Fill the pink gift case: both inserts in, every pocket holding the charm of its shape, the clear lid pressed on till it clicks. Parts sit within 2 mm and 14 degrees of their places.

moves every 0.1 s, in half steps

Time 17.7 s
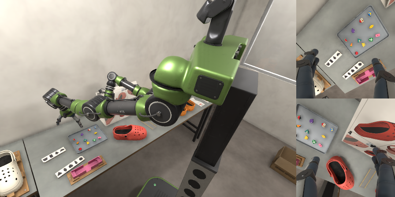C535 R440697495494600502525500597126t500425646i512574647m488574647e526649474 L388697438492599509600509495126t500575645i512426647m488426647e450622393

R503498499 L505496498t500499500i500501500m500501500
R509496503 L511494506t500491500i500509500m500509500
R519492511 L518492521t500488500i500512500m500512500
R537486522504504501500 L529490538500494500500t500489500i500511500m500511500
R556480535507508505500 L539488552501486503500t500489500i500511500m500511500
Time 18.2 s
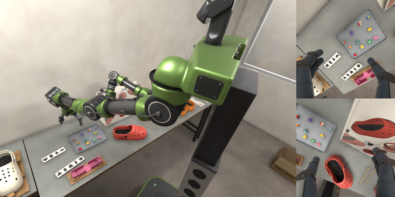C535 R442696497494600502526500597126t500425646i512574647m488574647e528651474 L390696441492599509600508496109t500564646i512437647m488437647e451622395

R577474547511512506500 L544488550502466505500t500489500i500511500m500511500
R592470556513516507500 L547488536506446506500t500489500i500511500m500511500
R601466562516520508500 L542488507509430510500t500489500i500511500m500511500
R604466565516520510500 L537488479513422511500t500489500i500511500m500511500
R604464565517520510500 L531488449516420514500t500489500i500511500m500511500
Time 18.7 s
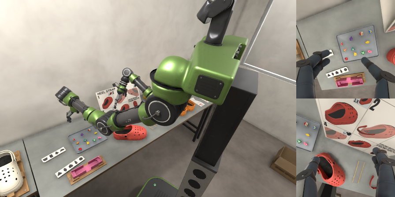C535 R461689509488598513538492592126t500425646i512574647m488574647e543660473 L398694447483598508593513535077t500548646i512453647m488453647e465642390

R606464565516520510500 L528488423517420517500t500489500i500511500m500511500
R604464565517522510500 L529490396520422520500t500497500i500501500m500501500
R604466565517522512500 L529490370522424521500t500491498i500507499m500507499
R604466565517520512500 L532490352524430523500t500496500i500504500m500504500
R606466565516520514500 L531490341524438523500t500495500i500505500m500505500
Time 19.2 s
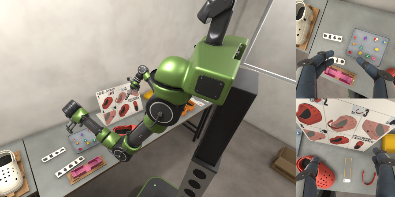C535 R484682524482595527553486584126t500425646i512574647m488574647e558667471 L404691425464593507555515582055t500536645i512464646m488464646e488664371

R604466565516520514500 L534494338521448524500t500493499i500505499m500505499
R604466565516522514500 L537496337519456524500t500482495i500514497m500514497
R604466565515522516500 L543496339517462523500t500501500i500501500m500501500
R606466565515522516500 L548498341516466521500
R602466564517522519500 L554498347514470520500
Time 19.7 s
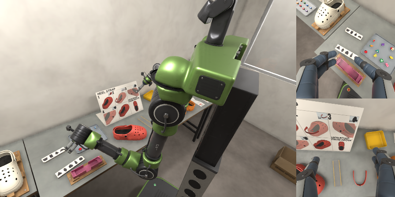C535 R509673541475587542568485571126t500425646i512574647m488574647e570670468 L413690387445584507521506598046t500532645i512469646m488469646e517672355

R599468563517522519500 L560500356512476519500t500504501
R589472555517520519500 L560502375511480517500
R575476546515518518500 L557504399508486513500
R556482533512514515500 L547506428505490510500
R538486524509512512500 L536506451
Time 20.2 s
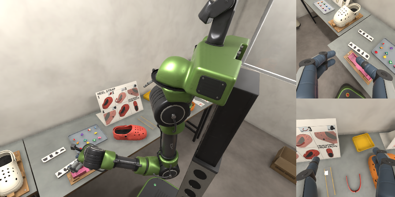C535 R525668552470578554579488560126t500425646i512574647m488574647e577671465 L425690364436577506508500600050t500534645i512467646m488467646e540671356

R521492512506508506500 L523506472
hold
hold
hold
hold
R503498499
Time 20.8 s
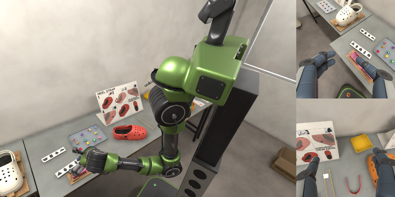C535 R527667553470577557581489558126t500425646i512574647m488574647e578671464 L427691361436576505508500600050t500534645i512467646m488467646e543671358

hold
hold
R503498497 L501498496
L502498494
hold
hold
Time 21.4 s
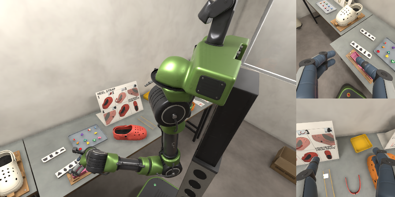C535 R527667553470577557581489558126t500425646i512574647m488574647e578671464 L427691361436576505508500600050t500534645i512467646m488467646e543671358

L503500499
hold
B500500499
B501500491
B502500478
B504500463
B505499450
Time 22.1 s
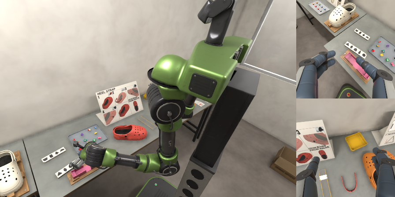C535 R539667557475577559585488551126t500425646i512574647m488574647e581671463 L425691372436576510515500599050t500534645i512467646m488467646e541671360

B507499439
B507499431
B507499426
B507499424
B508499427
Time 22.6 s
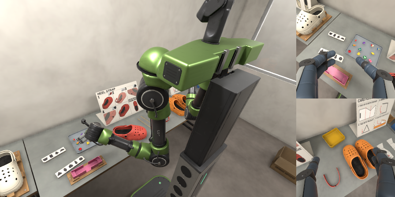C535 R576667562489577563595489530126t500425646i512574647m488574647e597671461 L422691409440576524538500593050t500534645i512467646m488467646e532671371

B507500433
B506500442
B505500452
B504499466
B502499481
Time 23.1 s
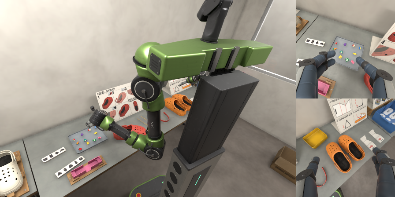C535 R608667559502577564599489510126t500425646i512574647m488574647e608671456 L427691441446576536556500583050t500534645i512467646m488467646e526671381

hold
hold
hold
hold
hold
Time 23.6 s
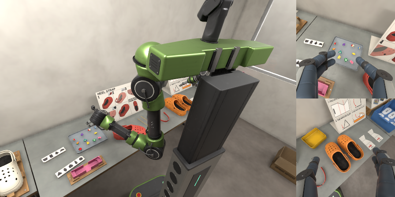C535 R609667559503577564599489510126t500425646i512574647m488574647e608671456 L427691441447576536556500583050t500534645i512467646m488467646e526671381

hold
hold
hold
R501502496 L501502498
R501512498e500514500 L501514498e500514500
R501528498e500530500 L501530498e500530500
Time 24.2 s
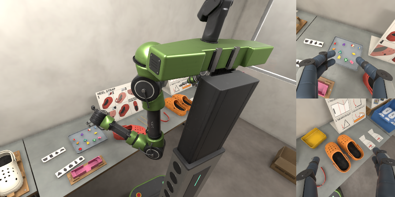C535 R609668559502577564599489510126t500425646i512574647m488574647e608672456 L427691441446576536556500583050t500534645i512467646m488467646e526671381

R501544498e500546500 L501546498e500546500
R499558497e499552496 L501558498e502550501
R501560498e498554495 L501560498e503552499
R501558498e499552496 L501558496e502552501
R501552496e501552498 L499552496e500552500
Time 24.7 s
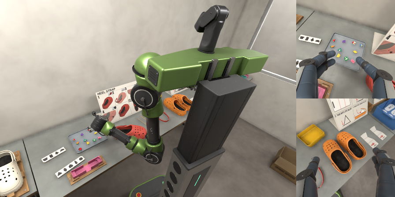C535 R609680559502577564599488510126t500425646i512574647m488574647e608682455 L427704441447576536556500583050t500534645i512467646m488467646e527681381

R499552496e501552498 L499552497e500552500
R499548497e500552500 L499548497e498552499
R501548498e501550503 L501548498e498552499
R501548498e499552502 L501548498e500552500
R501548498e500552500 L501550498e500552500
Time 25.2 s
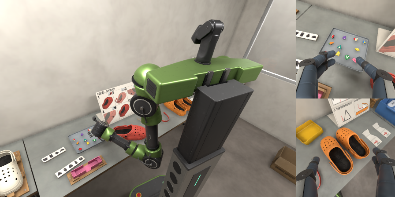C535 R609691559502577564599489510126t500425646i512574647m488574647e608694455 L427715441447576536556500583050t500534645i512467646m488467646e527693381

R501542498e501550504 L501542498e497552501
R501528498e501540509 L501528498e496544501
hold
hold
hold
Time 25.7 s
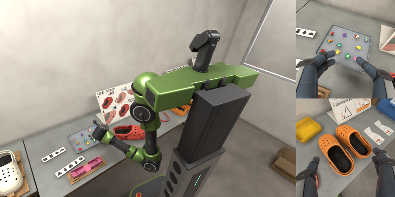C535 R609697559502577564599488510126t500425646i512574647m488574647e608701456 L427721441446576536556500583050t500534645i512467646m488467646e526701381

hold
hold
L501504504500496494500t500492500i500507500m500507500
L500508511500490487500t500488500i500512500m500512500
L501514520501480475500t500489500
L502518524499472466500t500492498i500506499m500506499
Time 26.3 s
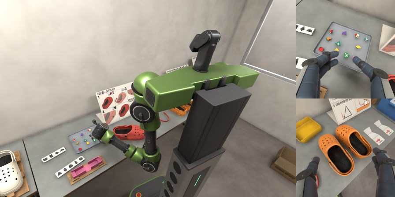C535 R609697559502577564599489510126t500425646i512574647m488574647e608701456 L427722443450580533551496586031t500524646i512476647m488476647e524701381

L503522529497462454500t500497500i500502500m500502500
L503526533495454449500t500493498i500505499m500505499
L502528537491446448500t500484494i500512496m500512496
L502530537487444448500t500497500i500502500m500502500
L502532535483444452500t500506502i500497501m500497501
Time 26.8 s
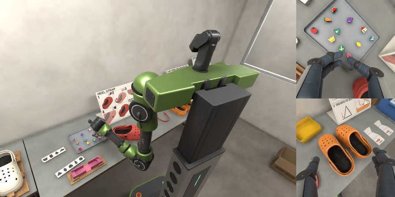C535 R609697559502577564599489510126t500425646i512574647m488574647e608701456 L428729450474595515515489598008t500511642i512486644m488486644e512703385

L502532530482446455500
L501530526483452464500
L501528520485460471500
L500528511490474481500
L501524504493484489500
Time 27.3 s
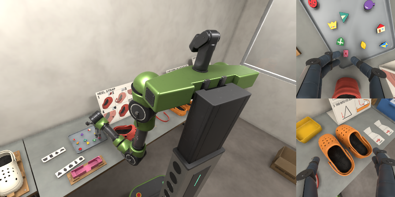C535 R609697559503577564599489510126t500425646i512574647m488574647e608701456 L429736455499600498480501598024t500521645i512480646m488480646e501702392

L501516498
L501506498
hold
hold
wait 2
L503508499500494500500t500496500i500504500m500504500
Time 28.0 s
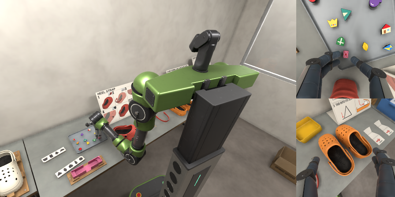C535 R609697559502577564599489510126t500425646i512574647m488574647e608701456 L429738456501600497477503597024t500521645i512480646m488480646e501702392

L504518499500490500500
L504524499
L504524501t500497499
L502518501t500490496i500507498m500507498
L501512498t500498500i500501500m500501500
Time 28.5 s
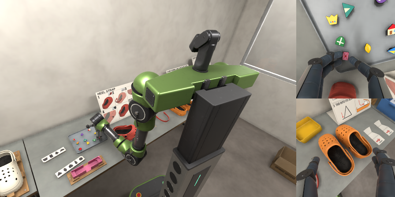C535 R609697559502577564599489510126t500425646i512574647m488574647e608701456 L429742456501600497473503596013t500515644i512485646m488485646e502702391

L501506498t500493498i500506498m500506498
Lt500505502i500498501m500498501
Lt500504502
hold
Li500498501m500498501
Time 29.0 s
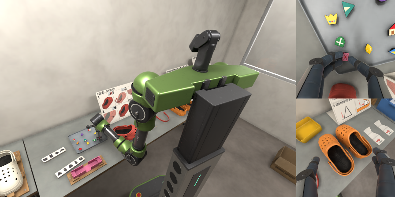C535 R609697559502577564599489510126t500425646i512574647m488574647e608701456 L429743456501600497473503596014t500516646i512485646m488485646e502702391

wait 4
L500498500
hold
hold
hold
Lt500496500i500504500m500504500
Lt500495500i500505500m500505500
Lt500495500i500505500m500505500
Lt500495500i500505500m500505500
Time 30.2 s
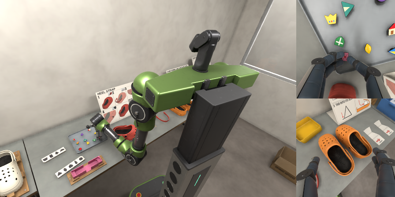C535 R609697559502577564599489510126t500425646i512574647m488574647e608701456 L429743456501600497473503596005t500511646i512489647m488489647e502702391

Lt500495500i500505500m500505500
Lt500495500i500505500m500505500
Lt500499500i500501500m500501500
Lt500497498i500503498m500503498
Lt500494496i500505497m500505497
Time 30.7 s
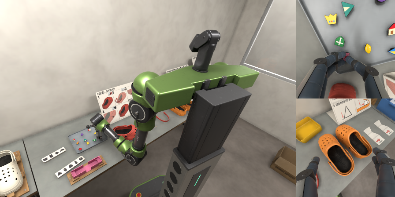C535 R609697559502577564599489510126t500425646i512574647m488574647e608701456 L429743456501600497473503596000t500509646i512492647m488492647e502702391

hold
hold
hold
L499482496
L493468491502502501500
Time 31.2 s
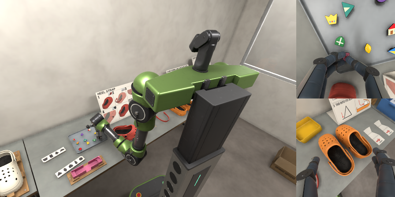C535 R609697559502577564599489510126t500425646i512574647m488574647e608701456 L429742456501600497473503596000t500509645i512492647m488492647e502702391

L480460484507514509500
L468462476512532515500
L461470467514552526500
L456478463516564533500
L456486463513570541500
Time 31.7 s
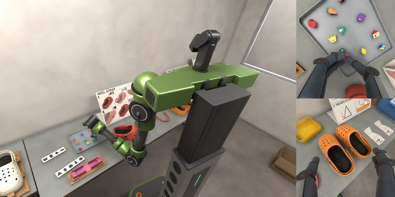C535 R609697559502577564599489510126t500425646i512574647m488574647e608701456 L421735450485599508505493600000t500509645i512492647m488492647e503702390

L455488465508572543500
L455490465501572545500
L455492465495572545500
L453494464488570545500
L453494466482570545500
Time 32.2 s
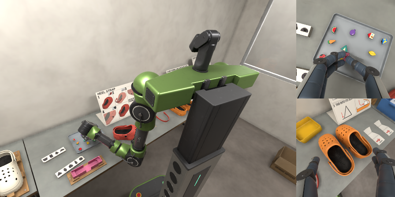C535 R609697559502577564599489510126t500425646i512574647m488574647e608701456 L411733443461590521557505582000t500509645i512492647m488492647e502702389

L453496466476568544500
L453496466470566542500
L453496466464566540500
L451496465459564538500
L451498465456564535500
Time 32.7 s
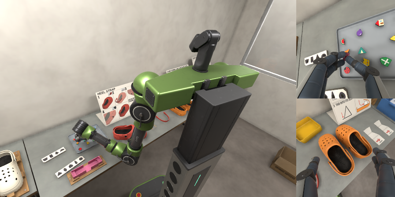C535 R609697559502577564599489510126t500425646i512574647m488574647e608701456 L399732436446581524581543539000t500509645i512492647m488492647e496702391

L451498465453562532500
L453498466449562529500
L453496466448562526500
L453498466448562522500
L452498468445562518500
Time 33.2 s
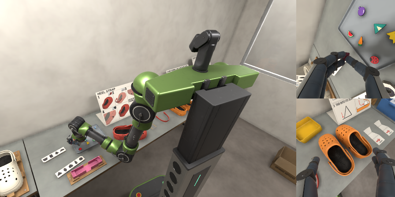C535 R609697559502577564599489510126t500425646i512574647m488574647e608701456 L389732428441578521575563479000t500509645i512492647m488492647e488700393

L452498468444562514500
L454498469443562511500
L454498469445564506500
L456500469446564502500
L456500469446566498500
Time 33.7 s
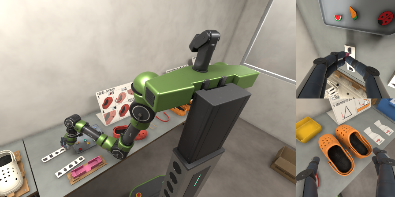C535 R609697559502577564599489510126t500425646i512574647m488574647e608701456 L378732421446582516547546425000t500508645i512492647m488492647e480698397

L455500471449566495500
L457500472451568489500
L459500473455570484500
L461502473458570481500
L463502474462572476500
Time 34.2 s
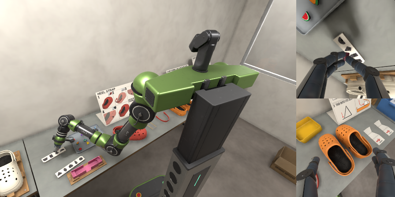C535 R609697559502577564599488510126t500425646i512574647m488574647e608701456 L369733415463592510502512401000t500508645i512492647m488492647e471694400

L464504476465572473500
L463502478470572470500
L467504480475570468500
L471506481482566468500
L478508484487558470500
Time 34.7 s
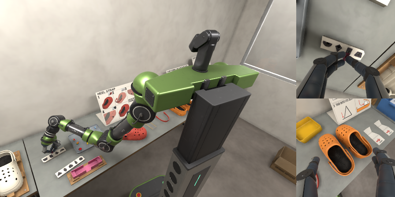C535 R609697559503577564599488510126t500425646i512574647m488574647e608701456 L362734411488599505456499410000t500509645i512492647m488492647e460689401

L485508488492548474500
L490510492496534482500
L495510496499520491500
L499508497
hold
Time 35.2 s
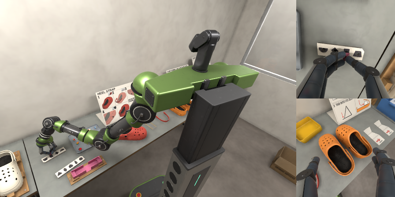C535 R609697559503577564599488510126t500425646i512574647m488574647e608701456 L360737409502600502435503424000t500509645i512492647m488492647e454685401

hold
L503498499500500500500
hold
L503500499
L503504499
L503510499
L503514499
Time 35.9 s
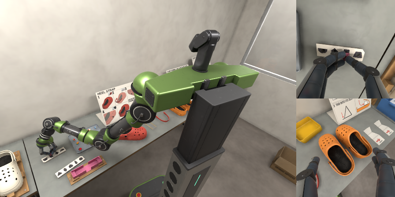C535 R609697559503577564599488510126t500425646i512574647m488574647e608701456 L360738409502600502435503424000t500509645i512492647m488492647e454685400

L503514499
L503512499
L503510499
L503510499
L503508499
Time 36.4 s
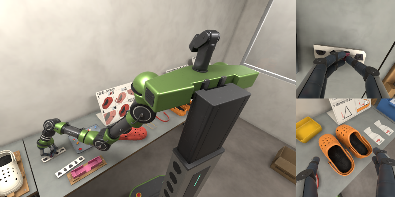C535 R609697559503577564599488510126t500425646i512574647m488574647e608701456 L360741409502600502435503424000t500509645i512492647m488492647e455685400

L501508498
L501506498
hold
hold
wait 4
L504498501
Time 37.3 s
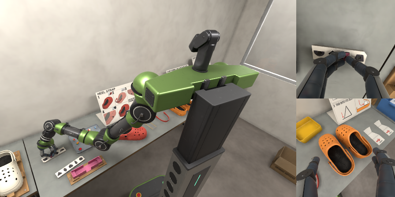C535 R609697559503577564599488510126t500425646i512574647m488574647e608701456 L360743409502600502435503424000t500509645i512492647m488492647e455685400

hold
hold
hold
Lt500494498i500505498m500505498
Lt500499499i500500499m500500499
Lt500509500i500492500m500492500
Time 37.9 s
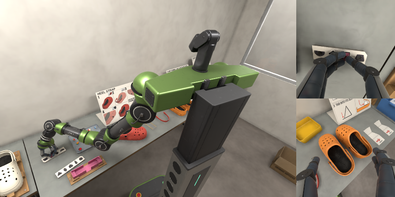C535 R609697559503577564599488510126t500425646i512574647m488574647e608701456 L360743409502600502435503424000t500509645i512491646m488491646e455685400

Lt500515500i500486500m500486500
Lt500515501i500486501m500486501
Li500491500m500491500
hold
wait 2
L503494499
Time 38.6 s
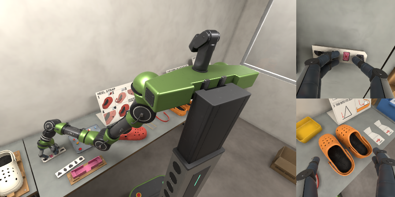C535 R609697559503577564599488510126t500425646i512574647m488574647e608701456 L360743409502600502435503424030t500524646i512477646m488477646e455685400

L503492499
L504482501
L509472510501502503500
L522466527503504516500
L539466546507506534500
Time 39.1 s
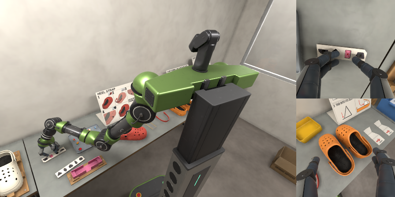C535 R609697559503577564599488510126t500425646i512574647m488574647e608701456 L361739411499600503434502425030t500524646i512477646m488477646e457687401

L555472566513508553500
L567476579517512566500
L579482594524514570500
L585486607526518569500
L590490617525520554500
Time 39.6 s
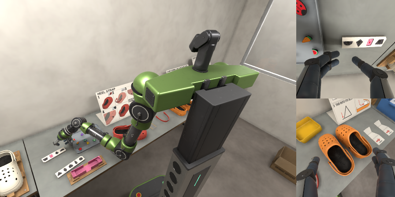C535 R609697559503577564599488510126t500425646i512574647m488574647e608701456 L375734430456588517433480429030t500524646i512477646m488477646e488700396

L590492623521522535500
L588496627513524511500
L585500626502524488500
L578502621487524464500
L569502611474522448500
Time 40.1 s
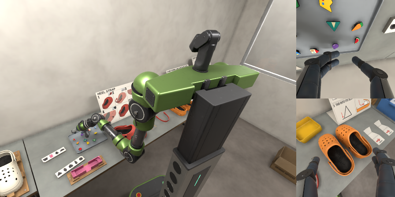C535 R609697559503577564599488510126t500425646i512574647m488574647e608701456 L393733457454584530423480439030t500524646i512477646m488477646e497702396

L556504592464520440500
L544506573460516439500
L531508551462512446500
L519508536467510456500
L512510519477506470500
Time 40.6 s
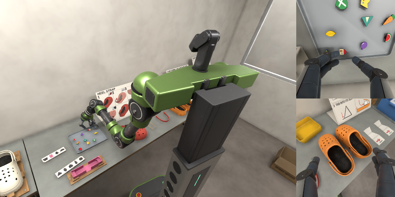C535 R609697559503577564599488510126t500425646i512574647m488574647e608701456 L403736473495600508413499452030t500524646i512477646m488477646e481694415

L507512511487504483500
hold
L502504501
hold
L501500498500500500500
hold
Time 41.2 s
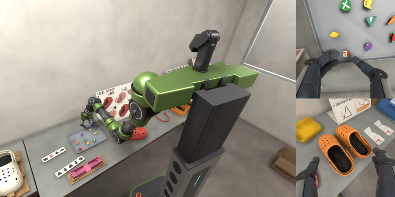C535 R609697559502577564599489510126t500425646i512574647m488574647e608701456 L404737474503600502412503453030t500524646i512477646m488477646e477692419

L501500498500498500500t500496500i500504500m500504500
L499508497500488500500t500497500i500502500m500502500
L497518497500478500500t500494498i500504499m500504499
L497524497500480500500t500499500i500501500m500501500
L499524497t500496499i500503499m500503499
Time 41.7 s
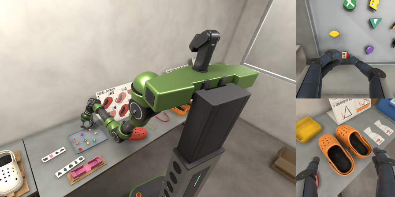C535 R609697559502577564599489510126t500425646i512574647m488574647e608701456 L404741474503600502417503444023t500520645i512480646m488480646e476691420

L499520497t500500501i500501501m500501501
L501514498t500498500i500501500m500501500
Lt500501501i500499501m500499501
Li500500501m500500501
Li500500501m500500501
Lt500501500m500501500
hold
Li500500499m500500499
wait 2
L499500497
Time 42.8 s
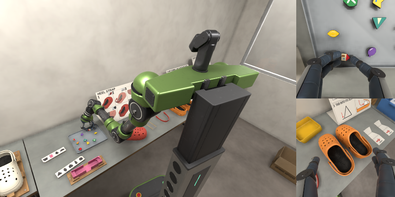C535 R609697559502577564599489510126t500425646i512574647m488574647e608701456 L404743474503600502417503444022t500520646i512481646m488481646e476691420

hold
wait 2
Lt500496500i500504500m500503500
Lt500495500m500504500
Lt500495500i500504500m500504500
Lt500495500i500504500m500504500
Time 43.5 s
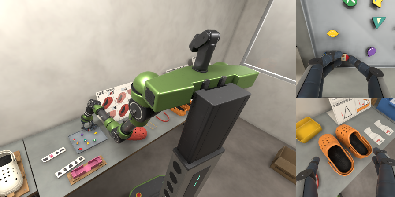C535 R609697559502577564599489510126t500425646i512574647m488574647e608701456 L403743474503600502417503444015t500516646i512484646m488484646e476691420

Lt500495500i500504500m500504500
Lt500499500i500505500m500504500
Lt500501500i500500501m500505500
Lt500497499i500501500m500501500
Lt500493497i500503498m500502498
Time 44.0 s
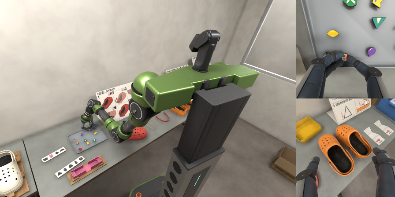C535 R609697559502577564599489510126t500425646i512574647m488574647e608701456 L403743474502600502417503444009t500513646i512487647m488488647e476691420

Li500504498m500503498
Lt500494498
hold
L501496498
L499484496
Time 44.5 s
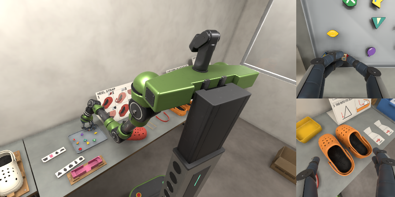C535 R609697559502577564599489510126t500425646i512574647m488574647e608701456 L403743474503600502417503444007t500511645i512487646m488487646e476691420

L500468489502498501500
L500460477506484506500
L501462462512466513500
L500472451520448520500
L500480447525436524500
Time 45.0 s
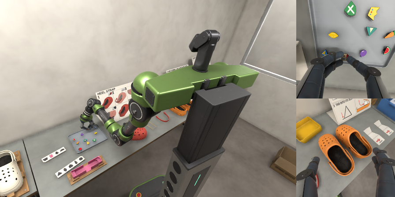C535 R609697559502577564599489510126t500425646i512574647m488574647e608701456 L403736468495600508428502431007t500511645i512487646m488487646e479694415

L502486448532428524500
L501490449535426521500
L501492449536426517500
L500494451539428516500
L499494449540428514500
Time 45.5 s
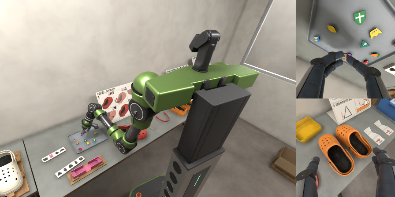C535 R609697559502577564599489510126t500425646i512574647m488574647e608701456 L403734458470592524473516405007t500511645i512487646m488487646e487699405

L499496449543428511500
L499496449544430507500
L499496449545430503500
L499496449547432500500
L499496449549432498500
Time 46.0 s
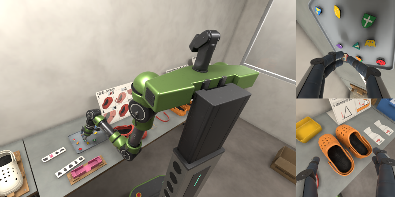C535 R609697559502577564599489510126t500425646i512574647m488574647e608701456 L402733447449580531522547415007t500511645i512487646m488487646e495701396

L497498448550432497500
L498498446551432493500
L498498446550434490500
L498498446551436488500
L497498448552436487500
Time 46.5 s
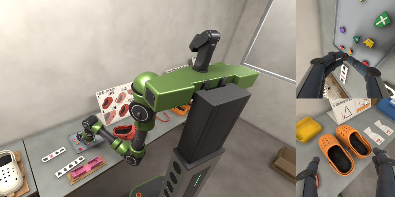C535 R609697559502577564599489510126t500425646i512574647m488574647e608701456 L401732436437571531559570459007t500511645i512487646m488487646e501702390

L497500448550436484500
L497498448551436482500
L499500449550436480500
L497498448550434480500
L497498450549434477500
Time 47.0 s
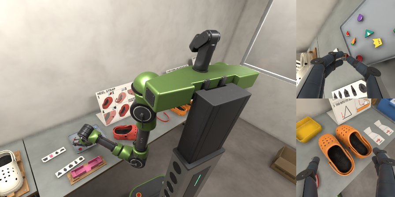C535 R609697559502577564599489510126t500425646i512574647m488574647e608701456 L401732425432569525573565520007t500511645i512487646m488487646e507703387

L497500450547434476500
L498500453545436474500
L497500454544436473500
L497500454542434472500
L496500456540432470500
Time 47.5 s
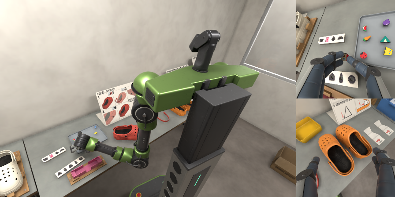C535 R609697559502577564599489510126t500425646i512574647m488574647e608701456 L400732415435574517562538568007t500511645i512487646m488487646e509703387

L496500456539432469500
L496500458535432468500
L496502458531432466500
L494502462530430464500
L494502464528428463500
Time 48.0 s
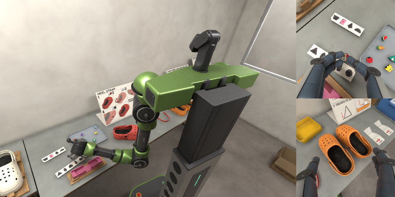C535 R609697559502577564599489510126t500425646i512574647m488574647e608701456 L399733405451587507517501598007t500511645i512487646m488487646e508703387

L494502464524428462500
L495502466520428462500
L496502469516428461500
L496502471512428460500
L495504473508430460500
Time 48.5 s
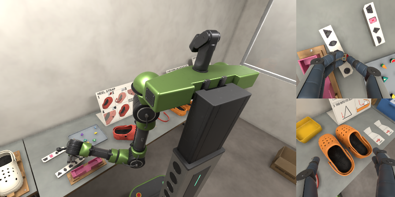C535 R609697559502577564599489510126t500425646i512574647m488574647e608701456 L398734398476597501461490592007t500511645i512487646m488487646e502702387

L494506475505434463500
L497508480503442469500
L497508484501452475500
L500510489500466483500
L500510494500480489500
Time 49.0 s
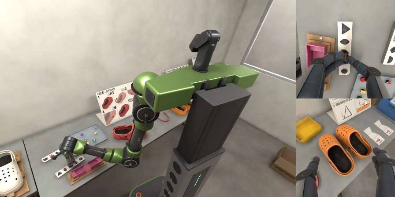C535 R609697559503577564599488510126t500425646i512574647m488574647e608701456 L398736394498600498428500569007t500511645i512487646m488487646e495702387

L501508496
hold
L501500498
L501500498500500500500
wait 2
L503506499
L504512501
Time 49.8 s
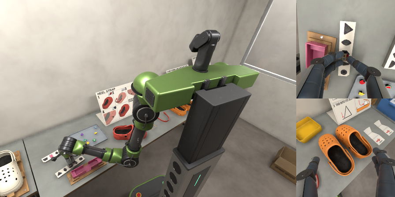C535 R609697559503577564599488510126t500425646i512574647m488574647e608701456 L398738393502600498424503565007t500511645i512487646m488487646e494702387

L504516501
L504514501
L503512499
L501510498
L501510498
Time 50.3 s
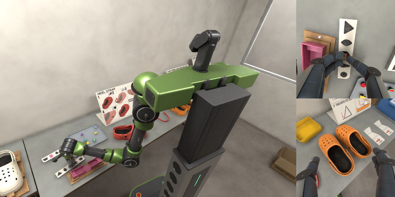C535 R609697559503577564599488510126t500425646i512574647m488574647e608701456 L398741394502600498424503565007t500511645i512487646m488487646e495702387

L501510498
L503508499
L503508499
hold
hold
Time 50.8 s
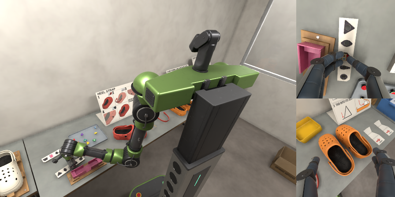C535 R609697559503577564599488510126t500425646i512574647m488574647e608701456 L398743394502600498424503565007t500511645i512487646m488487646e496702387

hold
Lt500495498
Lt500499499i500501499m500501499
Lt500506500i500496500m500496500
Lt500510500i500492500m500492500
Lt500510501m500492501
hold
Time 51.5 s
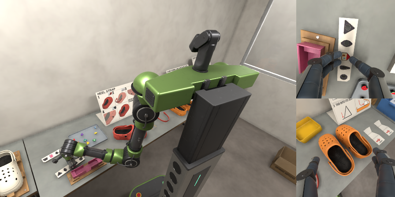C535 R609697559503577564599488510126t500425646i512574647m488574647e608701456 L398743394502600498424503565021t500519645i512481646m488481646e496702387

hold
hold
L501498498
L501496498
L500492500
L501484503
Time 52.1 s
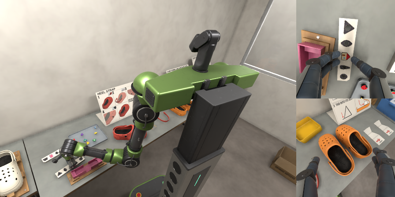C535 R609697559503577564599488510126t500425646i512574647m488574647e608701456 L398742394502600498424503565025t500522646i512479646m488479647e495702387

L504474512500504500500
L508468531502512511500
L515468552503522527500
L521474573507528547500
L527478586509532558500
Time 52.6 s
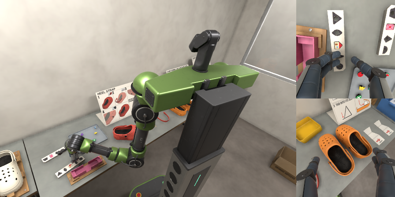C535 R609697559503577564599488510126t500425646i512574647m488574647e608701456 L400736404484599501434488574025t500522646i512479646m488479647e502703387

L530482596511536563500
L529486604511542563500
L529492614510548556500
L530494625507554551500
L529496633503558539500
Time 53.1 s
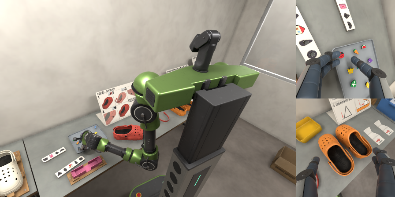C535 R609697559503577564599489510126t500425646i512574647m488574647e608701456 L406733429447583519474463589025t500522646i512479646m488479647e523701384

L529496640498560529500
L527498644488562515500
L527498644481564506500
L523500638471562492500
L521502626462560482500
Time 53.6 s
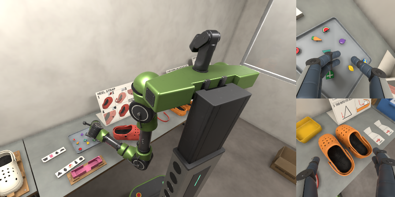C535 R609697559503577564599489510126t500425646i512574647m488574647e608701456 L411733458451581532515472595025t500522646i512479646m488479647e512702385

L515502612455554471500
L513502594453550466500
L509502575452544462500
L508504562454540462500
L505506546459532466500
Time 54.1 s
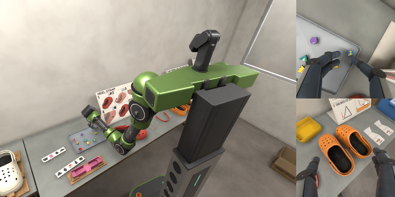C535 R609697559503577564599488510126t500425646i512574647m488574647e608701456 L414735479485598511549498587025t500522646i512479646m488479647e484698404

L505506534466526471500
L504508518478516479500
L503510510488510487500
L501510503
hold
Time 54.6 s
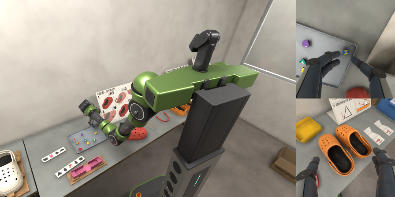C535 R609697559503577564599489510126t500425646i512574647m488574647e608701456 L415738482498600498557503582025t500522646i512479646m488479647e473692415

L500500500500500500500
hold
hold
L501508498t500496500i500504500m500504500
L498518499t500497499i500502499m500502499
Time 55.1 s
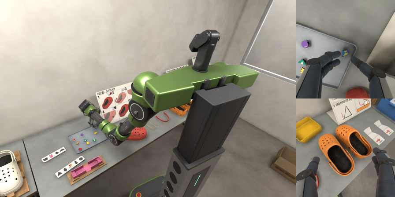C535 R609697559503577564599489510126t500425646i512574647m488574647e608701456 L415738483498600498557503582022t500520646i512481646m488481647e473691415

L498524499t500494498i500504499m500505499
L498522499t500499500i500501500m500501500
L501518498t500497500i500502500m500502500
L501512498t500500501i500501501m500501501
L501506498t500499500i500501500m500502500
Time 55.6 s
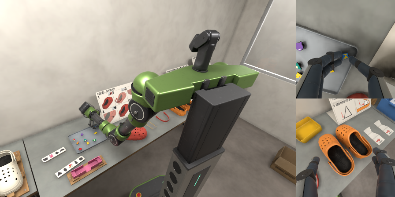C535 R609697559503577564599489510126t500425646i512574647m488574647e608701456 L415743483498600498557503582016t500517645i512483646m488483647e473691415

Lt500501500m500500501
Lt500501500
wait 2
Lt500496500i500504500m500507499
hold
Lt500496500
Lt500496500i500504500m500505500
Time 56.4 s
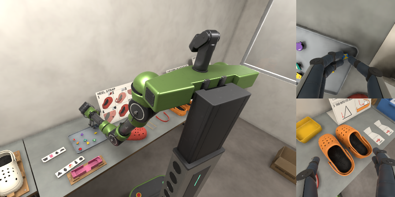C535 R609697559503577564599489510126t500425646i512574647m488574647e608701456 L415743483498600498557503582010t500514645i512487646m488489646e473691415

Lt500496500i500504500m500504500
Lt500496500m500505500
Lt500496500i500504500m500501500
Lt500501500i500504500m500499500
Lt500499500i500501500m500502500
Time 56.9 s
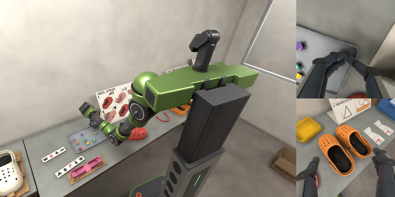C535 R609697559502577564599489510126t500425646i512574647m488574647e608701456 L415743483498600498557503582002t500510646i512490647m488492647e473691415

Lt500496498i500503498m500504498
Lt500493497i500504498m500506498
hold
hold
L499484496
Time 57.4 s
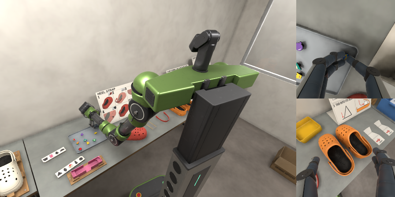C535 R609697559502577564599489510126t500425646i512574647m488574647e608701456 L415743483498600498557503582002t500510645i512490647m488492647e473691415

L495468490502502501500
L485458476507514509500
L474460459515528518500
L468468446519544530500
L464476440523554538500
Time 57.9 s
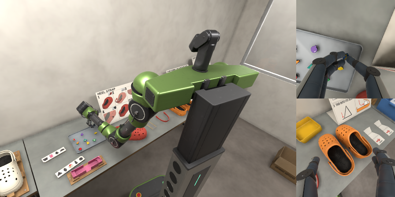C535 R609697559502577564599489510126t500425646i512574647m488574647e608701456 L411737478492600504565503576002t500510645i512490647m488492647e474693411

L463484438518560545500
L461488437512562549500
L461492437505564553500
L459492437496564554500
L460494435488562553500
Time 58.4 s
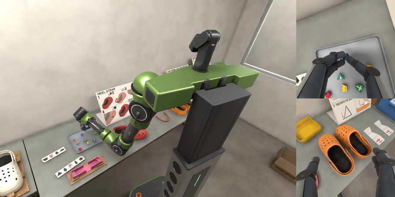C535 R609697559502577564599489510126t500425646i512574647m488574647e608701456 L401733464462589526589528536002t500510645i512490647m488492647e481698402

L458494434479560552500
L458496434470560549500
L455496435463558544500
L453498435456558540500
L453498435452558534500
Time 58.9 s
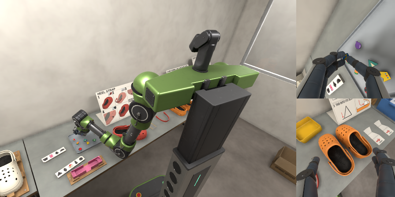C535 R609697559502577564599489510126t500425646i512574647m488574647e608701456 L391732450445578530578561486002t500510645i512490647m488492647e483699399

L453498435449558529500
L454498437445556523500
L454500437443558516500
L454500439442558509500
L455500442444560501500
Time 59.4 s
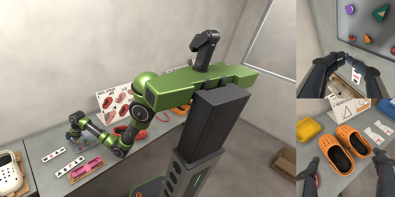C535 R609697559502577564599489510126t500425646i512574647m488574647e608701456 L381732435444580523550554432002t500510645i512490647m488492647e480698400

L456500444444560495500
L457500449448562486500
L460502452450562478500
L463502455457562472500
L467504456462562465500
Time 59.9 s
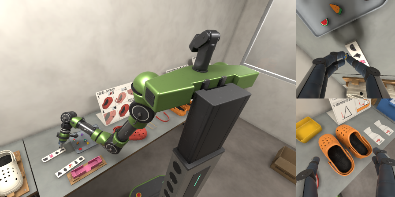C535 R609697559502577564599489510126t500425646i512574647m488574647e608701456 L372733424464592513513519403002t500510645i512490647m488492647e469693402

L469504461468562463500
L472506467474558461500
L478506473481550464500
L484508479488542468500
L490510486493528478500
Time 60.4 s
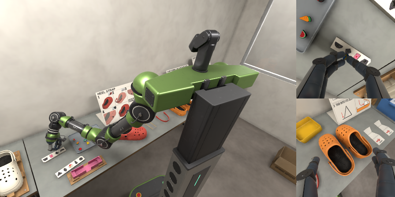C535 R609697559503577564599488510126t500425646i512574647m488574647e608701456 L366735417495600504474503403002t500510645i512490647m488492647e456685404

L497512490498516487500
L499508496499508496500
hold
hold
hold
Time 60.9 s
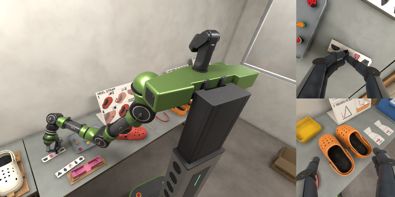C535 R609697559503577564599488510126t500425646i512574647m488574647e608701456 L366737416501600503467503406002t500510645i512490647m488492647e453684404

L502504501
L502510501
L503516499
L503514499
L503512499
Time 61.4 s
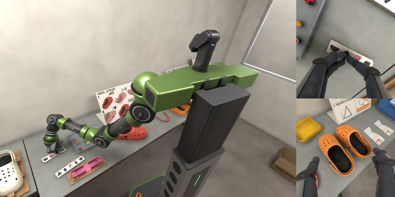C535 R609697559503577564599488510126t500425646i512574647m488574647e608701456 L366740416501600503467503406002t500510645i512490647m488492647e454684404

L503510499
L503508499
L503508499
L503506499
L503506499
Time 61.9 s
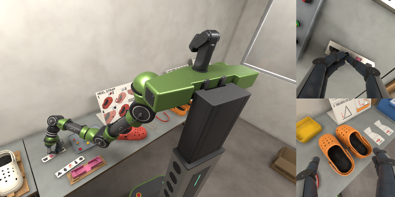C535 R609697559503577564599488510126t500425646i512574647m488574647e608701456 L366742416501600503467503406002t500510645i512490647m488492647e454684404

hold
hold
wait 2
Lt500497498i500501498m500502498
Lt500504499i500496499m500495499
Lt500508500i500492500m500490499
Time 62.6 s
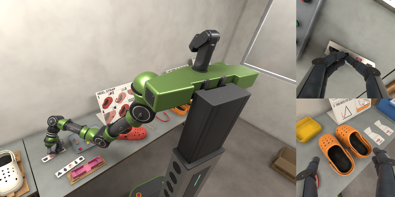C535 R609697559503577564599488510126t500425646i512574647m488574647e608701456 L366743416501600503467503406002t500510645i512490646m488492647e454684404

Lt500509501m500490500
hold
hold
hold
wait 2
R503496499 L500496500
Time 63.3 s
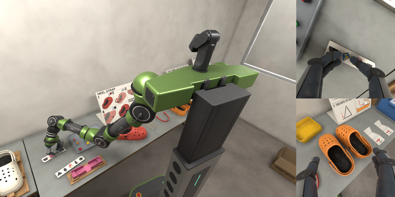C535 R609697559503577564599488510126t500425646i512574647m488574647e608701456 L366743416501600503467503406020t500519645i512482647m488482646e454684404

R503488499e499488502 L500488500e497484503
R503474499e500474500 L500474500e497470503
R501458498e500458500 L503456499e497456501
R501446498e501450503 L503444499e497450501
R501434498e501446509 L503432499e499446502
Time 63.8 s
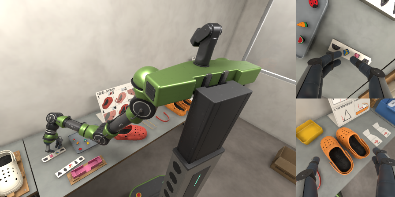C535 R609689559503577564599488510126t500425646i512574647m488574647e608695456 L366735416501600503467503406020t500519645i512482647m488482646e454678404

R503438499e502446507 L503436499e497446501
R503444499e501448504 L503442499e497446501
R503450499e500448500 L503448499e497446501
R503448499e500448500 L501448498e497446501
R503448499e500448500 L501446498e497446501
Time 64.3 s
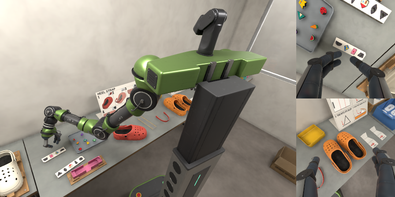C535 R609677559503577564599488510126t500425646i512574647m488574647e609683457 L366722416501600503467503406020t500519645i512482647m488482646e454666404

R503448499e499448502 L503446499e497446501
R503446499e499448502 L503444499e497446501
R503446499e499448502 L503444499e497446501
R503446499e499448502 L503446499e497446501
R501448498e500448500 L503448499e497446501
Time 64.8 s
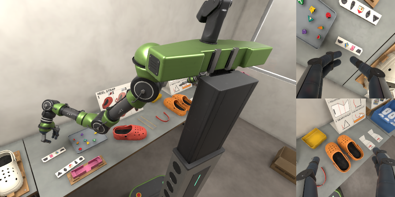C535 R609665559503577564599488510126t500425646i512574647m488574647e609672457 L366711416501600503467503406020t500519645i512482647m488482646e454655404

R501448498e500448500 L503448499e497446501
R501454498e499448497 L503452499e497446501
R503464499e498452493 L503462499e497448501
R503478499 L503478499
hold
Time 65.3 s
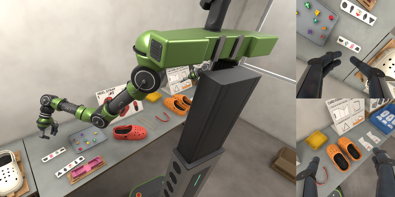C535 R609657559502577564599489510126t500425646i512574647m488574647e608661456 L366703416501600503467503406020t500519645i512482647m488482646e454644404

hold
R503498499
hold
L501496498
Lt500501500i500499500m500499500
L509500503501498503500
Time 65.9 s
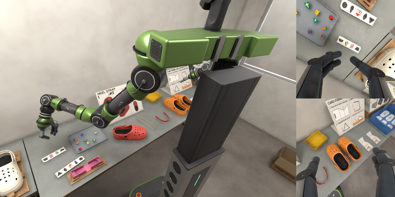C535 R609657559503577564599488510126t500425646i512574647m488574647e608661456 L366703416501600503467503406021t500520645i512482647m488481646e454644404

L519504513502496507500
L534512525506492519500
L543516534509488533500
L557526542517482547500
L569530552525476556500
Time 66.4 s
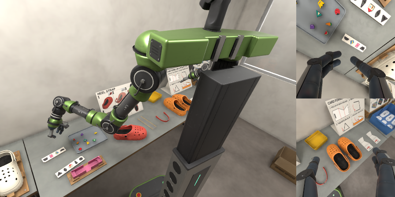C535 R609657559503577564599488510126t500425646i512574647m488574647e608661456 L373707423479597509474503403022t500520645i512481647m488481646e467652403

L580538562534472559500
L587544571542470555500
L593550578548470543500
L598554584553470525500
L598556588550468503500
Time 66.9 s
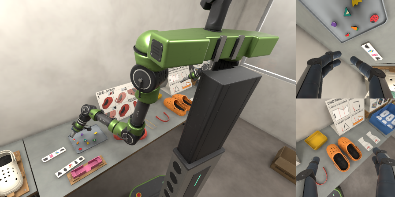C535 R609657559503577564599489510126t500425646i512574647m488574647e608661456 L392717440445578528493529405022t500520645i512481647m488481646e495662395

L597558590542468483500
L592556588528468463500
L586554586515468446500
L572546577499468436500
L561540566484470431500
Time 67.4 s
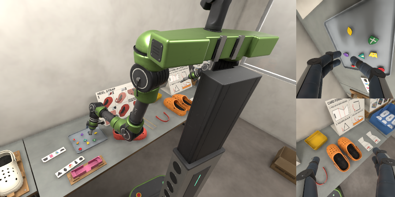C535 R609657559503577564599489510126t500425646i512574647m488574647e608661456 L410728457459586529524541412022t500520645i512481647m488481646e493661400

L545534552474474436500
L534528542468476440500
L523520530470482453500
L517514519476486466500
L512512508484492479500
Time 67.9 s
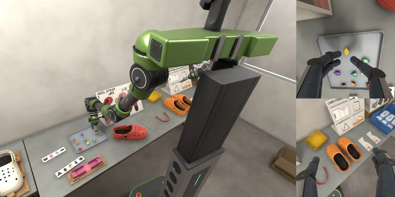C535 R609657559503577564599488510126t500425646i512574647m488574647e608661456 L418735466493600506550508414022t500520645i512481647m488481646e472649421

L506510502
L503506499498498495500
hold
L501500498
hold
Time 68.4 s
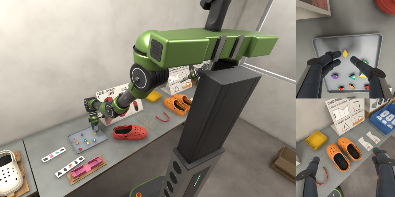C535 R609657559502577564599489510126t500425646i512574647m488574647e608661456 L419737467498600502552503415022t500520645i512481647m488481646e468645426

hold
L500508500t500498500i500502500m500501500
L500518500t500495500i500505500m500504500
L501524498
L501524498m500504500
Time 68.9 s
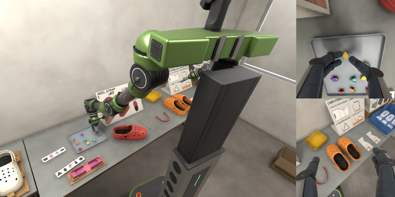C535 R609657559502577564599489510126t500425646i512574647m488574647e608661456 L419740467498600502552503415015t500516645i512485647m488483646e466643428

L501518498t500497499i500503499
L501512498t500499500i500501500m500502500
L501506496
hold
hold
hold
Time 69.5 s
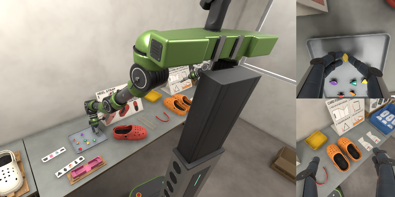C535 R609657559502577564599489510126t500425646i512574647m488574647e608661456 L419743467498600502552503415011t500515645i512486647m488486646e463640430

Lt500495500i500505500m500504500
hold
Lt500495500i500505500m500504500
Lt500495500i500505500m500505500
Lt500495500i500505500
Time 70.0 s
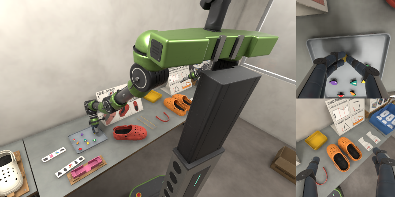C535 R609657559503577564599489510126t500425646i512574647m488574647e608661456 L419743467498600502552503415001t500509646i512491647m488490647e463640430

Li500502500m500505500
Lt500498499i500502499m500501499
Lt500496497i500504497m500504498
Lt500495497i500505497m500504497
hold
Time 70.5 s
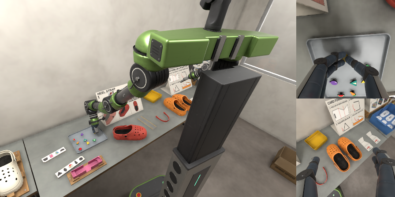C535 R609657559503577564599489510126t500425646i512574647m488574647e608661456 L419743467498600502552503415000t500507645i512492647m488492646e463640430

hold
L501492498
L499482496
L496470486502502501500
L495462473504504506500
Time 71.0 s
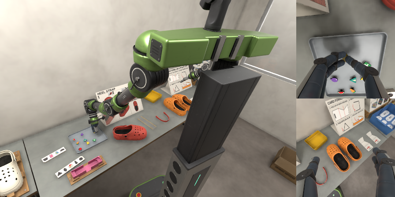C535 R609657559503577564599488510126t500425646i512574647m488574647e608661456 L418740466498600503551503414000t500507645i512492647m488491646e465643427

L490464456513512517500
L489470443520518528500
L484476424523526542500
L480480408525532556500
L474484393519540566500
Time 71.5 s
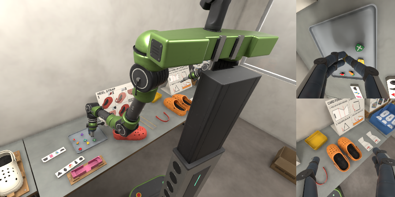C535 R609657559502577564599489510126t500425646i512574647m488574647e608661456 L414734451473594520532528409000t500507645i512493646m488492646e486658405

L468488380508542573500
L463488370490544571500
L460492363473546565500
L456494357455548550500
L452498354442548532500
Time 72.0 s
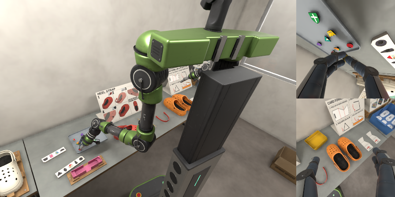C535 R609657559502577564599489510126t500425646i512574647m488574647e608661456 L405732423442578523486518403000t500507645i512493646m488492646e510663385

L453500358437546509500
L456504368438546489500
L458504385448544469500
L462504404456542457500
L467504420468538448500
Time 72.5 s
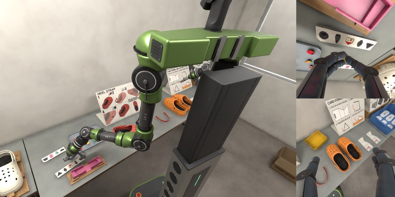C535 R609657559502577564599489510126t500425646i512574647m488574647e608661456 L397733398458591508455488411000t500507645i512493646m488492646e508663387

L473508433475536444500
L478508448483532445500
L482510460490528450500
L489512473496520463500
L493514483498512476500
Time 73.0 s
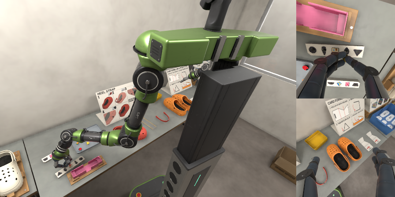C535 R609657559502577564599488510126t500425646i512574647m488574647e608661456 L393736387499600503432501426000t500507645i512493646m488492646e490661389

L499512491
L501506496499502496500
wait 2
L501498498
hold
L501502498500504500500
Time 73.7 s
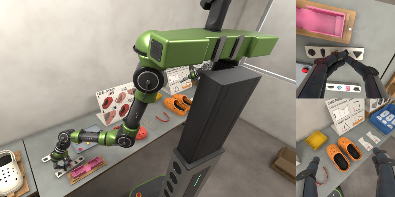C535 R609657559503577564599488510126t500425646i512574647m488574647e608661456 L393737386502600502431503427000t500507645i512493646m488492646e487660389

L501510498500508500500
L503514497500510500500
L503516497500508500500
L503514497
L501510498
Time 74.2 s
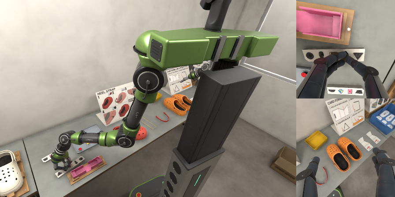C535 R609657559503577564599488510126t500425646i512574647m488574647e608661456 L393740386503600502427503431000t500507645i512493646m488492646e487660389

L500508500
L500508500
L501510498
L501508498
hold
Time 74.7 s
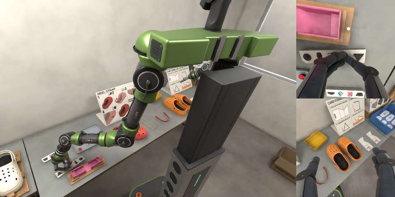C535 R609657559503577564599488510126t500425646i512574647m488574647e608661456 L393742386503600502427503431000t500507645i512493646m488492646e486660389

L503502499
hold
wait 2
Lt500496498i500504498m500503499
Lt500502499i500498499m500498499
Lt500512500i500489500m500489500
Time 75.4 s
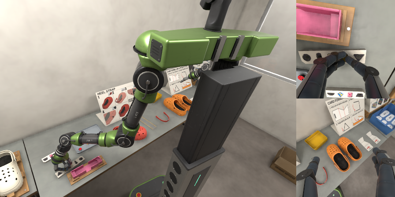C535 R609657559503577564599488510126t500425646i512574647m488574647e608661456 L393743386503600502427503431000t500508644i512492646m488491646e486660389

Lt500517501i500484501m500485501
Lt500515501
hold
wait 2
Lm500499500
L501496498
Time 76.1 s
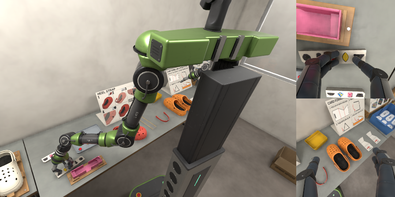C535 R609657559503577564599488510126t500425646i512574647m488574647e608661456 L393743386503600502427503431031t500525645i512477647m488477647e486660389

L502490501
L502480505
L504470514500500506500
L508464531503496522500
L516466550505492540500
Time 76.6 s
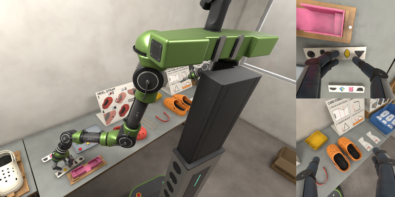C535 R609657559503577564599488510126t500425646i512574647m488574647e608661456 L393738388498600502428500431031t500525645i512477647m488476647e490661389

L523472566510486556500
L524478575514484562500
L523486578520484562500
L521490584526484558500
L523494597536484549500
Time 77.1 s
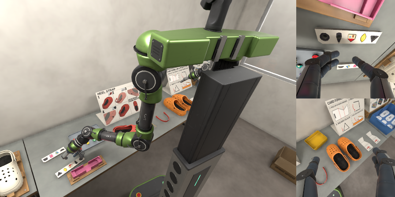C535 R609657559503577564599489510126t500425646i512574647m488574647e608661456 L397734405456589509441479422031t500525645i512477647m488476647e510663386

L524496612541482534500
L525496628540480506500
L523498633532478475500
L518502623516478448500
L512504604501478432500
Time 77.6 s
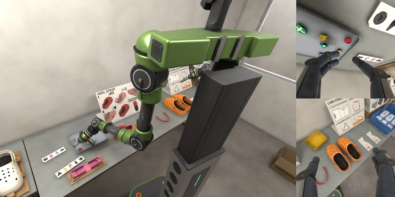C535 R609657559502577564599489510126t500425646i512574647m488574647e608661456 L401733432451585522456498410031t500525645i512477647m488476647e505663389

L509506582486480425500
L507506564481484429500
L505508546479488439500
L504508531481490453500
L502510518485492469500
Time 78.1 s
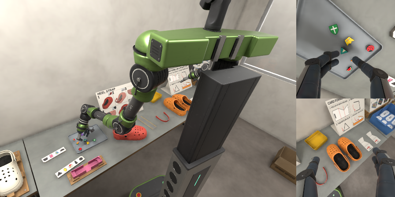C535 R609657559503577564599488510126t500425646i512574647m488574647e608661456 L403736445494600506469504405031t500525645i512477647m488476647e479656408

L502510507
hold
L501502498501500498500
L501498498
hold
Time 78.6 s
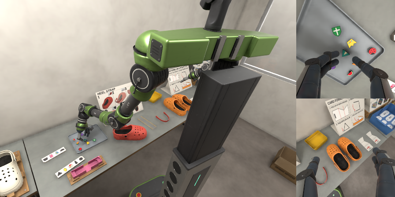C535 R609657559502577564599489510126t500425646i512574647m488574647e608661456 L404738446501600503471503404031t500525645i512477647m488476647e474653412

hold
L501508498t500496500i500504500m500504500
L501518498t500497499i500504499m500503499
L501526498t500497500m500504500
L501524498i500503499m500502499
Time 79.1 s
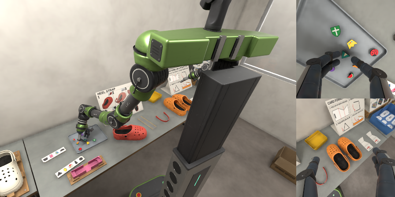C535 R609657559502577564599489510126t500425646i512574647m488574647e608661456 L404741446501600503471503404025t500522645i512480646m488480646e473652413

L501518498500500500500t500495499i500504499m500504499
L501512498t500499500i500501500m500501500
L501506498t500496499i500503500m500503500
Lt500501501i500498501m500499501
hold
hold
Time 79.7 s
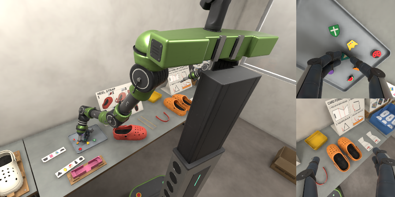C535 R609657559503577564599488510126t500425646i512574647m488574647e608661456 L404743446501600503471503404022t500520646i512481647m488481647e472651414

Lt500496500i500504500m500504500
Lt500495500i500505500m500505500
Lt500495500i500505500m500505500
Lt500495500i500505500m500505500
Lt500495500i500505500m500505500
Lt500495500i500506500m500505500
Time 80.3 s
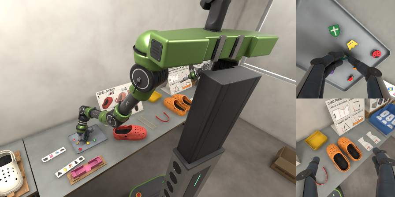C535 R609657559503577564599489510126t500425646i512574647m488574647e608661456 L404743446501600503471503404009t500513646i512487647m488487647e472651414

Lt500495500i500506500m500501500
Lt500498499i500502499m500502499
Lt500495498i500504498m500505498
L501502498t500493496i500506496m500506497
hold
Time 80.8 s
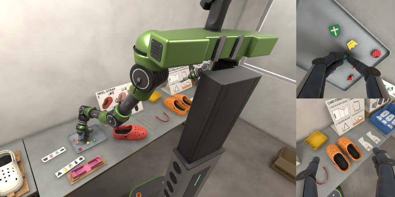C535 R609657559502577564599489510126t500425646i512574647m488574647e608661456 L404743446501600503471503404007t500512646i512488647m488488647e472651414

Li500506498
L501498498i500506498m500506498
L501486496
L499470491501500503500
L494460475505500510500
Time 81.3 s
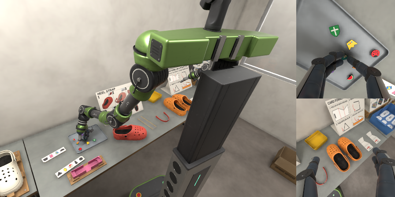C535 R609657559503577564599488510126t500425646i512574647m488574647e608661456 L404742446501600503471503404007t500512645i512488647m488488647e473652413

L493458453511498523500
L489466430519496541500
L487472412526494558500
L484480395524492570500
L480484383521490573500
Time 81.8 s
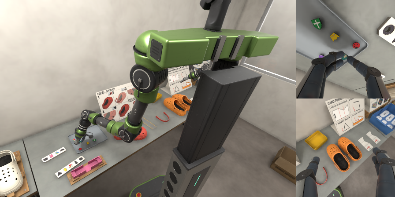C535 R609657559502577564599489510126t500425646i512574647m488574647e608661456 L400734431470594516472507404007t500512645i512488647m488488647e494661396

L476488370511488565500
L471492362501486551500
L466496358491486524500
L463500359484484497500
L462502370482486466500
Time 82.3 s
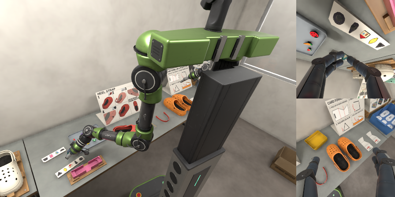C535 R609657559502577564599489510126t500425646i512574647m488574647e608661456 L393732402442581512480500402007t500512645i512488647m488488647e507663387

L463504383484486443500
L468506406491490431500
L473508427496492428500
L481510446499494436500
L486510463499496449500
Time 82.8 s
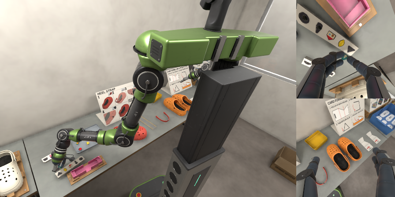C535 R609657559502577564599488510126t500425646i512574647m488574647e608661456 L387735382484599503487501401006t500512645i512488647m488488647e482659390

L494512476499498466500
L498512487501498479500
hold
L501502498
hold
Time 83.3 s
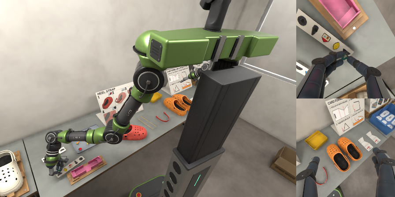C535 R609657559503577564599488510126t500425646i512574647m488574647e608661456 L387737379500600503489503401007t500512645i512488647m488488647e471655389

hold
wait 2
L501506498
L503512497
L503516497
L501514496
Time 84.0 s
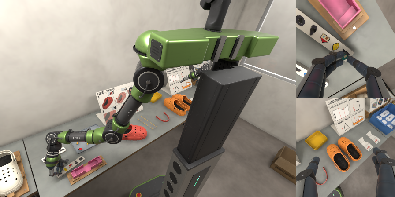C535 R609657559503577564599488510126t500425646i512574647m488574647e608661456 L387739379500600503489503401007t500512645i512488647m488488647e470655389

L501512498
L501510498
L503510499
L503508499
L503508499
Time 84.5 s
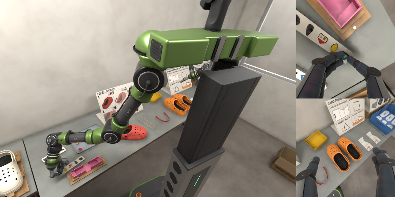C535 R609657559503577564599488510126t500425646i512574647m488574647e608661456 L387742379500600503489503401007t500512645i512488647m488488647e469655389

L502506501
hold
hold
L501500498
hold
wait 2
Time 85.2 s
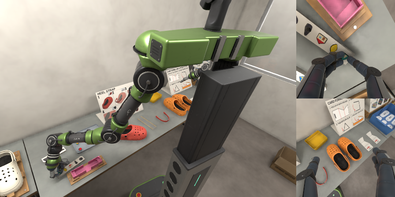C535 R609657559503577564599488510126t500425646i512574647m488574647e608661456 L387743379500600503489503401007t500512645i512488647m488488647e469654390

Lt500497498i500502498m500503498
Lt500505500i500496499m500496499
Lt500510501i500491500m500492500
Lt500510501i500491501m500491501
Lm500493500
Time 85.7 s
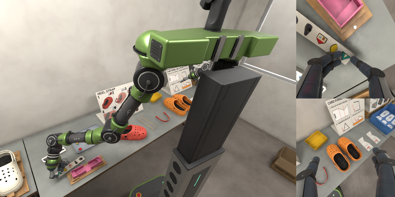C535 R609657559503577564599488510126t500425646i512574647m488574647e608661456 L387743379500600503489503401023t500521646i512481647m488481647e469654390

Li500497500m500497500
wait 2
L503496499
L502492501
L503482503
L506472508499502502500
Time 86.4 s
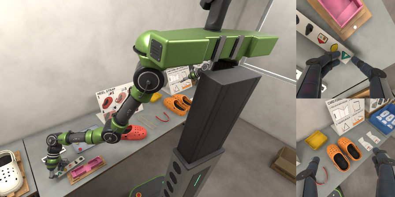C535 R609657559503577564599488510126t500425646i512574647m488574647e608661456 L387742379500600503489503401026t500522646i512479647m488479647e469655390

L512464526498504516500
L520462545499508533500
L532468566500512553500
L537474586502516566500
L546482608506520566500
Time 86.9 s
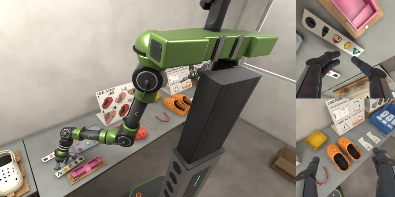C535 R609657559503577564599488510126t500425646i512574647m488574647e608661456 L390735390474597503482498402026t500522646i512479647m488479647e491661390

L549486626510524555500
L546494633508528520500
L538500630502528484500
L529506610491526452500
L520510586485522440500
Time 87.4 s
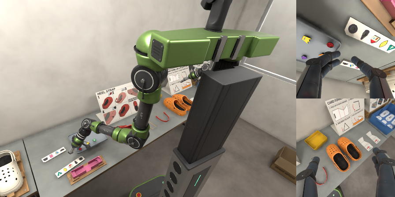C535 R609657559502577564599489510126t500425646i512574647m488574647e608661456 L399733417466593511465498407026t500523646i512479647m488479647e500662391

L513512560483516441500
L509512541486512450500
L505514523489508464500
L504514512495504479500
L503510503497502490500
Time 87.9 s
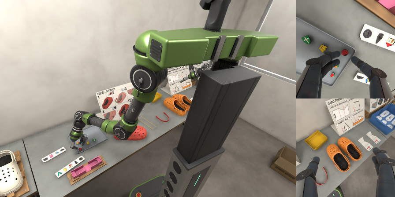C535 R609657559503577564599488510126t500425646i512574647m488574647e608661456 L402737426500600503457503410026t500523646i512479647m488479647e483659400

hold
hold
hold
L500508500500488500500t500498500i500501500m500501500
L500518500500478500500t500495498i500503499m500503499
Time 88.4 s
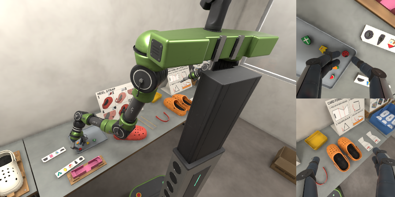C535 R609657559503577564599489510126t500425646i512574647m488574647e608661456 L402738426501600502458503410026t500522646i512479647m488479647e482658401

L500524500500480500500t500496500i500504500m500503500
L501524498t500498500i500502500m500501500
L501518498t500496499i500503499m500503499
L501512498t500499500i500501500m500501500
L501506498t500496499i500503499m500503499
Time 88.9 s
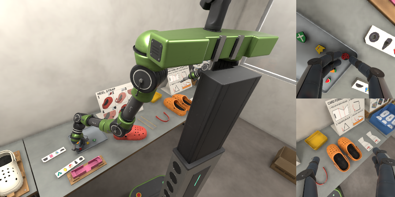C535 R609657559503577564599488510126t500425646i512574647m488574647e608661456 L402743426501600502466503406017t500517645i512483646m488483646e479657403

Lt500501500i500499500m500499500
Lt500497499i500502499m500502499
Lt500501500i500499500m500499500
Lt500497499i500502500m500502500
Lt500499501i500501501m500501501
Lt500498501i500503501m500502501
Lt500498501i500503501m500503501
Lt500496500i500504500m500504500
Lt500496500i500505500m500505500
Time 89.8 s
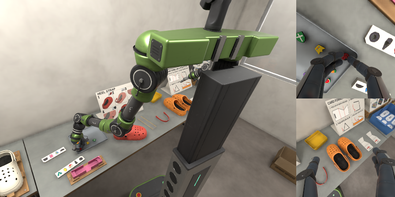C535 R609657559503577564599488510126t500425646i512574647m488574647e608661456 L402743426501600502466503406009t500513645i512487647m488486647e478657403

Lt500496500i500505500m500505500
Lt500496500i500505500m500505500
Lt500501500i500501500m500505500
Lm500502500
Lt500497498i500504498m500502498
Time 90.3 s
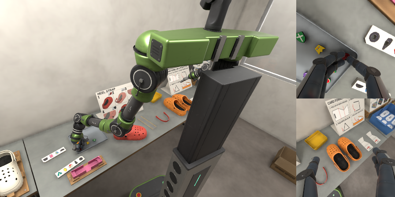C535 R609657559503577564599489510126t500425646i512574647m488574647e608661456 L402743426501600502466503406003t500511645i512490647m488492647e478657403

Lt500493498i500506498m500504498
Lt500494498i500505498m500503498
Lm500503499
hold
L501498498
L501486498
L502470494t500494498
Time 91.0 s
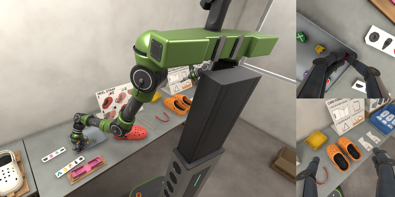C535 R609657559503577564599488510126t500425646i512574647m488574647e608661456 L402743426501600502466503406003t500511645i512490647m488491646e479657403

L508452484502510505500
L516444467504522508500i500506498
L525452447502542511500t500493497m500504498
L530466432500556513500
L530484428497564508500i500507497m500505498
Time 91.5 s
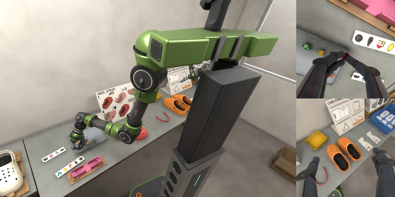C535 R609657559503577564599488510126t500425646i512574647m488574647e608661456 L405733419496600504447502415003t500510645i512490647m488491646e493661394

L526498433496564501500
L519510447494556494500
L513520462495546490500
L508524477497530490500
L505524487499516496500
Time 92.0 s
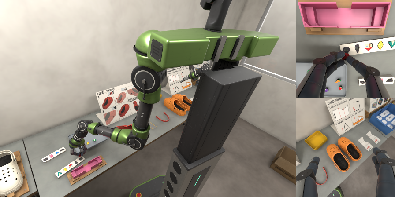C535 R609657559503577564599489510126t500425646i512574647m488574647e608661456 L409735408502600502418502443003t500510645i512490647m488491646e503663389

hold
L503506497500502500500
hold
hold
L501500498
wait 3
L501500498
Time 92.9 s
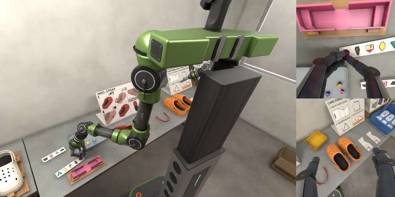C535 R609657559502577564599489510126t500425646i512574647m488574647e608661456 L410737408502600502417503445003t500510645i512490647m488491646e503663389

hold
hold
L499506497
L501512498
L501516496
L501516496
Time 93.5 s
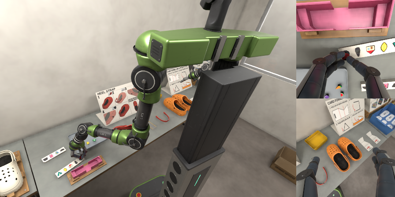C535 R609657559503577564599489510126t500425646i512574647m488574647e608661456 L410739407503600502417503445003t500510645i512490647m488491646e502663389

L501512498
L500510500
L501510498
L501510498
L501508498
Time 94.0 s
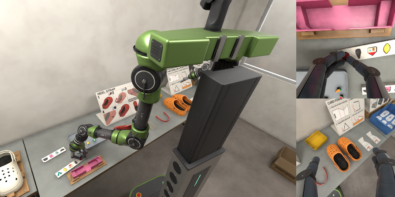C535 R609657559502577564599489510126t500425646i512574647m488574647e608661456 L410742407502600502417503445003t500510645i512490647m488491646e502662389

L501506498
L501504498
hold
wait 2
Lt500494498i500505498m500503499
Lt500500499i500500499m500498500
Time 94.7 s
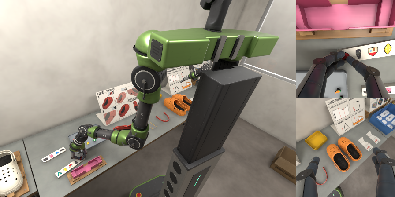C535 R609657559503577564599489510126t500425646i512574647m488574647e608661456 L410743407502600502417503445003t500510645i512490647m488491646e501662389

Lt500507500i500494499m500492500
Lt500510500i500492499m500490500
Li500492500
hold
hold
hold
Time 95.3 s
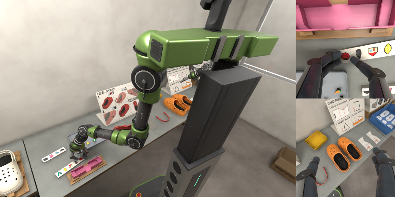C535 R609657559503577564599489510126t500425646i512574647m488574647e608661456 L410743407502600502417503445022t500520645i512481647m488481647e501662389

hold
L501496498
L500488500
L499476502
L495466513502506507500
L487458531505514521500
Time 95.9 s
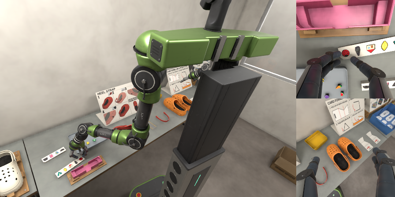C535 R609657559503577564599488510126t500425646i512574647m488574647e608661456 L409739408501600502416502446022t500520645i512481647m488481647e502663389

L477460553506528536500
L466468571509542548500
L458480587506554543500
L452490600499564525500
L447496600491564501500
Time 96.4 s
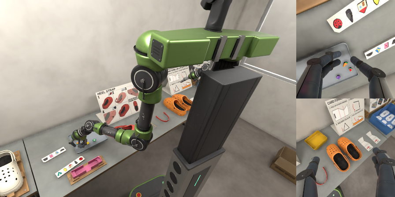C535 R609657559502577564599489510126t500425646i512574647m488574647e608661456 L401733424477597509406480474022t500520645i512481647m488481647e507663388

L450504586484556479500
L458508566482546468500
L471512545482538466500
L484514528487528472500
L493516514492518480500
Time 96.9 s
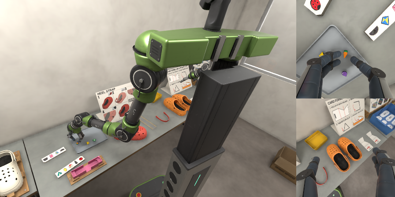C535 R609657559503577564599488510126t500425646i512574647m488574647e608661456 L393736438500600501401500511022t500520645i512481647m488481647e487660398

L498514506496508488500
hold
hold
hold
L500506500t500496500i500504500m500504500
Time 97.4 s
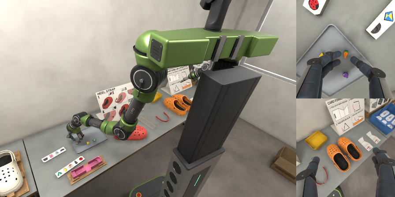C535 R609657559503577564599488510126t500425646i512574647m488574647e608661456 L393738439503600500401503514022t500520645i512481647m488481647e483659399

L500514500t500495500i500505500m500505500
L500518500t500495500i500505500m500505500
L501518498t500499500i500501500m500501500
L501516498t500495499i500504499m500504499
L501514498t500499500i500501500m500501500
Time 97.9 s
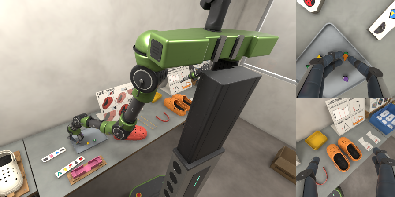C535 R609657559503577564599488510126t500425646i512574647m488574647e608661456 L393741439504600500401504513013t500515645i512486646m488486646e482658400

L501510498t500496499i500504499m500504499
L501508498t500501500i500499500m500499500
Li500500501m500500501
Lt500501501i500499501m500499501
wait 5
Lt500494500i500506500m500506500
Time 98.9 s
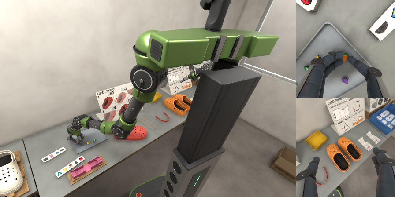C535 R609657559503577564599488510126t500425646i512574647m488574647e608661456 L392743439503600500401503513010t500514646i512487647m488487647e481658400

hold
Lt500494500i500506500m500506500
hold
Lt500496498i500504498m500504498
Lt500492496i500507497m500506497
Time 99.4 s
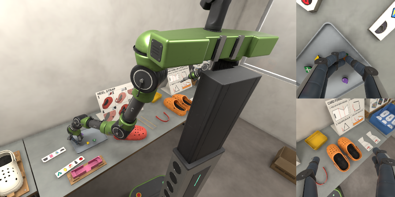C535 R609657559502577564599489510126t500425646i512574647m488574647e608661456 L392743439503600500401503513000t500507646i512493647m488493647e481658400

Lt500493497
hold
hold
L501484496
L503470492501498503500
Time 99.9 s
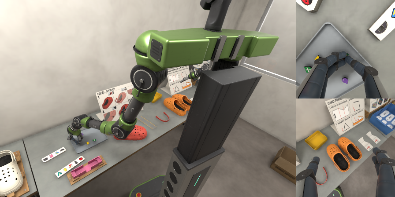C535 R609657559503577564599489510126t500425646i512574647m488574647e608661456 L393743439503600500401503513000t500507645i512493647m488493646e481658400

L507456479505490510500
L516452461509478522500
L523460442516464533500
L526468433522454540500
L526480427524448540500
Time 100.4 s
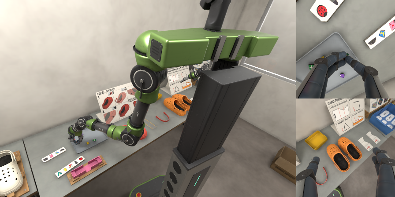C535 R609657559503577564599488510126t500425646i512574647m488574647e608661456 L395735432489599505401489499000t500507645i512493647m488493646e497662392

L527486425524446534500
L527494418522440523500
L527498412520434509500
L525502413514430490500
L521504418508432473500
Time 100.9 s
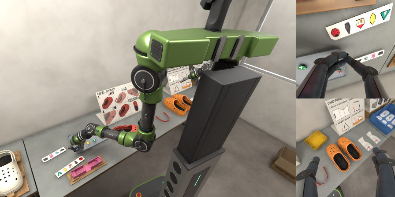C535 R609657559502577564599489510126t500425646i512574647m488574647e608661456 L400732415467594511415476453000t500507645i512493647m488494646e511663386

L516506431504440459500
L511510445500448453500
L508512460499456455500
L506514472497466461500
L504516482497478473500
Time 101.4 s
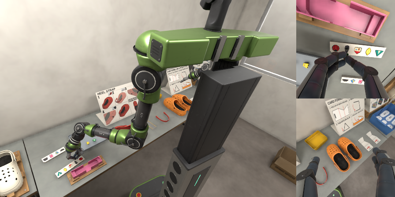C535 R609657559502577564599489510126t500425646i512574647m488574647e608661456 L404735401494600504440500420000t500507645i512493647m488494646e499662390

L504516489498486482500
L504512495
hold
hold
hold
hold
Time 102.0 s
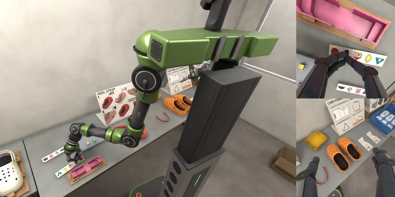C535 R609657559503577564599489510126t500425646i512574647m488574647e608661456 L405737400502600503446503416000t500507645i512493647m488494646e494662391

hold
L499506497500504500500
L499512497500508500500
L499516496500510500500
L501514496
L501512498500504500500
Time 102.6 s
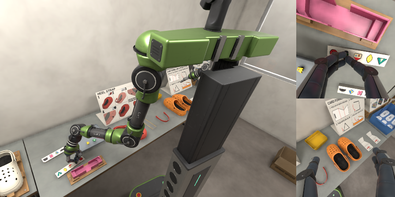C535 R609657559503577564599488510126t500425646i512574647m488574647e608661456 L404740400502600503442503419000t500507645i512493647m488494646e494662391

L503510499
L500510500
L501510498
L501508498
L501506498
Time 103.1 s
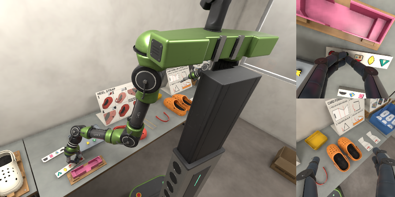C535 R609657559503577564599488510126t500425646i512574647m488574647e608661456 L404742400502600502441503419000t500507645i512493647m488494646e494662391

L501504498
hold
hold
hold
Lt500494497i500505498
Lt500500499i500500499m500500499
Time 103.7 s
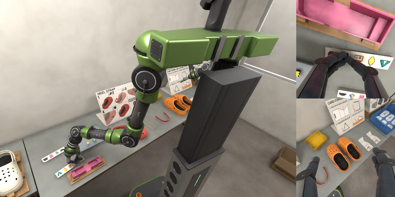C535 R609657559503577564599488510126t500425646i512574647m488574647e608661456 L404743400502600502441503419000t500507645i512493647m488494646e493662391

Lt500510500i500490500m500490500
Lt500517500i500484500m500483500
Lt500517501i500484501m500484501
Li500490500
Li500495500
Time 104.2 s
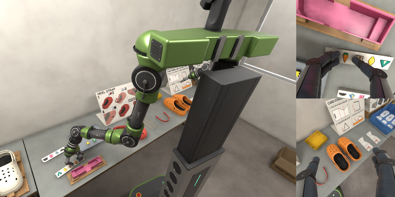C535 R609657559503577564599488510126t500425646i512574647m488574647e608661456 L404743400502600502441503419030t500524646i512478647m488478646e493662391

hold
hold
L503496499
L502492501
L501482503
L502472507501498503500
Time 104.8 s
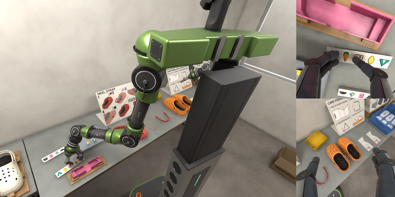C535 R609657559503577564599488510126t500425646i512574647m488574647e608661456 L404741400502600502441503419031t500525646i512476647m488477647e494662391

L506464524504490514500
L512462543507480528500
L518466562515468541500
L519474577523458549500
L523482591530448540500
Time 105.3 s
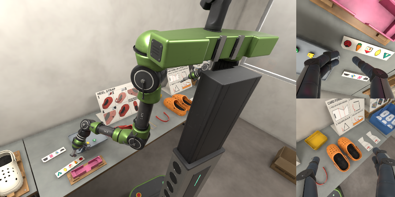C535 R609657559503577564599488510126t500425646i512574647m488574647e608661456 L407734412476597509459499409031t500525646i512476647m488477647e503663389

L521488603535442527500
L517496606530440500500
L512502602521440476500
L508506590507446456500
L506508572497452448500
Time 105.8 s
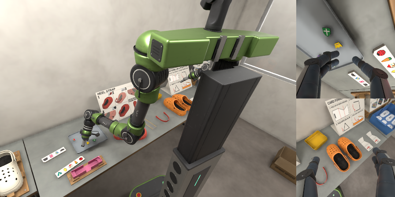C535 R609657559503577564599489510126t500425646i512574647m488574647e608661456 L410734434477597512503513401032t500525646i512476647m488477647e495661396

L503510552490462452500
L502510535489470460500
L502512518490482473500
L502512507495490485500
L504510501
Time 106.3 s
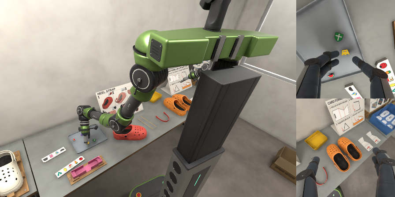C535 R609657559503577564599488510126t500425646i512574647m488574647e608661456 L411737440498600503522503403032t500525646i512476647m488477647e476655409

L502504501
hold
hold
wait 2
L499508497t500495500i500504500m500504500
L499518496t500496499i500503499m500502499
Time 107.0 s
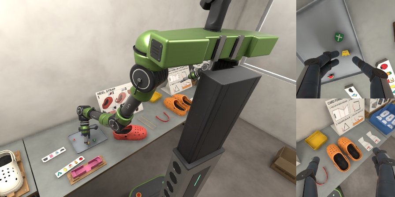C535 R609657559503577564599488510126t500425646i512574647m488574647e608661456 L411738441499600503523503403031t500525646i512476647m488477647e475654409

L501524496t500497500i500503500m500503500
L501522498t500497499i500502499
L501518498t500495498i500504499m500504499
L501512498t500499500i500501500m500501500
Lt500497499i500502499m500502499
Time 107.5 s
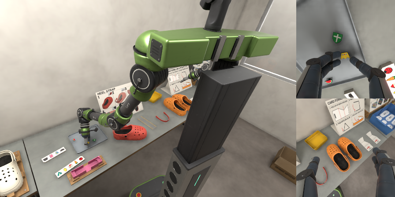C535 R609657559503577564599488510126t500425646i512574647m488574647e608661456 L411743440499600503523503403020t500518644i512481646m488481646e473653411

Lt500501501i500499501m500500501
Lt500502501m500499501
Li500499501
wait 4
L503498499
hold
hold
hold
Lt500496500i500504500m500505500
Lt500495500i500505500
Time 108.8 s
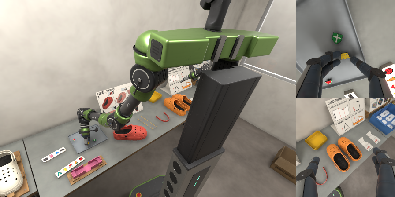C535 R609657559503577564599488510126t500425646i512574647m488574647e608661456 L411743440499600503523503403022t500520646i512481647m488481647e473653411

Lt500495500i500505500m500506500
Lt500495500i500505500m500506500
Lt500495500i500505500m500506500
Lt500495500i500505500m500506500
Lt500495500i500505500m500503500
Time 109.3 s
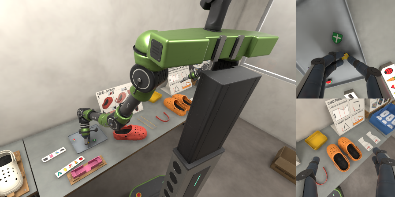C535 R609657559503577564599488510126t500425646i512574647m488574647e608661456 L411743440499600503523503403008t500513646i512488647m488488648e473653411

Lt500500499i500505500m500501499
Lt500500499i500506500
Li500504499
L500500500t500494498i500503498m500505498
Lt500490497i500504497m500507498
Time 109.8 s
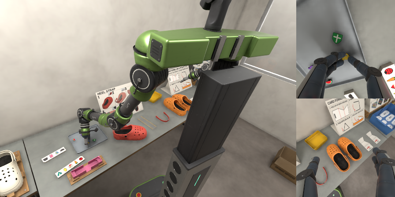C535 R609657559503577564599488510126t500425646i512574647m488574647e608661456 L411743440499600503523503403007t500514646i512491647m488489647e473653411

hold
L501496498i500505498
L499484497t500493498i500503499m500507498
L494468494
L480456484504508512500i500504498
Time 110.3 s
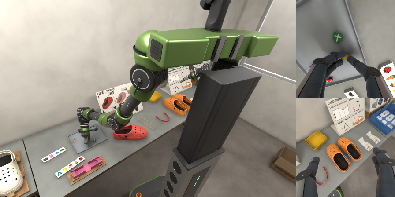C535 R609657559503577564599488510126t500425646i512574647m488574647e608661456 L410741440499600503523503403006t500512646i512491647m488488648e474654410

L466452471510518525500t500493497
L453456460514530543500
L445462453513538558500t500492497i500505498m500508497
L440468449508544567500
L433472449501548568500t500492497
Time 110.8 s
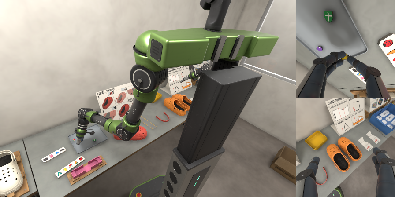C535 R609657559503577564599488510126t500425646i512574647m488574647e608661456 L401733434474596513502514401006t500512646i512491646m488488648e489660398

L426474446489550566500
L418478443478550562500
L411480439467552552500
L406482435457554538500
L404482436450556516500
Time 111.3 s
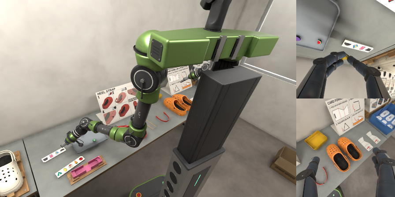C535 R609657559502577564599489510126t500425646i512574647m488574647e608661456 L381726420441578518458489410005t500512646i512492646m488488648e497662392

L405484439446554498500
L415486446451548483500
L427490455458544470500
L439492461467538461500
L446492466474536455500
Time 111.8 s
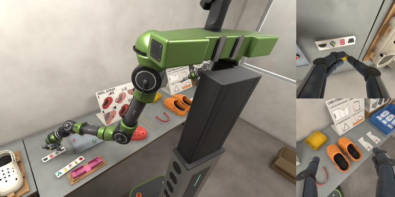C535 R609657559502577564599489510126t500425646i512574647m488574647e608661456 L363725408458590509426471439005t500512646i512492646m488488648e481659394

L453496471478536450500
L458498474482538449500
L467502480486536455500
L474504484491532461500
L485508488495522473500
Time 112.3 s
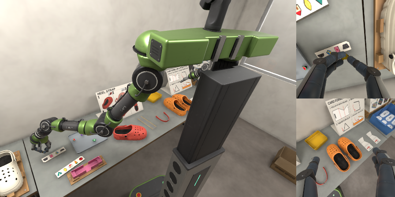C535 R609657559503577564599488510126t500425646i512574647m488574647e608661456 L355726403494600503407495464005t500512646i512492646m488488648e457648395

L494508494497514484500
L501506496i500504499m500508497
Lt500494497i500503499m500507497
hold
hold
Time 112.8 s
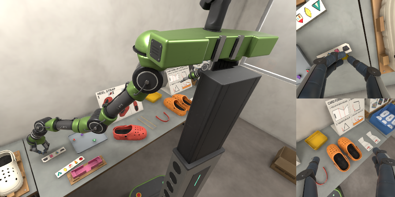C535 R609657559503577564599488510126t500425646i512574647m488574647e608661456 L354727402501600502405502470005t500512646i512492646m488488648e452644395

hold
R503500499 L503500499
R503510499e499510502 L503510499e497508501
R503526499e499526502 L503526499e497524501
R503544499e500542500 L503540499e496540501
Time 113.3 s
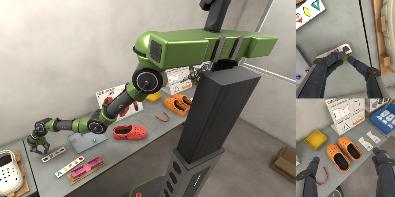C535 R609658559503577564599488510126t500425646i512574647m488574647e608663456 L354728402501600502405502470006t500513646i512492646m488488648e452646395

R503550499e500550500 L501546498e497546501
R503544499e501548503 L501542498e497546501
R503528499e501532504 L501526498e499532502
L503510499
hold
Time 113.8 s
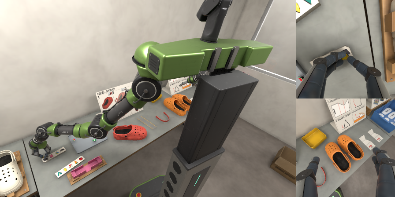C535 R609667559503577564599488510126t500425646i512574647m488574647e608671456 L354737402501600502405502470006t500513646i512492646m488488648e452654395

hold
L503506497507502505500
L504512495514506509500
L505516493515506512500
L504512495513506511500
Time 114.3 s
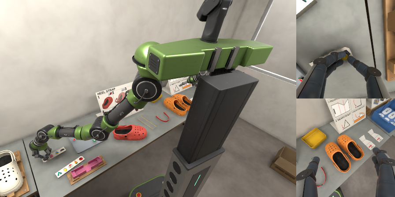C535 R609667559503577564599488510126t500425646i512574647m488574647e608671456 L354739402497600508404499472006t500513646i512492646m488488648e454656393

L503510497508504507500
L503510499
L503510499
L503508499
L503506499
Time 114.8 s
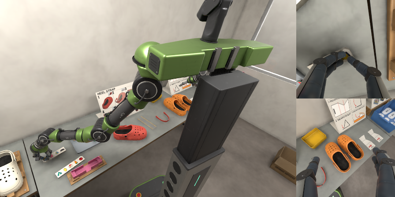C535 R609667559503577564599488510126t500425646i512574647m488574647e608671456 L354741402494599511403498474006t500513646i512492646m488488648e455657392

L502506501
hold
hold
hold
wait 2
Lt500495498i500501499m500506497
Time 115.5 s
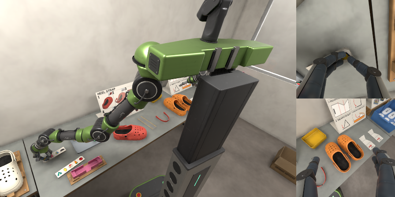C535 R609667559503577564599488510126t500425646i512574647m488574647e608671456 L354742402494599511403497474006t500513646i512492646m488488648e455656392

Lt500500499i500496500m500500498
Lt500506500i500491500m500495499
Lt500508500i500489501m500493500
Lm500493500
hold
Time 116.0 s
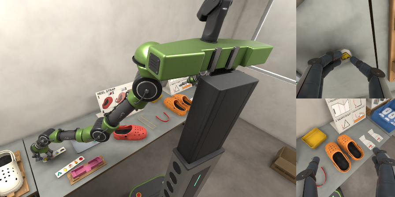C535 R609667559503577564599488510126t500425646i512574647m488574647e608671456 L354742402494599511403497474021t500520645i512482647m488482647e455656392

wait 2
L501496498
L501494498
L503486499
L506476502
L514468514502498507500
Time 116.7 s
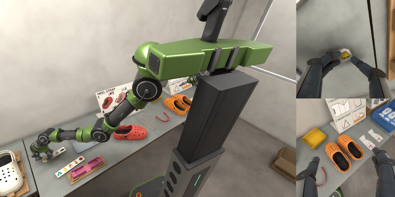C535 R609667559503577564599488510126t500425646i512574647m488574647e608671456 L354741402494599511404497474023t500521645i512481647m488481646e456657392

L524464528503494520500
L538468543506490536500
L547474553509486548500
L549480558512486551500
L548486557515486548500
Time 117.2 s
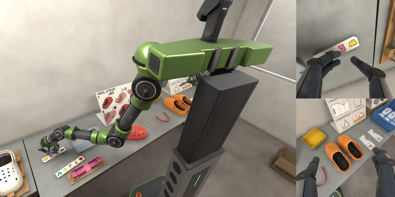C535 R609667559503577564599488510126t500425646i512574647m488574647e608671456 L360735410473595513408478467023t500521646i512481647m488481646e477667393

L544492556518488540500
L544496560520488533500
L552496574521484518500
L565498591520480499500
L567498598513476475500
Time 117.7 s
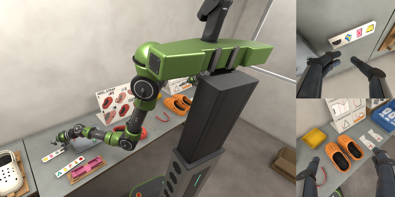C535 R609667559503577564599488510126t500425646i512574647m488574647e608671456 L371733426449583521421463451023t500521645i512481647m488480646e492671393

L560502594502476452500
L548504581492478438500
L537508564484482431500
L527510548480484436500
L518510532482488445500
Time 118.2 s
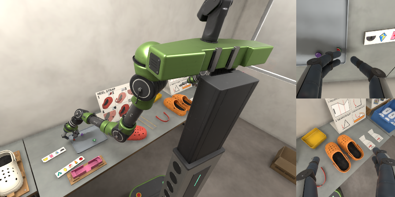C535 R609667559503577564599488510126t500425646i512574647m488574647e608671456 L382735443483598510421493439023t500521645i512481647m488480646e479666404

L512510521484492460500
L507512511490496475500
L505510504494498487500
L504506499
hold
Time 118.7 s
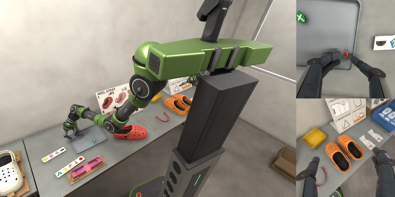C535 R609667559503577564599488510126t500425646i512574647m488574647e608671456 L384737446502600502423503436023t500521645i512481647m488480646e468660412

hold
hold
L499510497t500495500i500505500m500505500
L499518497
L497524497t500498500i500502500m500501500
L499522497t500496499i500504499m500503499
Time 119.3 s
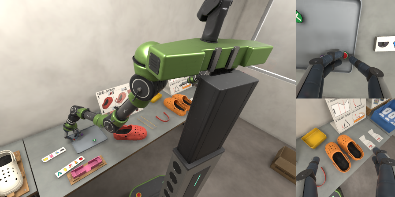C535 R609667559503577564599488510126t500425646i512574647m488574647e608671456 L384740446502600502423503436015t500517645i512484647m488484646e467660412

L498518499t500499500i500501500m500500501
L500512500t500496499i500503499m500503500
L503506499t500494498i500505498m500505499
L503502499t500501500i500499500m500501500
Li500498501
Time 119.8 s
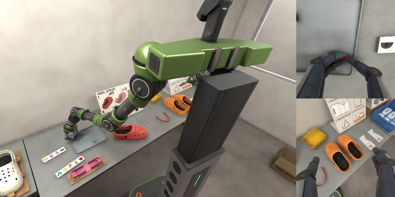C535 R609667559503577564599488510126t500425646i512574647m488574647e608671456 L384743446502600502423503436007t500512644i512488645m488488646e466659413

hold
hold
Lt500497501i500504500m500504500
Li500505500m500505500
Lt500496500i500506500m500505500
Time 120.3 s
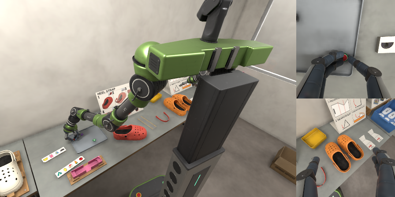C535 R609667559503577564599488510126t500425646i512574647m488574647e608671456 L384743446502600502423503436007t500513646i512489647m488489647e466659413

Lt500494500i500506500m500505500
Lt500497500i500506500m500506500
Lt500498499i500502499m500502499
Lt500494498i500505498m500505498
Lt500492497i500506498m500506498
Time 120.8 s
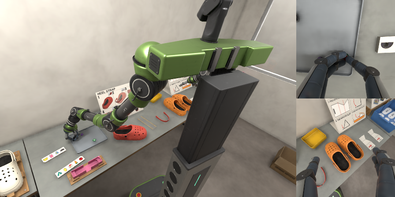C535 R609667559502577564599489510126t500425646i512574647m488574647e608671456 L384743446502600502423503436000t500509645i512494646m488493646e466659413

hold
Li500506498m500506498
L501498498
L501484496
L500470494500496500500
L497460490500480500500
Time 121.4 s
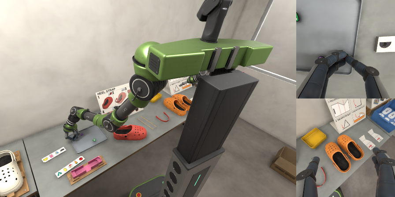C535 R609667559503577564599488510126t500425646i512574647m488574647e608671456 L384741445502600502424503435000t500509645i512494647m488494647e467659412

L496462488501462503500
L495468485502440505500
L495478483502428505500
L493484483503420503500
L493486483503418503500
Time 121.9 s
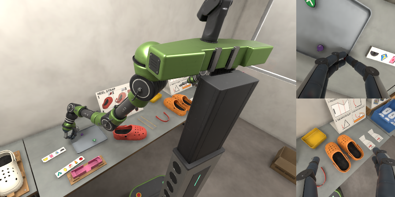C535 R609667559503577564599489510126t500425646i512574647m488574647e608671456 L382735443498600504458503409000t500509645i512494647m488494647e463657414

L493488483505418504500
L495490483505418504500
L493492483508418503500
L493492483508418503500
L493492483508418501500
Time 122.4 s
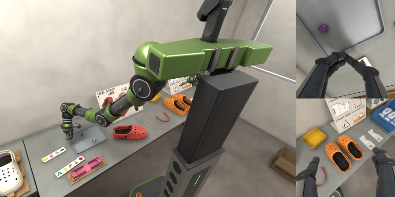C535 R609667559502577564599488510126t500425646i512574647m488574647e608671456 L380733439492600505519507402000t500509645i512494647m488494647e455652415

L495494483508418501500
L495494483509420499500
L495496483509420499500
L495494483511418500500
L495496483511418498500
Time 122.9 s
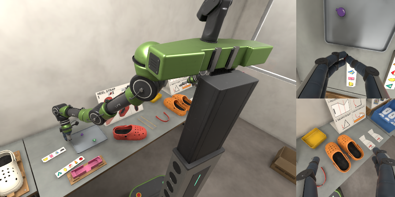C535 R609667559503577564599488510126t500425646i512574647m488574647e608671456 L379733436488599506572513432000t500509645i512494647m488494647e448647412

L495496483511418498500
L493496483510420497500
L495496483510420497500
L495496483510418495500
L495498483512418496500
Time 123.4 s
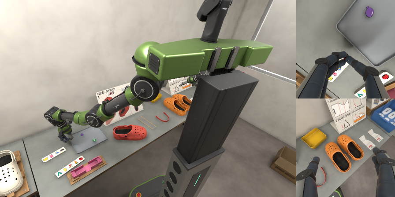C535 R609667559503577564599488510126t500425646i512574647m488574647e608671456 L377732433486599505598514488000t500509645i512494647m488494647e446647407

L495498483512418496500
L495498483510418495500
L495498485510418495500
L495500485508420494500
L495500485508420494500
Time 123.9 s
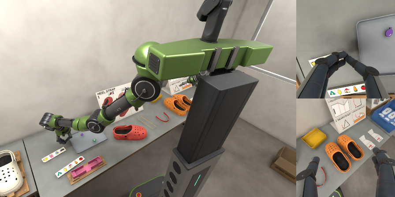C535 R609667559503577564599488510126t500425646i512574647m488574647e608671456 L376732430487599504587509549000t500509645i512494647m488494647e448651400

L496500486508418494500
L496500486508418494500
L496500486506418494500
L496500486507418492500
L494502487506418494500
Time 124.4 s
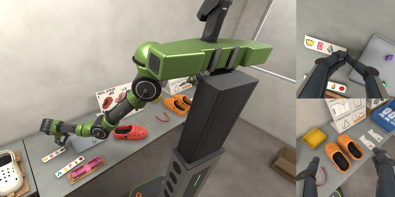C535 R609667559503577564599488510126t500425646i512574647m488574647e608671456 L375733427490600502547503588000t500509645i512494647m488494647e455656396

L496502488505418493500
L496502488503420492500
L498502489503418492500
L498504489502418494500
L497504490500418494500
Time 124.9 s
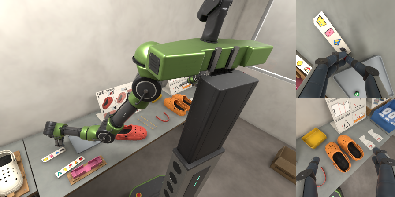C535 R609667559503577564599488510126t500425646i512574647m488574647e608671456 L373734424496600500480499598000t500509645i512494647m488494647e462661394

L497506490498422493500
L496506492498426495500
L498508493498436495500
L498508495499448497500
L499510496498464499500
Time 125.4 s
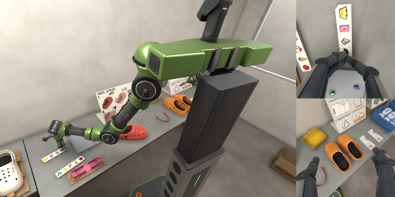C535 R609667559503577564599488510126t500425646i512574647m488574647e608671456 L372735423502600498433502574000t500509645i512494647m488494647e466663395

L501512498498478499500
L503510499
L501504498500496500500
hold
hold
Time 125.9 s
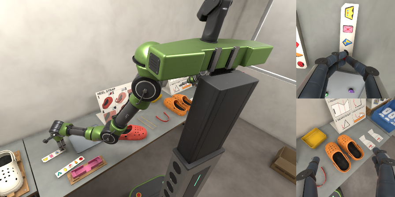C535 R609667559503577564599488510126t500425646i512574647m488574647e608671456 L372737422502600498426503567000t500509645i512494647m488494647e467663395

L503498499
hold
L503504499
L503510499
L503514499
L503512499
L503510499
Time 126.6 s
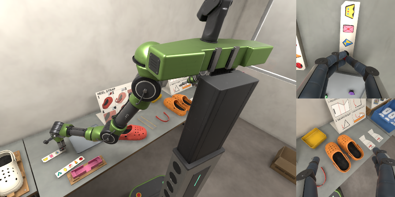C535 R609667559503577564599488510126t500425646i512574647m488574647e608671456 L372739422502600498426503567000t500509645i512494647m488494647e467663395

L503508499
L502508501
L500508500
L500508500
L501506498
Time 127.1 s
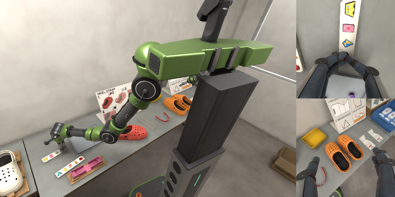C535 R609667559503577564599488510126t500425646i512574647m488574647e608671456 L372742422502600498426503567000t500509645i512494647m488494647e466662395

hold
hold
L503498499
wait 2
Lt500497498i500502498m500502498
Lt500509500i500490500m500490500
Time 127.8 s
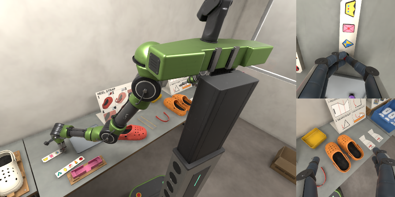C535 R609667559503577564599488510126t500425646i512574647m488574647e608671456 L372742422502600498426503567000t500509645i512494647m488494647e466662395

Lt500522500i500478500m500478500
Lt500527500i500472500m500472500
Lt500520500m500479500
hold
hold
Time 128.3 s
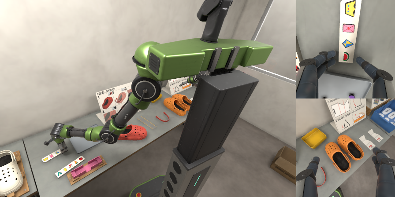C535 R609667559503577564599488510126t500425646i512574647m488574647e608671456 L372742422502600498426503567049t500534645i512468647m488468647e466662395

hold
hold
L503494499
L501488498
L501480498
L498464495
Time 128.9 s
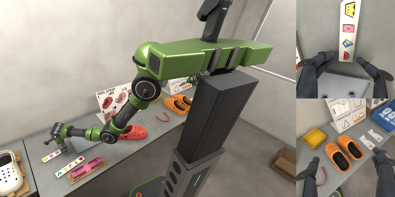C535 R609667559503577564599488510126t500425646i512574647m488574647e608671456 L372741422502600498426503567054t500536645i512465646m488465647e466663395

L493444489500504500500
L480442472498512499500
L462460451498522499500
L453492441499526497500
L457520447499526497500
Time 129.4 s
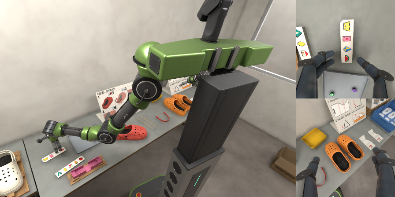C535 R609667559502577564599489510126t500425646i512574647m488574647e608671456 L368732417502600497432504573054t500536645i512465646m488465647e461660393

L472534465499520497500
L488532481
L496520492
hold
L503502499
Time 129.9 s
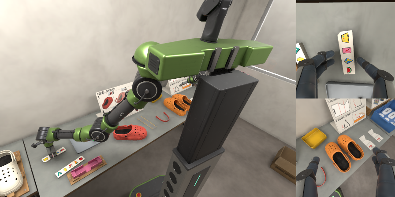C535 R609667559503577564599488510126t500425646i512574647m488574647e608671456 L363738411503600496441505580054t500536645i512465646m488465647e454656392

hold
hold
hold
L503506499
L503514499
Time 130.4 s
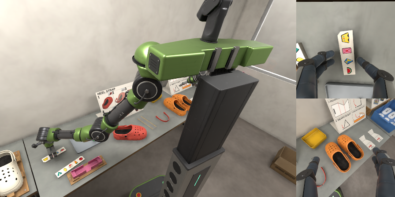C535 R609667559503577564599488510126t500425646i512574647m488574647e608671456 L363739411503600496440505580054t500536645i512465646m488465647e454656392

L502520501
L500522500
L500522500
L501520498
L503516499
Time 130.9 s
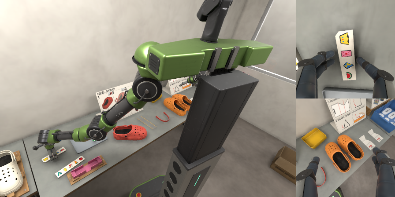C535 R609667559503577564599488510126t500425646i512574647m488574647e608671456 L363745411503600496440505580054t500536645i512465646m488465647e451654392

L503510499
hold
hold
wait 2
Lt500495500m500508500
Lm500505502
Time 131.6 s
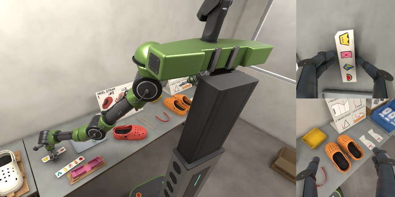C535 R609667559503577564599488510126t500425646i512574647m488574647e608671456 L363746411503600496440505580053t500535645i512465646m488466647e450653392

Lm500505502
Lm500505501
Lm500508500
Lm500508500
Lm500508500
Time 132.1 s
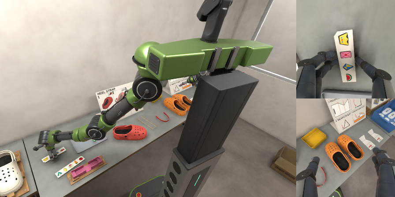C535 R609667559503577564599488510126t500425646i512574647m488574647e608671456 L363746411503600496440505580043t500531645i512465646m488477648e450653392

Lm500508499
Lt500499500m500509499
Lt500497500m500509498
Lt500495500
Lt500493500
Lt500492499
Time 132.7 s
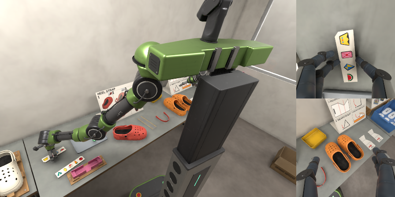C535 R609667559503577564599488510126t500425646i512574647m488574647e608671456 L363746411503600496440505580042t500532646i512465646m488480649e450653392

R503498499 Lt500491499
R503488499e499490502 L503488499e500490500
R503472499e499474502 L503472499e500474500
R503454499e501458503 L501452498e502460501
R503444499e501450504 L501440498e504454499
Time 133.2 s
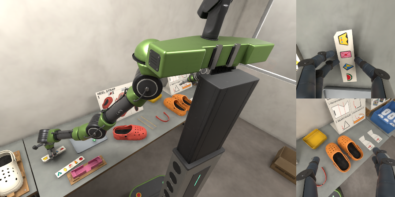C535 R609664559503577564599488510126t500425646i512574647m488574647e608668456 L363743411503600496440505580041t500530646i512465646m488478649e450650392

R503440499e502448507 L503436499e506454500
R503444499e501448504 L503442499e504452499
R503456499e499450497 L503456499e496446501
Re498464493 L503476499e491456501
Le491474501
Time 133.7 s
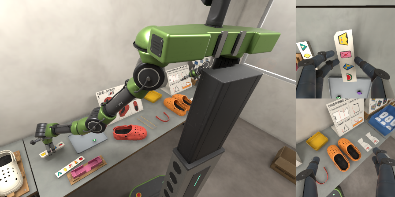C535 R609652559503577564599488510126t500425646i512574647m488574647e608657456 L363731411503600496440505580041t500530646i512465646m488478649e450639392

hold
hold
L502496501
hold
L504496499
L509490499
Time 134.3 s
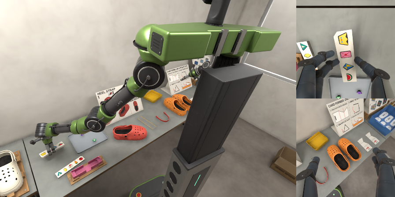C535 R609652559503577564599488510126t500425646i512574647m488574647e608656456 L363731411503600496440505580041t500530646i512465646m488478649e450638392

L518484496501502503500
L538480490502510505500
L559482485502520507500
L569486484502536513500
L569490484501552520500
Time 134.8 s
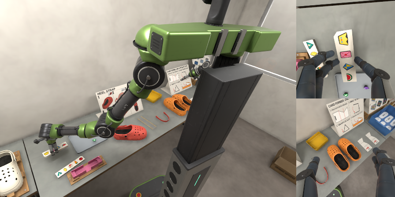C535 R609652559503577564599488510126t500425646i512574647m488574647e608656456 L371728409498600497449502586041t500530646i512465646m488478649e464647390

L564494487502562524500
L558496487499566525500
L555498488496566524500
L553498487494566523500
L552498487490564522500
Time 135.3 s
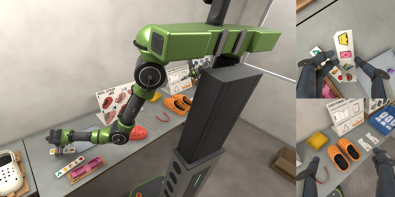C535 R609652559503577564599488510126t500425646i512574647m488574647e608656456 L382727407481598500491498600041t500530646i512465646m488478649e480654388

L550498486488564521500
L549500488486564521500
L548500490485566518500
L548500490481566517500
L546500489480564514500
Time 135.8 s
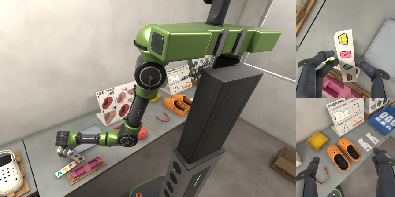C535 R609652559503577564599488510126t500425646i512574647m488574647e608656456 L394727404465594505543512589041t500530646i512465646m488478649e490656387

L546500489476564513500
L545500488475564510500
L542500489473564510500
L542502489475564506500
L542502489473564503500
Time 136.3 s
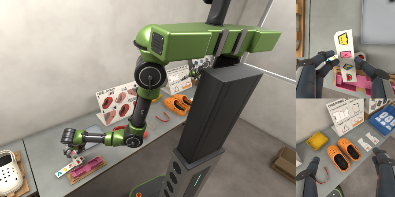C535 R609652559503577564599488510126t500425646i512574647m488574647e608656456 L402727402460591506575529559041t500530646i512465646m488478649e497657387

L540500489474564501500
L539502491473564499500
L537502492473564497500
L537502492474564495500
L535502491475564493500
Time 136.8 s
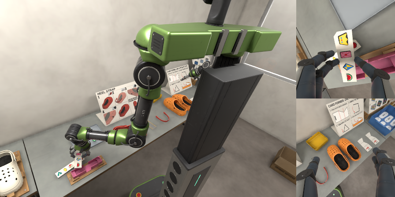C535 R609652559503577564599488510126t500425646i512574647m488574647e608656456 L411728401463593507593537510041t500530646i512465646m488478649e501658388

L533502491476564489500
L533502491477564488500
L531504492479564486500
L529504491480564484500
L526504492483564483500
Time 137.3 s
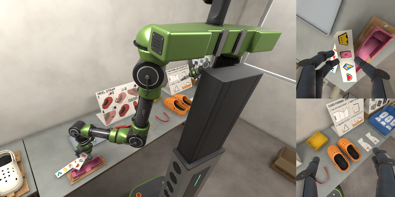C535 R609652559503577564599488510126t500425646i512574647m488574647e608656456 L419729399475597506585525454041t500530646i512465646m488478649e502658388

L524504494483564481500
L523508495488564481500
L521508495490560480500
L517510495493552483500
L513510494495542485500
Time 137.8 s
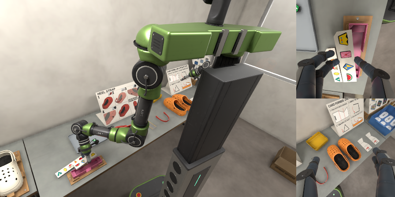C535 R609652559503577564599489510126t500425646i512574647m488574647e608656456 L424730398492600505557509418041t500530646i512465646m488478649e501658389

L510514495497528490500
L505514498498518495500
L503510499
hold
hold
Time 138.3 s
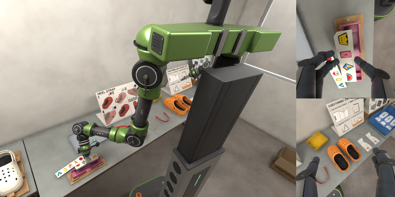C535 R609652559503577564599489510126t500425646i512574647m488574647e608656456 L425733397498600504545504411041t500530646i512465646m488478649e500658389

hold
L502500494
L504500489
L506500483502498501500
L507500479
L507502479
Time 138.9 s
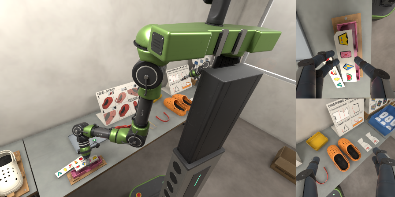C535 R609652559503577564599489510126t500425646i512574647m488574647e608656456 L426733395497600505546505411041t500530646i512465646m488478649e501658389

L507504481
L503508486502500501500
L501510490
L502510494
L501508496
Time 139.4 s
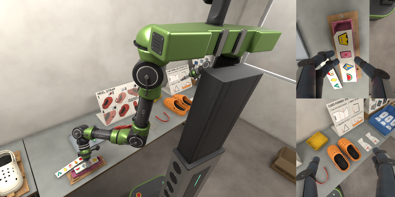C535 R609652559503577564599489510126t500425646i512574647m488574647e608656456 L427735393497600506546506411041t500530646i512465646m488478649e502658388

L501508498
L500510500
L500512500
L501514498
L501514498
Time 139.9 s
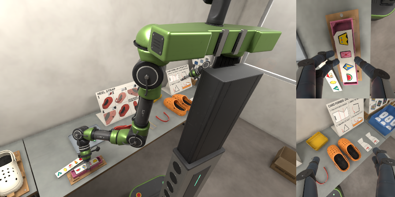C535 R609652559503577564599489510126t500425646i512574647m488574647e608656456 L427738393497600505546506411041t500530646i512465646m488478649e502658388

L501514498
L501514498
L503516499
L501516498
L501516498
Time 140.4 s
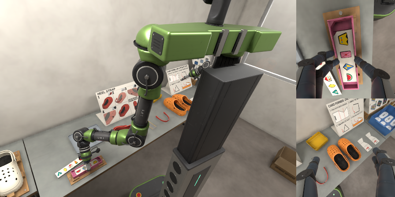C535 R609652559502577564599489510126t500425646i512574647m488574647e608656456 L427741393497600505546506411041t500530646i512465646m488478649e501658389

L501510498
hold
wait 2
Lt500510500m500491500
Lt500513500m500492500
Lt500513500m500492500
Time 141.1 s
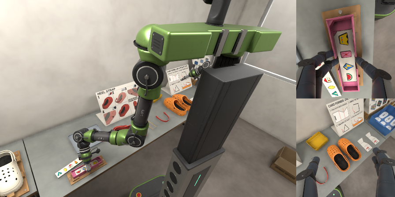C535 R609652559503577564599489510126t500425646i512574647m488574647e608656456 L427742393497600505546506411050t500536646i512465646m488474649e500658389

Lt500506499m500493499
Lt500498499m500496498
Lt500496500
Lt500496500
hold
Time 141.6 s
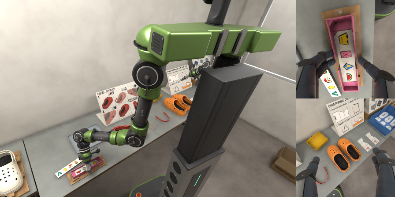C535 R609652559503577564599489510126t500425646i512574647m488574647e608656456 L427742393497600505546506411055t500538646i512465646m488468647e500658389

hold
L501484498m500500499
L498466499500496500500
L492452499501484503500
L487450500502466505500
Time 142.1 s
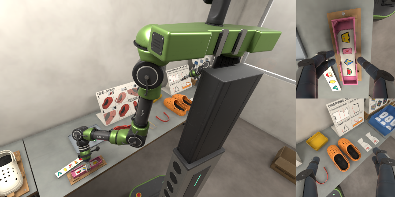C535 R609652559503577564599488510126t500425646i512574647m488574647e608656456 L426737393496600506550507414054t500538646i512465646m488468646e501658389

L481460500503446510500
L478470501507430511500
L477480498509422512500
L477486498511420512500
L477490498513420511500
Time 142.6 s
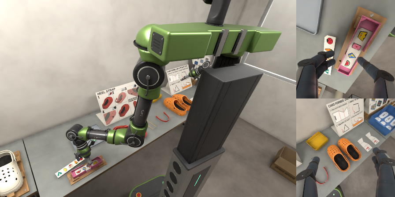C535 R609652559503577564599488510126t500425646i512574647m488574647e608656456 L421731393484599505586516452054t500538646i512465646m488468646e499658388

L477492498515420512500
L477492498517420510500
L477494498518420509500
L477496500521420506500
L477498498522420504500
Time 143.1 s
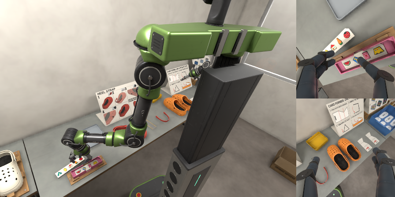C535 R609652559502577564599489510126t500425646i512574647m488574647e608656456 L415730393474597505596525513054t500538646i512465646m488468646e498657387

L479498499522420504500
L479498499521420501500
L479500499522420499500
L477500498522420497500
L477502500523420495500
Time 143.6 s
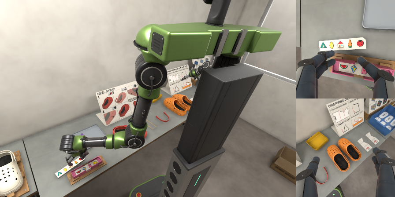C535 R609652559502577564599489510126t500425646i512574647m488574647e608656456 L410730393472596503570518570054t500538646i512465646m488468646e498657386

L478502501524422494500
L479502499522422491500
L479502499520420490500
L479502499517420487500
L481504500517420487500
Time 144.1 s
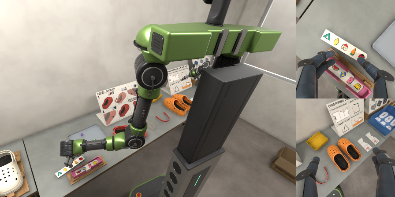C535 R609652559503577564599488510126t500425646i512574647m488574647e608656456 L405731393478597503517501599054t500538646i512465646m488468646e498657386

L481504500515420486500
L481506500514420486500
L481506500510422483500
L481508500509422482500
L483508500507424481500
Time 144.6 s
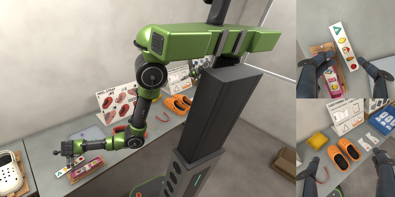C535 R609652559503577564599489510126t500425646i512574647m488574647e608656456 L401732393488599501463495593054t500538646i512465646m488468646e497657386

L485510501504426482500
L489510500503436486500
L492512499500448489500
L496514499500466494500
L496516499499480496500
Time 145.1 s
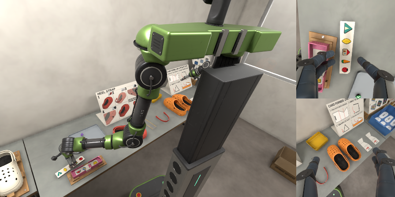C535 R609652559503577564599488510126t500425646i512574647m488574647e608656456 L399735393499600500425499566054t500538646i512465646m488468646e496657387

L500512500501490498500
hold
hold
hold
hold
L501508498t500492500i500505500m500505500
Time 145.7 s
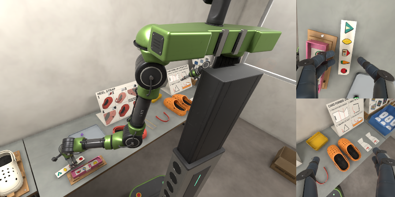C535 R609652559503577564599488510126t500425646i512574647m488574647e608656456 L399737393500600500423500563054t500537646i512465646m488468646e495657387

L501516498t500489500
L501522496t500495500
L501524496t500495500i500505500m500504500
L501524498i500505500
L501520498i500505500
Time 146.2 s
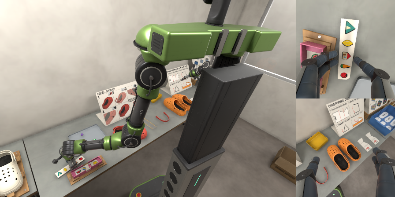C535 R609652559503577564599488510126t500425646i512574647m488574647e608656456 L399742393500600500423500563037t500528646i512472646m488474646e494657386

L500516500t500496499i500502500m500502500
L501510498t500499500i500501500m500500501
Li500501500
hold
Lm500500499
Lm500500499
hold
Lt500496500i500504500m500504500
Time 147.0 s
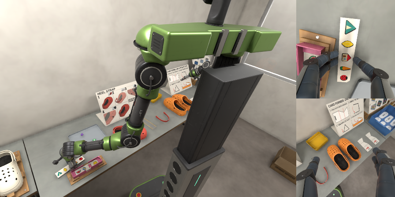C535 R609652559503577564599488510126t500425646i512574647m488574647e608656456 L399744393500600500423500563035t500526646i512475646m488474646e493657386

Lt500495500
Lt500495500i500504500m500504500
Lt500495500i500504500m500505500
Lt500495500i500504500
Lt500495500i500504500m500504500
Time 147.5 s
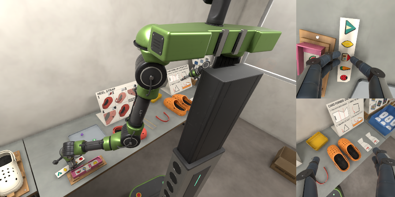C535 R609652559503577564599489510126t500425646i512574647m488574647e608656456 L399743393500600500423500563023t500520646i512480647m488480647e493657386

Lt500499500i500500501m500501500
Lt500495498i500504499m500504499
Lt500490495i500507497m500508497
Lt500486494i500510496m500510496
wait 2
L501486498
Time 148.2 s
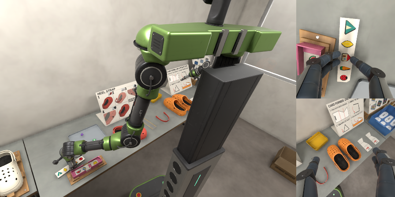C535 R609652559503577564599488510126t500425646i512574647m488574647e608656456 L399744393500600500423500563023t500519645i512480647m488480647e493657386

L504468499
L513442498500502500500
L530428498500504500500
L564430499500510500500
L592446499500516500500
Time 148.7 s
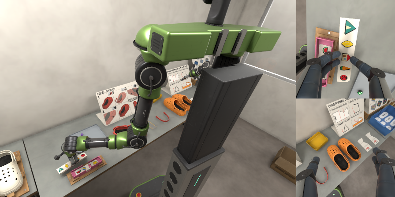C535 R609652559503577564599488510126t500425646i512574647m488574647e608656456 L405731393500600500425500566023t500519645i512480647m488480647e501658387

L600472500498520499500
L590492498499520497500
L562508499501516498500
L537514498501512498500
L515512499
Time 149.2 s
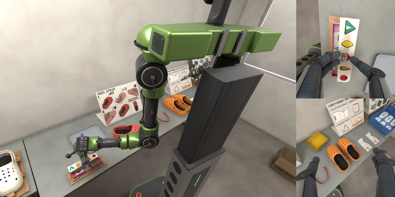C535 R609652559502577564599489510126t500425646i512574647m488574647e608656456 L420730393500600500433500575023t500519645i512480647m488480647e516657388

hold
hold
hold
hold
L506498496
L511498493
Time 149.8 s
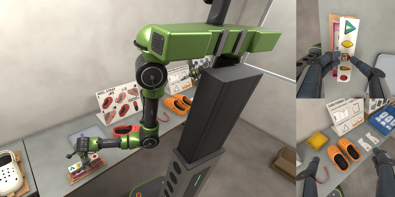C535 R609652559502577564599489510126t500425646i512574647m488574647e608656456 L421731393501600500434501575023t500519645i512480647m488480647e516657388

L516500491
L519502490500502500500
L520504490
L519506490
L513506492
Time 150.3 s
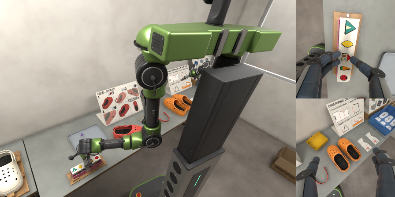C535 R609652559502577564599489510126t500425646i512574647m488574647e608656456 L425732391501600499435501576023t500519645i512480647m488480647e520657389

L508508494
L503508497
L501510496
L501510498
L501510498
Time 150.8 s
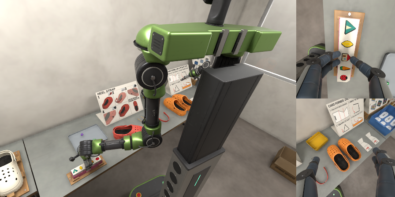C535 R609652559502577564599489510126t500425646i512574647m488574647e608656456 L426734391501600499435501576023t500519645i512480647m488480647e520657389

L501510498
L501510498
L501510498
L501510498
hold
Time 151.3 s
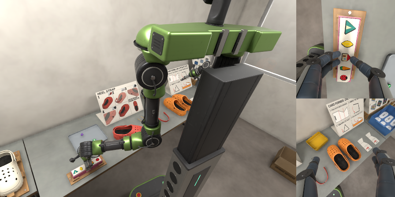C535 R609652559502577564599489510126t500425646i512574647m488574647e608656456 L426736391501600499435501576023t500519645i512480647m488480647e519657389

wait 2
Lt500487495
Lt500491497i500507498m500507498
Lt500500499i500500499m500500499
Lt500506500i500495500m500495500
Lt500508500
Lt500507501
hold
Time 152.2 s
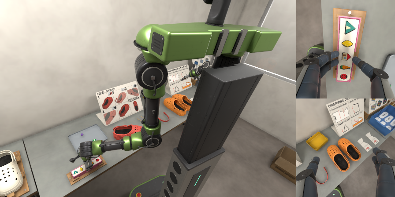C535 R609652559503577564599489510126t500425646i512574647m488574647e608656456 L426736391501600499435501576032t500525645i512476646m488476646e519657389

Lt500501500
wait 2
L501484503t500506500i500493500m500493500
L502466511
L507446534
L513436560502502501500i500498500m500498500
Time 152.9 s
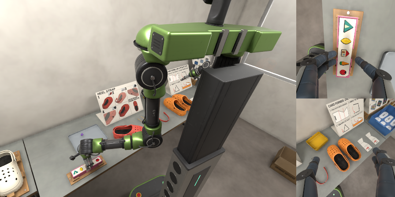C535 R609652559503577564599488510126t500425646i512574647m488574647e608656456 L426731393500600499435501576046t500532645i512469647m488469647e521657389

L522430593502516501500
L530430617502532501500
L537438634502546505500
L545448641505552510500
L551458643509554516500
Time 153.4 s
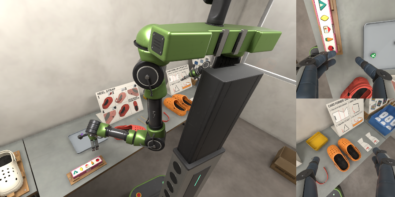C535 R609652559503577564599488510126t500425646i512574647m488574647e608656456 L432717419497600500455499589047t500533645i512469647m488469647e526656383

L558464642514554520500
L565470640522554523500
L572476638527552526500
L577482636530550528500
L582490633535550527500
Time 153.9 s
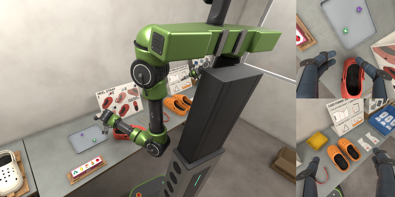C535 R609652559503577564599489510126t500425646i512574647m488574647e608656456 L446711450482597517494482598047t500533645i512469647m488469647e527655373

L588496629537548526500
L592502624539548522500
L599506616536546517500
L605512612533544514500
L611520605528542510500
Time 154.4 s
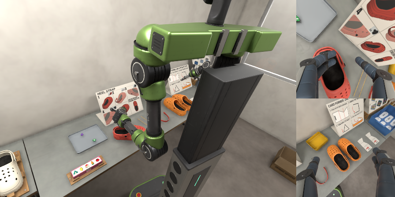C535 R609652559503577564599489510126t500425646i512574647m488574647e608656456 L466711478478585548532460586047t500533645i512469647m488469647e522655367

L618526599523540506500
L623530590518538502500
L628536582513534498500
L632544570508532494500
L633550560505530493500
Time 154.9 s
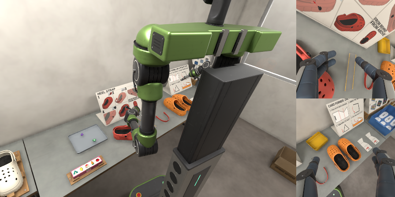C535 R609652559503577564599488510126t500425646i512574647m488574647e608656456 L493718499492578562555451568047t500533645i512469647m488469647e512657373

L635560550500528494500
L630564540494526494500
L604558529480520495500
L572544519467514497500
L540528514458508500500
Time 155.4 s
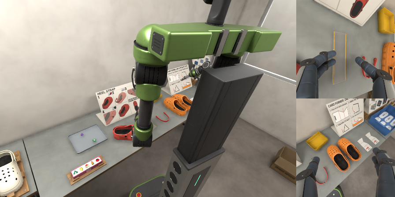C535 R609652559503577564599489510126t500425646i512574647m488574647e608656456 L518729507504582558564453561047t500533645i512469647m488469647e507658387

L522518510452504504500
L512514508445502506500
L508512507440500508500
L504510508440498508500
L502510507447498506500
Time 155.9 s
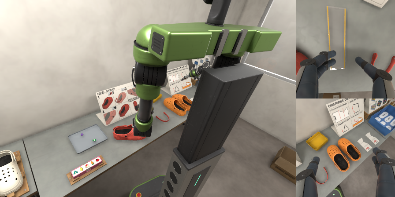C535 R609652559502577564599489510126t500425646i512574647m488574647e608656456 L523735509502598518567485573047t500533645i512469647m488469647e508656404

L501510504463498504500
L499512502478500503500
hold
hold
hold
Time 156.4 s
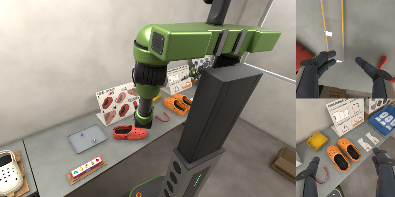C535 R609652559502577564599489510126t500425646i512574647m488574647e608656456 L522737510500600500566500575047t500533645i512469647m488469647e508654415

hold
hold
L500500500
hold
L494498500502498501500
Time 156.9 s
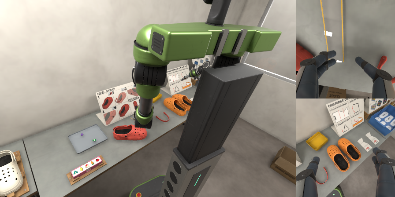C535 R609652559502577564599489510126t500425646i512574647m488574647e608656456 L523737510500600500566500575047t500533645i512469647m488469647e508654415

L483498500
L463498502504494499500
L443500505507492498500
L431500509504490499500
L431500509502490501500
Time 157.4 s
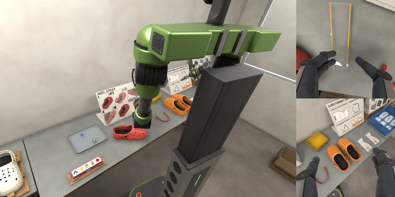C535 R609652559502577564599489510126t500425646i512574647m488574647e608656456 L513737512500600503562498578047t500533645i512469647m488469647e506654414

L442498509497490501500
L457500506496492501500
L473498503496494501500
hold
hold
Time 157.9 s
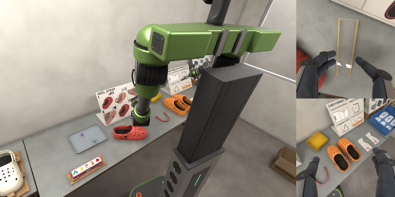C535 R609652559502577564599489510126t500425646i512574647m488574647e608656456 L505737513500600500558500581047t500533645i512469647m488469647e504653417

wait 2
L499500497
hold
L499508497
L499514497
L499522496
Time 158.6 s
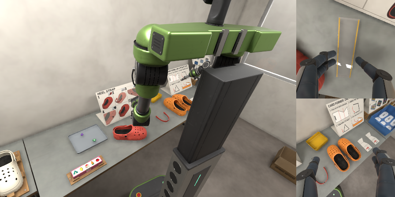C535 R609652559502577564599489510126t500425646i512574647m488574647e608656456 L505739513500600500558500581047t500533645i512469647m488469647e504653418

L499524496
L499524496
L501520498
L500514500500500500500
L501510498
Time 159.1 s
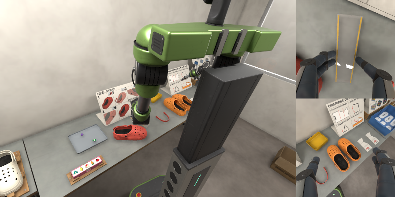C535 R609652559502577564599489510126t500425646i512574647m488574647e608656456 L505744513500600500558500581047t500533645i512469647m488469647e504652420

hold
hold
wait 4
L497498497
hold
hold
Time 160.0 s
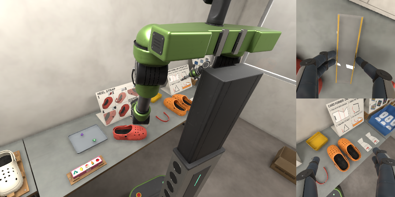C535 R609652559502577564599489510126t500425646i512574647m488574647e608656456 L505744513500600500558500581047t500533645i512469647m488469647e504652420

hold
Lt500496500i500504500m500504500
Lt500495500i500505500m500505500
Li500505500m500505500
Lt500495500i500505500m500505500
Lt500495500i500505500m500505500
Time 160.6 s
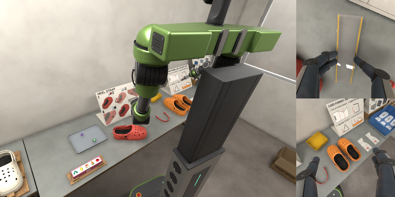C535 R609652559502577564599489510126t500425646i512574647m488574647e608656456 L505744513500600500558500581037t500527645i512473647m488473647e504652420

Lt500495500i500505500m500505500
Lt500500501i500506500m500505500
Lt500501500m500506500
Lt500496499i500503499m500503499
Lt500490497i500506498m500506498
L501500498t500485496i500510497m500509497
L499486497t500485495m500510497
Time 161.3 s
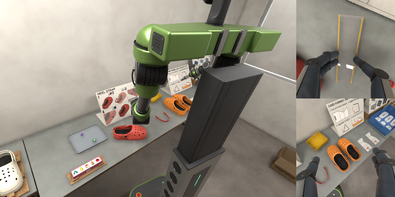C535 R609652559502577564599489510126t500425646i512574647m488574647e608656456 L505744513500600500558500581035t500527646i512475647m488475647e504652420

L498466495i500511497
L491434488
L482408479
L464390459
L446384438
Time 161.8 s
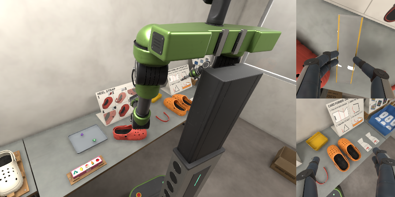C535 R609652559502577564599489510126t500425646i512574647m488574647e608656456 L502730510500600500558500581035t500527645i512475647m488475647e504655411

L426394416502498501500
L412410401504494501500
L404432389508490503500
L397448383514486503500
L397464378517480506500
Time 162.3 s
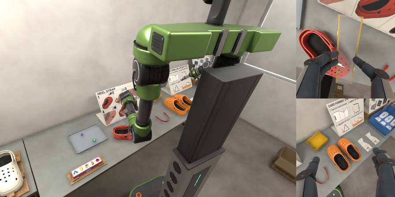C535 R609652559502577564599489510126t500425646i512574647m488574647e608656456 L486712492499600504555497583035t500527645i512475647m488475647e506658390

L396476374516476508500
L398484375514472509500
L399492373510468508500
L399498373506464506500
L400506371502462507500
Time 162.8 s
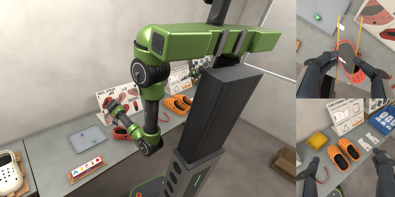C535 R609652559502577564599489510126t500425646i512574647m488574647e608656456 L461707462492599515536489593035t500527645i512475647m488475647e519656375

L402512370500458506500
L405516368498456506500
L410520366499452504500
L412524365497448503500
L417532362497444501500
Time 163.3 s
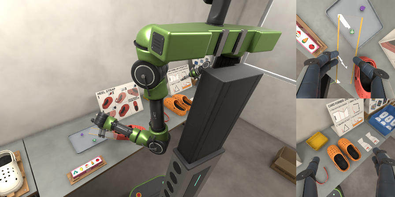C535 R609652559502577564599489510126t500425646i512574647m488574647e608656456 L441711433485598512503489599035t500527645i512475647m488475647e530655379

L422536362497440501500
L431542361498436499500
L440546364498432495500
L456550374498434489500
L469550389497440480500
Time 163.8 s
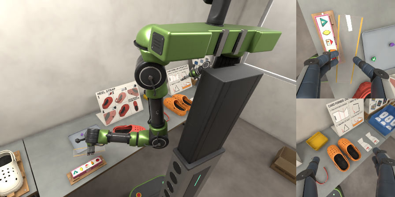C535 R609652559502577564599489510126t500425646i512574647m488574647e608656456 L427720404485599504457490590035t500527645i512475647m488475647e528656388

L485550412496452475500
L494548434496464475500
L500542458495478483500
L502534475
L504520489
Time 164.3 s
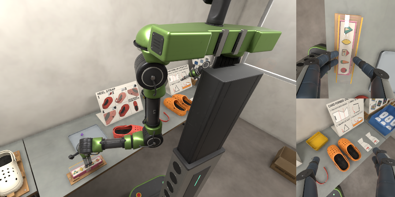C535 R609652559502577564599488510126t500425646i512574647m488574647e608656456 L426729391500600500435500576035t500527645i512475647m488475647e521657389

L504510495500500500500
hold
hold
hold
L501504503497500501500
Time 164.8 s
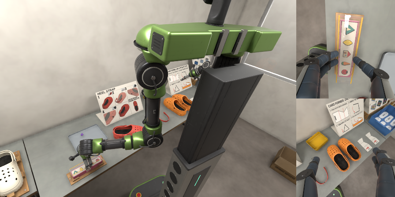C535 R609652559502577564599489510126t500425646i512574647m488574647e608656456 L426731390500600500435500576035t500527645i512475647m488475647e521657389

L502510505494498504500
L505516504
L504516501495500502500
L501512498
L497508497500500500500
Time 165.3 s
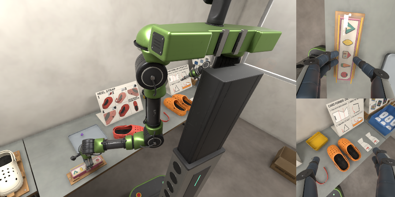C535 R609652559502577564599489510126t500425646i512574647m488574647e608656456 L426734391498600496435502576035t500527645i512475647m488475647e522657389

L498506495503500499500
L499508496503500497500
L499510496503500497500
L499510497503500497500
hold
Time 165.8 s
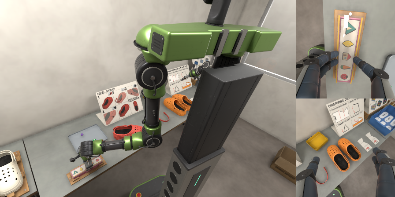C535 R609652559502577564599489510126t500425646i512574647m488574647e608656456 L426736391500600498435501576035t500526645i512475647m488475647e520657389

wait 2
L501504498
L501506498
L501510498
L501512498
L501514498
L501516498
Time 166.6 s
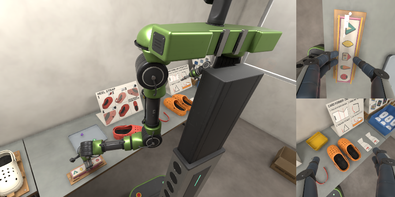C535 R609652559502577564599489510126t500425646i512574647m488574647e608656456 L426736391500600498435501576035t500526645i512475647m488475647e519657389

hold
hold
L501508498
L501502498
L501498498
L501494498
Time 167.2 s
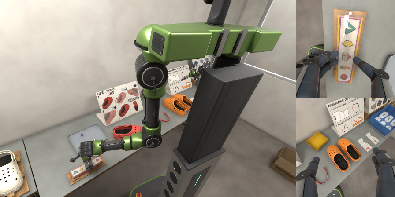C535 R609652559502577564599489510126t500425646i512574647m488574647e608656456 L426736391500600498435502576035t500526645i512475647m488474647e520657389

hold
hold
hold
hold
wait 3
L501502498t500489497i500509497m500509497
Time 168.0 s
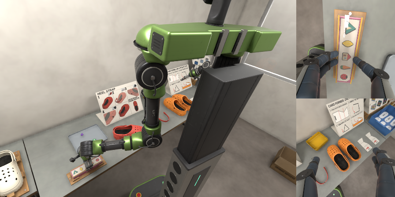C535 R609652559503577564599489510126t500425646i512574647m488574647e608656456 L426736391500600498435501576035t500526645i512474647m488474647e520657389

L501504498t500500499i500499499m500499499
Lt500513501i500487500m500487500
L501496498t500518501i500483500m500483500
L501482498t500517501i500484500m500484500
L497466497t500509500m500491500
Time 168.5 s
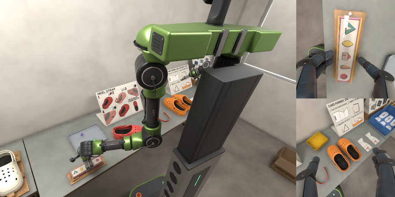C535 R609652559503577564599489510126t500425646i512574647m488574647e608656456 L426735391500600498435501576064t500541646i512460647m488460647e520657389

L487446493i500497500m500497500
L473430486501500504500i500499500m500499500
L451420476499500521500
L431420467499500540500
L419426460498500554500
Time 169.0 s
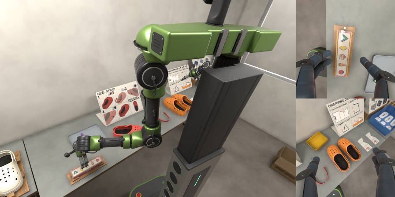C535 R609652559503577564599488510126t500425646i512574647m488574647e608656456 L418721388489599498435495576070t500544646i512457647m488457647e520657389

L419436460497500563500
L426450463496500564500
L437462469497500563500
L454474475496500552500
L468484482499500540500
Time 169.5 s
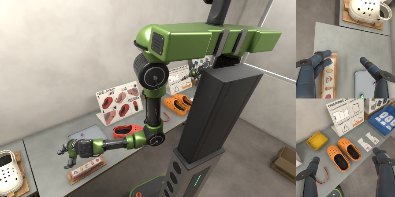C535 R609652559502577564599489510126t500425646i512574647m488574647e608656456 L401710380447585496444469577070t500544646i512457647m488457647e523656392

L481492487499500527500
L490496492500500517500
L495496496499500510500
L499498497
L501500498
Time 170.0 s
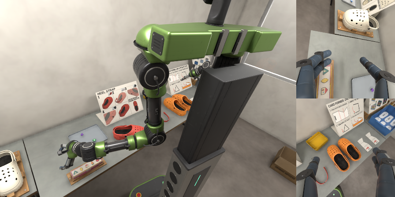C535 R609652559502577564599489510126t500425646i512574647m488574647e608656456 L398708379436577495449462577070t500544646i512457647m488457647e524656392

hold
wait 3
L502500501
hold
hold
L501500498
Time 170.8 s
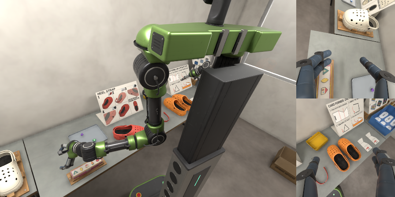C535 R609652559502577564599489510126t500425646i512574647m488574647e608656456 L399708379436577495449462577070t500544646i512457647m488457647e525656392

hold
hold
hold
hold
hold
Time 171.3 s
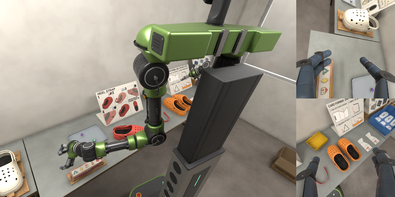C535 R609652559502577564599489510126t500425646i512574647m488574647e608656456 L399708379436577495449462577070t500544646i512457647m488457647e524656392

hold
hold
hold
hold
hold
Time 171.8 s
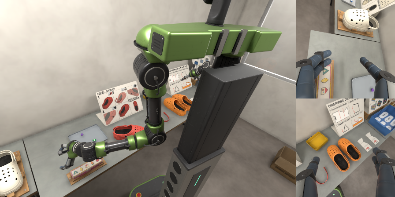C535 R609652559502577564599489510126t500425646i512574647m488574647e608656456 L399708379436577495449462577070t500544646i512457647m488457647e524656392

done
